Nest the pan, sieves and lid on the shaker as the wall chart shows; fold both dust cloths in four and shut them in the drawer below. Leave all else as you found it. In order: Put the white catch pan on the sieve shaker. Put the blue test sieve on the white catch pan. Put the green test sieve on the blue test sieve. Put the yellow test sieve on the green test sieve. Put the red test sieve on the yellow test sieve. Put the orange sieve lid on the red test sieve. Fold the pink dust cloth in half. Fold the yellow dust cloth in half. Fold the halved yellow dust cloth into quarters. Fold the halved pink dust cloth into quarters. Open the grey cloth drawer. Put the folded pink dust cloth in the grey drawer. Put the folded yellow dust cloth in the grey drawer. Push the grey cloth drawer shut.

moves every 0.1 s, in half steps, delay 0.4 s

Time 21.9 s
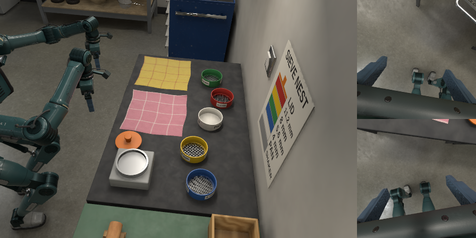C545 R420695465500600499524499403110e396673401 L405712559499600499525500403110e341687583

hold
R500494500 L500494500
R500482500e500482500 L500482500e500482500
R500464500e500464500 L500464500e500464500
R500450500e500452500 L500450500e500452500
R500446500e501450502 L500446500e502450499
R500448500e501450502 L500448500e502452499
R500450500e500452500 L500452500e500452500
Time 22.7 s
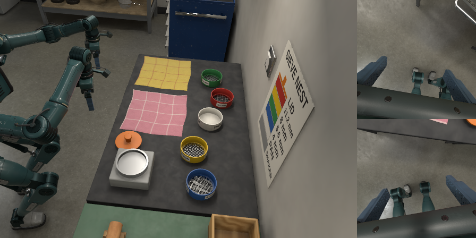C545 R420691465500600499524499403110e396669401 L405708559499600499525500403110e342683583

R500460500e499456498 L500460500e498456501
R500476500e500468497 L500474500e498466501
hold
hold
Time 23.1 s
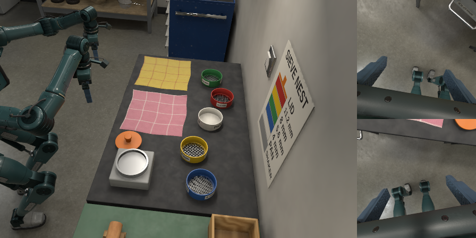C545 R420680465500600499524499403110e396658401 L405697559499600499525500403110e342673583

hold
hold
hold
R497494497500502500500 L498500507500506500497
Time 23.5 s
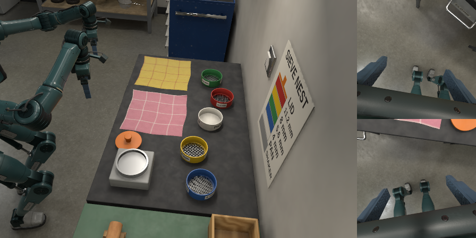C545 R420678465500600499524499403110e396654401 L405694559499600499525500403110e341669583

R493490492500504500492e498488491 L493498517500514500487e488486513
R484478485500508500500e494476478 L484496536500528500500e470472529
R473466476500512500481e492466470 L475494551500542500485e455464540
R463450464500518500500e486456457 L470494563500554500500e449458542
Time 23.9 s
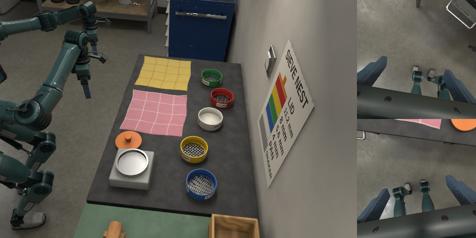C545 R420677464500600499524499403110e396654401 L405694559499600499524500403107e341669584

R451438453500524500484e478444448 L467494572500560500482e442456540
R445430447501526502500e471436443 L467494574500562500500e445468535
R444426445500528503482e464432444 L465494576500562500483
R444426445500528503500e458432446 L467494574500562500500
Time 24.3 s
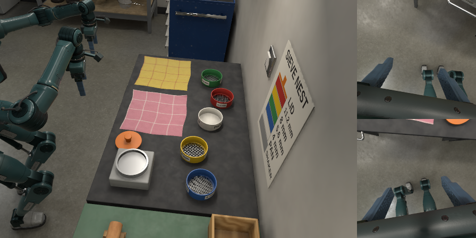C545 R415670459501600500516499401091e394648394 L400693569499600500496500400083e333662591

R441426445498528501484e451432447 L467494574502562499486
R443426447500528500500e445432450 L469492567502558499500
R448430450501526502491e442436455 L472494559501550502495
R457444458501520502500e446448462 L482496543501536502500
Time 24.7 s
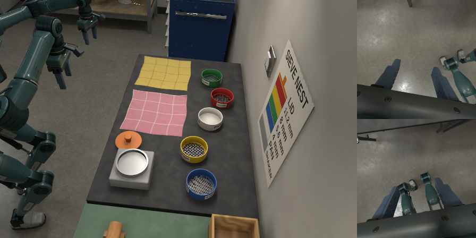C545 R403656448500600500496500400064e387634382 L393692584500600499453499412057e323658597

R469460468498514501500e456460474 L490498525501522502500
R480474480498510501500e471474485 L495500512
R489484491500506500500e485486492 L498500504500502500500
R496494495
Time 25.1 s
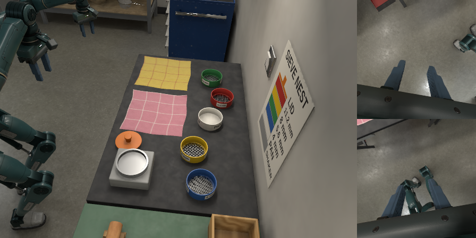C545 R392642438500600500478501402046e375621373 L387690596500600500425500433044e316657599

R500498497500502500497
R500500500500500500497
hold
hold
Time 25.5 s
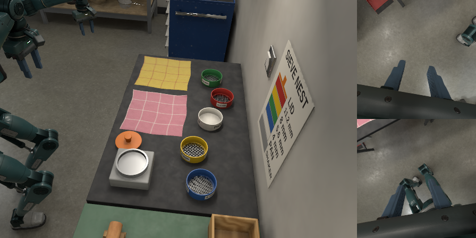C545 R389638435501600500473500404046e371618370 L387690598500600500423500437044e315656600

hold
B502500497
B509498489
B518496478
B529493465
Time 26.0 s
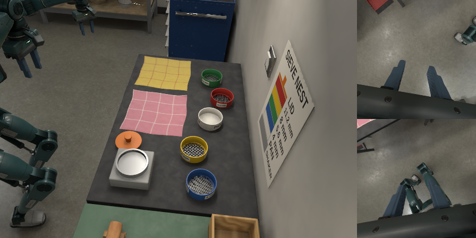C545 R389638435501600500473500404043e371618370 L387690598500600500423500436044e315656600

B538490454
B546488444
B552486436
B558484429
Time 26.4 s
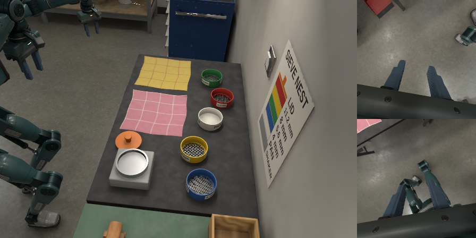C545 R394638430501600500468500405043e372618366 L401690593500600500419500441044e329656598

R502500499 B563482423
B565481419
B565481418
B565481419
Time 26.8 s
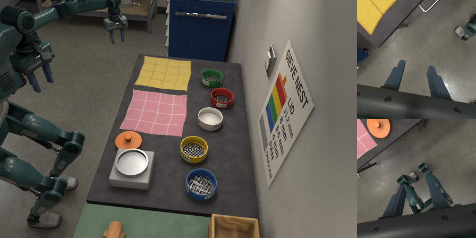C545 R407638412501600500451500413043e375618353 L443690571500600500410500456044e374656589

B563482422
B559483427
B555484432
B549486439
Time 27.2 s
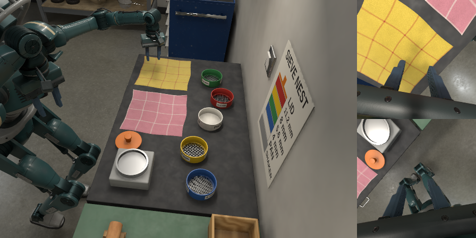C545 R419638384501600500432500427043e374618335 L492690530500600500402500479044e429656564

B542489448
B533492459
B523495471
B514497483
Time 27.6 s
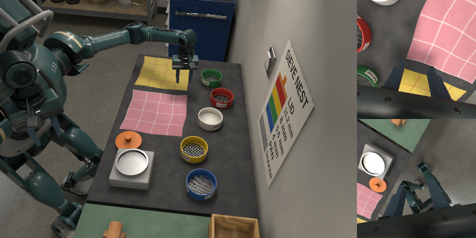C545 R425638359501600500419500441043e370618320 L524690487499600500400499499044e469656533

hold
hold
hold
hold
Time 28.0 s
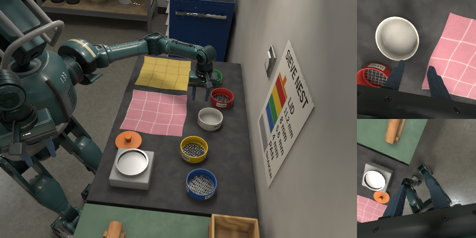C545 R425638347501600500414500449043e367618313 L537690466500600500400500508044e486656517

hold
L500512497
L499528493500502500500
L497552487500504500500
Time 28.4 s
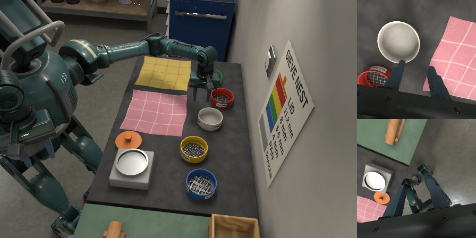C545 R425638347501600500414500449043e367618313 L536690466500600500400500508044e486656517

L494570481500506500489
L494574484
L498570489500502500478
L499558496
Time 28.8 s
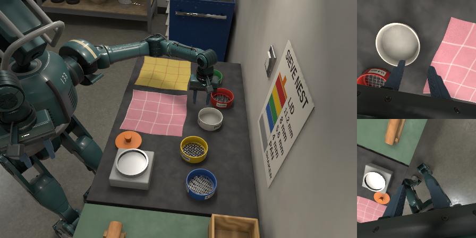C545 R425638347501600500414500449043e367618313 L536696465500600500400500509044e486658517

L499544498
L500524500
hold
hold
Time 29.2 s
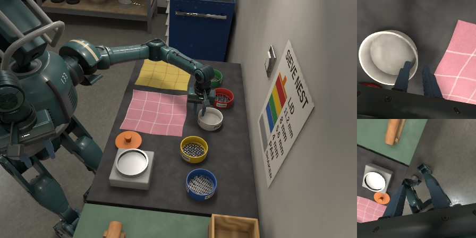C545 R425638347501600500414500449043e367618313 L536710462500600500401500511019e486663517

L500498500499500498481
hold
L500500500
hold
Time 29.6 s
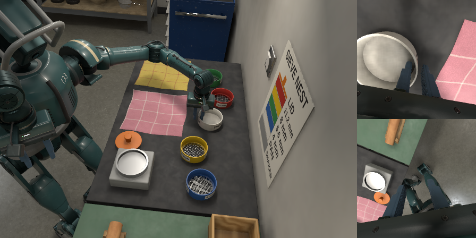C545 R425638347501600500414500449043e367618313 L536714462500600500401500511019e485664517

hold
hold
L500488500
L500472500
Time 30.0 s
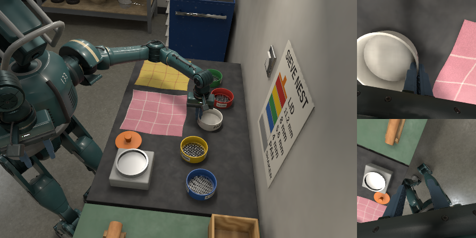C545 R425638347501600500414500449043e367618313 L536713462500600500401500511002e485664517

L502446499
L496426495
L485416476e509470486
L468422454
L452448430
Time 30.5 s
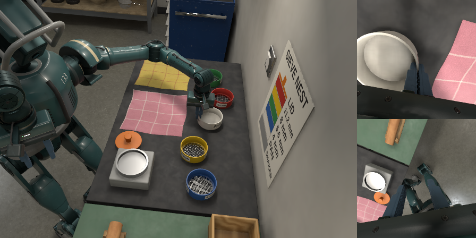C545 R425638347501600500414500449043e367618313 L536710462500600500401500511002e486663517

L440474414
L437488407e520496450
L437490407e520480447
L438492408e519480443
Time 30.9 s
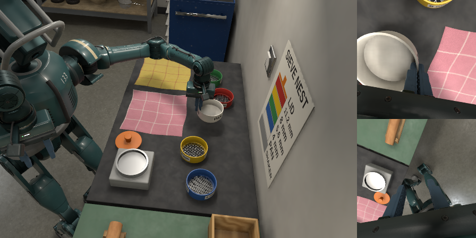C545 R425638347501600500414500449043e367618313 L531694456500600500401500511002e488658512

L437492407e518486436
Re497498500 L437492407e514476434
L438492408e512472426
L438492408e508480424
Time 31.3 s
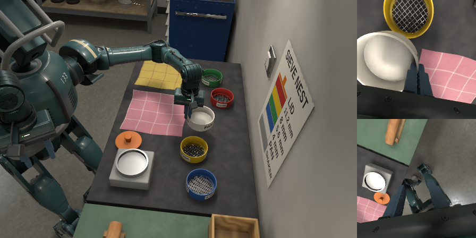C545 R425638347500600500414500449043e367618313 L518691436500600500401500511002e492655502

L437492407
L438492408
L437492407
L442494415
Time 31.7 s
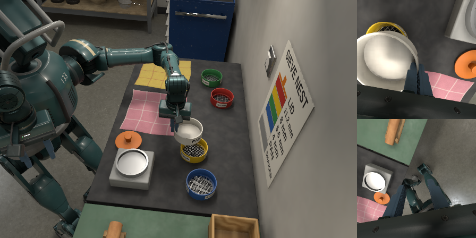C545 R425638347500600500414500449043e367618313 L505689417500600500401500511002e495651486

L448496426
L462498445
L475500463
L490500482
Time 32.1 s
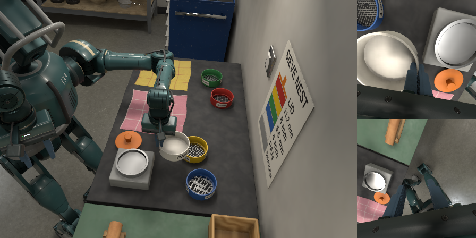C545 R425638347501600500414500449043e367618313 L492688397500600500401500511002e494650468

hold
hold
hold
hold
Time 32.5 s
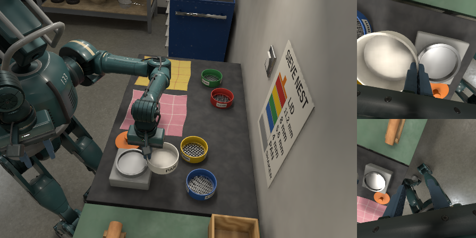C545 R425638347501600500414500449043e367618313 L485688387500600500401500511002e492649459

L491500502
L480500507
L461500510e501486507
L447500515e501474510
L425500521e499472508
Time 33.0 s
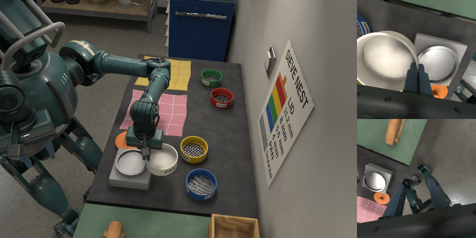C545 R425638347501600500414500449043e367618313 L485688387500600500401500511002e492649459

L412504524
L416508523
L429512519
L454520511
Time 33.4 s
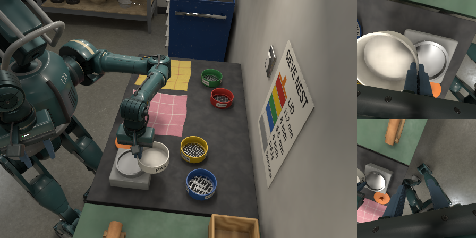C545 R425638347501600500414500449043e367617313 L474688390500600500401500511002e492646461

L477528504
L493528501
L498522501
L500518500
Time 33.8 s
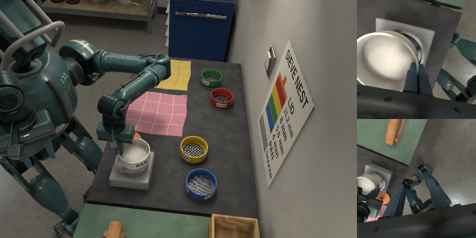C545 R425638347501600500414500449043e367618313 L459690394500600500401500511002e492646460

L500516500
L500512500
hold
hold
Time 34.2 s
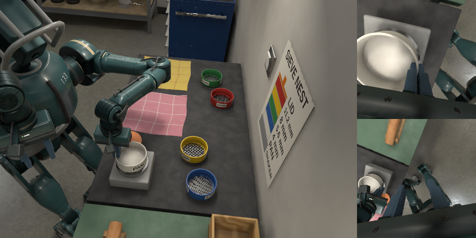C545 R425638347501600500414500449043e367618313 L458695394500600500401500511002e492649460

hold
L500498500500500500517
hold
hold
hold
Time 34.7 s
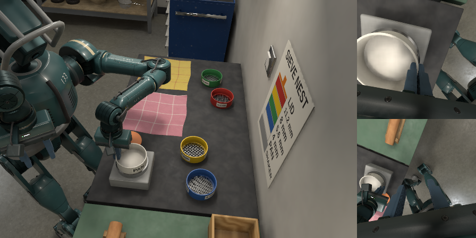C545 R425638347501600500414500449043e367618313 L458697394500600500401500511002e492650460

hold
hold
L500492500500500500508
L500474500
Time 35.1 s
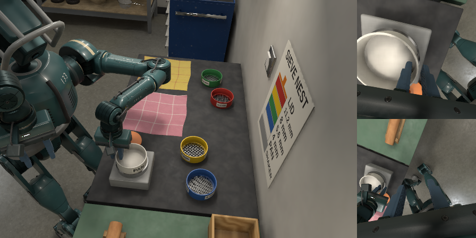C545 R425638347501600500414500449043e367618313 L458697394500600500401500511019e492650460

L504450499500500500524
L511428498
L536430495500508500500
L573456492500518500500
L600482489500524500500e504494520
L610496489500526500500
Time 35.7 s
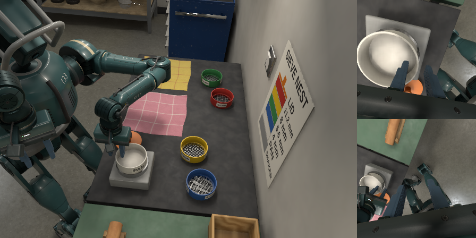C545 R425638347501600500414500449043e367618313 L459690394500600500401500511040e492645460

L613500486502526499500
L611508487502526499500
L610516486499526498500
L609524487499526498500
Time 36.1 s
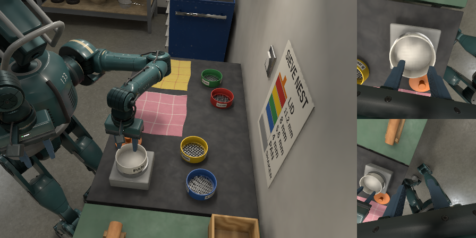C545 R425638347501600500414500449043e367618313 L474681392499600500403499524044e492643463

L606532487500524497500
L603542487500522497500e495512470
L593548488502520499500e491512465
L581550490499518498500e491514468
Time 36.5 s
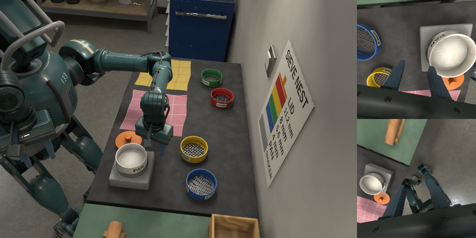C545 R425638347501600500414500449043e367618313 L497683390499600500409499542044e492646462

L559542491499514498500
L537530494499508498500
L520516496500504497500
L509508498
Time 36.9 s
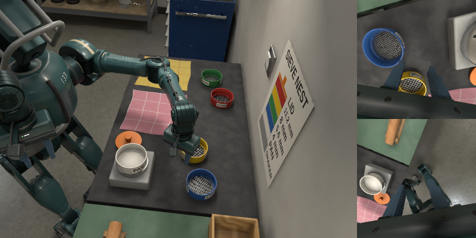C545 R425638347501600500414500449043e367618313 L518692387499600500417499555044e491649455

hold
hold
hold
L496516498
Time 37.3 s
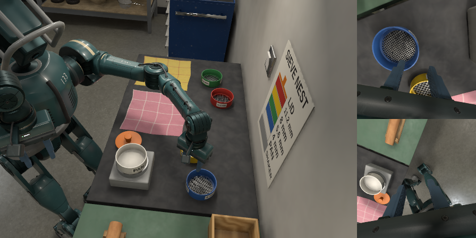C545 R425638347501600500414500449043e367618313 L525697387500600500420500560044e490650452

L492532494500500500489
L489550494
L490560495500500500481
L494560500
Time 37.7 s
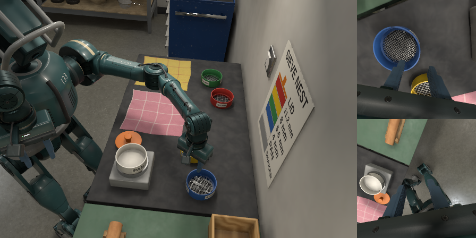C545 R425638347501600500414500449043e367618313 L525698386500600500420500560044e490651452

L497550500
L500528500
hold
hold
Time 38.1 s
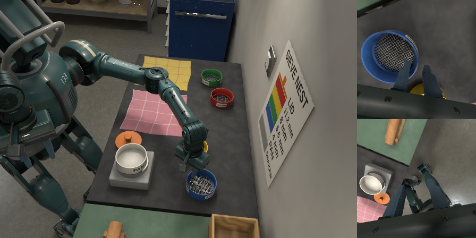C545 R425638347501600500414500449043e367618313 L523710386500600500420500560020e490657453

L499500498500500500480
hold
hold
hold
hold
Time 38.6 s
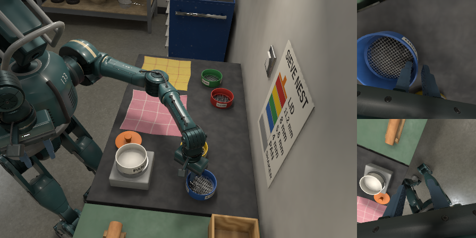C545 R425638347501600500414500449043e367618313 L523713386500600500420500559020e490659453

hold
hold
hold
L500488500
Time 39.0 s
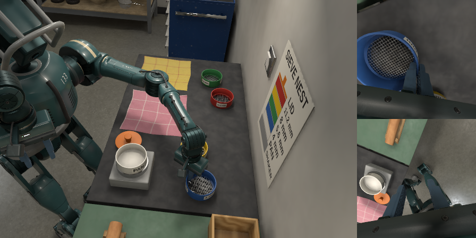C545 R425638347501600500414500449043e367618313 L523713385500600500420500559004e490659453

L500470500
L500442500
L496422501
L481410503500494500500e501452510
L463408506500484500500e503450519
L437420510500474500500e507458529
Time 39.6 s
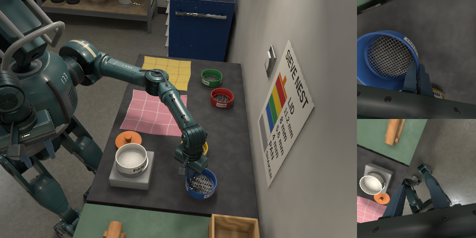C545 R425638347501600500414500449043e367618313 L523708385500600500420500560004e490656452

L420434512500466500500
L411448514498462501500
L411456514498460501500
L410466513500462503500e502480520
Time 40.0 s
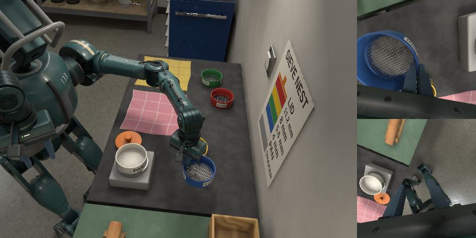C545 R425638347501600500414500449043e367618313 L515689386501600500414500551004e491647456

L414476511501466502500e498468515
L434488510501474502500e498472513
L454496506500482500500
L476500503498490501500
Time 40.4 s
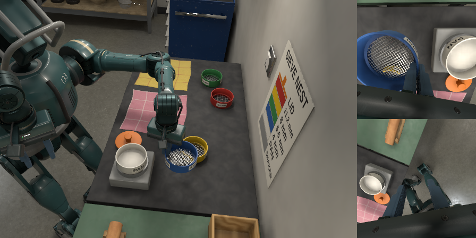C545 R425638347500600500414500449043e367618313 L497680389500600499403501526004e492642462

hold
L500500500
hold
L500500500
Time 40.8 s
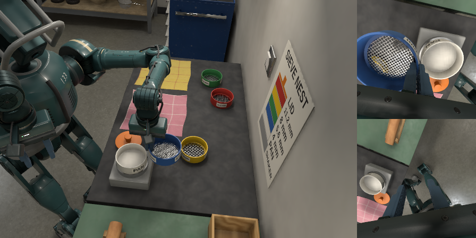C545 R425638347501600500414500449043e367617313 L487678390500600500401500512004e492639463

L491500502
L479500503
L460500503
L441502506
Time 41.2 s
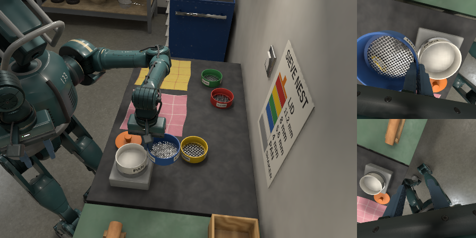C545 R425638347501600500414500449043e367617313 L487678391500600499401500511004e492639464

L423502509
L409504511
L411508511e494490487
L426512509
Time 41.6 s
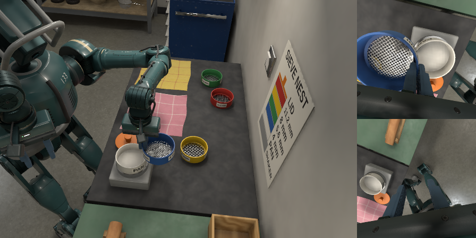C545 R425638347501600500414500449043e367617313 L479678391500600499401500511004e492639464

L453522507
L473530502
L490528501
L497522500
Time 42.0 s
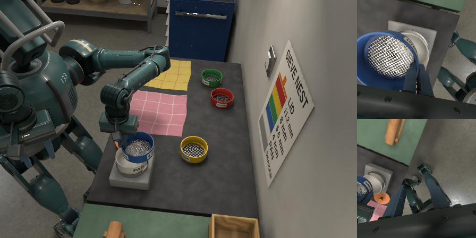C545 R425638347501600500414500449043e367618313 L462680393501600500401501511004e491638461

L501518502
L501518502
hold
hold
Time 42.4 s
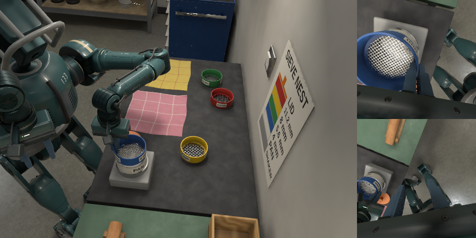C545 R425638347501600500414500449043e367618313 L458685394500600500401500511004e491640460

hold
L502500499500500500516
hold
L500500500
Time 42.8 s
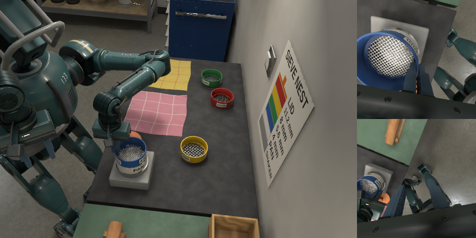C545 R425638347501600500414500449043e367618313 L458688394500600500401500511004e491642460

hold
L500496500500500500508
L500480500
L501460502500500500516
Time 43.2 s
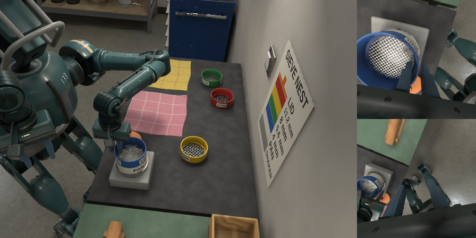C545 R425638347501600500414500449043e367618313 L458688394500600500401500511020e491642460

L505436509
L514424522500496500500
L535444552500490500500e503468555
L553476579500486500500e508472597
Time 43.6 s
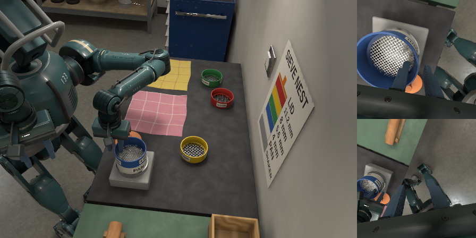C545 R425638347501600500414500449043e367618313 L458684394500600500401500511037e491640460

L565494595500484500500e508488615
L563498596501484502500e504506611
L565500598503484500500e499516608
L565500595502484499500e492520606
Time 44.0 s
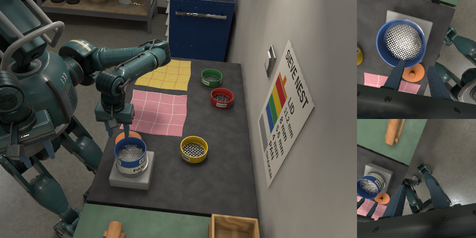C545 R425638347501600500414500449043e367618313 L465673404500600499400500506044e491633472

L566500596500484500500e483524602
L566500596500484500500e477522598
L565500598503484500500
L563500593502484499500
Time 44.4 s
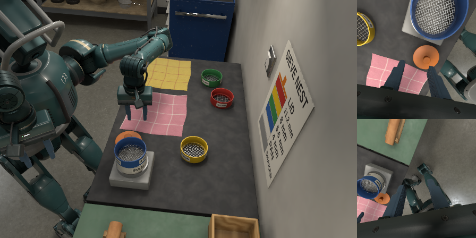C545 R425638347501600500414500449043e367618313 L478672424500600500400500494044e491636495

L565500595500484500500
L565500595500484500500
L566500596502484499500
L565500595502484499500
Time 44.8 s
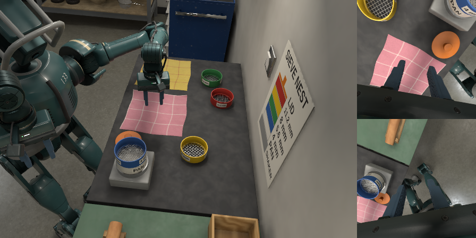C545 R425638347501600500414500449043e367618313 L491672444500600500402500483044e486641515

L565500595502484499500
L566502596503484500500
L565508595500484500500
L563516593500482500500
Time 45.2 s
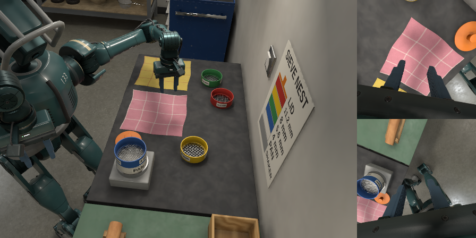C545 R425638347501600500414500449043e367618313 L505672464500600499404500471044e478646528

L562524592502484499500
L565530592502484499500
L562536589502486499500
L561542588502486499500
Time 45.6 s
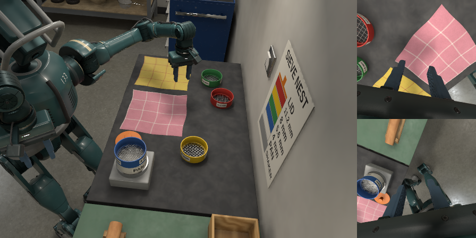C545 R425638347501600500414500449043e367618313 L518674484499600499408499460044e472649535

L560548586502486499500e494500502
L561552585502486499500
L558552582500486497500
L556552579500486500500
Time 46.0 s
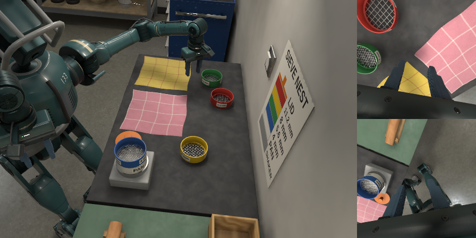C545 R425638347501600500414500449043e367618313 L530681503499600500413499451044e470651538

L548542567502488499500
L539532551502492499500
L525520529500494497500
L516512515
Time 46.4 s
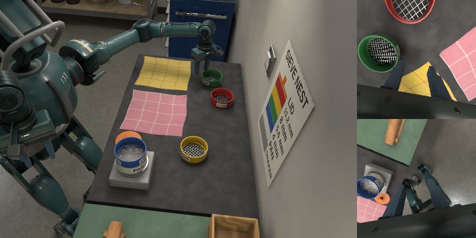C545 R425638347501600500414500449043e367618313 L542692521499600499419499442044e471652537

L508504506
hold
hold
hold
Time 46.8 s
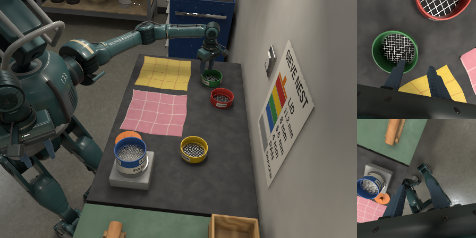C545 R425638347501600500414500449043e367618313 L548697529500600499422499438044e474652534

L497516497
L493534495500500500490
L493554495
L493562495500500500477
L495560497
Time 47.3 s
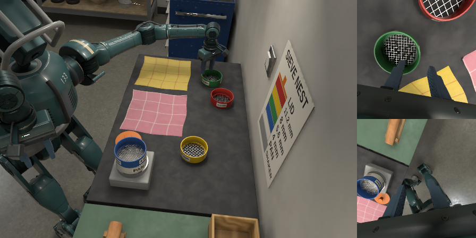C545 R425638347501600500414500449043e367618313 L548698529500600500422500438044e474653534

L497548500
L500528500
hold
hold
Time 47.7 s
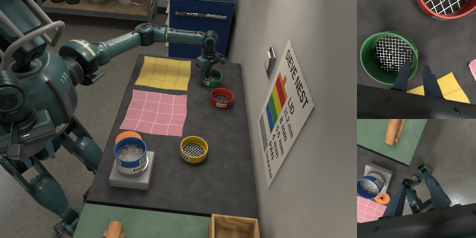C545 R425638347501600500414500449043e367618313 L546710528500600500422500438020e472655536

L500500500500500500480
L500500500
hold
hold
hold
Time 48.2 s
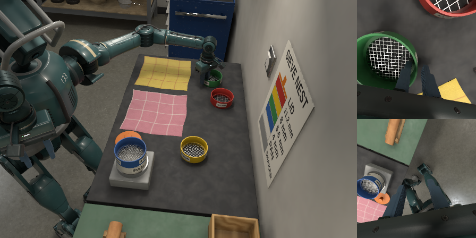C545 R425638347501600500414500449043e367618313 L546713528500600500422500438020e472656536

hold
hold
hold
L500486500
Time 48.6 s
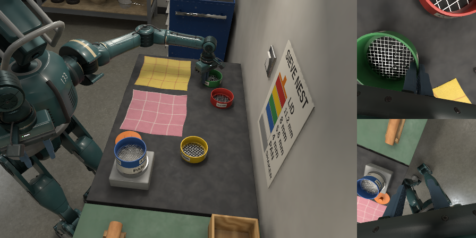C545 R425638347501600500414500449043e367618313 L546713528500600500422500438003e472656536

L500470500
L500444500
L498424494
L489412472500504500500
L477418446500510500500
L464440423500514500500e491484505
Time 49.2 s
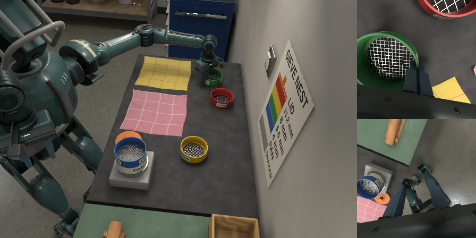C545 R425638347501600500414500449043e367618313 L546709528500600500422500438003e472655536

L457462405500516500500
L453476395500516500500
L453480395500516500500
L453480395498518501500
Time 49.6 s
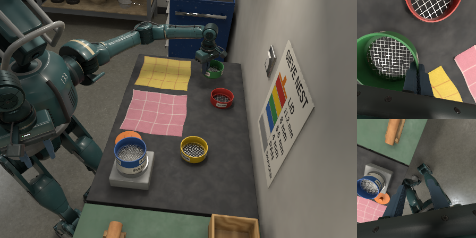C545 R425638347500600500414500449043e367618313 L543693521500600500419500441003e471652537

L453480395498518501500
L454480394498518501500
L453480395501518502500e528484468
L453478395500516500500
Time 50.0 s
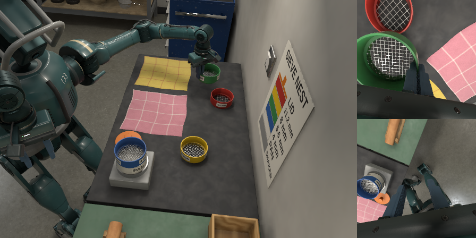C545 R425638347500600500414500449043e367618313 L534687499501600500413501451003e472651536

L454478396498516501500
L454480396498516501500
L454480396500518500500
L453478395500518500500e535478437
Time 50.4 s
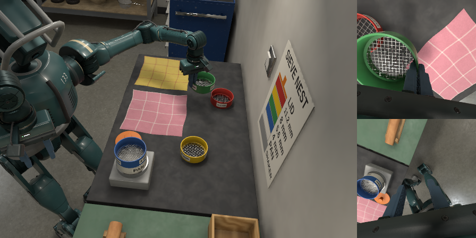C545 R425638347500600500414500449043e367618313 L524683477500600501407500463003e477648530

L454478396500518500500e531472435
L453478398498516501500
L453478395498516501500
L456478398499516498500
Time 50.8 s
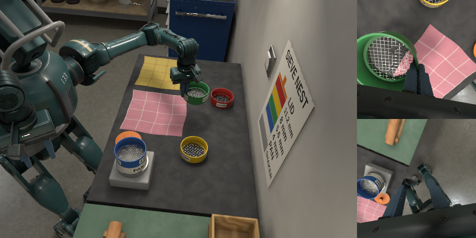C545 R425638347500600500414500449043e367618313 L515679456500600500403500475003e485645518

L453480395499518498500e515464415
L453482395500518500500e507456411
L454484396500518500500e503464407
L454486396499518498500e501478404
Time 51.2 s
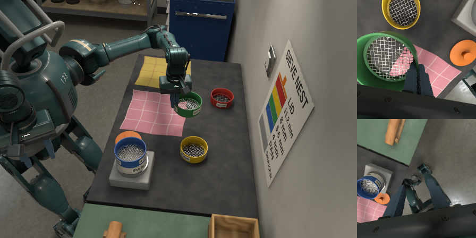C545 R425638347501600500414500449043e367618313 L505674434499600500401499486003e491640501

L456488398499516498500e495482403
L459494408500514500500e490486410
L464498420500512500500
L475498442497510500500
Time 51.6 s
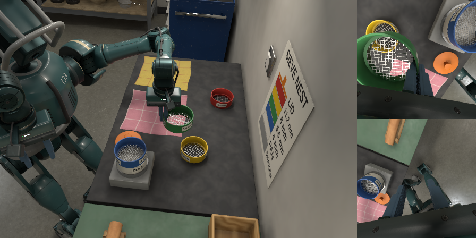C545 R425638347500600500414500449043e367618313 L496670412500600501400500499003e492633482

L484498464497508500500
L493500483
L498500494
hold
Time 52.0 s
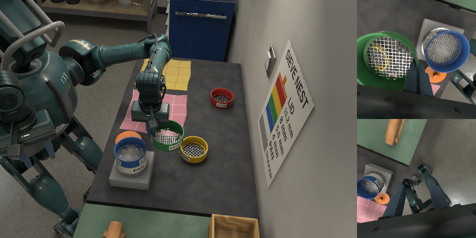C545 R425638347501600500414500449043e367618313 L487669393500600501400500509003e490631465

hold
hold
hold
hold
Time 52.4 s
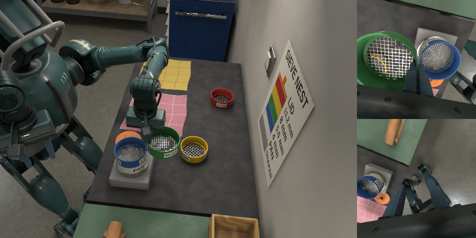C545 R425638347501600500414500449043e367618313 L486669390500600500401500512003e489631463

hold
L490500504
L480500504
L460500506
L443502508
L421504510e496488498
L411504511e493484495
L413508510
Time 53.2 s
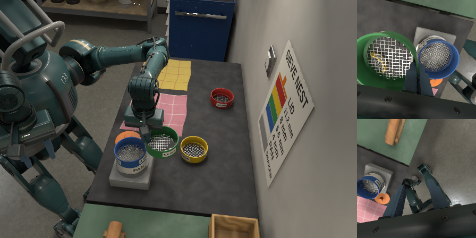C545 R425638347501600500414500449043e367618313 L483669391500600500401500512003e489631464

L426514509
L454524506
L476530503
L492528499
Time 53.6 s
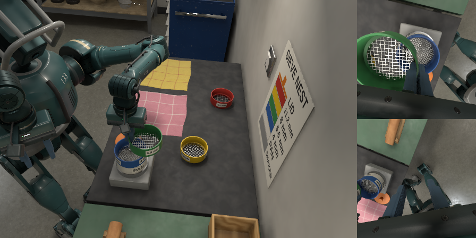C545 R425638347501600500414500449043e367618313 L467670393500600500401500512003e488628463

L497522500
L501518502
L501516502
L500510500
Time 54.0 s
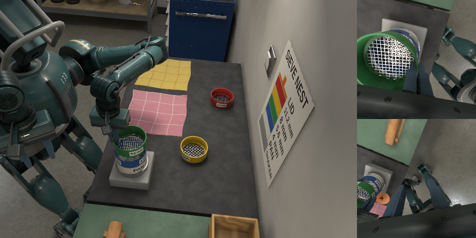C545 R425638347501600500414500449043e367618313 L458675394500600500401500512003e489630461

hold
L500500500
hold
L502500499500500500516
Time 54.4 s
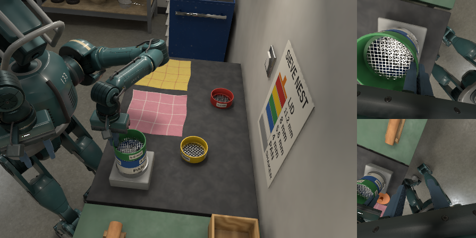C545 R425638347501600500414500449043e367618313 L458679394500600500401500512003e489632461

hold
L500500500
hold
L500496500500500500507
L500484500
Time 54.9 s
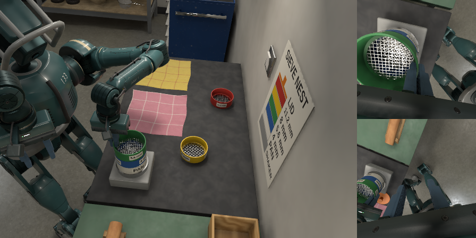C545 R425638347501600500414500449043e367618313 L458679394500600500401500512011e489632461

L500466500500500500517
L504440502
L514426507500500500509e488462511
L544440520
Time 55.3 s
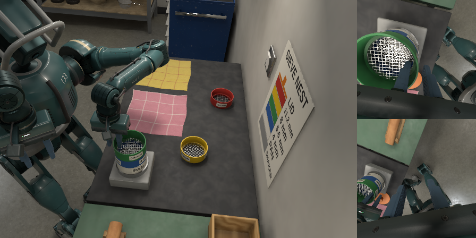C545 R425638347501600500414500449043e367618313 L458679394500600500401500512026e489632461

L576468535
L595490542
L598504545
L596520543
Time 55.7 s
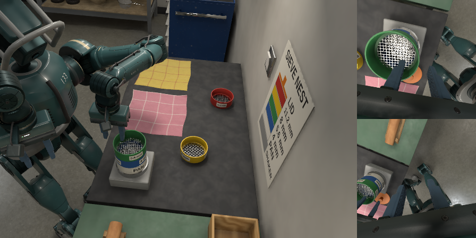C545 R425638347501600500414500449043e367618313 L460666395500600499401500512044e488626464

L594536543
L587550538e510530547
L583560537
L576568535
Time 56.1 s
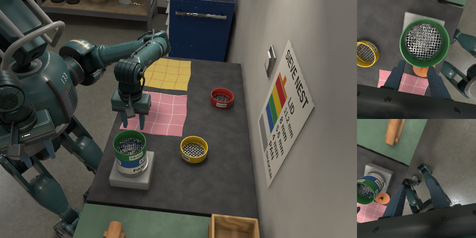C545 R425638347501600500414500449043e367618313 L479665403499600499401499512044e491631476

L574574533
L569576530
L565572528
L554562525
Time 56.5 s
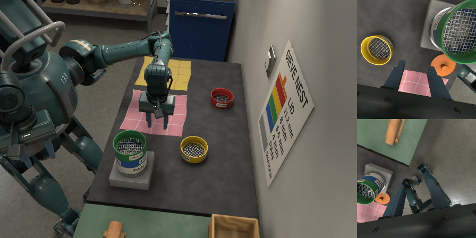C545 R425638347501600500414500449043e367618313 L497676412499600499401499512044e493638485

L543548518
L529532512e499506508
L517518507e500500503
hold
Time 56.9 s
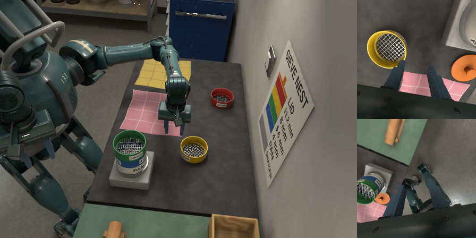C545 R425638347501600500414500449043e367618313 L511691418499600500401499512044e494646491

hold
hold
hold
L499516496
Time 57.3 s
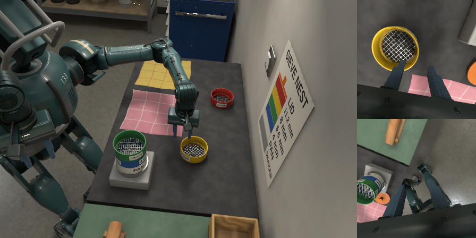C545 R425638347501600500414500449043e367618313 L517697420500600500401500512044e494647492

L496532493500500500490
L495552491
L495560491500500500478
L496560495
L499548498
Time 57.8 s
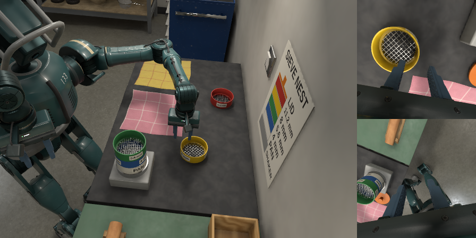C545 R425638347501600500414500449043e367618313 L516700420500600500401500511041e494649491

L500526500
hold
L500500500
L500500500500500500481
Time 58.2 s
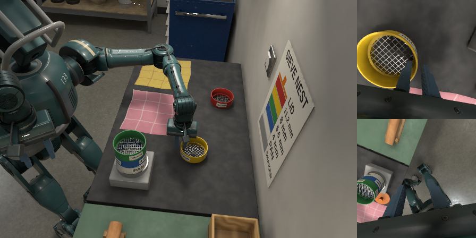C545 R425638347501600500414500449043e367618313 L515712419500600500401500511019e495654490

hold
hold
hold
hold
hold
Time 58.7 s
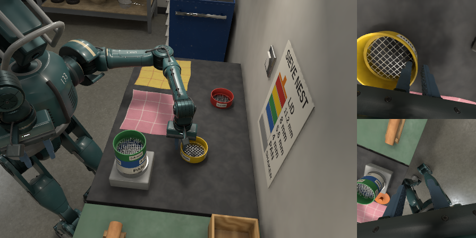C545 R425638347501600500414500449043e367618313 L516713419500600500401500511011e495655490

L500488500
L500472500
L500446500
L499424498e499464498
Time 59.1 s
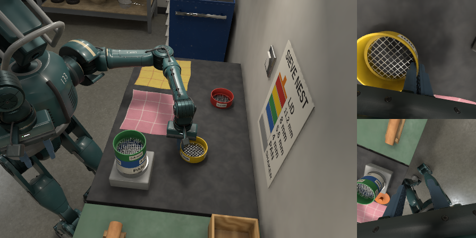C545 R425638347501600500414500449043e367618313 L516713419500600500401500511003e495655490

L489408491e498454491
L477400477e497450479
L463406464502500499500
L451412453
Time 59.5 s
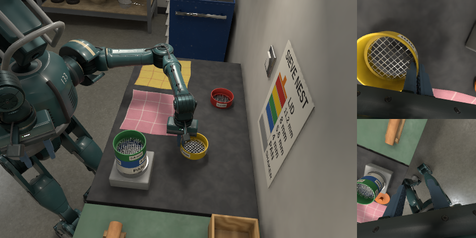C545 R425638347501600500414500449043e367618313 L515703419500600500401500511003e494651490

L443418447
L441422445
L441426445
L440426444e481450442
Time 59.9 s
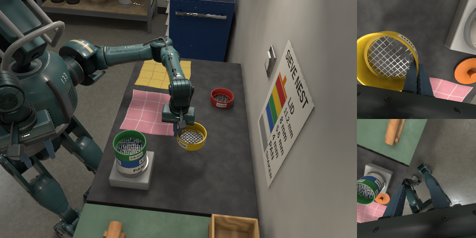C545 R425638347500600500414500449043e367618313 L508684412500600500401500512003e494641484

L440434444e474438446
L444446448e472444450
L456466459e478468460
L472484471e486486472
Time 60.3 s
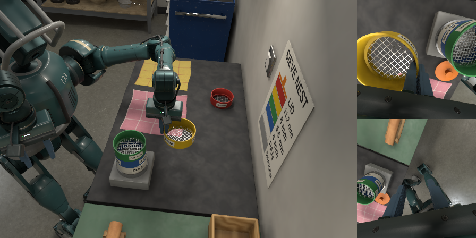C545 R425638347500600500414500449043e367618313 L496668400500600500401500512003e491632472

L485496483
hold
L500500500
hold
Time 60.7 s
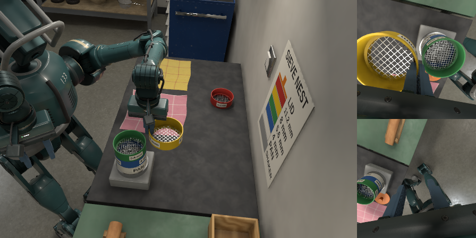C545 R425638347500600500414500449043e367618313 L487660391500600500401500512003e487624463

L498498501
L491500502
L481500503
L461502505
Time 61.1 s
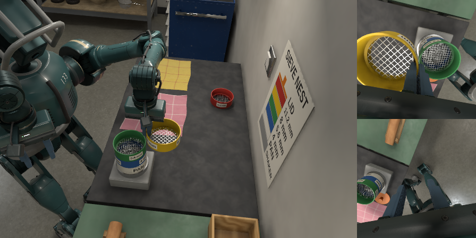C545 R425638347501600500414500449043e367618313 L486660390500600500401500512003e486624463

L441502506
L421504510
L409504511
L413508510e492484497
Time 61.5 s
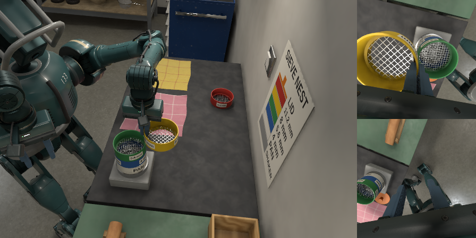C545 R425638347501600500414500449043e367618313 L482660391500600500401500512003e486624463

L426514509
L453522507
L476530503
L493528501
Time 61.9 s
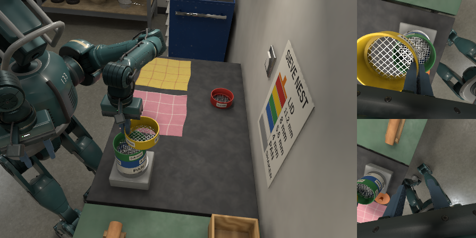C545 R425638347501600500414500449043e367618313 L465661393500600500401500512003e485622463

L498524501
L500518500
L500516500
L500510500
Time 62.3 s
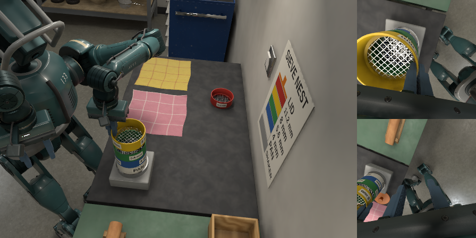C545 R425638347501600500414500449043e367618313 L458667394500600500401500512003e486623462

hold
hold
L502500499500500500516
hold
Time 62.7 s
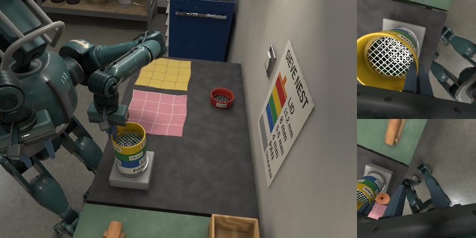C545 R425638347501600500414500449043e367618313 L458670394500600500401500512003e486624462

L500500500
hold
L500492500500500500508
L500474500
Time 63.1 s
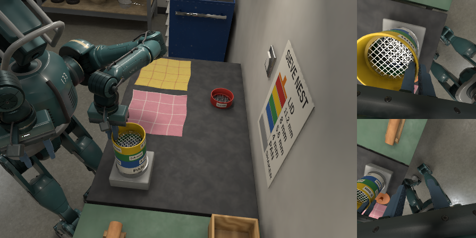C545 R425638347501600500414500449043e367618313 L458670394500600500401500512017e486625462

L503450503500500500517
L507428508
L524430524e491470526
L548454551e503484558
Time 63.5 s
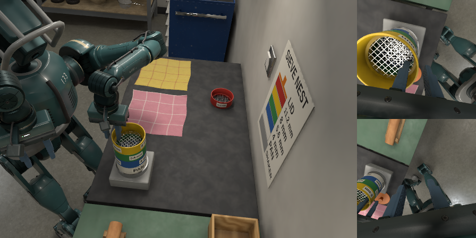C545 R425638347501600500414500449043e367618313 L458668394500600500401500512027e486624462

L567482574e508490588
L575496583e509500596
L577498582
L576500580e503514585
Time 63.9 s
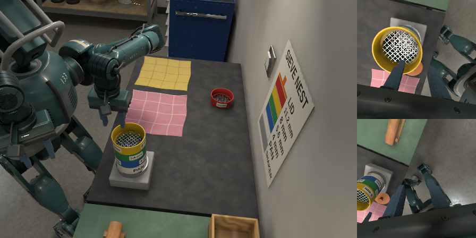C545 R425638347501600500414500449043e367618313 L463655399500600500401500512044e485619468

L576500580e494508585
L574498581e492512579
L574500581e493520570
L577504582e486514569
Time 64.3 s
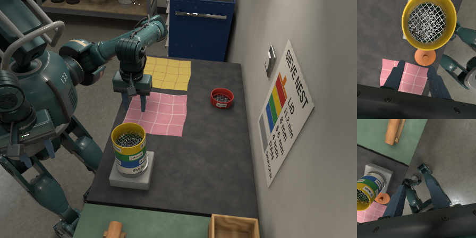C545 R425638347501600500414500449043e367618313 L479654416500600499401500512044e487621488

L576508580e485514561
L576512580e488522556
L573522580
L573530577
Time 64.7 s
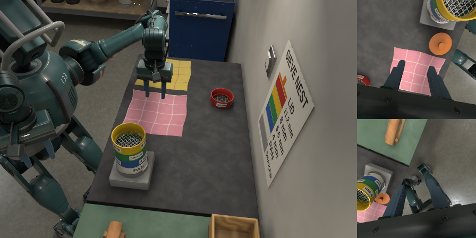C545 R425638347501600500414500449043e367618313 L494655433499600499401500512044e485624504

L572538576
L570546574
L566552572
L565554571e491522526
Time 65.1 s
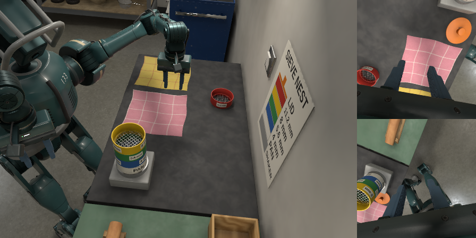C545 R425638347501600500414500449043e367618313 L510659450500600499401500512044e482630515

L565554568
L566554570
L566556570
L565556568
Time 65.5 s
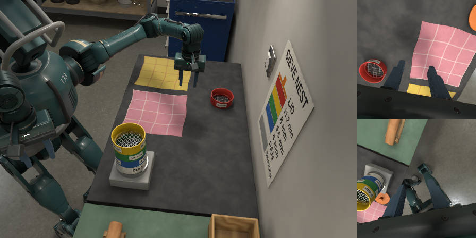C545 R425638347501600500414500449043e367618313 L524669465499600499401500512044e480637522

L564558569
L564556569
L564554566
L560550559
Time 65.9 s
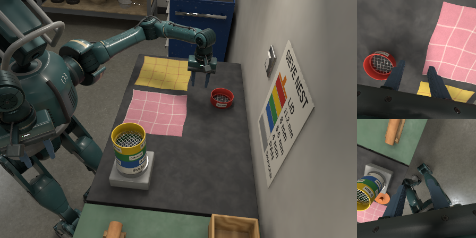C545 R425638347501600500414500449043e367618313 L537681480500600499401500512044e480642525

L547540547502500499500
L533528532
L523516520
L515510511500500500500
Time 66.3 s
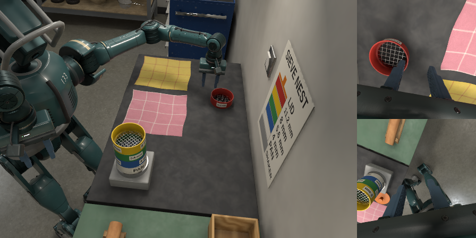C545 R425638347501600500414500449043e367618313 L550693494500600499401500511044e482645523

L508506506
hold
hold
hold
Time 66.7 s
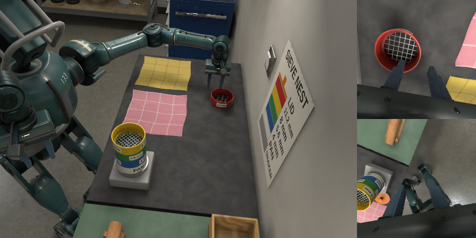C545 R425638347501600500414500449043e367618313 L555697499500600500401500512044e484647520

hold
L496510498
L492522497500500500497
L488538495
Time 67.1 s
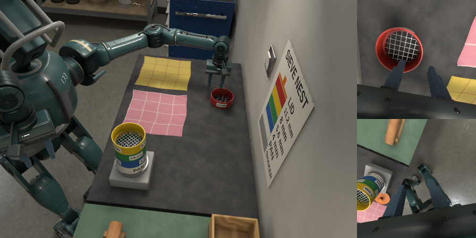C545 R425638347501600500414500449043e367618313 L556697500500600500401500511044e484647520

L486548493500500500485
L489554494
L493552498500500500484
L497540500e497506503
L500526500e503500497
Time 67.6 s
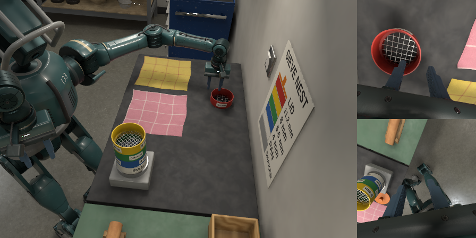C545 R425638347501600500414500449043e367618313 L554703499500600500401500511037e483649522

L500512497
hold
hold
L501500502500500500484
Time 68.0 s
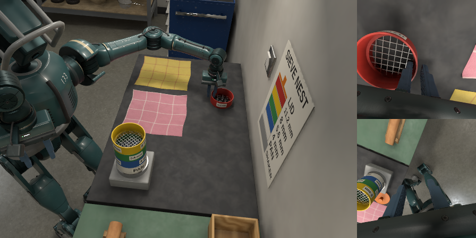C545 R425638347501600500414500449043e367617313 L553712498500600500401500511016e482651523

hold
L500500500
hold
hold
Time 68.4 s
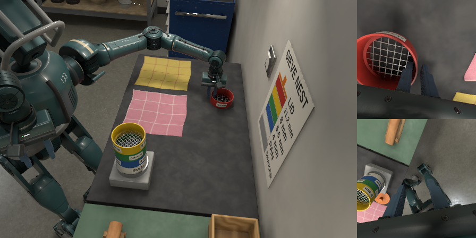C545 R425638347501600500414500449043e367617313 L553713498500600500401500511016e482651523

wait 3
L500488500
L500472500
L500446500
L497426497
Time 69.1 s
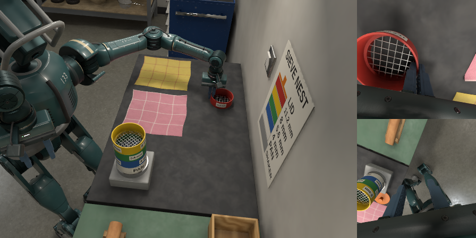C545 R425638347501600500414500449043e367617313 L553713498500600500401500511004e482651523

L488412481
L477408462
L463424439
L451444423e499480498
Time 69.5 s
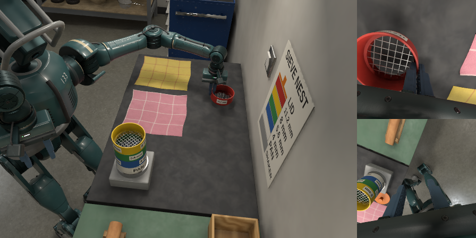C545 R425638347501600500414500449043e367617313 L552704498500600500401500512004e482649523

L445456413e499480496
L443458411e502480490
L445460413e505482485
L445460410e509478476
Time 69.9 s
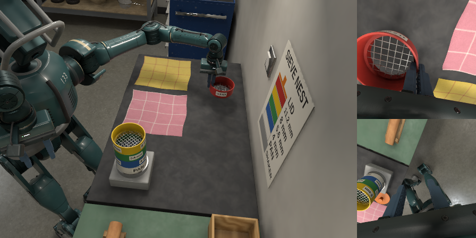C545 R425638347500600500414500449043e367617313 L546688487500600500401500512004e481644523

L445460410
L445458413
L443458411499500498500
L443458411
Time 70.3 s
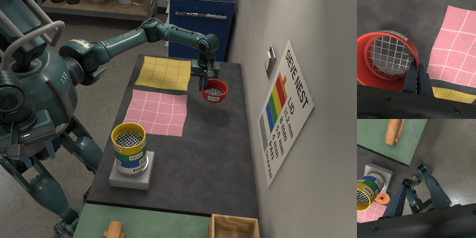C545 R425638347500600500414500449043e367618313 L534679468500600500401500512004e483640520

L445458410e513466448
L446460411e511462443
L445460413e510464438
L445460413e507466435
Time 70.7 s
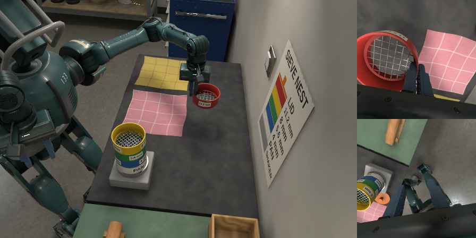C545 R425638347501600500414500449043e367618313 L522671450500600500401500512004e486635512

L446460411e505466429
L446460411e501466425
L443464411e496468423
L442466410e492470422
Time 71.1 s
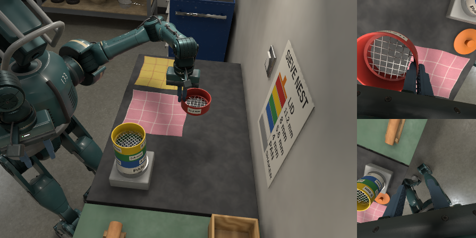C545 R425638347500600500414500449043e367618313 L511662431500600500401500512004e488628499

L444472408e488472417
L444478408e483474417
L449486417e481480424
L454490426
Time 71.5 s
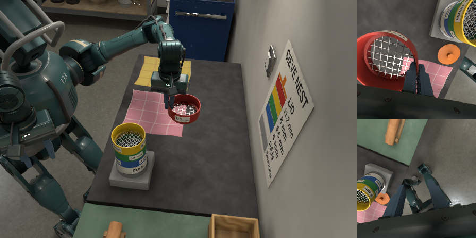C545 R425638347500600500414500449043e367618313 L500655413500600500401500512004e487621483

L468496448
L478498466
L491500484
hold
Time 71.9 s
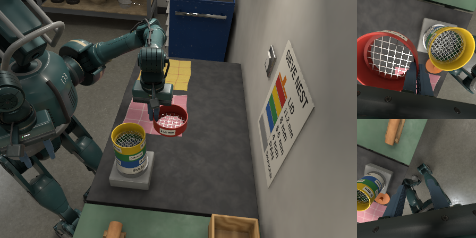C545 R425638347500600500414500449043e367618313 L489651395500600500401500512004e483617467

hold
hold
L491500502
L479500503
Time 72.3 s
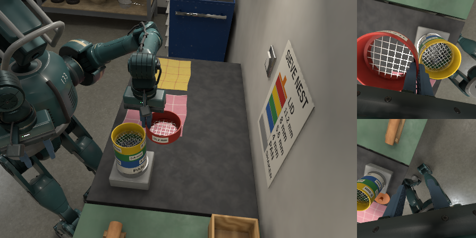C545 R425638347501600500414500449043e367618313 L486651390500600500401500512004e482616462

L460500506
L443502508
L421502510e492484509
L411504511e488480508
L411508511e490482504
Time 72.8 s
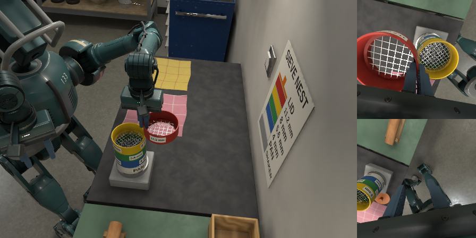C545 R425638347501600500414500449043e367618313 L482651391500600500401500512004e482616463

L426514509e494490500
L451522505e499498498
L476530503
L491528502
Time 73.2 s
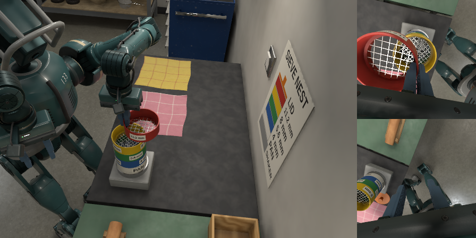C545 R425638347501600500414500449043e367618313 L465652393500600500401500512004e480613465

L498522501
L500518500
L500516500
L500510500
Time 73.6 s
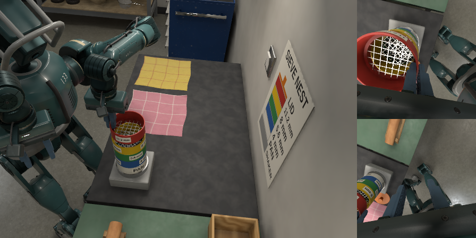C545 R425638347500600500414500449043e367618313 L458658394500600500401500512004e481613464

hold
hold
hold
L500500500500500500515
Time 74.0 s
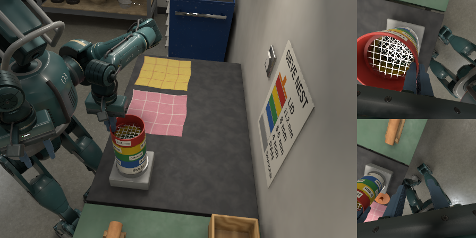C545 R425638347501600500414500449043e367618313 L458661394500600500401500512004e482615464

hold
hold
hold
L500492500500500500508
L500476500
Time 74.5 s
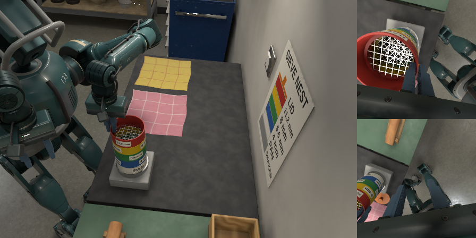C545 R425638347501600500414500449043e367618313 L458661394500600500401500512015e482615464

L501452502500500500516
L500430506
L504432529500504500516e487472527
L510454566500512500500
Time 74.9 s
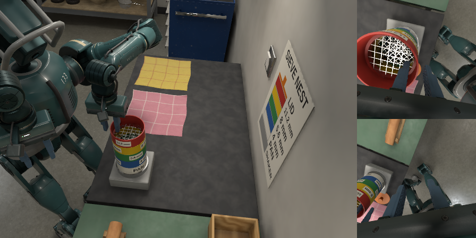C545 R425638347501600500414500449043e367618313 L458659394500600500401500512027e481614464

L517484595500520500507
L517512602500522500500
L515542590500520500500
L512570574503516500500e522544577
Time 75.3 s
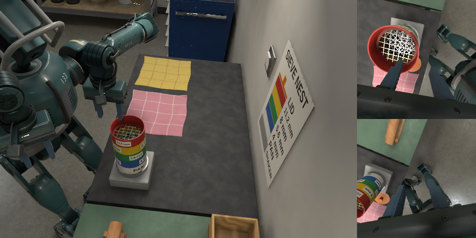C545 R425638347501600500414500449043e367618313 L459646400500600500401500516052e480610470

L509590559503512500500e520548562
L506598540501508502500e518550548
L505604530500506500500e518552535
L503606524500504500500e515550529
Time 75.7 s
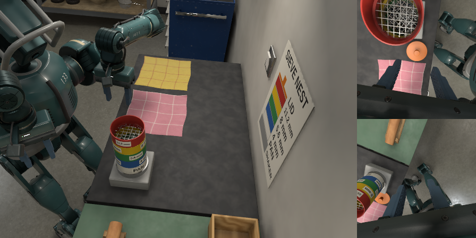C545 R425638347501600500414500449043e367618313 L462654419500600499404500529059e485617488

L503604524500504500500
L501602523500504500500
L502590520500504500500
L502570514500504500500
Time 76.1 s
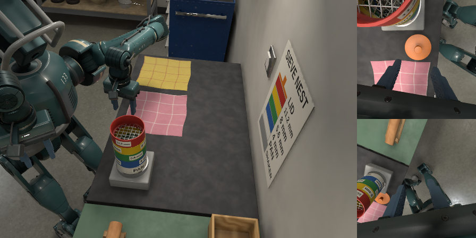C545 R425638347501600500414500449043e367618313 L463675426500600500406500534059e488628496

L502548511
L501528507
L501516504
hold
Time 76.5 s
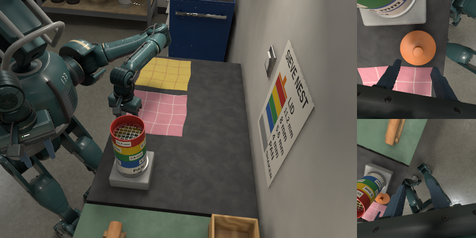C545 R425638347501600500414500449043e367618313 L463694431500600500407500536059e491638500

hold
hold
L496512493
L494528487500500500493e507504481
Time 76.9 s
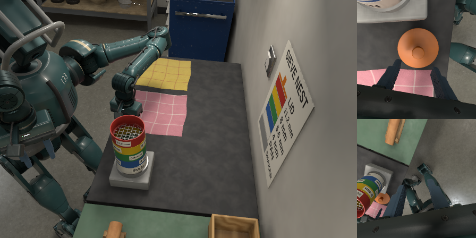C545 R425638347501600500414500449043e367618313 L464698432500600500407500537059e491640501

L492548485e510514478
L494558487500500500487e510524478
L495558491e508526482
L499546496
L500526500
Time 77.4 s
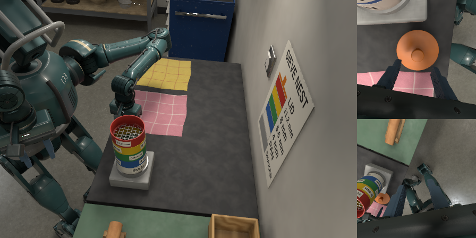C545 R425638347501600500414500449043e367617313 L463702430500600500407500537052e492641498

hold
hold
L500500500498500501460
L500500500500500500460
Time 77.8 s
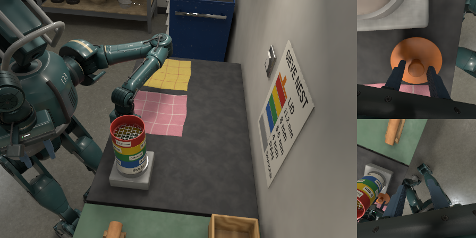C545 R425638347501600500414500449043e367618313 L462713428500600500407500536042e493646495

L500500500500500500461
hold
hold
hold
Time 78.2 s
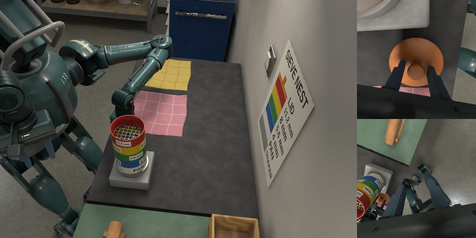C545 R425638347501600500414500449043e367618313 L462714428500600500407500536034e493646496

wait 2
L500488500
L500472500
L500448500
L501428502
L508406501
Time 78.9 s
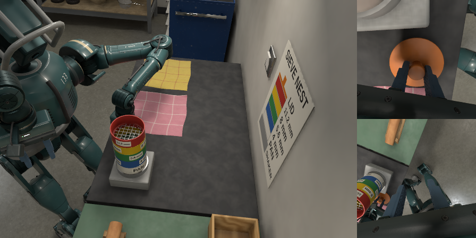C545 R425638347501600500414500449043e367618313 L462713428500600500407500537028e493646496

L514396498
L524394497502498499500e485450510
L533394498502496499500e484452509
L537396497500496500500e485460508
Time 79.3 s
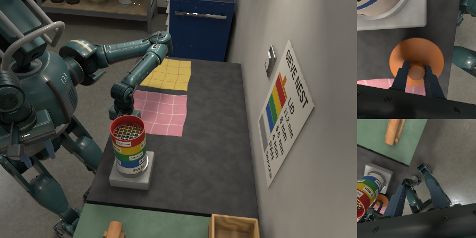C545 R425638347501600500414500449043e367618313 L462701429500600500407500537028e492639498

L540398497501496502500e487464501
L540396497500496500500
L540396494502496499500
L542400490502494499500e483452483
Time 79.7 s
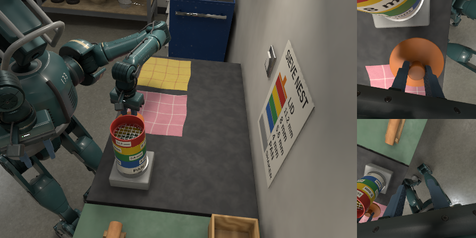C545 R425638347501600500414500449043e367618313 L468679428500600500406500535028e488630500

L547404480500494500500e470434478
L551414461500492500500e469430461
L552432441500490497500e471436437
L553458418500486497500e480454416
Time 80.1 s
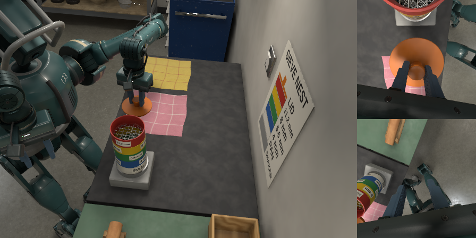C545 R425638347501600500414500449043e367618313 L476657427500600500405500532028e486622498

L550482405500484497500e489476403
L546502398499484498500e495496395
L542514399499486498500e492506397
L535518413499488498500
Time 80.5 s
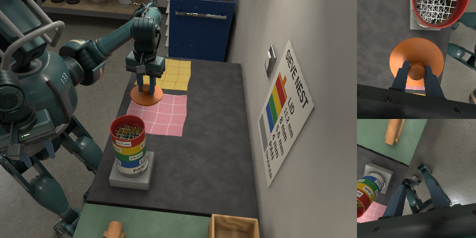C545 R425638347501600500414500449043e367618313 L486641418499600500404499527028e480609486

L527516431499490498500
L517512453499492498500
L512508471
hold
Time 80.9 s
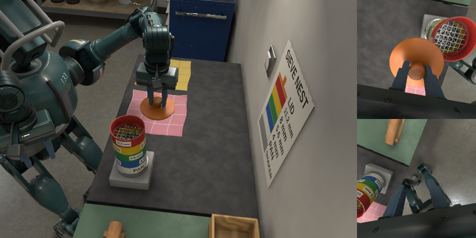C545 R425638347501600500414500449043e367618313 L496641398499600500401499516028e478609465

L502502496
L500500500
hold
hold
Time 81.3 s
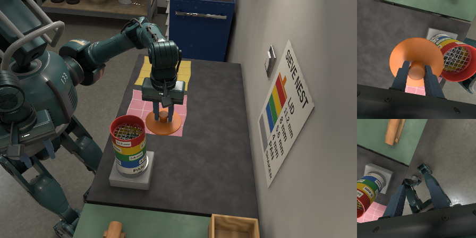C545 R425638347501600500414500449043e367618313 L499642389500600500401500512028e477611457

L490500501
L479500503
L461502505
L443502508e497484524
L423504509e494480527
L409504511e493480528
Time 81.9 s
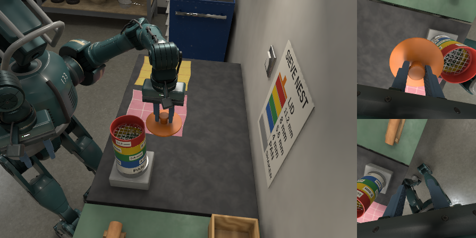C545 R425638347501600500414500449043e367618313 L498643389500600500401500512028e477611458

L411508511e494486521
L427514511e495488515
L451524505
L476530503
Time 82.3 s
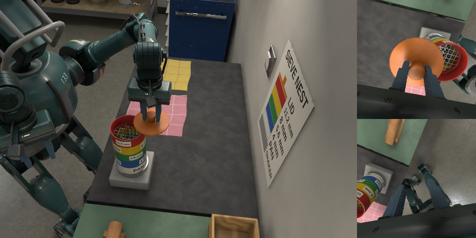C545 R425638347501600500414500449043e367618313 L485643391501600500401501512028e476607463

L493528501
L498522501
L500518500
L500518500
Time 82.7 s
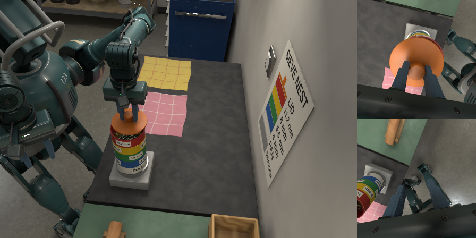C545 R425638347501600500414500449043e367618313 L472647392500600500401500512028e476606466

hold
L500504500
hold
hold
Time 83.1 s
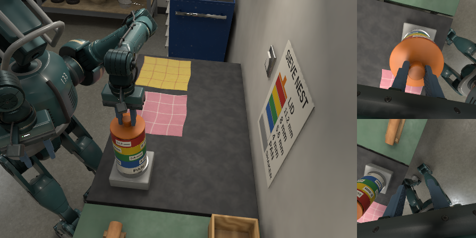C545 R425638347501600500414500449043e367618313 L471652392500600500401500512028e478608466

L500500500
hold
hold
hold
L500500500500500500519
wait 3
L500494500500500500503
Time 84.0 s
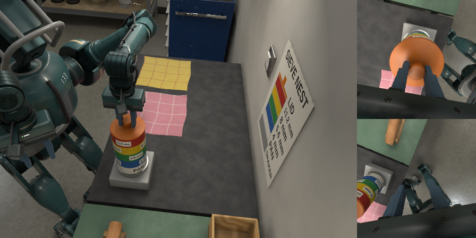C545 R425638347501600500414500449043e367618313 L471652392500600500401500512029e478608466

L500480500
L500462500
L500442500
L500438500
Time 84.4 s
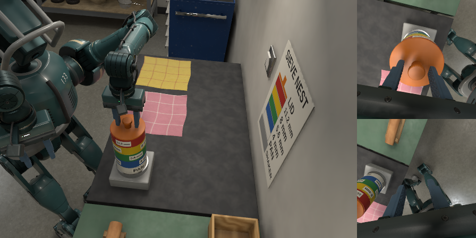C545 R425638347501600500414500449043e367618313 L471652392500600500401500512050e478608466

L500448500
L500468500e485484495
L500484500
hold
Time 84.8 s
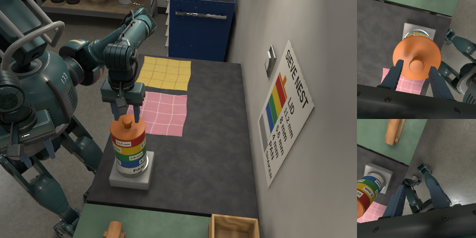C545 R425638347501600500414500449043e367618313 L471643393500600500401500512050e475605465

L500500500
hold
hold
hold
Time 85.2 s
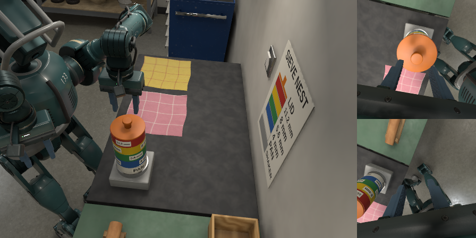C545 R425638347501600500414500449043e367618313 L471637393500600500401500512050e473603464

hold
L502502499
hold
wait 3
B499503501
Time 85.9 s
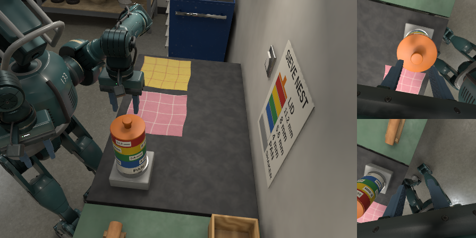C545 R425638347501600500414500449043e367618313 L471637392500600500401500512050e473603464

B498506502
B497510503
B496513504
B494517505
B493520505
L498498501 B492523506
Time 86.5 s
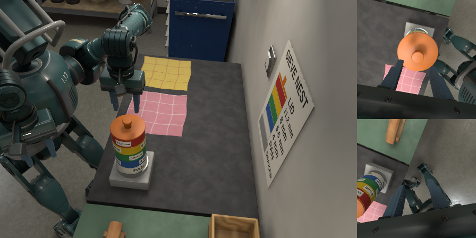C545 R426638349501600500414500449043e368618315 L472637395500600500401500511050e473603467

B491526508
L500500500 B490529509
B489532509
B489533509
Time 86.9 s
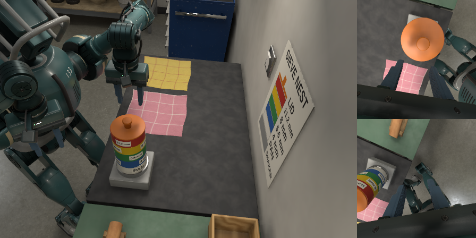C545 R429638359501600500415500447043e372618324 L474637405500600500400500510050e474603477

B488535510
B487537511
B486539512
B486540512
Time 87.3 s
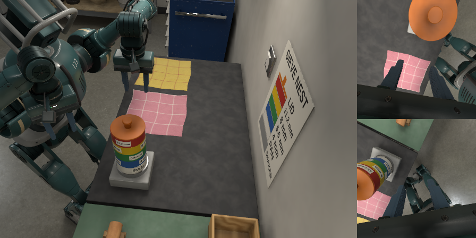C545 R433638373501600500416500445043e377618337 L477637421500600500400500507050e476603493

B486540512
B486540511
B486540511
B486541512
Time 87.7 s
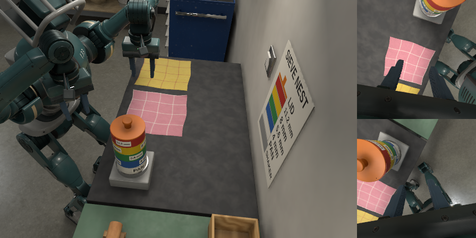C545 R438638392501600500418500442043e383618354 L481637441500600500400500504050e477603512

B487540512
B487539511
B487537511
B487536511
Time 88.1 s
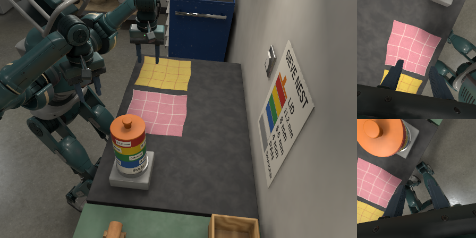C545 R443638411501600500420500440043e389618371 L484637462500600500400500500050e477603533

B488534510
B489532509
B490530508
B491526508
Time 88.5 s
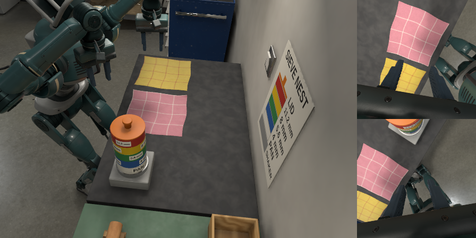C545 R447638430501600500422500437043e394618388 L486637482500600500400500497050e477603553

B492523507
B493521506
B494518505
B495514504
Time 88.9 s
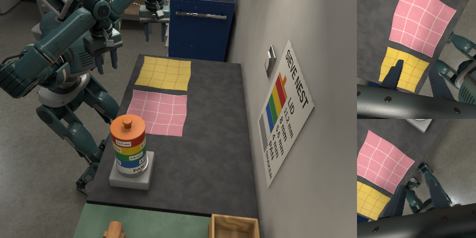C545 R449638445501600500424500435043e398618402 L487637497500600499400500495050e477603568

B497510503
B498507502
hold
hold
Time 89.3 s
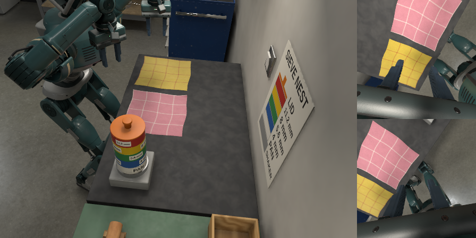C545 R451638454501600500425500434043e400618410 L488637507500600499400500493050e476603578

hold
hold
hold
R514502498500506500500e501492504 L511506498500502500493
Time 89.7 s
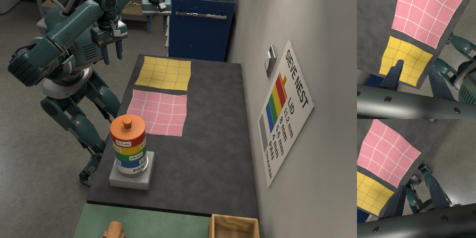C545 R451638456501600500425500434043e401618412 L488637509500600500400500493050e476603580

R533506492500512500495e502482511 L525516492500504500488
R556522488500520500500e507476517 L538538488500506500500
R572542485500526500500e522488516 L545560487500508500500
R579560481500530500500e535504509 L548578488500508500500
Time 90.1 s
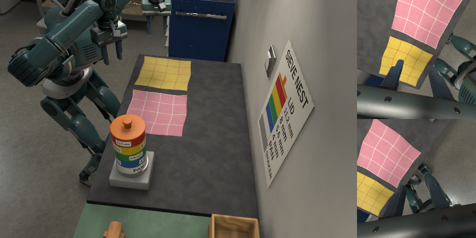C545 R452638456501600500424500435043e401617412 L488637509500600500400500493044e476604580

R582576481500534500500e542516506 L549592486500508500500
R578584482500534500500e544522504 L545596487500508500500
R576590484500532500500e545526506 L543598489500508500500
R573590484499530498500e546526507 L542596487500508500500
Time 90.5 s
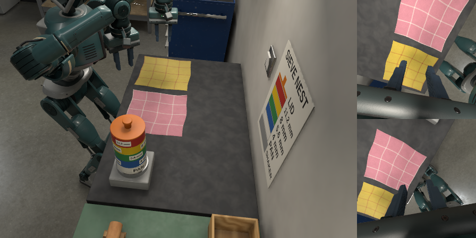C545 R466645453500600500414500449038e405615415 L497649506500600500400500498038e481610578

R573590484499528498500e549528510 L542596487499508498500
R573590484500528500500e555538511 L542598487499508498500
R575592485502530499500e557544514 L542598487500508500500
R575590485500530497500 L539592487500508500500
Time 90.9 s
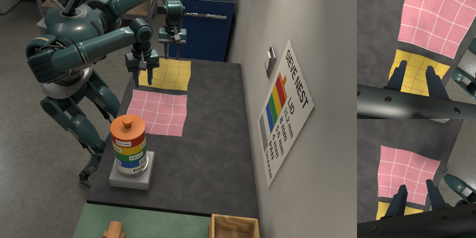C545 R481663449500600500404500470038e415619417 L506669504499600500400499504038e487619575

R573590484499530498500 L536582490500506500500
R569586485500528500500 L529564493499504498500
R565578486500524500500 L520546496499504498500
R549560489499518498500 L510528496
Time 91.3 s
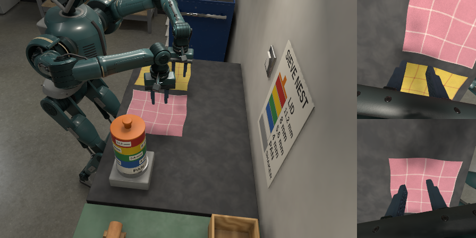C545 R497682446500600500400500491038e426627420 L515689501500600500400500510038e491630572

R533540495500514497500 L507516496
R519524497500508497500
R511514498500504500500
R507506499500502500500
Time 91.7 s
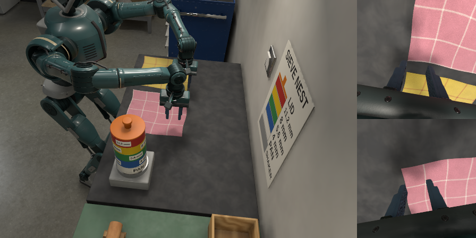C545 R510697443499600500400499508038e437636426 L520700500500600500401500512038e492637569

hold
hold
hold
R503514500 L501516502
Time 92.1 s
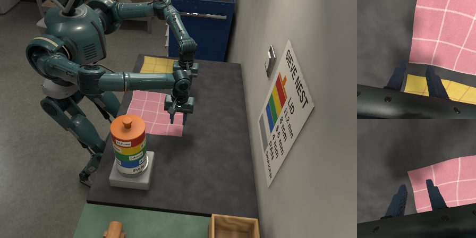C545 R513701442500600500401500512038e439638428 L520701500500600500401500512038e492637569

R504532502 L501532502e502508496
R507556502 L504556502
R508568501 L504568502
R506566500 L503566503
R503552500 L501552502
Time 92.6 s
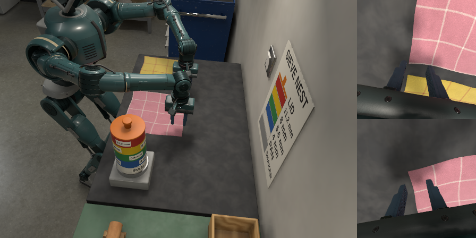C545 R513704442500600500401500513038e440640428 L520704500500600500401500512038e492638569

R500534500 L500534500
R500522500 L500522500
L502510499
R500516500
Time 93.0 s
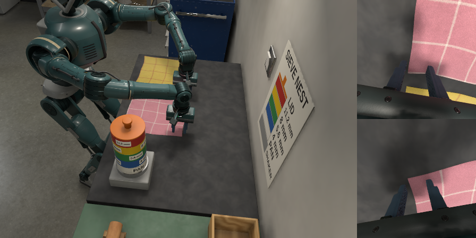C545 R514717443500600500401500513038e442647429 L521717500500600500401500512038e494645568

hold
hold
R494514500500500500491 L497510500500500500490
R490512501500500500481 L492510499500500500481
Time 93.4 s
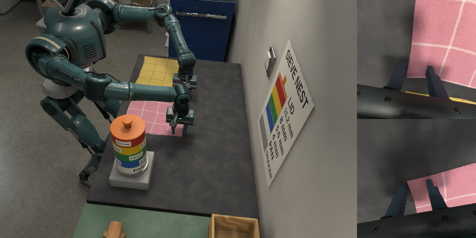C545 R514718443500600500401500513038e442647429 L521718500500600500401500512038e494646568

R489512502 L487510501
R493512501502500499490 L492510499499500498490
R493512501502500499490 L494510500499500498490
R493512501502500499492 L493510501500500500491e500494503
R493512501502500499495 L496510501500500500494
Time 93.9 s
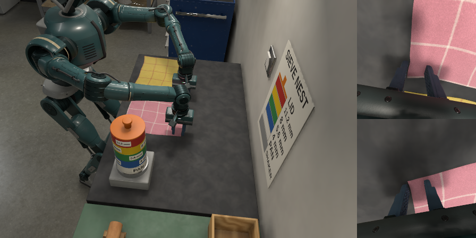C545 R512718443499600500401499513022e441647428 L519718501500600500401499512024e494646568

R490512501 L493510501500500500495
L494510500
hold
hold
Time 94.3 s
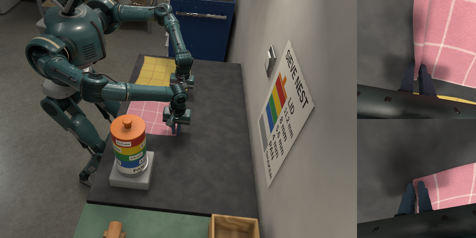C545 R511718443500600500401500513005e439646426 L517718501500600500401500512009e494645569

hold
hold
R486502502 L489498502
R477488501e489482491 L480486502
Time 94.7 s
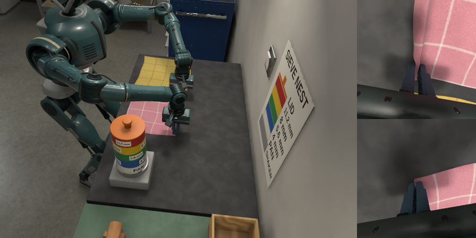C545 R511718443501600500401501512003e439646425 L517718501501600500401501512008e494644569

R467464502 L471462504
R459440504 L460440506
R441430509 L443430508e491444524
R424432511 L427432511
R410442513 L413444513
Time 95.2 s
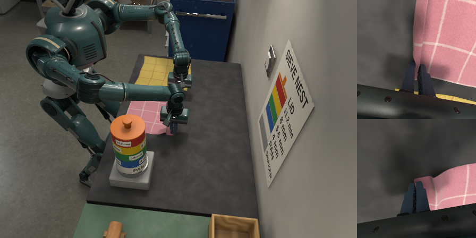C545 R507715443500600500401500512003e436643423 L513715501500600500401500513008e494642571

R401460512 L406462514
R397488513 L403490514
R396514514e429498464 L400514513e493482498
R400538513 L404538512e495492488
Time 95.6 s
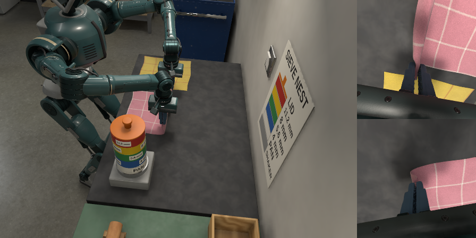C545 R492701445501600500401501513003e424634415 L499701503500600499401500513008e492631576

R407554512 L413554513e498504480
R426562509 L430564511
R444562509 L446562508
R463548506 L464550505
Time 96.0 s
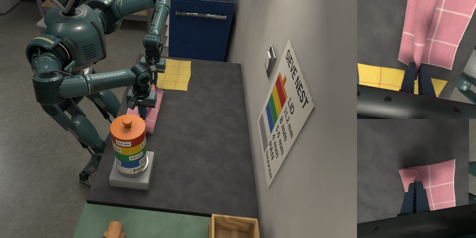C545 R471703448501600500401501512003e409634407 L478703506501600500401501513008e490627577

R476534503501500502500 L477532501
R489516502 L490516501
hold
hold
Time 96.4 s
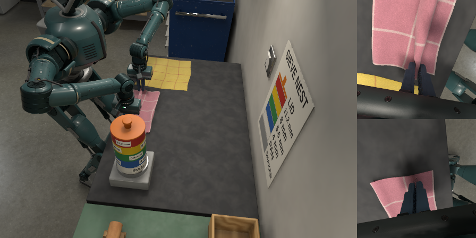C545 R459715450500600500401500513003e402639404 L467715507500600500401500513008e491631572

L500500500
R500500500500500500512 L500500500500500500505
R499500498 L498500501
R497500500500500500524 L497500500500500500517
R496500501 L497500500
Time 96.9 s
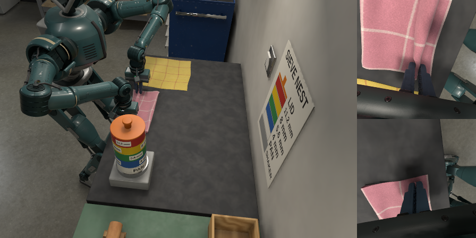C545 R457717450500600500401500513003e402640403 L465717507500600500401500513008e491632571

R496500501500500500517 L496500501500500500518
R496496501 L496498501
R494488500 L494492500
R494460500 L494470500
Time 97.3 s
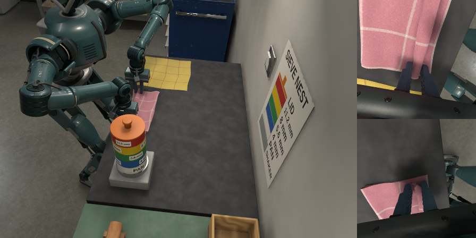C545 R457717450500600500401500513028e401640403 L465717507500600500401500513027e491632571

R497434503 L497444503
R515422517e508462512 L506422510e490456530
R535430533500502500500 L518420521
R562456552498506501500 L549444537500504500500
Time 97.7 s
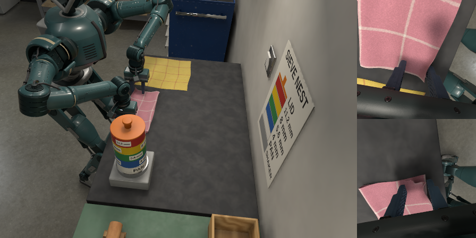C545 R456715450500600500401500513041e399639403 L464716507500600500401500513040e491631571

R581484565498506501500 L576480553500506500500
R592500571500506500500 L591500561501506502500
R593502573502506499500e599486565 L592502563500506500500e501516579
R589502571502506499500e592490568 L590500560502506499500
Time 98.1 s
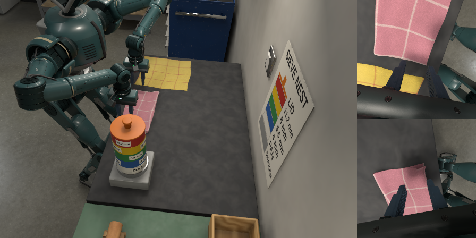C545 R460700455501600500401501514041e406632407 L466701510500600500401500513040e490624581

R590500570500508500500e587496575 L592498560502504499500
R593502570500508500500 L592500560502504499500
R593502570500506497500 L591500561500506500500
R590502570500506497500 L591500561500506500500
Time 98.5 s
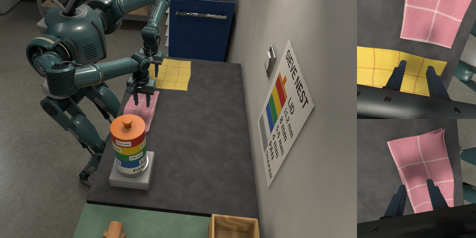C545 R478699469500600500402500518041e428628420 L484700523500600499402500518040e490628597

R589506568499506498500 L589502563502506499497
R586508565499506498500 L591502561502506499497e494512529
R576510556500504497500 L588504558500506500500e494510524
R557510541500504497500 L582506553500506500500e498512515
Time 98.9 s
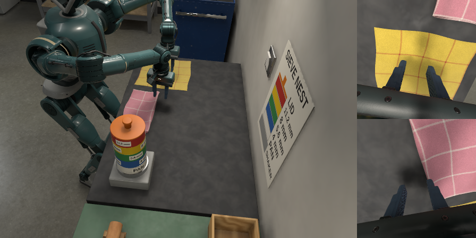C545 R497699484500600500403500523041e444631437 L504700536500600499402500521040e489632609

R538508525 L571508547e501514507
R519504510 L553506533
L535504522500502497500
L518502511
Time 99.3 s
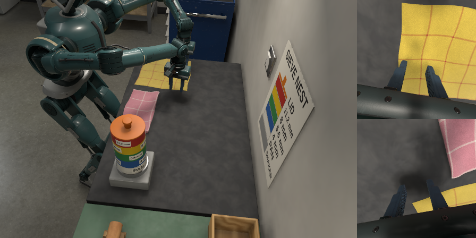C545 R514701498500600500404500527041e454636455 L522700548499600500403500526037e488635614

hold
hold
hold
hold
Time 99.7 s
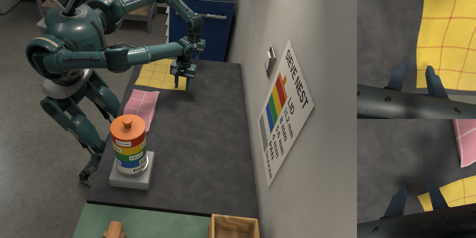C545 R517702500500600500404500527041e455638458 L532702555500600500404500527037e488637615

B500500501
B500500511
B500501528
B500503543
B500503548
B501502539
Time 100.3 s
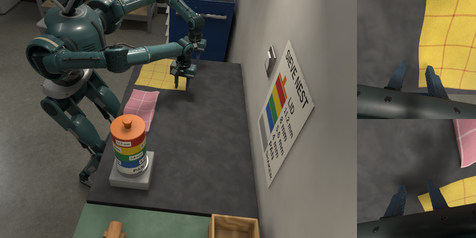C545 R517702500500600500404500527041e456638459 L532702556500600500404501527037e487637616

L499500498 B500501521
hold
hold
hold
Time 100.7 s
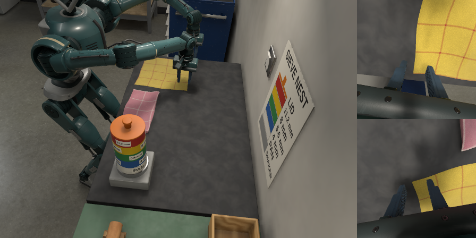C545 R521702517500600500401500516041e465638469 L529702574501600500401501516037e477637628

hold
hold
R500514500 L500514503
R503530500500498500500 L500532503500498500500
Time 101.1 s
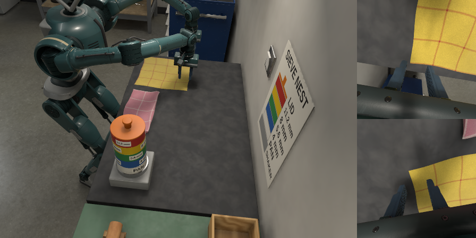C545 R521702519500600500401500514041e465638469 L528702577501600500401501514037e476637629

R503552500 L501554504
R504564502500498500500 L501566504501498502500
R503564500 L501564504
R503550500 L500550503
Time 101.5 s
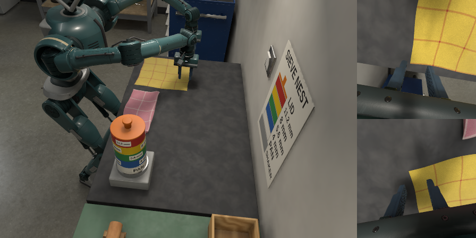C545 R521703519500600500401500514041e466639469 L528703577501600500401501514037e476638630

R500532500 L500532500e502508499
R498520501 L500520500e500504500
R500512500500498500497
hold
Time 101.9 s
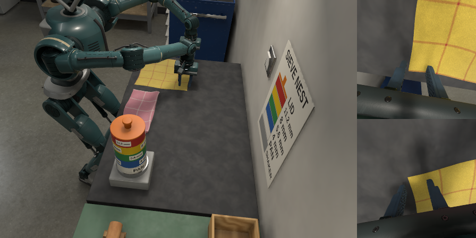C545 R522716519500600500401500512041e467646470 L529716578500600501401500512037e478644629

R503512500500500500500
hold
hold
hold
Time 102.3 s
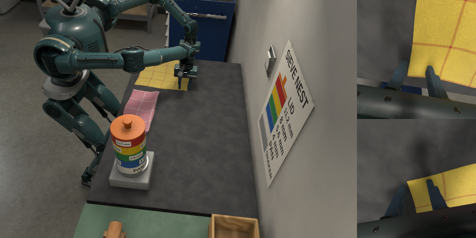C545 R522718520500600500401500512038e467647471 L528719578500600501401500512037e478644629

R497510500502500499491 L497510500499500498491
R493510501502500499481 L492510499499500498482
R489510502 L490510501
R493510501499500498490 L493510501500498500490
R494510500499500498490 L493510501498500501490
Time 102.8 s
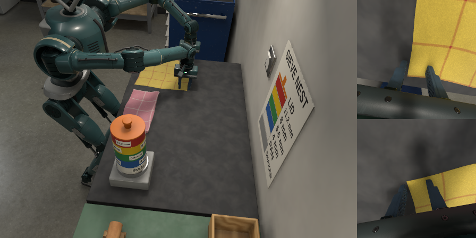C545 R521718520500600500401500512037e467647471 L528719578500600500401500512034e478644629

R493510501500500500491 L493510501500500500492
R490510501500500500493 L493510501499500498495
R492510499500500500495 L490510501
R492510499500500500500 L489510502
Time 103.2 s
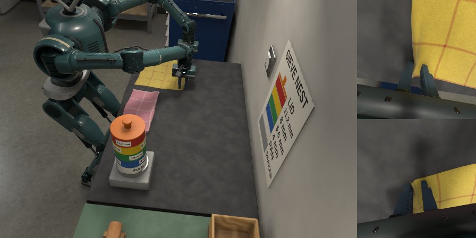C545 R519718520500600500401500512015e467646469 L525719578499600500401499512010e477644631

R493510501
hold
hold
R487500501 L487498503
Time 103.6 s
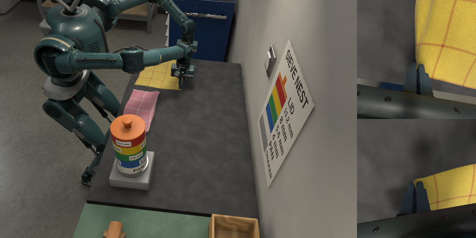C545 R518718520501600500401501512004e467645468 L525718578501600500401501512003e476644632

R479486503 L480486504
R469462504 L470460505e483476517
R459438504 L460440506
R441430506 L441430509
R423430509 L426432509
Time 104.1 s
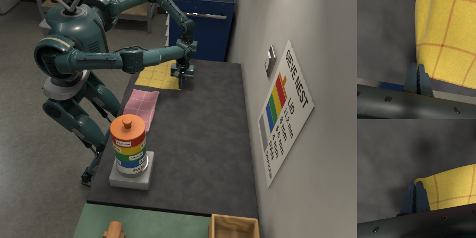C545 R516718520500600500401500512003e466644467 L523718578500600500401500512003e475644633

R409444511e475444469 L411446511
R401460512e475448474 L401462512
R397488513 L397488513
R394514513500500503500 L397512513
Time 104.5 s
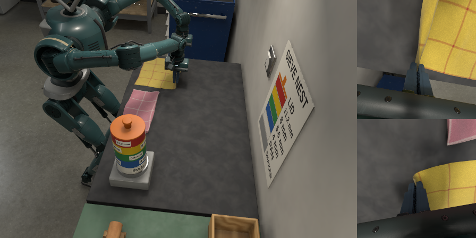C545 R506705521501600500401501512003e463633460 L513706580500600500401500512003e468638640

R401538512 L403538514e462518533
R410554510 L411556511
R424562508 L426564509
R441562506 L443562508
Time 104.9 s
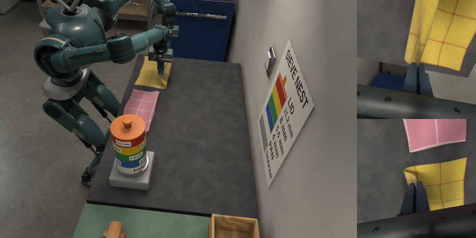C545 R486699524501600500401501512003e458625456 L493700582501600500401501512003e458639650

R461550505 L461548505
R476532503 L477532501
R489516502 L490516501
hold
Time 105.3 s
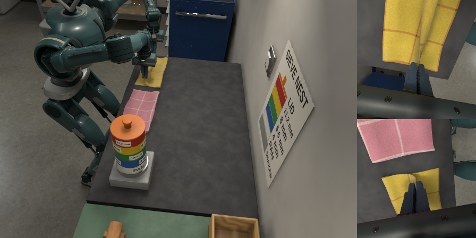C545 R469710526501600500401501512003e460627457 L476711584500600500401500512003e453644655

hold
R502500499 L500500500
hold
hold
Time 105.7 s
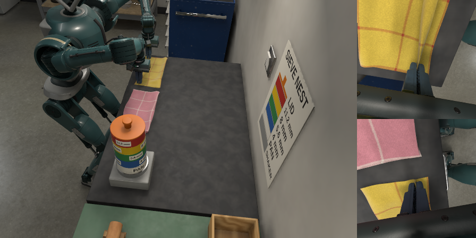C545 R464716527500600500401500512003e461629459 L472717584500600500401500512003e453646655

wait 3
R499500498500500500511 L498500501500500500511
R497500500500500500524 L496500501500500500524
R497500500
R496500501500500500523 L496500501500500500526
R496500501 L496500501
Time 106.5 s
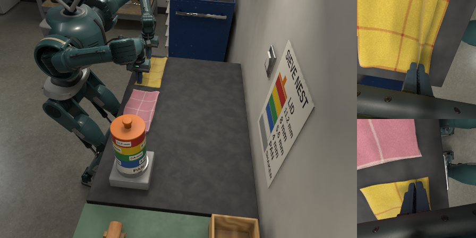C545 R464716526500600500401500512008e461629458 L472717585500600500401500512005e453646655

R496496501 L496496501
R494472500e492480497 L496474501
R493446498e482466489 L494448500500498500500
R493424492500498500500e475460477 L494424500500496500500
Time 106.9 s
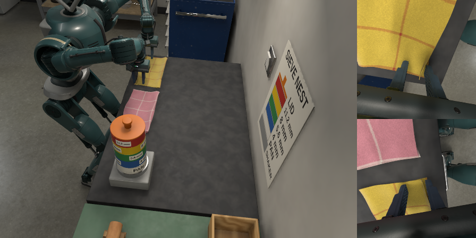C545 R464716526500600500401500512040e461629458 L471717585500600500401500512040e452646656

R494420478500490500500e470466463 L496418501500488500494
R498444449500470500500e467484436 L509444498500470500500
R501476419501450502497e463506413 L520476496500450500500
R504496401501442502500 L520496496501440502500
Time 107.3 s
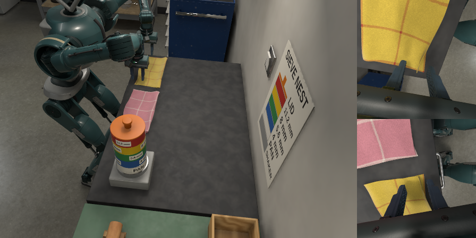C545 R462707526500600500401500511040e458623456 L470707585500600500401500511040e450644657

R504500395500438500500 L513500497500438500500
R504500395499438498500 L509502498500438500500
R505500397500438500500 L509500498500440500500e505490496
R507502396500438500500 L510500499500440500500
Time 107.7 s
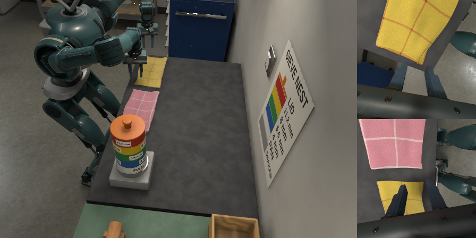C545 R462699511500600501402500481037e450623439 L472700584500600500402500480034e450641656

R504502395499438498497 L511500498499440498500
R505502397499438498500e419532435 L510502499500438500500
R504504398499440498500e418530447 L511502498500438500500
R507504396499438498500e419532454 L511502498500440500500
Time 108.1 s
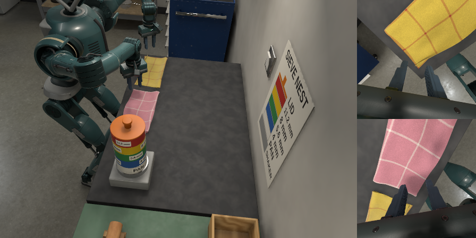C545 R463699489500600501419501441037e436630420 L474700584500600500420500441034e451640655

R507504396499440498500e424536462 L511500498500440500500
R505504405500446500500e432530472 L513500497500438500500
R504504422498454501500 L513502497500444500500
R504502444497466500500 L507502499500464500500
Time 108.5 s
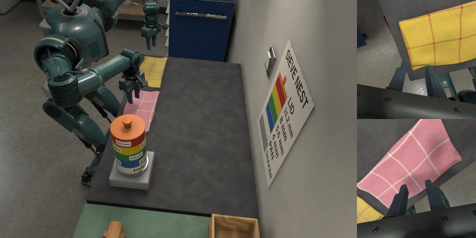C545 R464700468501600501452501412034e418637408 L476700584500600500453500412034e452640654

R504502465499478498500 L503500500
hold
R500500494
hold
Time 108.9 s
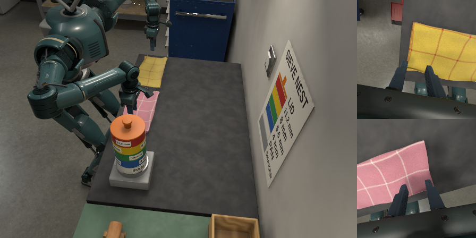C545 R465700451500600500483500401034e407643403 L479700583499600500488500401034e454639653

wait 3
R501500502
hold
R500500503
hold
R500500500500498500500
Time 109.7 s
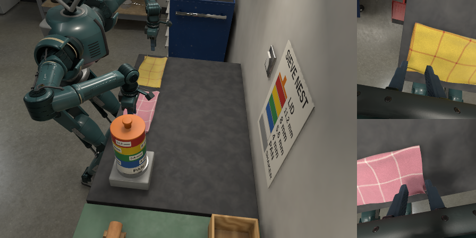C545 R465700449500600500487500401034e405643402 L479700583499600500489500401034e454639653

hold
L501506502
L503516503499500498500
L508530506497500500500
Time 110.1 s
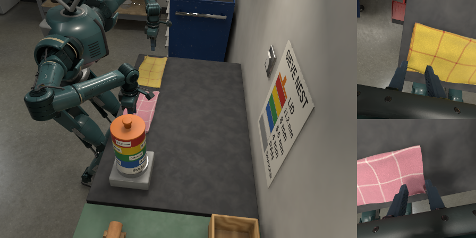C545 R465700449500600500487500401034e406643403 L479700583499600500489500401034e454639653

L512546508494502500500
L514558509493502501500e494518508
L511562506493502501500
L507552505
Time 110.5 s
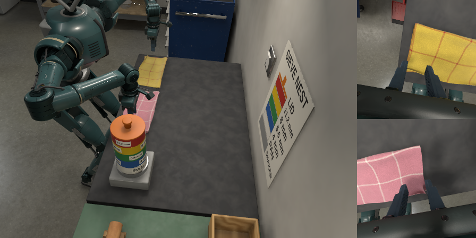C545 R465700449500600500488500401034e406643403 L479702583500600499489499401034e453640654

L503540503
L501526502
L500518500
L500510500
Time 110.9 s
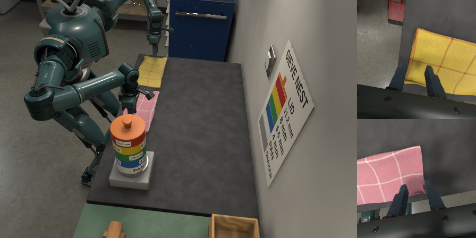C545 R465700449500600500488500401034e406643403 L482714585499600495488495401034e453644655

L500510500
hold
hold
L499510496498500501493
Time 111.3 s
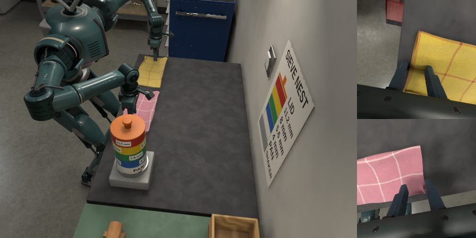C545 R465700449500600500488500401034e406643403 L482719585500600495488495401034e454645655

L499510493498500501486
L498510489
L498510491500500500490
L499510493
L498510494500500500493
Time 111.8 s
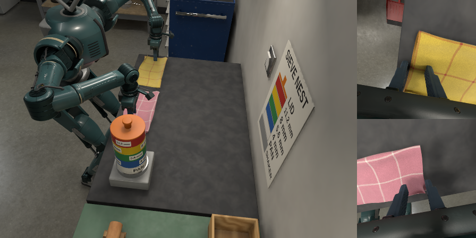C545 R465700449500600500488500401034e406643403 L482719585499600495488495401025e454645654

L498510491
L498510494
L498510491
L499510490
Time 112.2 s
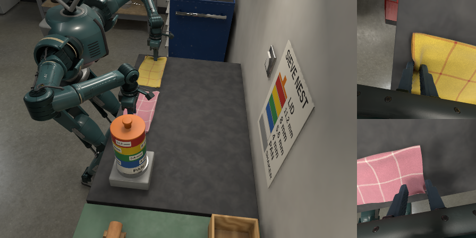C545 R465700449500600500488500401034e406643403 L482718583500600494488494401008e456645653

L498510491
hold
hold
L498508494
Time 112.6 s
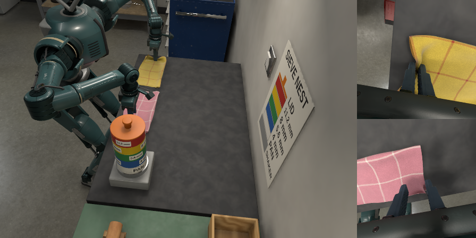C545 R465700449500600500488500401034e406643403 L482718582500600495488495401007e457644652

L498500494
L498492491
L499484493
L498480494
L500486497
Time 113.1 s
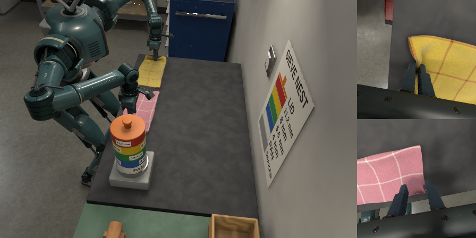C545 R465700449500600500488500401034e406643403 L482718582500600495488495401007e457644652

L502496499500500500495
L500500500
hold
hold
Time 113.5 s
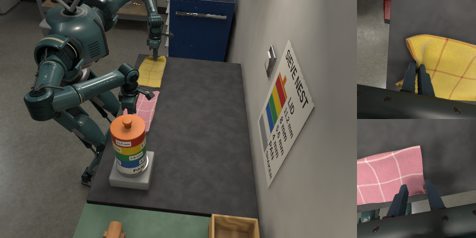C545 R465700449500600500488500401034e406643402 L481715580500600495488495401007e457643652

hold
L501490492503500500500
L498478480504500499500
L495462461507500499500e535462461
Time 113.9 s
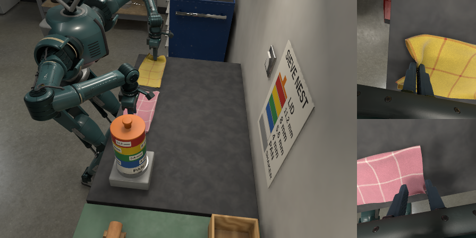C545 R465700449500600500488500401034e406643403 L481715580499600495488495401004e457643652

L492450446510500499500e548446439
R500500500 L490444429519500497500
L491448417527500498500
L490458407531500496500
L488474404533500495500e555446332
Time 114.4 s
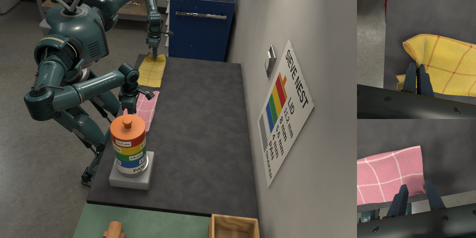C545 R465700449500600500488500401034e406643403 L481709574500600498488498401004e464636644

L486500406536500495500e541464326
L488520407536500495500
L489540411536500495500
L488550417534500494500
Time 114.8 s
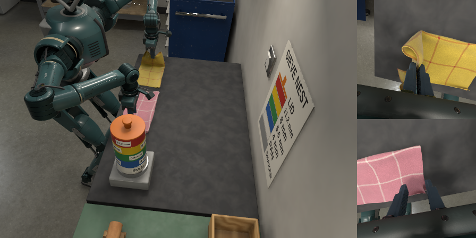C545 R465700449500600500488500401034e406643403 L479699557502598518488518402004e478623614

L490558429530502495500
L492558443523502496500
L497548463516500497500
L497532476509500498500
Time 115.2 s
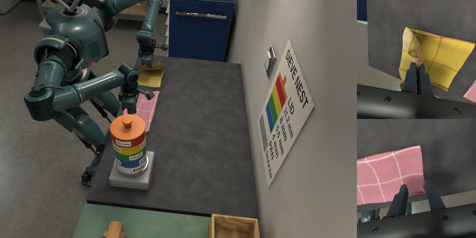C545 R465700449500600500488500401034e406643403 L476704538505590542489543410004e482625578

L498516489
hold
hold
hold
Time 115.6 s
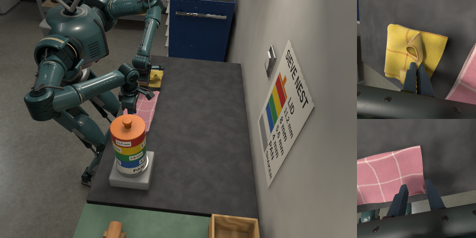C545 R465700449500600500488500401034e406643403 L475715527507582556490557418004e480634561

R500502500 L501500502501500502514
R500510497 L501498504501500502509
R502522496503500500500 L501496507500500500515
R505538490506500500500 L501498507
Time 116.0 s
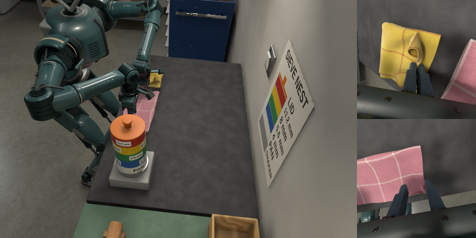C545 R465700449500600500488500401034e406643403 L474716526507582556490557418004e480635560

R506552489507502499500 L502494506500500500512
R506558489 L499492487e494492490
R503556492504500499500 L495484467497500500500
R502544496 L492464448492500499500
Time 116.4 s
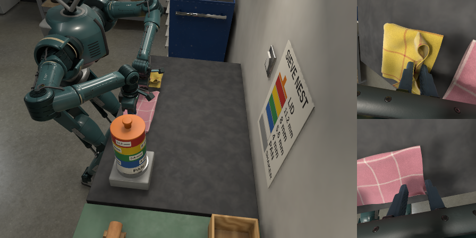C545 R465703448500600502488502401034e405645402 L475715528507582557490558419022e480634561

R500532497 L493446440486500502500
R500520500 L494438447479500503500
R500514500 L494440460477500504500
R500510500 L496454474481500503500
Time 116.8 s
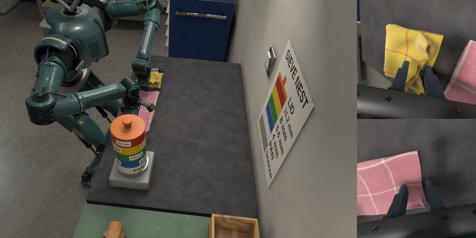C545 R466715446500600505488505401034e405649402 L474712524507582556490557418030e478632558

L498472483489500502500
L501486492
hold
hold
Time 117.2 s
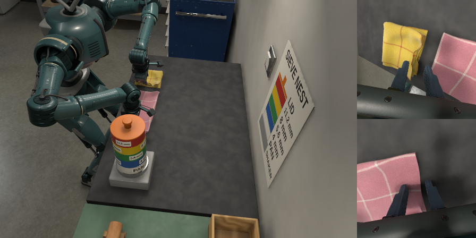C545 R467718446501600505488505401035e405649402 L473700514505590544489544411030e477627561

hold
hold
hold
L503502497
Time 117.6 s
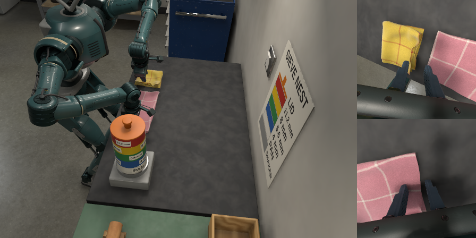C545 R467718446501600504488504401034e405649402 L473697512505591540489541409030e477626561

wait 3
R501510504503500500493 L507500505
R501510507503500500486 L516500510497500500505
R501510513 L533502519493502501500e509492535
R499510514501500502490 L548502530489502502506
R501510513 L564500540487502503500
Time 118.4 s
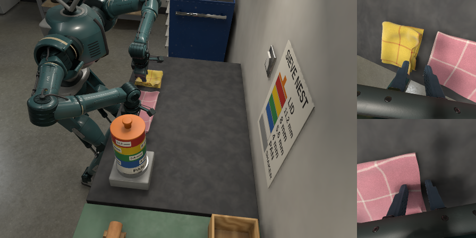C545 R467718446501600504488504401034e405649402 L473697512505591540489541409030e478626562

R499510511501500502494 L578502549484502503506
R499510514 L584502554484504503500
R499512517501500502495 L586502555484504503503
R498512515 L587500554483504502500
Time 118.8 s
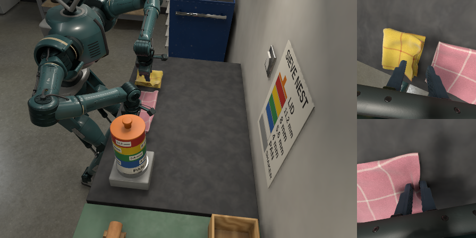C545 R467718447501600504487505401014e406649402 L480697517505594535487535407041e481625571

R496512511e507494502 L586500552481502503500e505512575
R495512510 L584500554483502505500e501512568
L587500554483502502500
R497512508503498503490 L584502554483504502500
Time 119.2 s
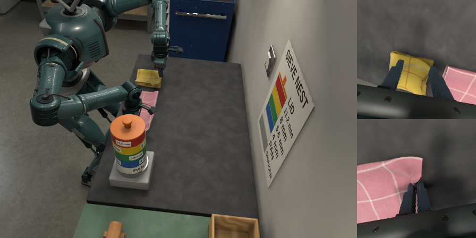C545 R468718449501600504487504401004e408649402 L498698528503597524485524404050e484628589

R495510507 L583500552484504503500
R495502510 L571502544487502503500
R496492511 L556502533490502501500
R498486510 L537500524492502499500
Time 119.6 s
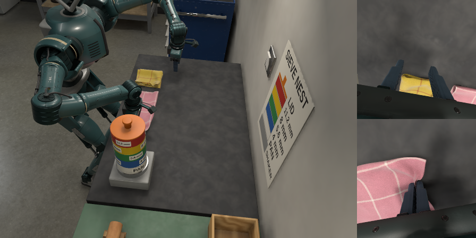C545 R468718449502600504487504401003e408648403 L515698540502599511483511402050e484632602

R500482506 L523498514
R500488503 L511500506
L503500500500500500500
hold
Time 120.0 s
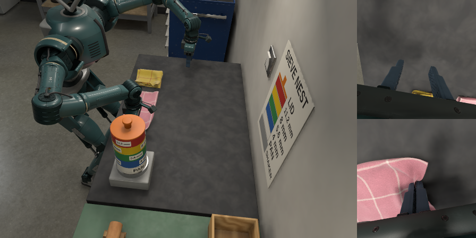C545 R467717451500600505488505401003e409647403 L529698548500600502480502402050e485636608

hold
R500500500
hold
hold
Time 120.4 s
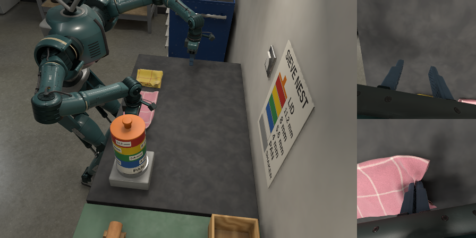C545 R467715451500600505488505401003e409647403 L531698550500600500480500402050e485637608

L497500500
hold
L500500500
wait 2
R501490510
R503478521497500500500
R505460539493500501500
R508448554489500502500
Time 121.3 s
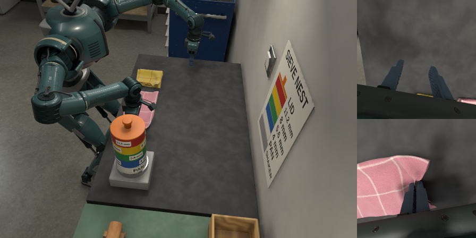C545 R467715451500600505488505401003e409647403 L531698550500600500480500402050e485637608

R510444571481500503500
R510448584474500504500e605436565
R511460594469500504500e619432590
R512474596467500505500e619442608
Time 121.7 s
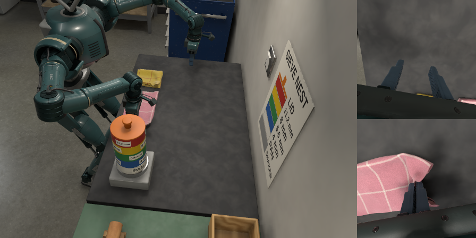C545 R468709457500600502488502401003e416643405 L531698550500600500480500402050e485637608

R512498593464500505500e615462625
R511520591464500505500e608480642
R511540589464500505500
R510550584464498505500
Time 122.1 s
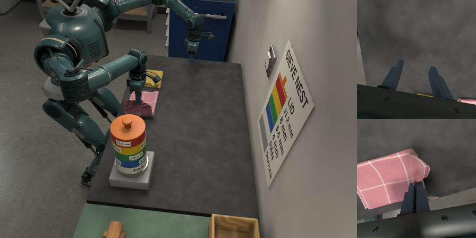C545 R470699475498598483488482402003e439630423 L531698550500600500480500402050e485637608

R508558573469498504500
R507558560476498503500
R506546540486500502500
R503534524492500499500
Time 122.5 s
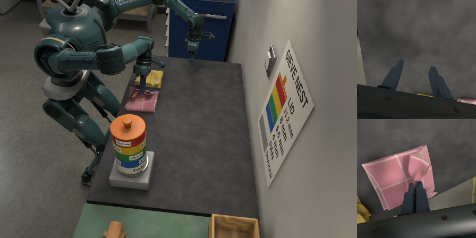C545 R473704494494591458488458410003e459629453 L531698550500600500480500402050e485637608

R501516510
hold
hold
hold
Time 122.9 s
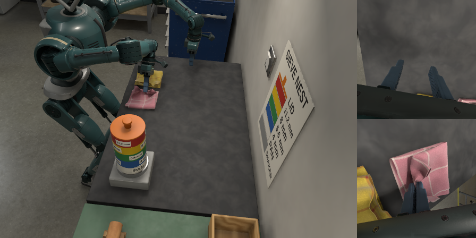C545 R474714505492583444490444418003e465637470 L531698550500600500480500402050e485637608

R500500500498500501500
R500500500498500501514
R500498494500500500512
R501496492500500500521
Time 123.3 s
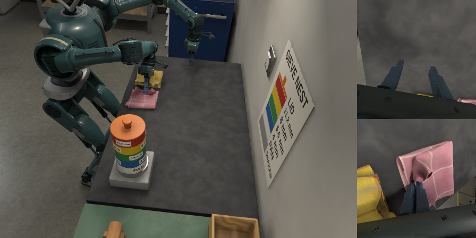C545 R474716506493582444490443418003e465637471 L531698550500600500480500402050e485637608

R499496490
R499492493500500500514
R503488519
R507478547503500500500
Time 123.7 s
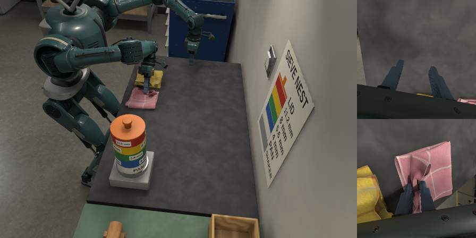C545 R474715505493582443490443419016e465637470 L531698550500600500480500402050e485637608

R509452564511500498500
R509430564523502496500e488462505
R512430550530508489500
R516446536532516485500
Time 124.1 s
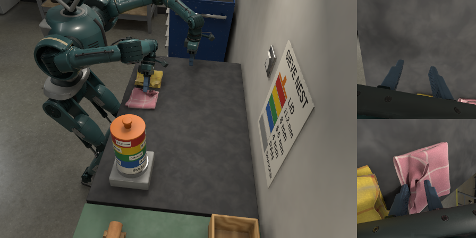C545 R474712509493582444490443418030e465636472 L531698550500600500480500402050e485637608

R518470524528530478500
R522486516524544473500
R529502512522550470500
R536512511522550470500
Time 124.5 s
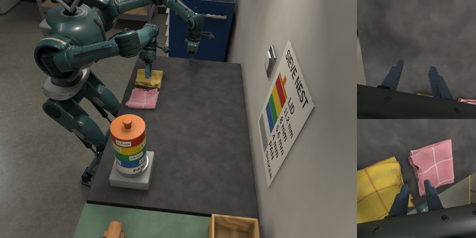C545 R477699520496592460482460410030e463629470 L531698550500600500480500402050e485637608

R534514508522548470500
R525512504522548470500
R521510506523550469500
R521508506523550469500
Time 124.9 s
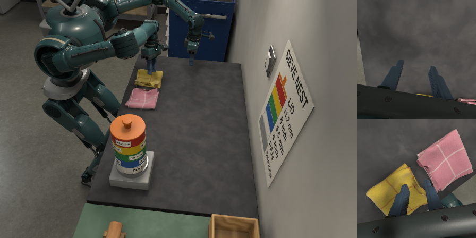C545 R483698522506597477447483417030e461627464 L531698550500600500480500402050e485637608

R521508506522548470500
R521508503522548470500
R521508503522550470500e496488501
R524508503522550470500
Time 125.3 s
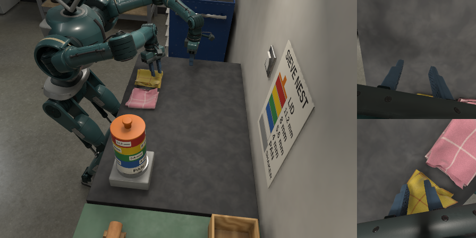C545 R488700524521597488420510440030e460626460 L531698550500600500480500402050e485637608

R524510503520550469500
R524510503522548470500
R523510501522546470500
R521508500519542473500
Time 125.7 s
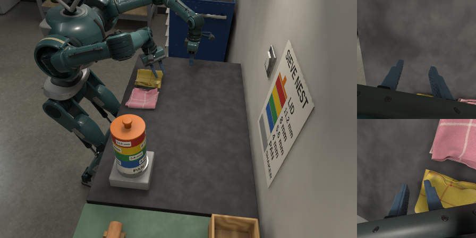C545 R492702524539592492410536474030e459624459 L531698550500600500480500402050e485637608

R513506499512526484500
R506502500
hold
hold
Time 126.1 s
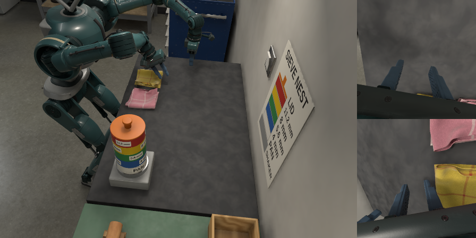C545 R497704525555583490417556510030e460626462 L531698550500600500480500402050e485637608

B499500500
B493500501
B482499503
B468498506
B455497508
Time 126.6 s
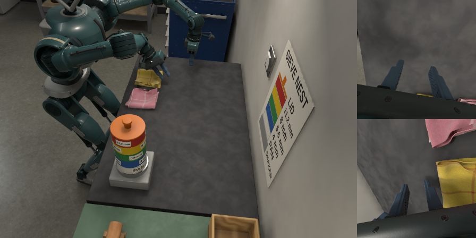C545 R498704525556582490419557515030e461626463 L531698550500600500480500402050e485637608

B445496509
B438495510
B435495511
B435496511
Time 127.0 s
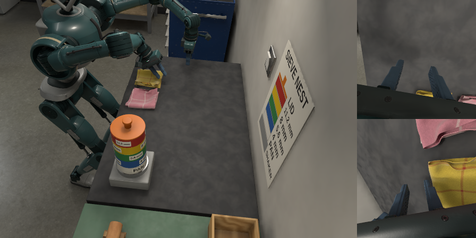C545 R489704527556582491419557514030e450626465 L522698552500600500481500402050e472637611

B439496511
B445496510
B454497508
B464498506
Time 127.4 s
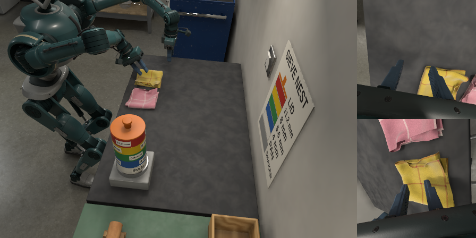C545 R463704533557582492419557511030e426626470 L495698559500600500484500401050e443637616

B477498504
hold
hold
hold
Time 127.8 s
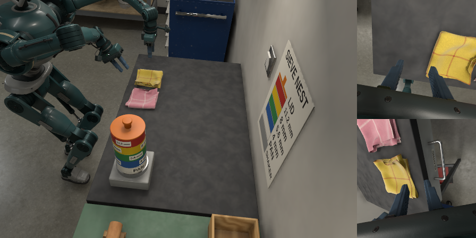C545 R441704537557582494419557509030e407626473 L472698565500600500487500401050e421637620

hold
hold
hold
hold
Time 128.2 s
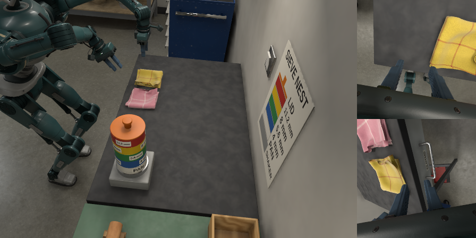C545 R438704538557582494418557509030e405626474 L469698565500600500487500401050e418637620

R500510500
R500524497
R502548496
R502570496
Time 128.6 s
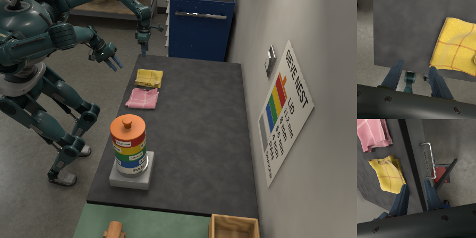C545 R438704538557582494418557509030e405626474 L469698565500600500487500401050e418637620

R502590496
R503602495500500500500
R509598492e514560519
R513582494500500500497
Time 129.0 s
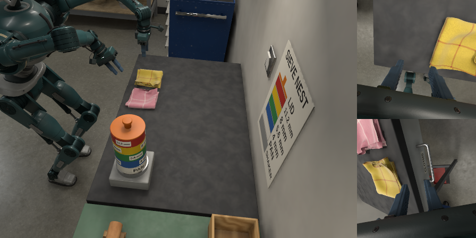C545 R438713537557582494419557509030e407632475 L469698565500600500487500401050e418637620

R522564494
R527554495500500500495
R529542496
R524534497
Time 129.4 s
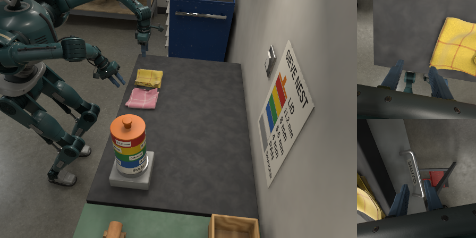C545 R440733536557582494419557509030e410644478 L469698565500600500487500401050e418637620

R517520498
hold
hold
R500498500500500500475
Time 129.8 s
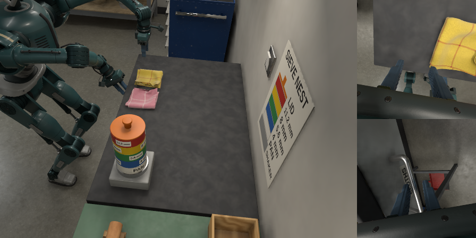C545 R446743535557582494419557509025e411651480 L469698565500600500487500401050e418637620

hold
hold
hold
hold
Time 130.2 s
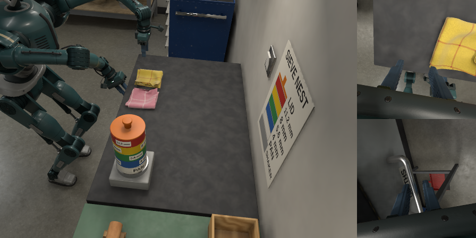C545 R446744535557582494419557509017e411652480 L469698565500600500487500401050e418637620

hold
R483502502501502502500
R466502503502502506500
R441502506503502513500
R423502509504502520500e500490500
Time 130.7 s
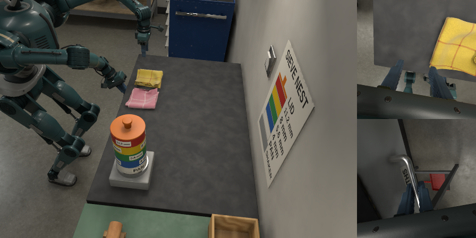C545 R447743535557582494419557508010e411652480 L469698565500600500487500401050e418637620

R409502511504502526500e499494498
R401502512505502530500e499502493
R400502513506502532500e499508490
R401502515506502532500e500506494
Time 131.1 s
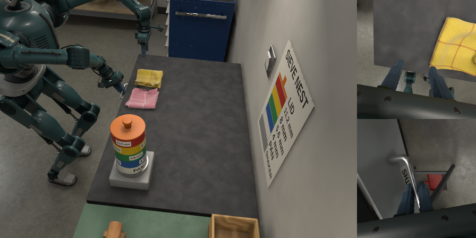C545 R439744536553585494416553508010e411651480 L469698565500600500487500401050e418636620

R403502514507502529500e500510497
R404500515505504524500
R408500514504504520500
R416500513505504517500
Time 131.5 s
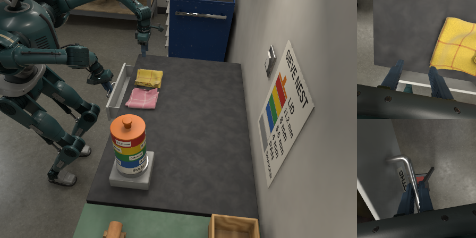C545 R419744538535594495407535509010e411651479 L469698565500600500487500401050e418637620

R434500513506502513500
R457500511505502509500
R480500507
R492500507
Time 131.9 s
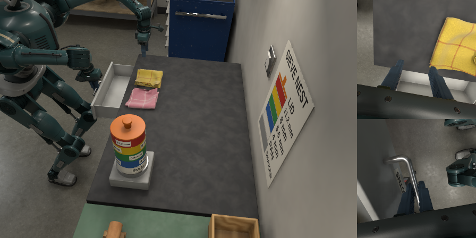C545 R400744540520598496402520509010e411654481 L469698565500600500487500401050e418637620

R500500506504504502500
hold
hold
R500500500500500500500
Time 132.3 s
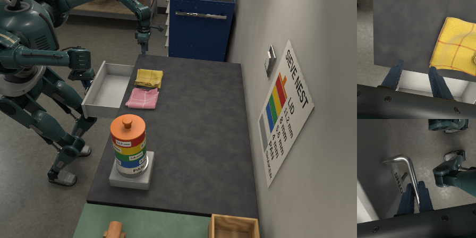C545 R392744541515599497402515510010e411655481 L469698565500600500487500401050e418637620

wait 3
R500500500500500500517 L500500484
R500498500500502500518 L501500467
R501482504503504500500 L499500448
R502462506 L500500439
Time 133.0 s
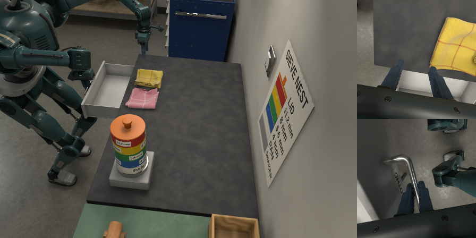C545 R392744541514599497401514509010e411655481 L469698565500600500487500401050e418637620

R500438503 L499500445
R498418501 L500500460
R506404500 L498500480
R517398498
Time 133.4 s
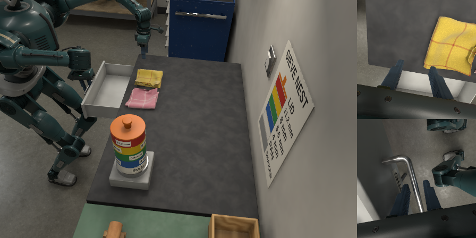C545 R392742541514599498402514511028e411653480 L469698558500600500487500401050e421637613

R537402497500500500500
R556410494
R571424483500498500500
R577436470500492500505
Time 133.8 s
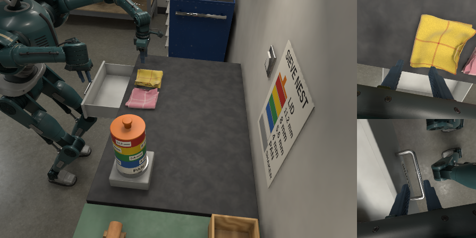C545 R393724541514599498402514511028e410642476 L469698551500600500488500401050e421638608

R577454457498472501500
R574470448497452503505e479498433
R572484437495442504500
R576488428495438504505
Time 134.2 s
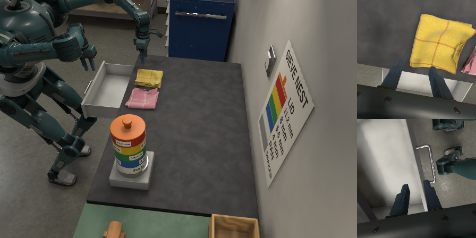C545 R404706539514599499401514510028e406634465 L469698551500600500487500401050e421638608

R574492424498438504500
R574494424498438504504
R576494423495438504500
R576496423494438502504
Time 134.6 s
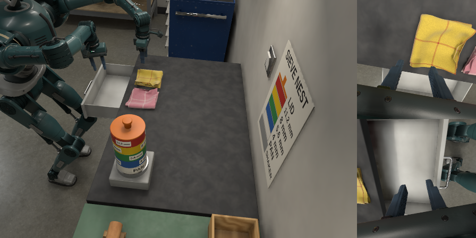C545 R420700527511599500403511476042e402636451 L469698551500600500487500401050e421638608

R574496424496436501500
R573496425497438503500
R576496423495438504500e499508496
R576498423495440504500e503504503
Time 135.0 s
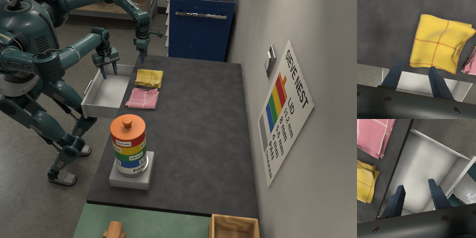C545 R435699511506600502422506437050e398640442 L469698551500600500487500401050e421638608

R567498431496444501500
R556500443496452501500
R539500460496466501500
R526500475498480501500
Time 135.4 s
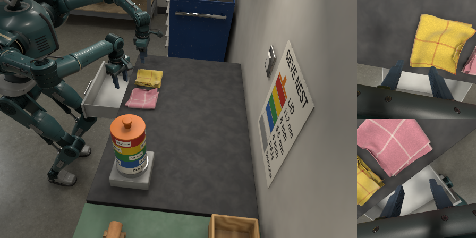C545 R451698495502600502456503410050e397642440 L469698551500600500487500401050e421638608

R514498488499490498500
R505500496
hold
hold
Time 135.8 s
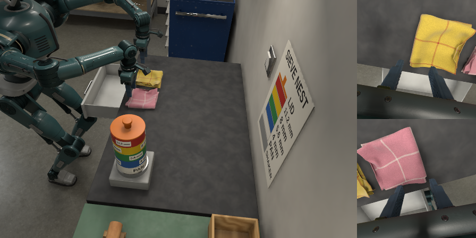C545 R461698484500600500485500401050e399644442 L469698551500600500487500401050e421638608

R504508499 L506510498
R511520501503502500500 L513522497497498500500
R520540501 L523542493497496500500e505520485
R527556500504504499500 L532556491497494500500e507528475
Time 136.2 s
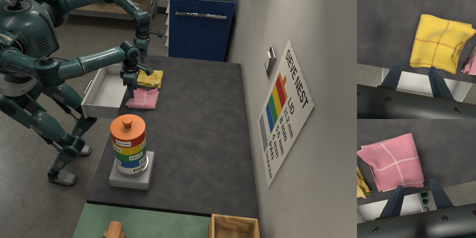C545 R462698483500600500488500401050e399644442 L469698551500600500487500401050e421638608

R528564499504504499500 L532566491496494501500
R526564499 L529566491494494500500
R515554502502502499500 L519554494
R506540500 L507540499
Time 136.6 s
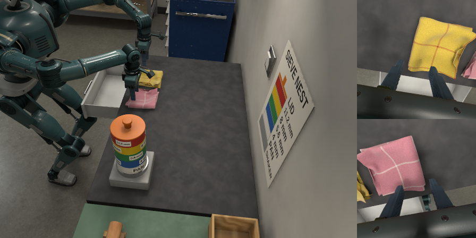C545 R465704483500600501487501401050e400648444 L472704550500600499489499401050e423642605

R500526500 L501526502
R500518500 L500518500
R500510500
L500508500
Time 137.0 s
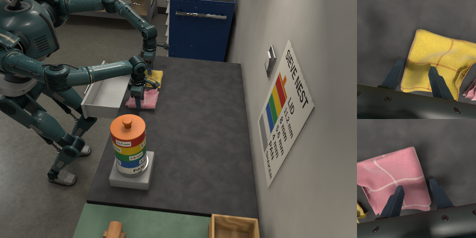C545 R469716483501600503484503401050e402654447 L477716548500600496493496400050e424649602

hold
hold
R500510506498500501490 L500508494501500502490
R501512510498500501480 L499510490501500502480
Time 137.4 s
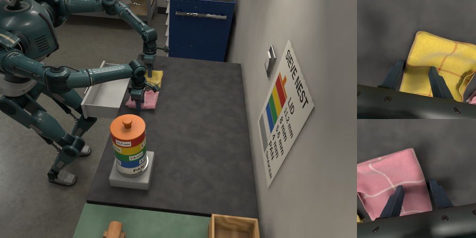C545 R469718483501600504484504401050e402655447 L477718548500600496493496400050e424650602

R501512510 L499510487
R501512507498500501490 L497510484503500500471
R501512507498500504490 L498510483
R499512508498500504490 L498510483501502502490
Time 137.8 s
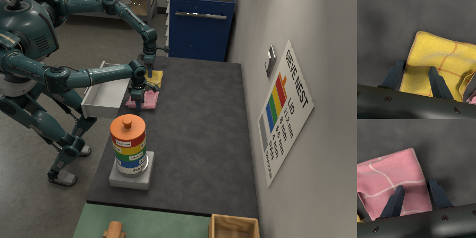C545 R469718484502600504484504401041e403655447 L477718548500600496493496400049e424651601

R499512508498500501490 L498510486501502502490
R501512510498500501491 L497510487500500500490
R501512510498500501494 L497510484500500500490
R502514511498500501495 L498510489501500502490
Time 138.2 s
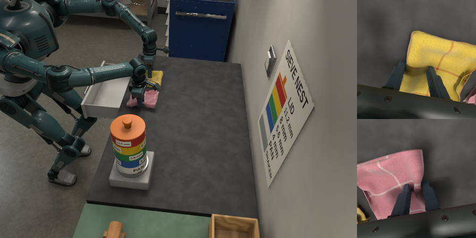C545 R470718487501600504484505401018e404655449 L477718545500600496493496400033e424651598

R501514510 L498510489501500502490
L499510496501500502491
L499510498501500502493
L497512497501502502495
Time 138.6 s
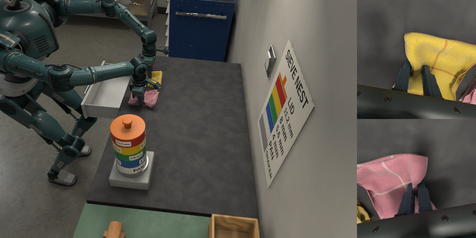C545 R470717488501600504484504401007e404655450 L477718543501600496493496400022e424651597

L499512496
hold
R499512508 L499508496498500501500
R501500510 L498498494
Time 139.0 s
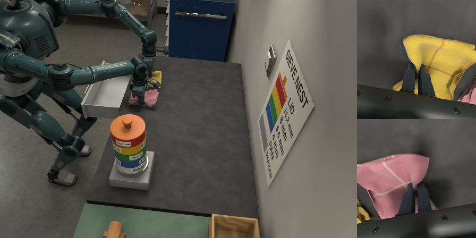C545 R470717488501600503484503401007e404655451 L477718543500600497493497400005e424651596

R499484511 L498482491498500501490e499480496
R499454511 L498452491e499468493
R496424511 L494424490
R485408513506496500500 L482408492496502501500
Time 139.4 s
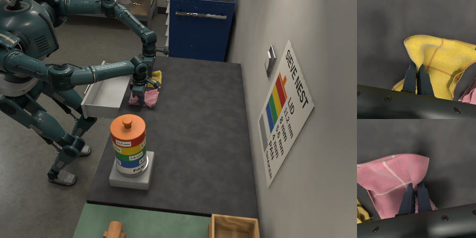C545 R470717489501600503484503401006e404655451 L476718542500600496492497400005e424651596

R468404515510494499500 L465404493490504501500
R438424517513494499490 L436426497484504500500e488454569
R412450521513496499500 L409454500481504503500e485468585
R398480523511498501500e453486432 L395488502477504504500e481488594
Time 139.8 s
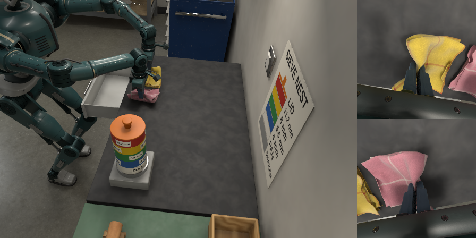C545 R469704492501600505485505401005e404648450 L475705540500600495492495400004e423643597

R394498524510498502500 L392510501476502505500e480504592
R391506524508500501500 L389520501476500505500e479512582
R395510523508500501500 L391520500478500506500e478514569
R408510520508500501500 L405518501481500503500
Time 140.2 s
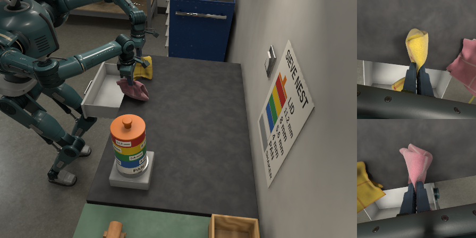C545 R453693495502599513489513402004e396643438 L459694540499598483489483402004e420637613

R425508518507500502500 L423514501484500503500
R450504512504500502500 L449510500490500504500
R471504507 L470508499494500502500
R489502502501500502500 L487504501
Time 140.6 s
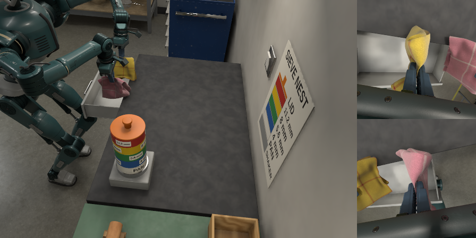C545 R432694500503598518489519402004e387644428 L437697540497595468489468406004e416639628

hold
L500500500498500501500
hold
hold
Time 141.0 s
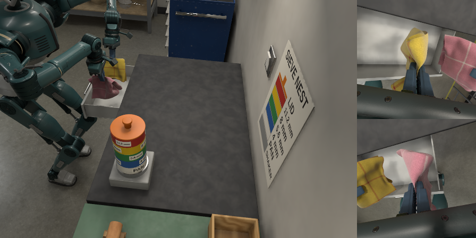C545 R425695502502598520489520403004e385644426 L429699540496593463490463408004e414640633

hold
hold
hold
hold
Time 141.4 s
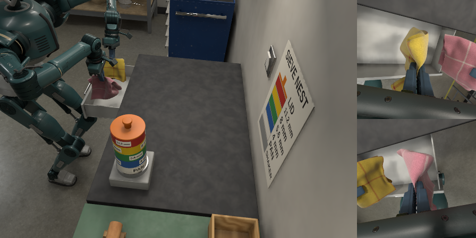C545 R425695502502598520489520403004e385644426 L429699540496593463490463408004e414640633

hold
hold
hold
hold
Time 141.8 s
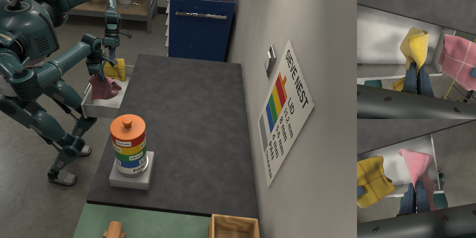C545 R425695502502598520489520403004e385644426 L429699540496593463490463408004e414640633

hold
hold
hold
hold
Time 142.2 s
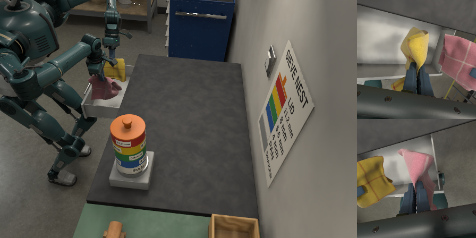C545 R425695502502598520489520403004e385644426 L429699540496593463490463408004e414640633

L500510500
R500502500 L500524497
R500506503 L499548496
R501512507 L499568496e509526492
R501514510 L500586497499500498500e509534492
R501514510 L501594504e508542493
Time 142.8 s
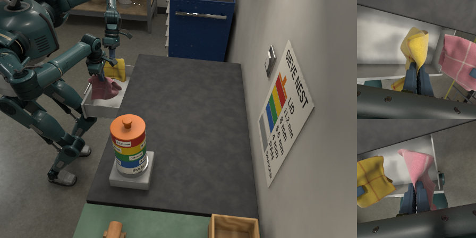C545 R425695502502598520489520403004e385644426 L429700540496593463490463408004e414641632

R501514510 L503590521507500499500e504534499
R502514517503500500500 L506574543516500497500
R506524543510500499500 L506566559521500497500
R508532573519500497500 L507560566521500497500
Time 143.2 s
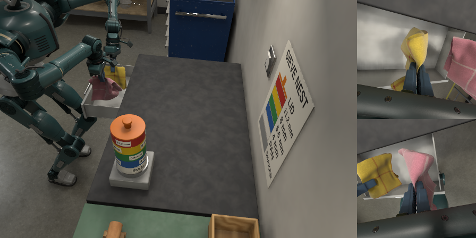C545 R425697503502598520489520403004e386645427 L429715539496593463490463408004e416649631

R511540594524500497500e536530535 L508556567524500497500
R512542604527500498500e537532539 L510550566526500496500
R511556597526500496500 L509548564527500498500
R508570576519500497500 L507544560524500497500
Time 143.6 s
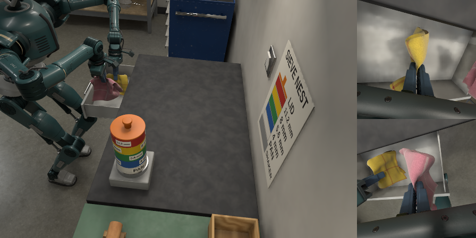C545 R426701509502597525489525404004e390649430 L430731548497596474489473404004e416652632

R503578534504500499500 L504532547520500498500e503498495
R499584490489500499500 L502522533514500498500
R494580454479500500500 L503510516
R491572438474500504500
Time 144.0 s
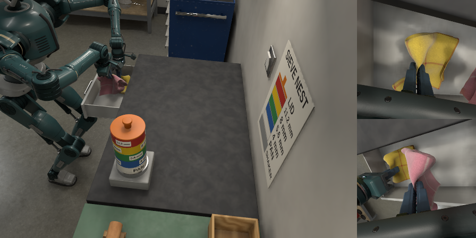C545 R428712530504591541490541409004e397657439 L432742562499600491489491401004e416654632

R492564433471500504500
R492560433469500504500 L500500500502500499500
R493558432466500503500 L500500500
R493550437469500504500
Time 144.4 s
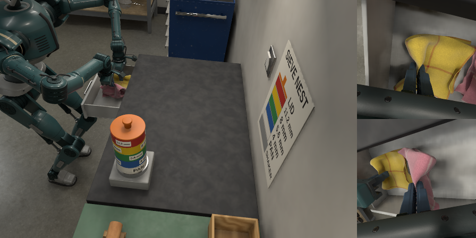C545 R428729527504594533490533406004e398662440 L433746568500600499489499401004e416654632

R493538450476500503500
R497526466482500500500
R498514483490500501500
R498506494496500501500
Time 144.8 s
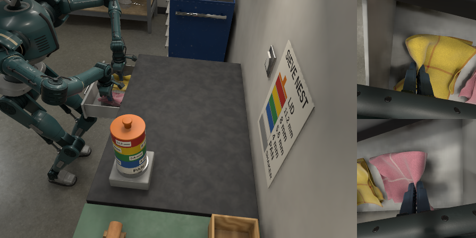C545 R426741513501599511489511401004e398663440 L433746568501600500489500401004e416654631

R499500498
R500500500
hold
hold
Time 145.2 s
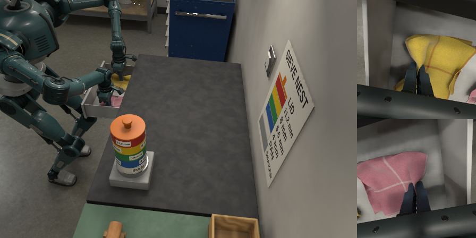C545 R426746507500600501489501401004e399663441 L433746568501600500489500401004e416654631

R500498500500500500514 L500498500501500502515
R500496500500500500522 L500496500500500500521
R500494500
R500494500500500500515 L500494500500500500518
R500488500 L500490500
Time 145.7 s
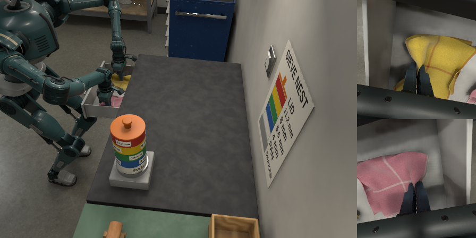C545 R425746506500600500489500401006e399663441 L433746568500600500489500401004e416654631

R500478500 L500480500
R500452500 L500458500
R500426500 L500432500
R493406504 L498410501
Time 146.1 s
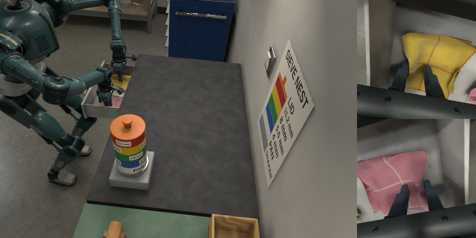C545 R425744506500600500489500401035e398663441 L433744568500600500489500401034e416653632

R480404507500500500492e493444492 L495398504e482448519
R448430516 L487396509e476444524
R416460526498500501489 L475400514e471448525
R399488530 L468414518
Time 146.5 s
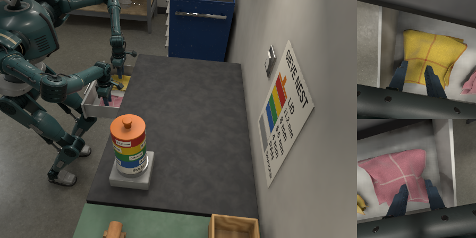C545 R425733506500600500489500401035e397656439 L433734568500600500489500401034e414647635

R396504533498500501494 L468430518
R399522530 L476450515
R413540526 L485468510
R447560515 L493486504
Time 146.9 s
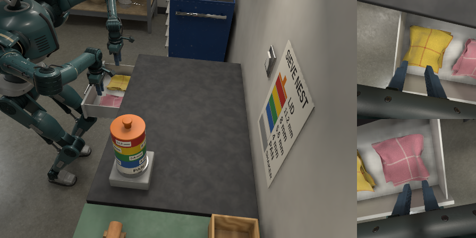C545 R413720510500600500489500401020e397649439 L429713570501600500488500401034e408637640

R477572507501500502500 L496496501
R494560502
R500540500
R500520500
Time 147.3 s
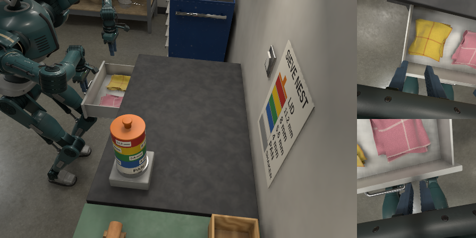C545 R394726516501600500489500401014e401655444 L424703573500600499488500401034e405634644

hold
hold
hold
R516500500
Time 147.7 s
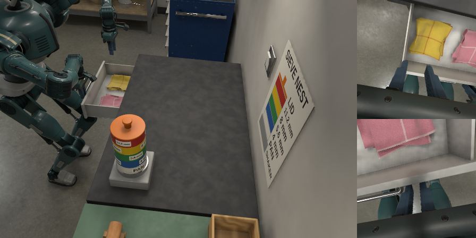C545 R392737517500600500489500401014e401661445 L424703573500600500488500401034e405634644

R531500496
R549500495500500494500e499486498
R560502493499500487500
R580502491497500479500
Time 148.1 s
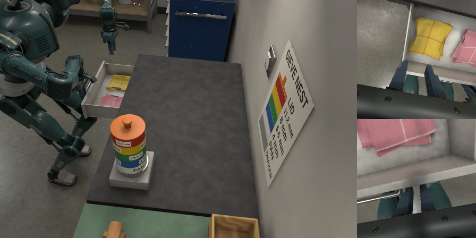C545 R393737517500600500489500401014e401661445 L424703573500600500488500401034e405634644

R594504489496500471500
R599504488495500467500
R596504488497500466500
R587502490498500467500
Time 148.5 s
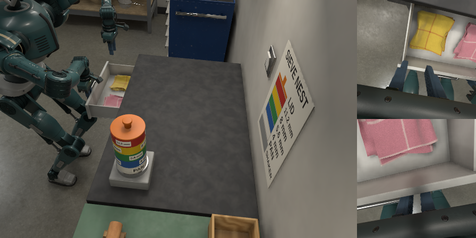C545 R405738515508600499489500401014e401658444 L424703573500600500488500401034e405634644

R581502490496500469500
R571502493498500473500
R563502493497500479500
R553502494498500483500
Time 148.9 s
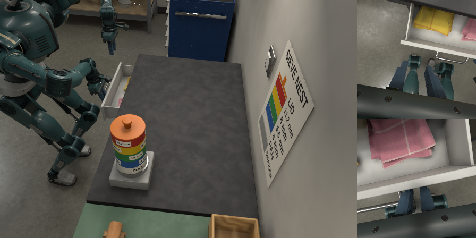C545 R425738513531595497489500401014e401658445 L424703573500600500488500401034e405634644

R544502496498500486500
R537502497499500487500
R530502498499500490500
R526500496
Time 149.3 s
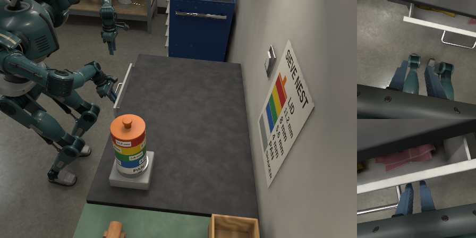C545 R438738512547588495489500401014e402659447 L424703573500600500488500401034e405634644

R521500497e504494507
R517500498
R511500498
R509500498
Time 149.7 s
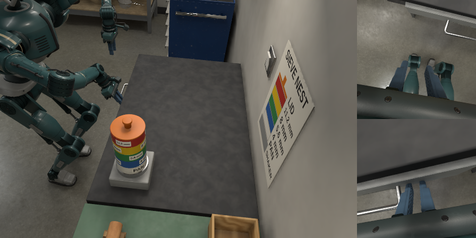C545 R445739511553585494489500401014e402660447 L424703573500600500488500401034e405634644

R510500499
R510500499
R507500499
R507500499
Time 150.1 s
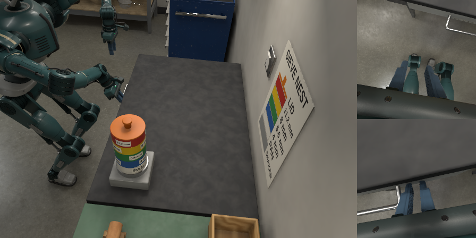C545 R448739511552585494489500401014e403659448 L424703573500600500488500401034e405634644

R509500498
R507500499
hold
hold
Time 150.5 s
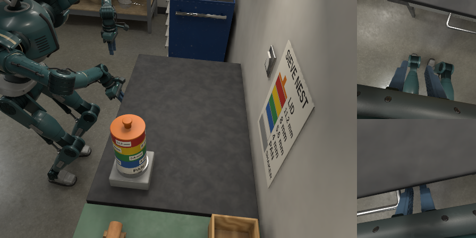C545 R449739510552585494489500401014e403659448 L424703573500600500488500401034e405634644

R497494500
R487486501
R467474505
R451466505500500500526
R444462506
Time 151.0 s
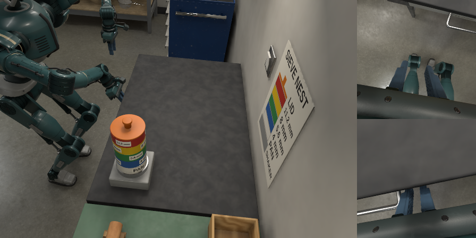C545 R449738510552585494489500401014e403659448 L424703573500600500488500401034e405634644

R447464506500500500534
R457472506
R472482501
R484492500
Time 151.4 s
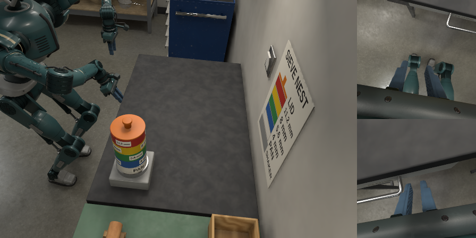C545 R440732511553585494489500401026e402655446 L424703573500600500488500401034e405634644

R496498501
hold
hold
hold
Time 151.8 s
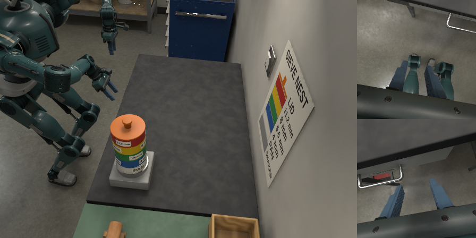C545 R434727512553585494489500401051e401653445 L424703573500600500488500401034e405634644

hold
hold
hold
hold
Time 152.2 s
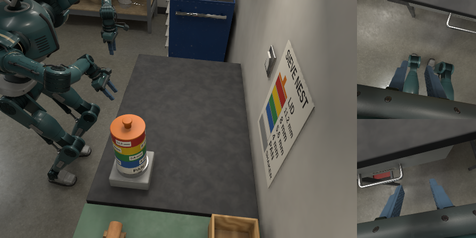C545 R434727512553585494489500401051e401653445 L424703573500600500488500401034e405634644

hold
hold
hold
hold
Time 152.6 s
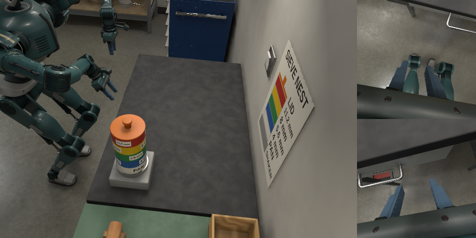C545 R434727512553585494489500401051e401653445 L424703573500600500488500401034e405634644

hold
hold
hold
hold
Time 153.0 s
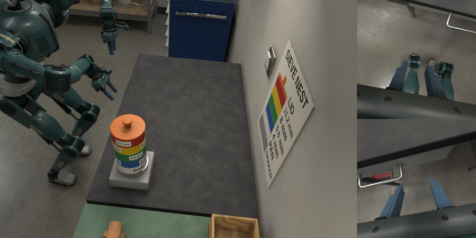C545 R434727512553585494489500401051e401653445 L424703573500600500488500401034e405634644

done
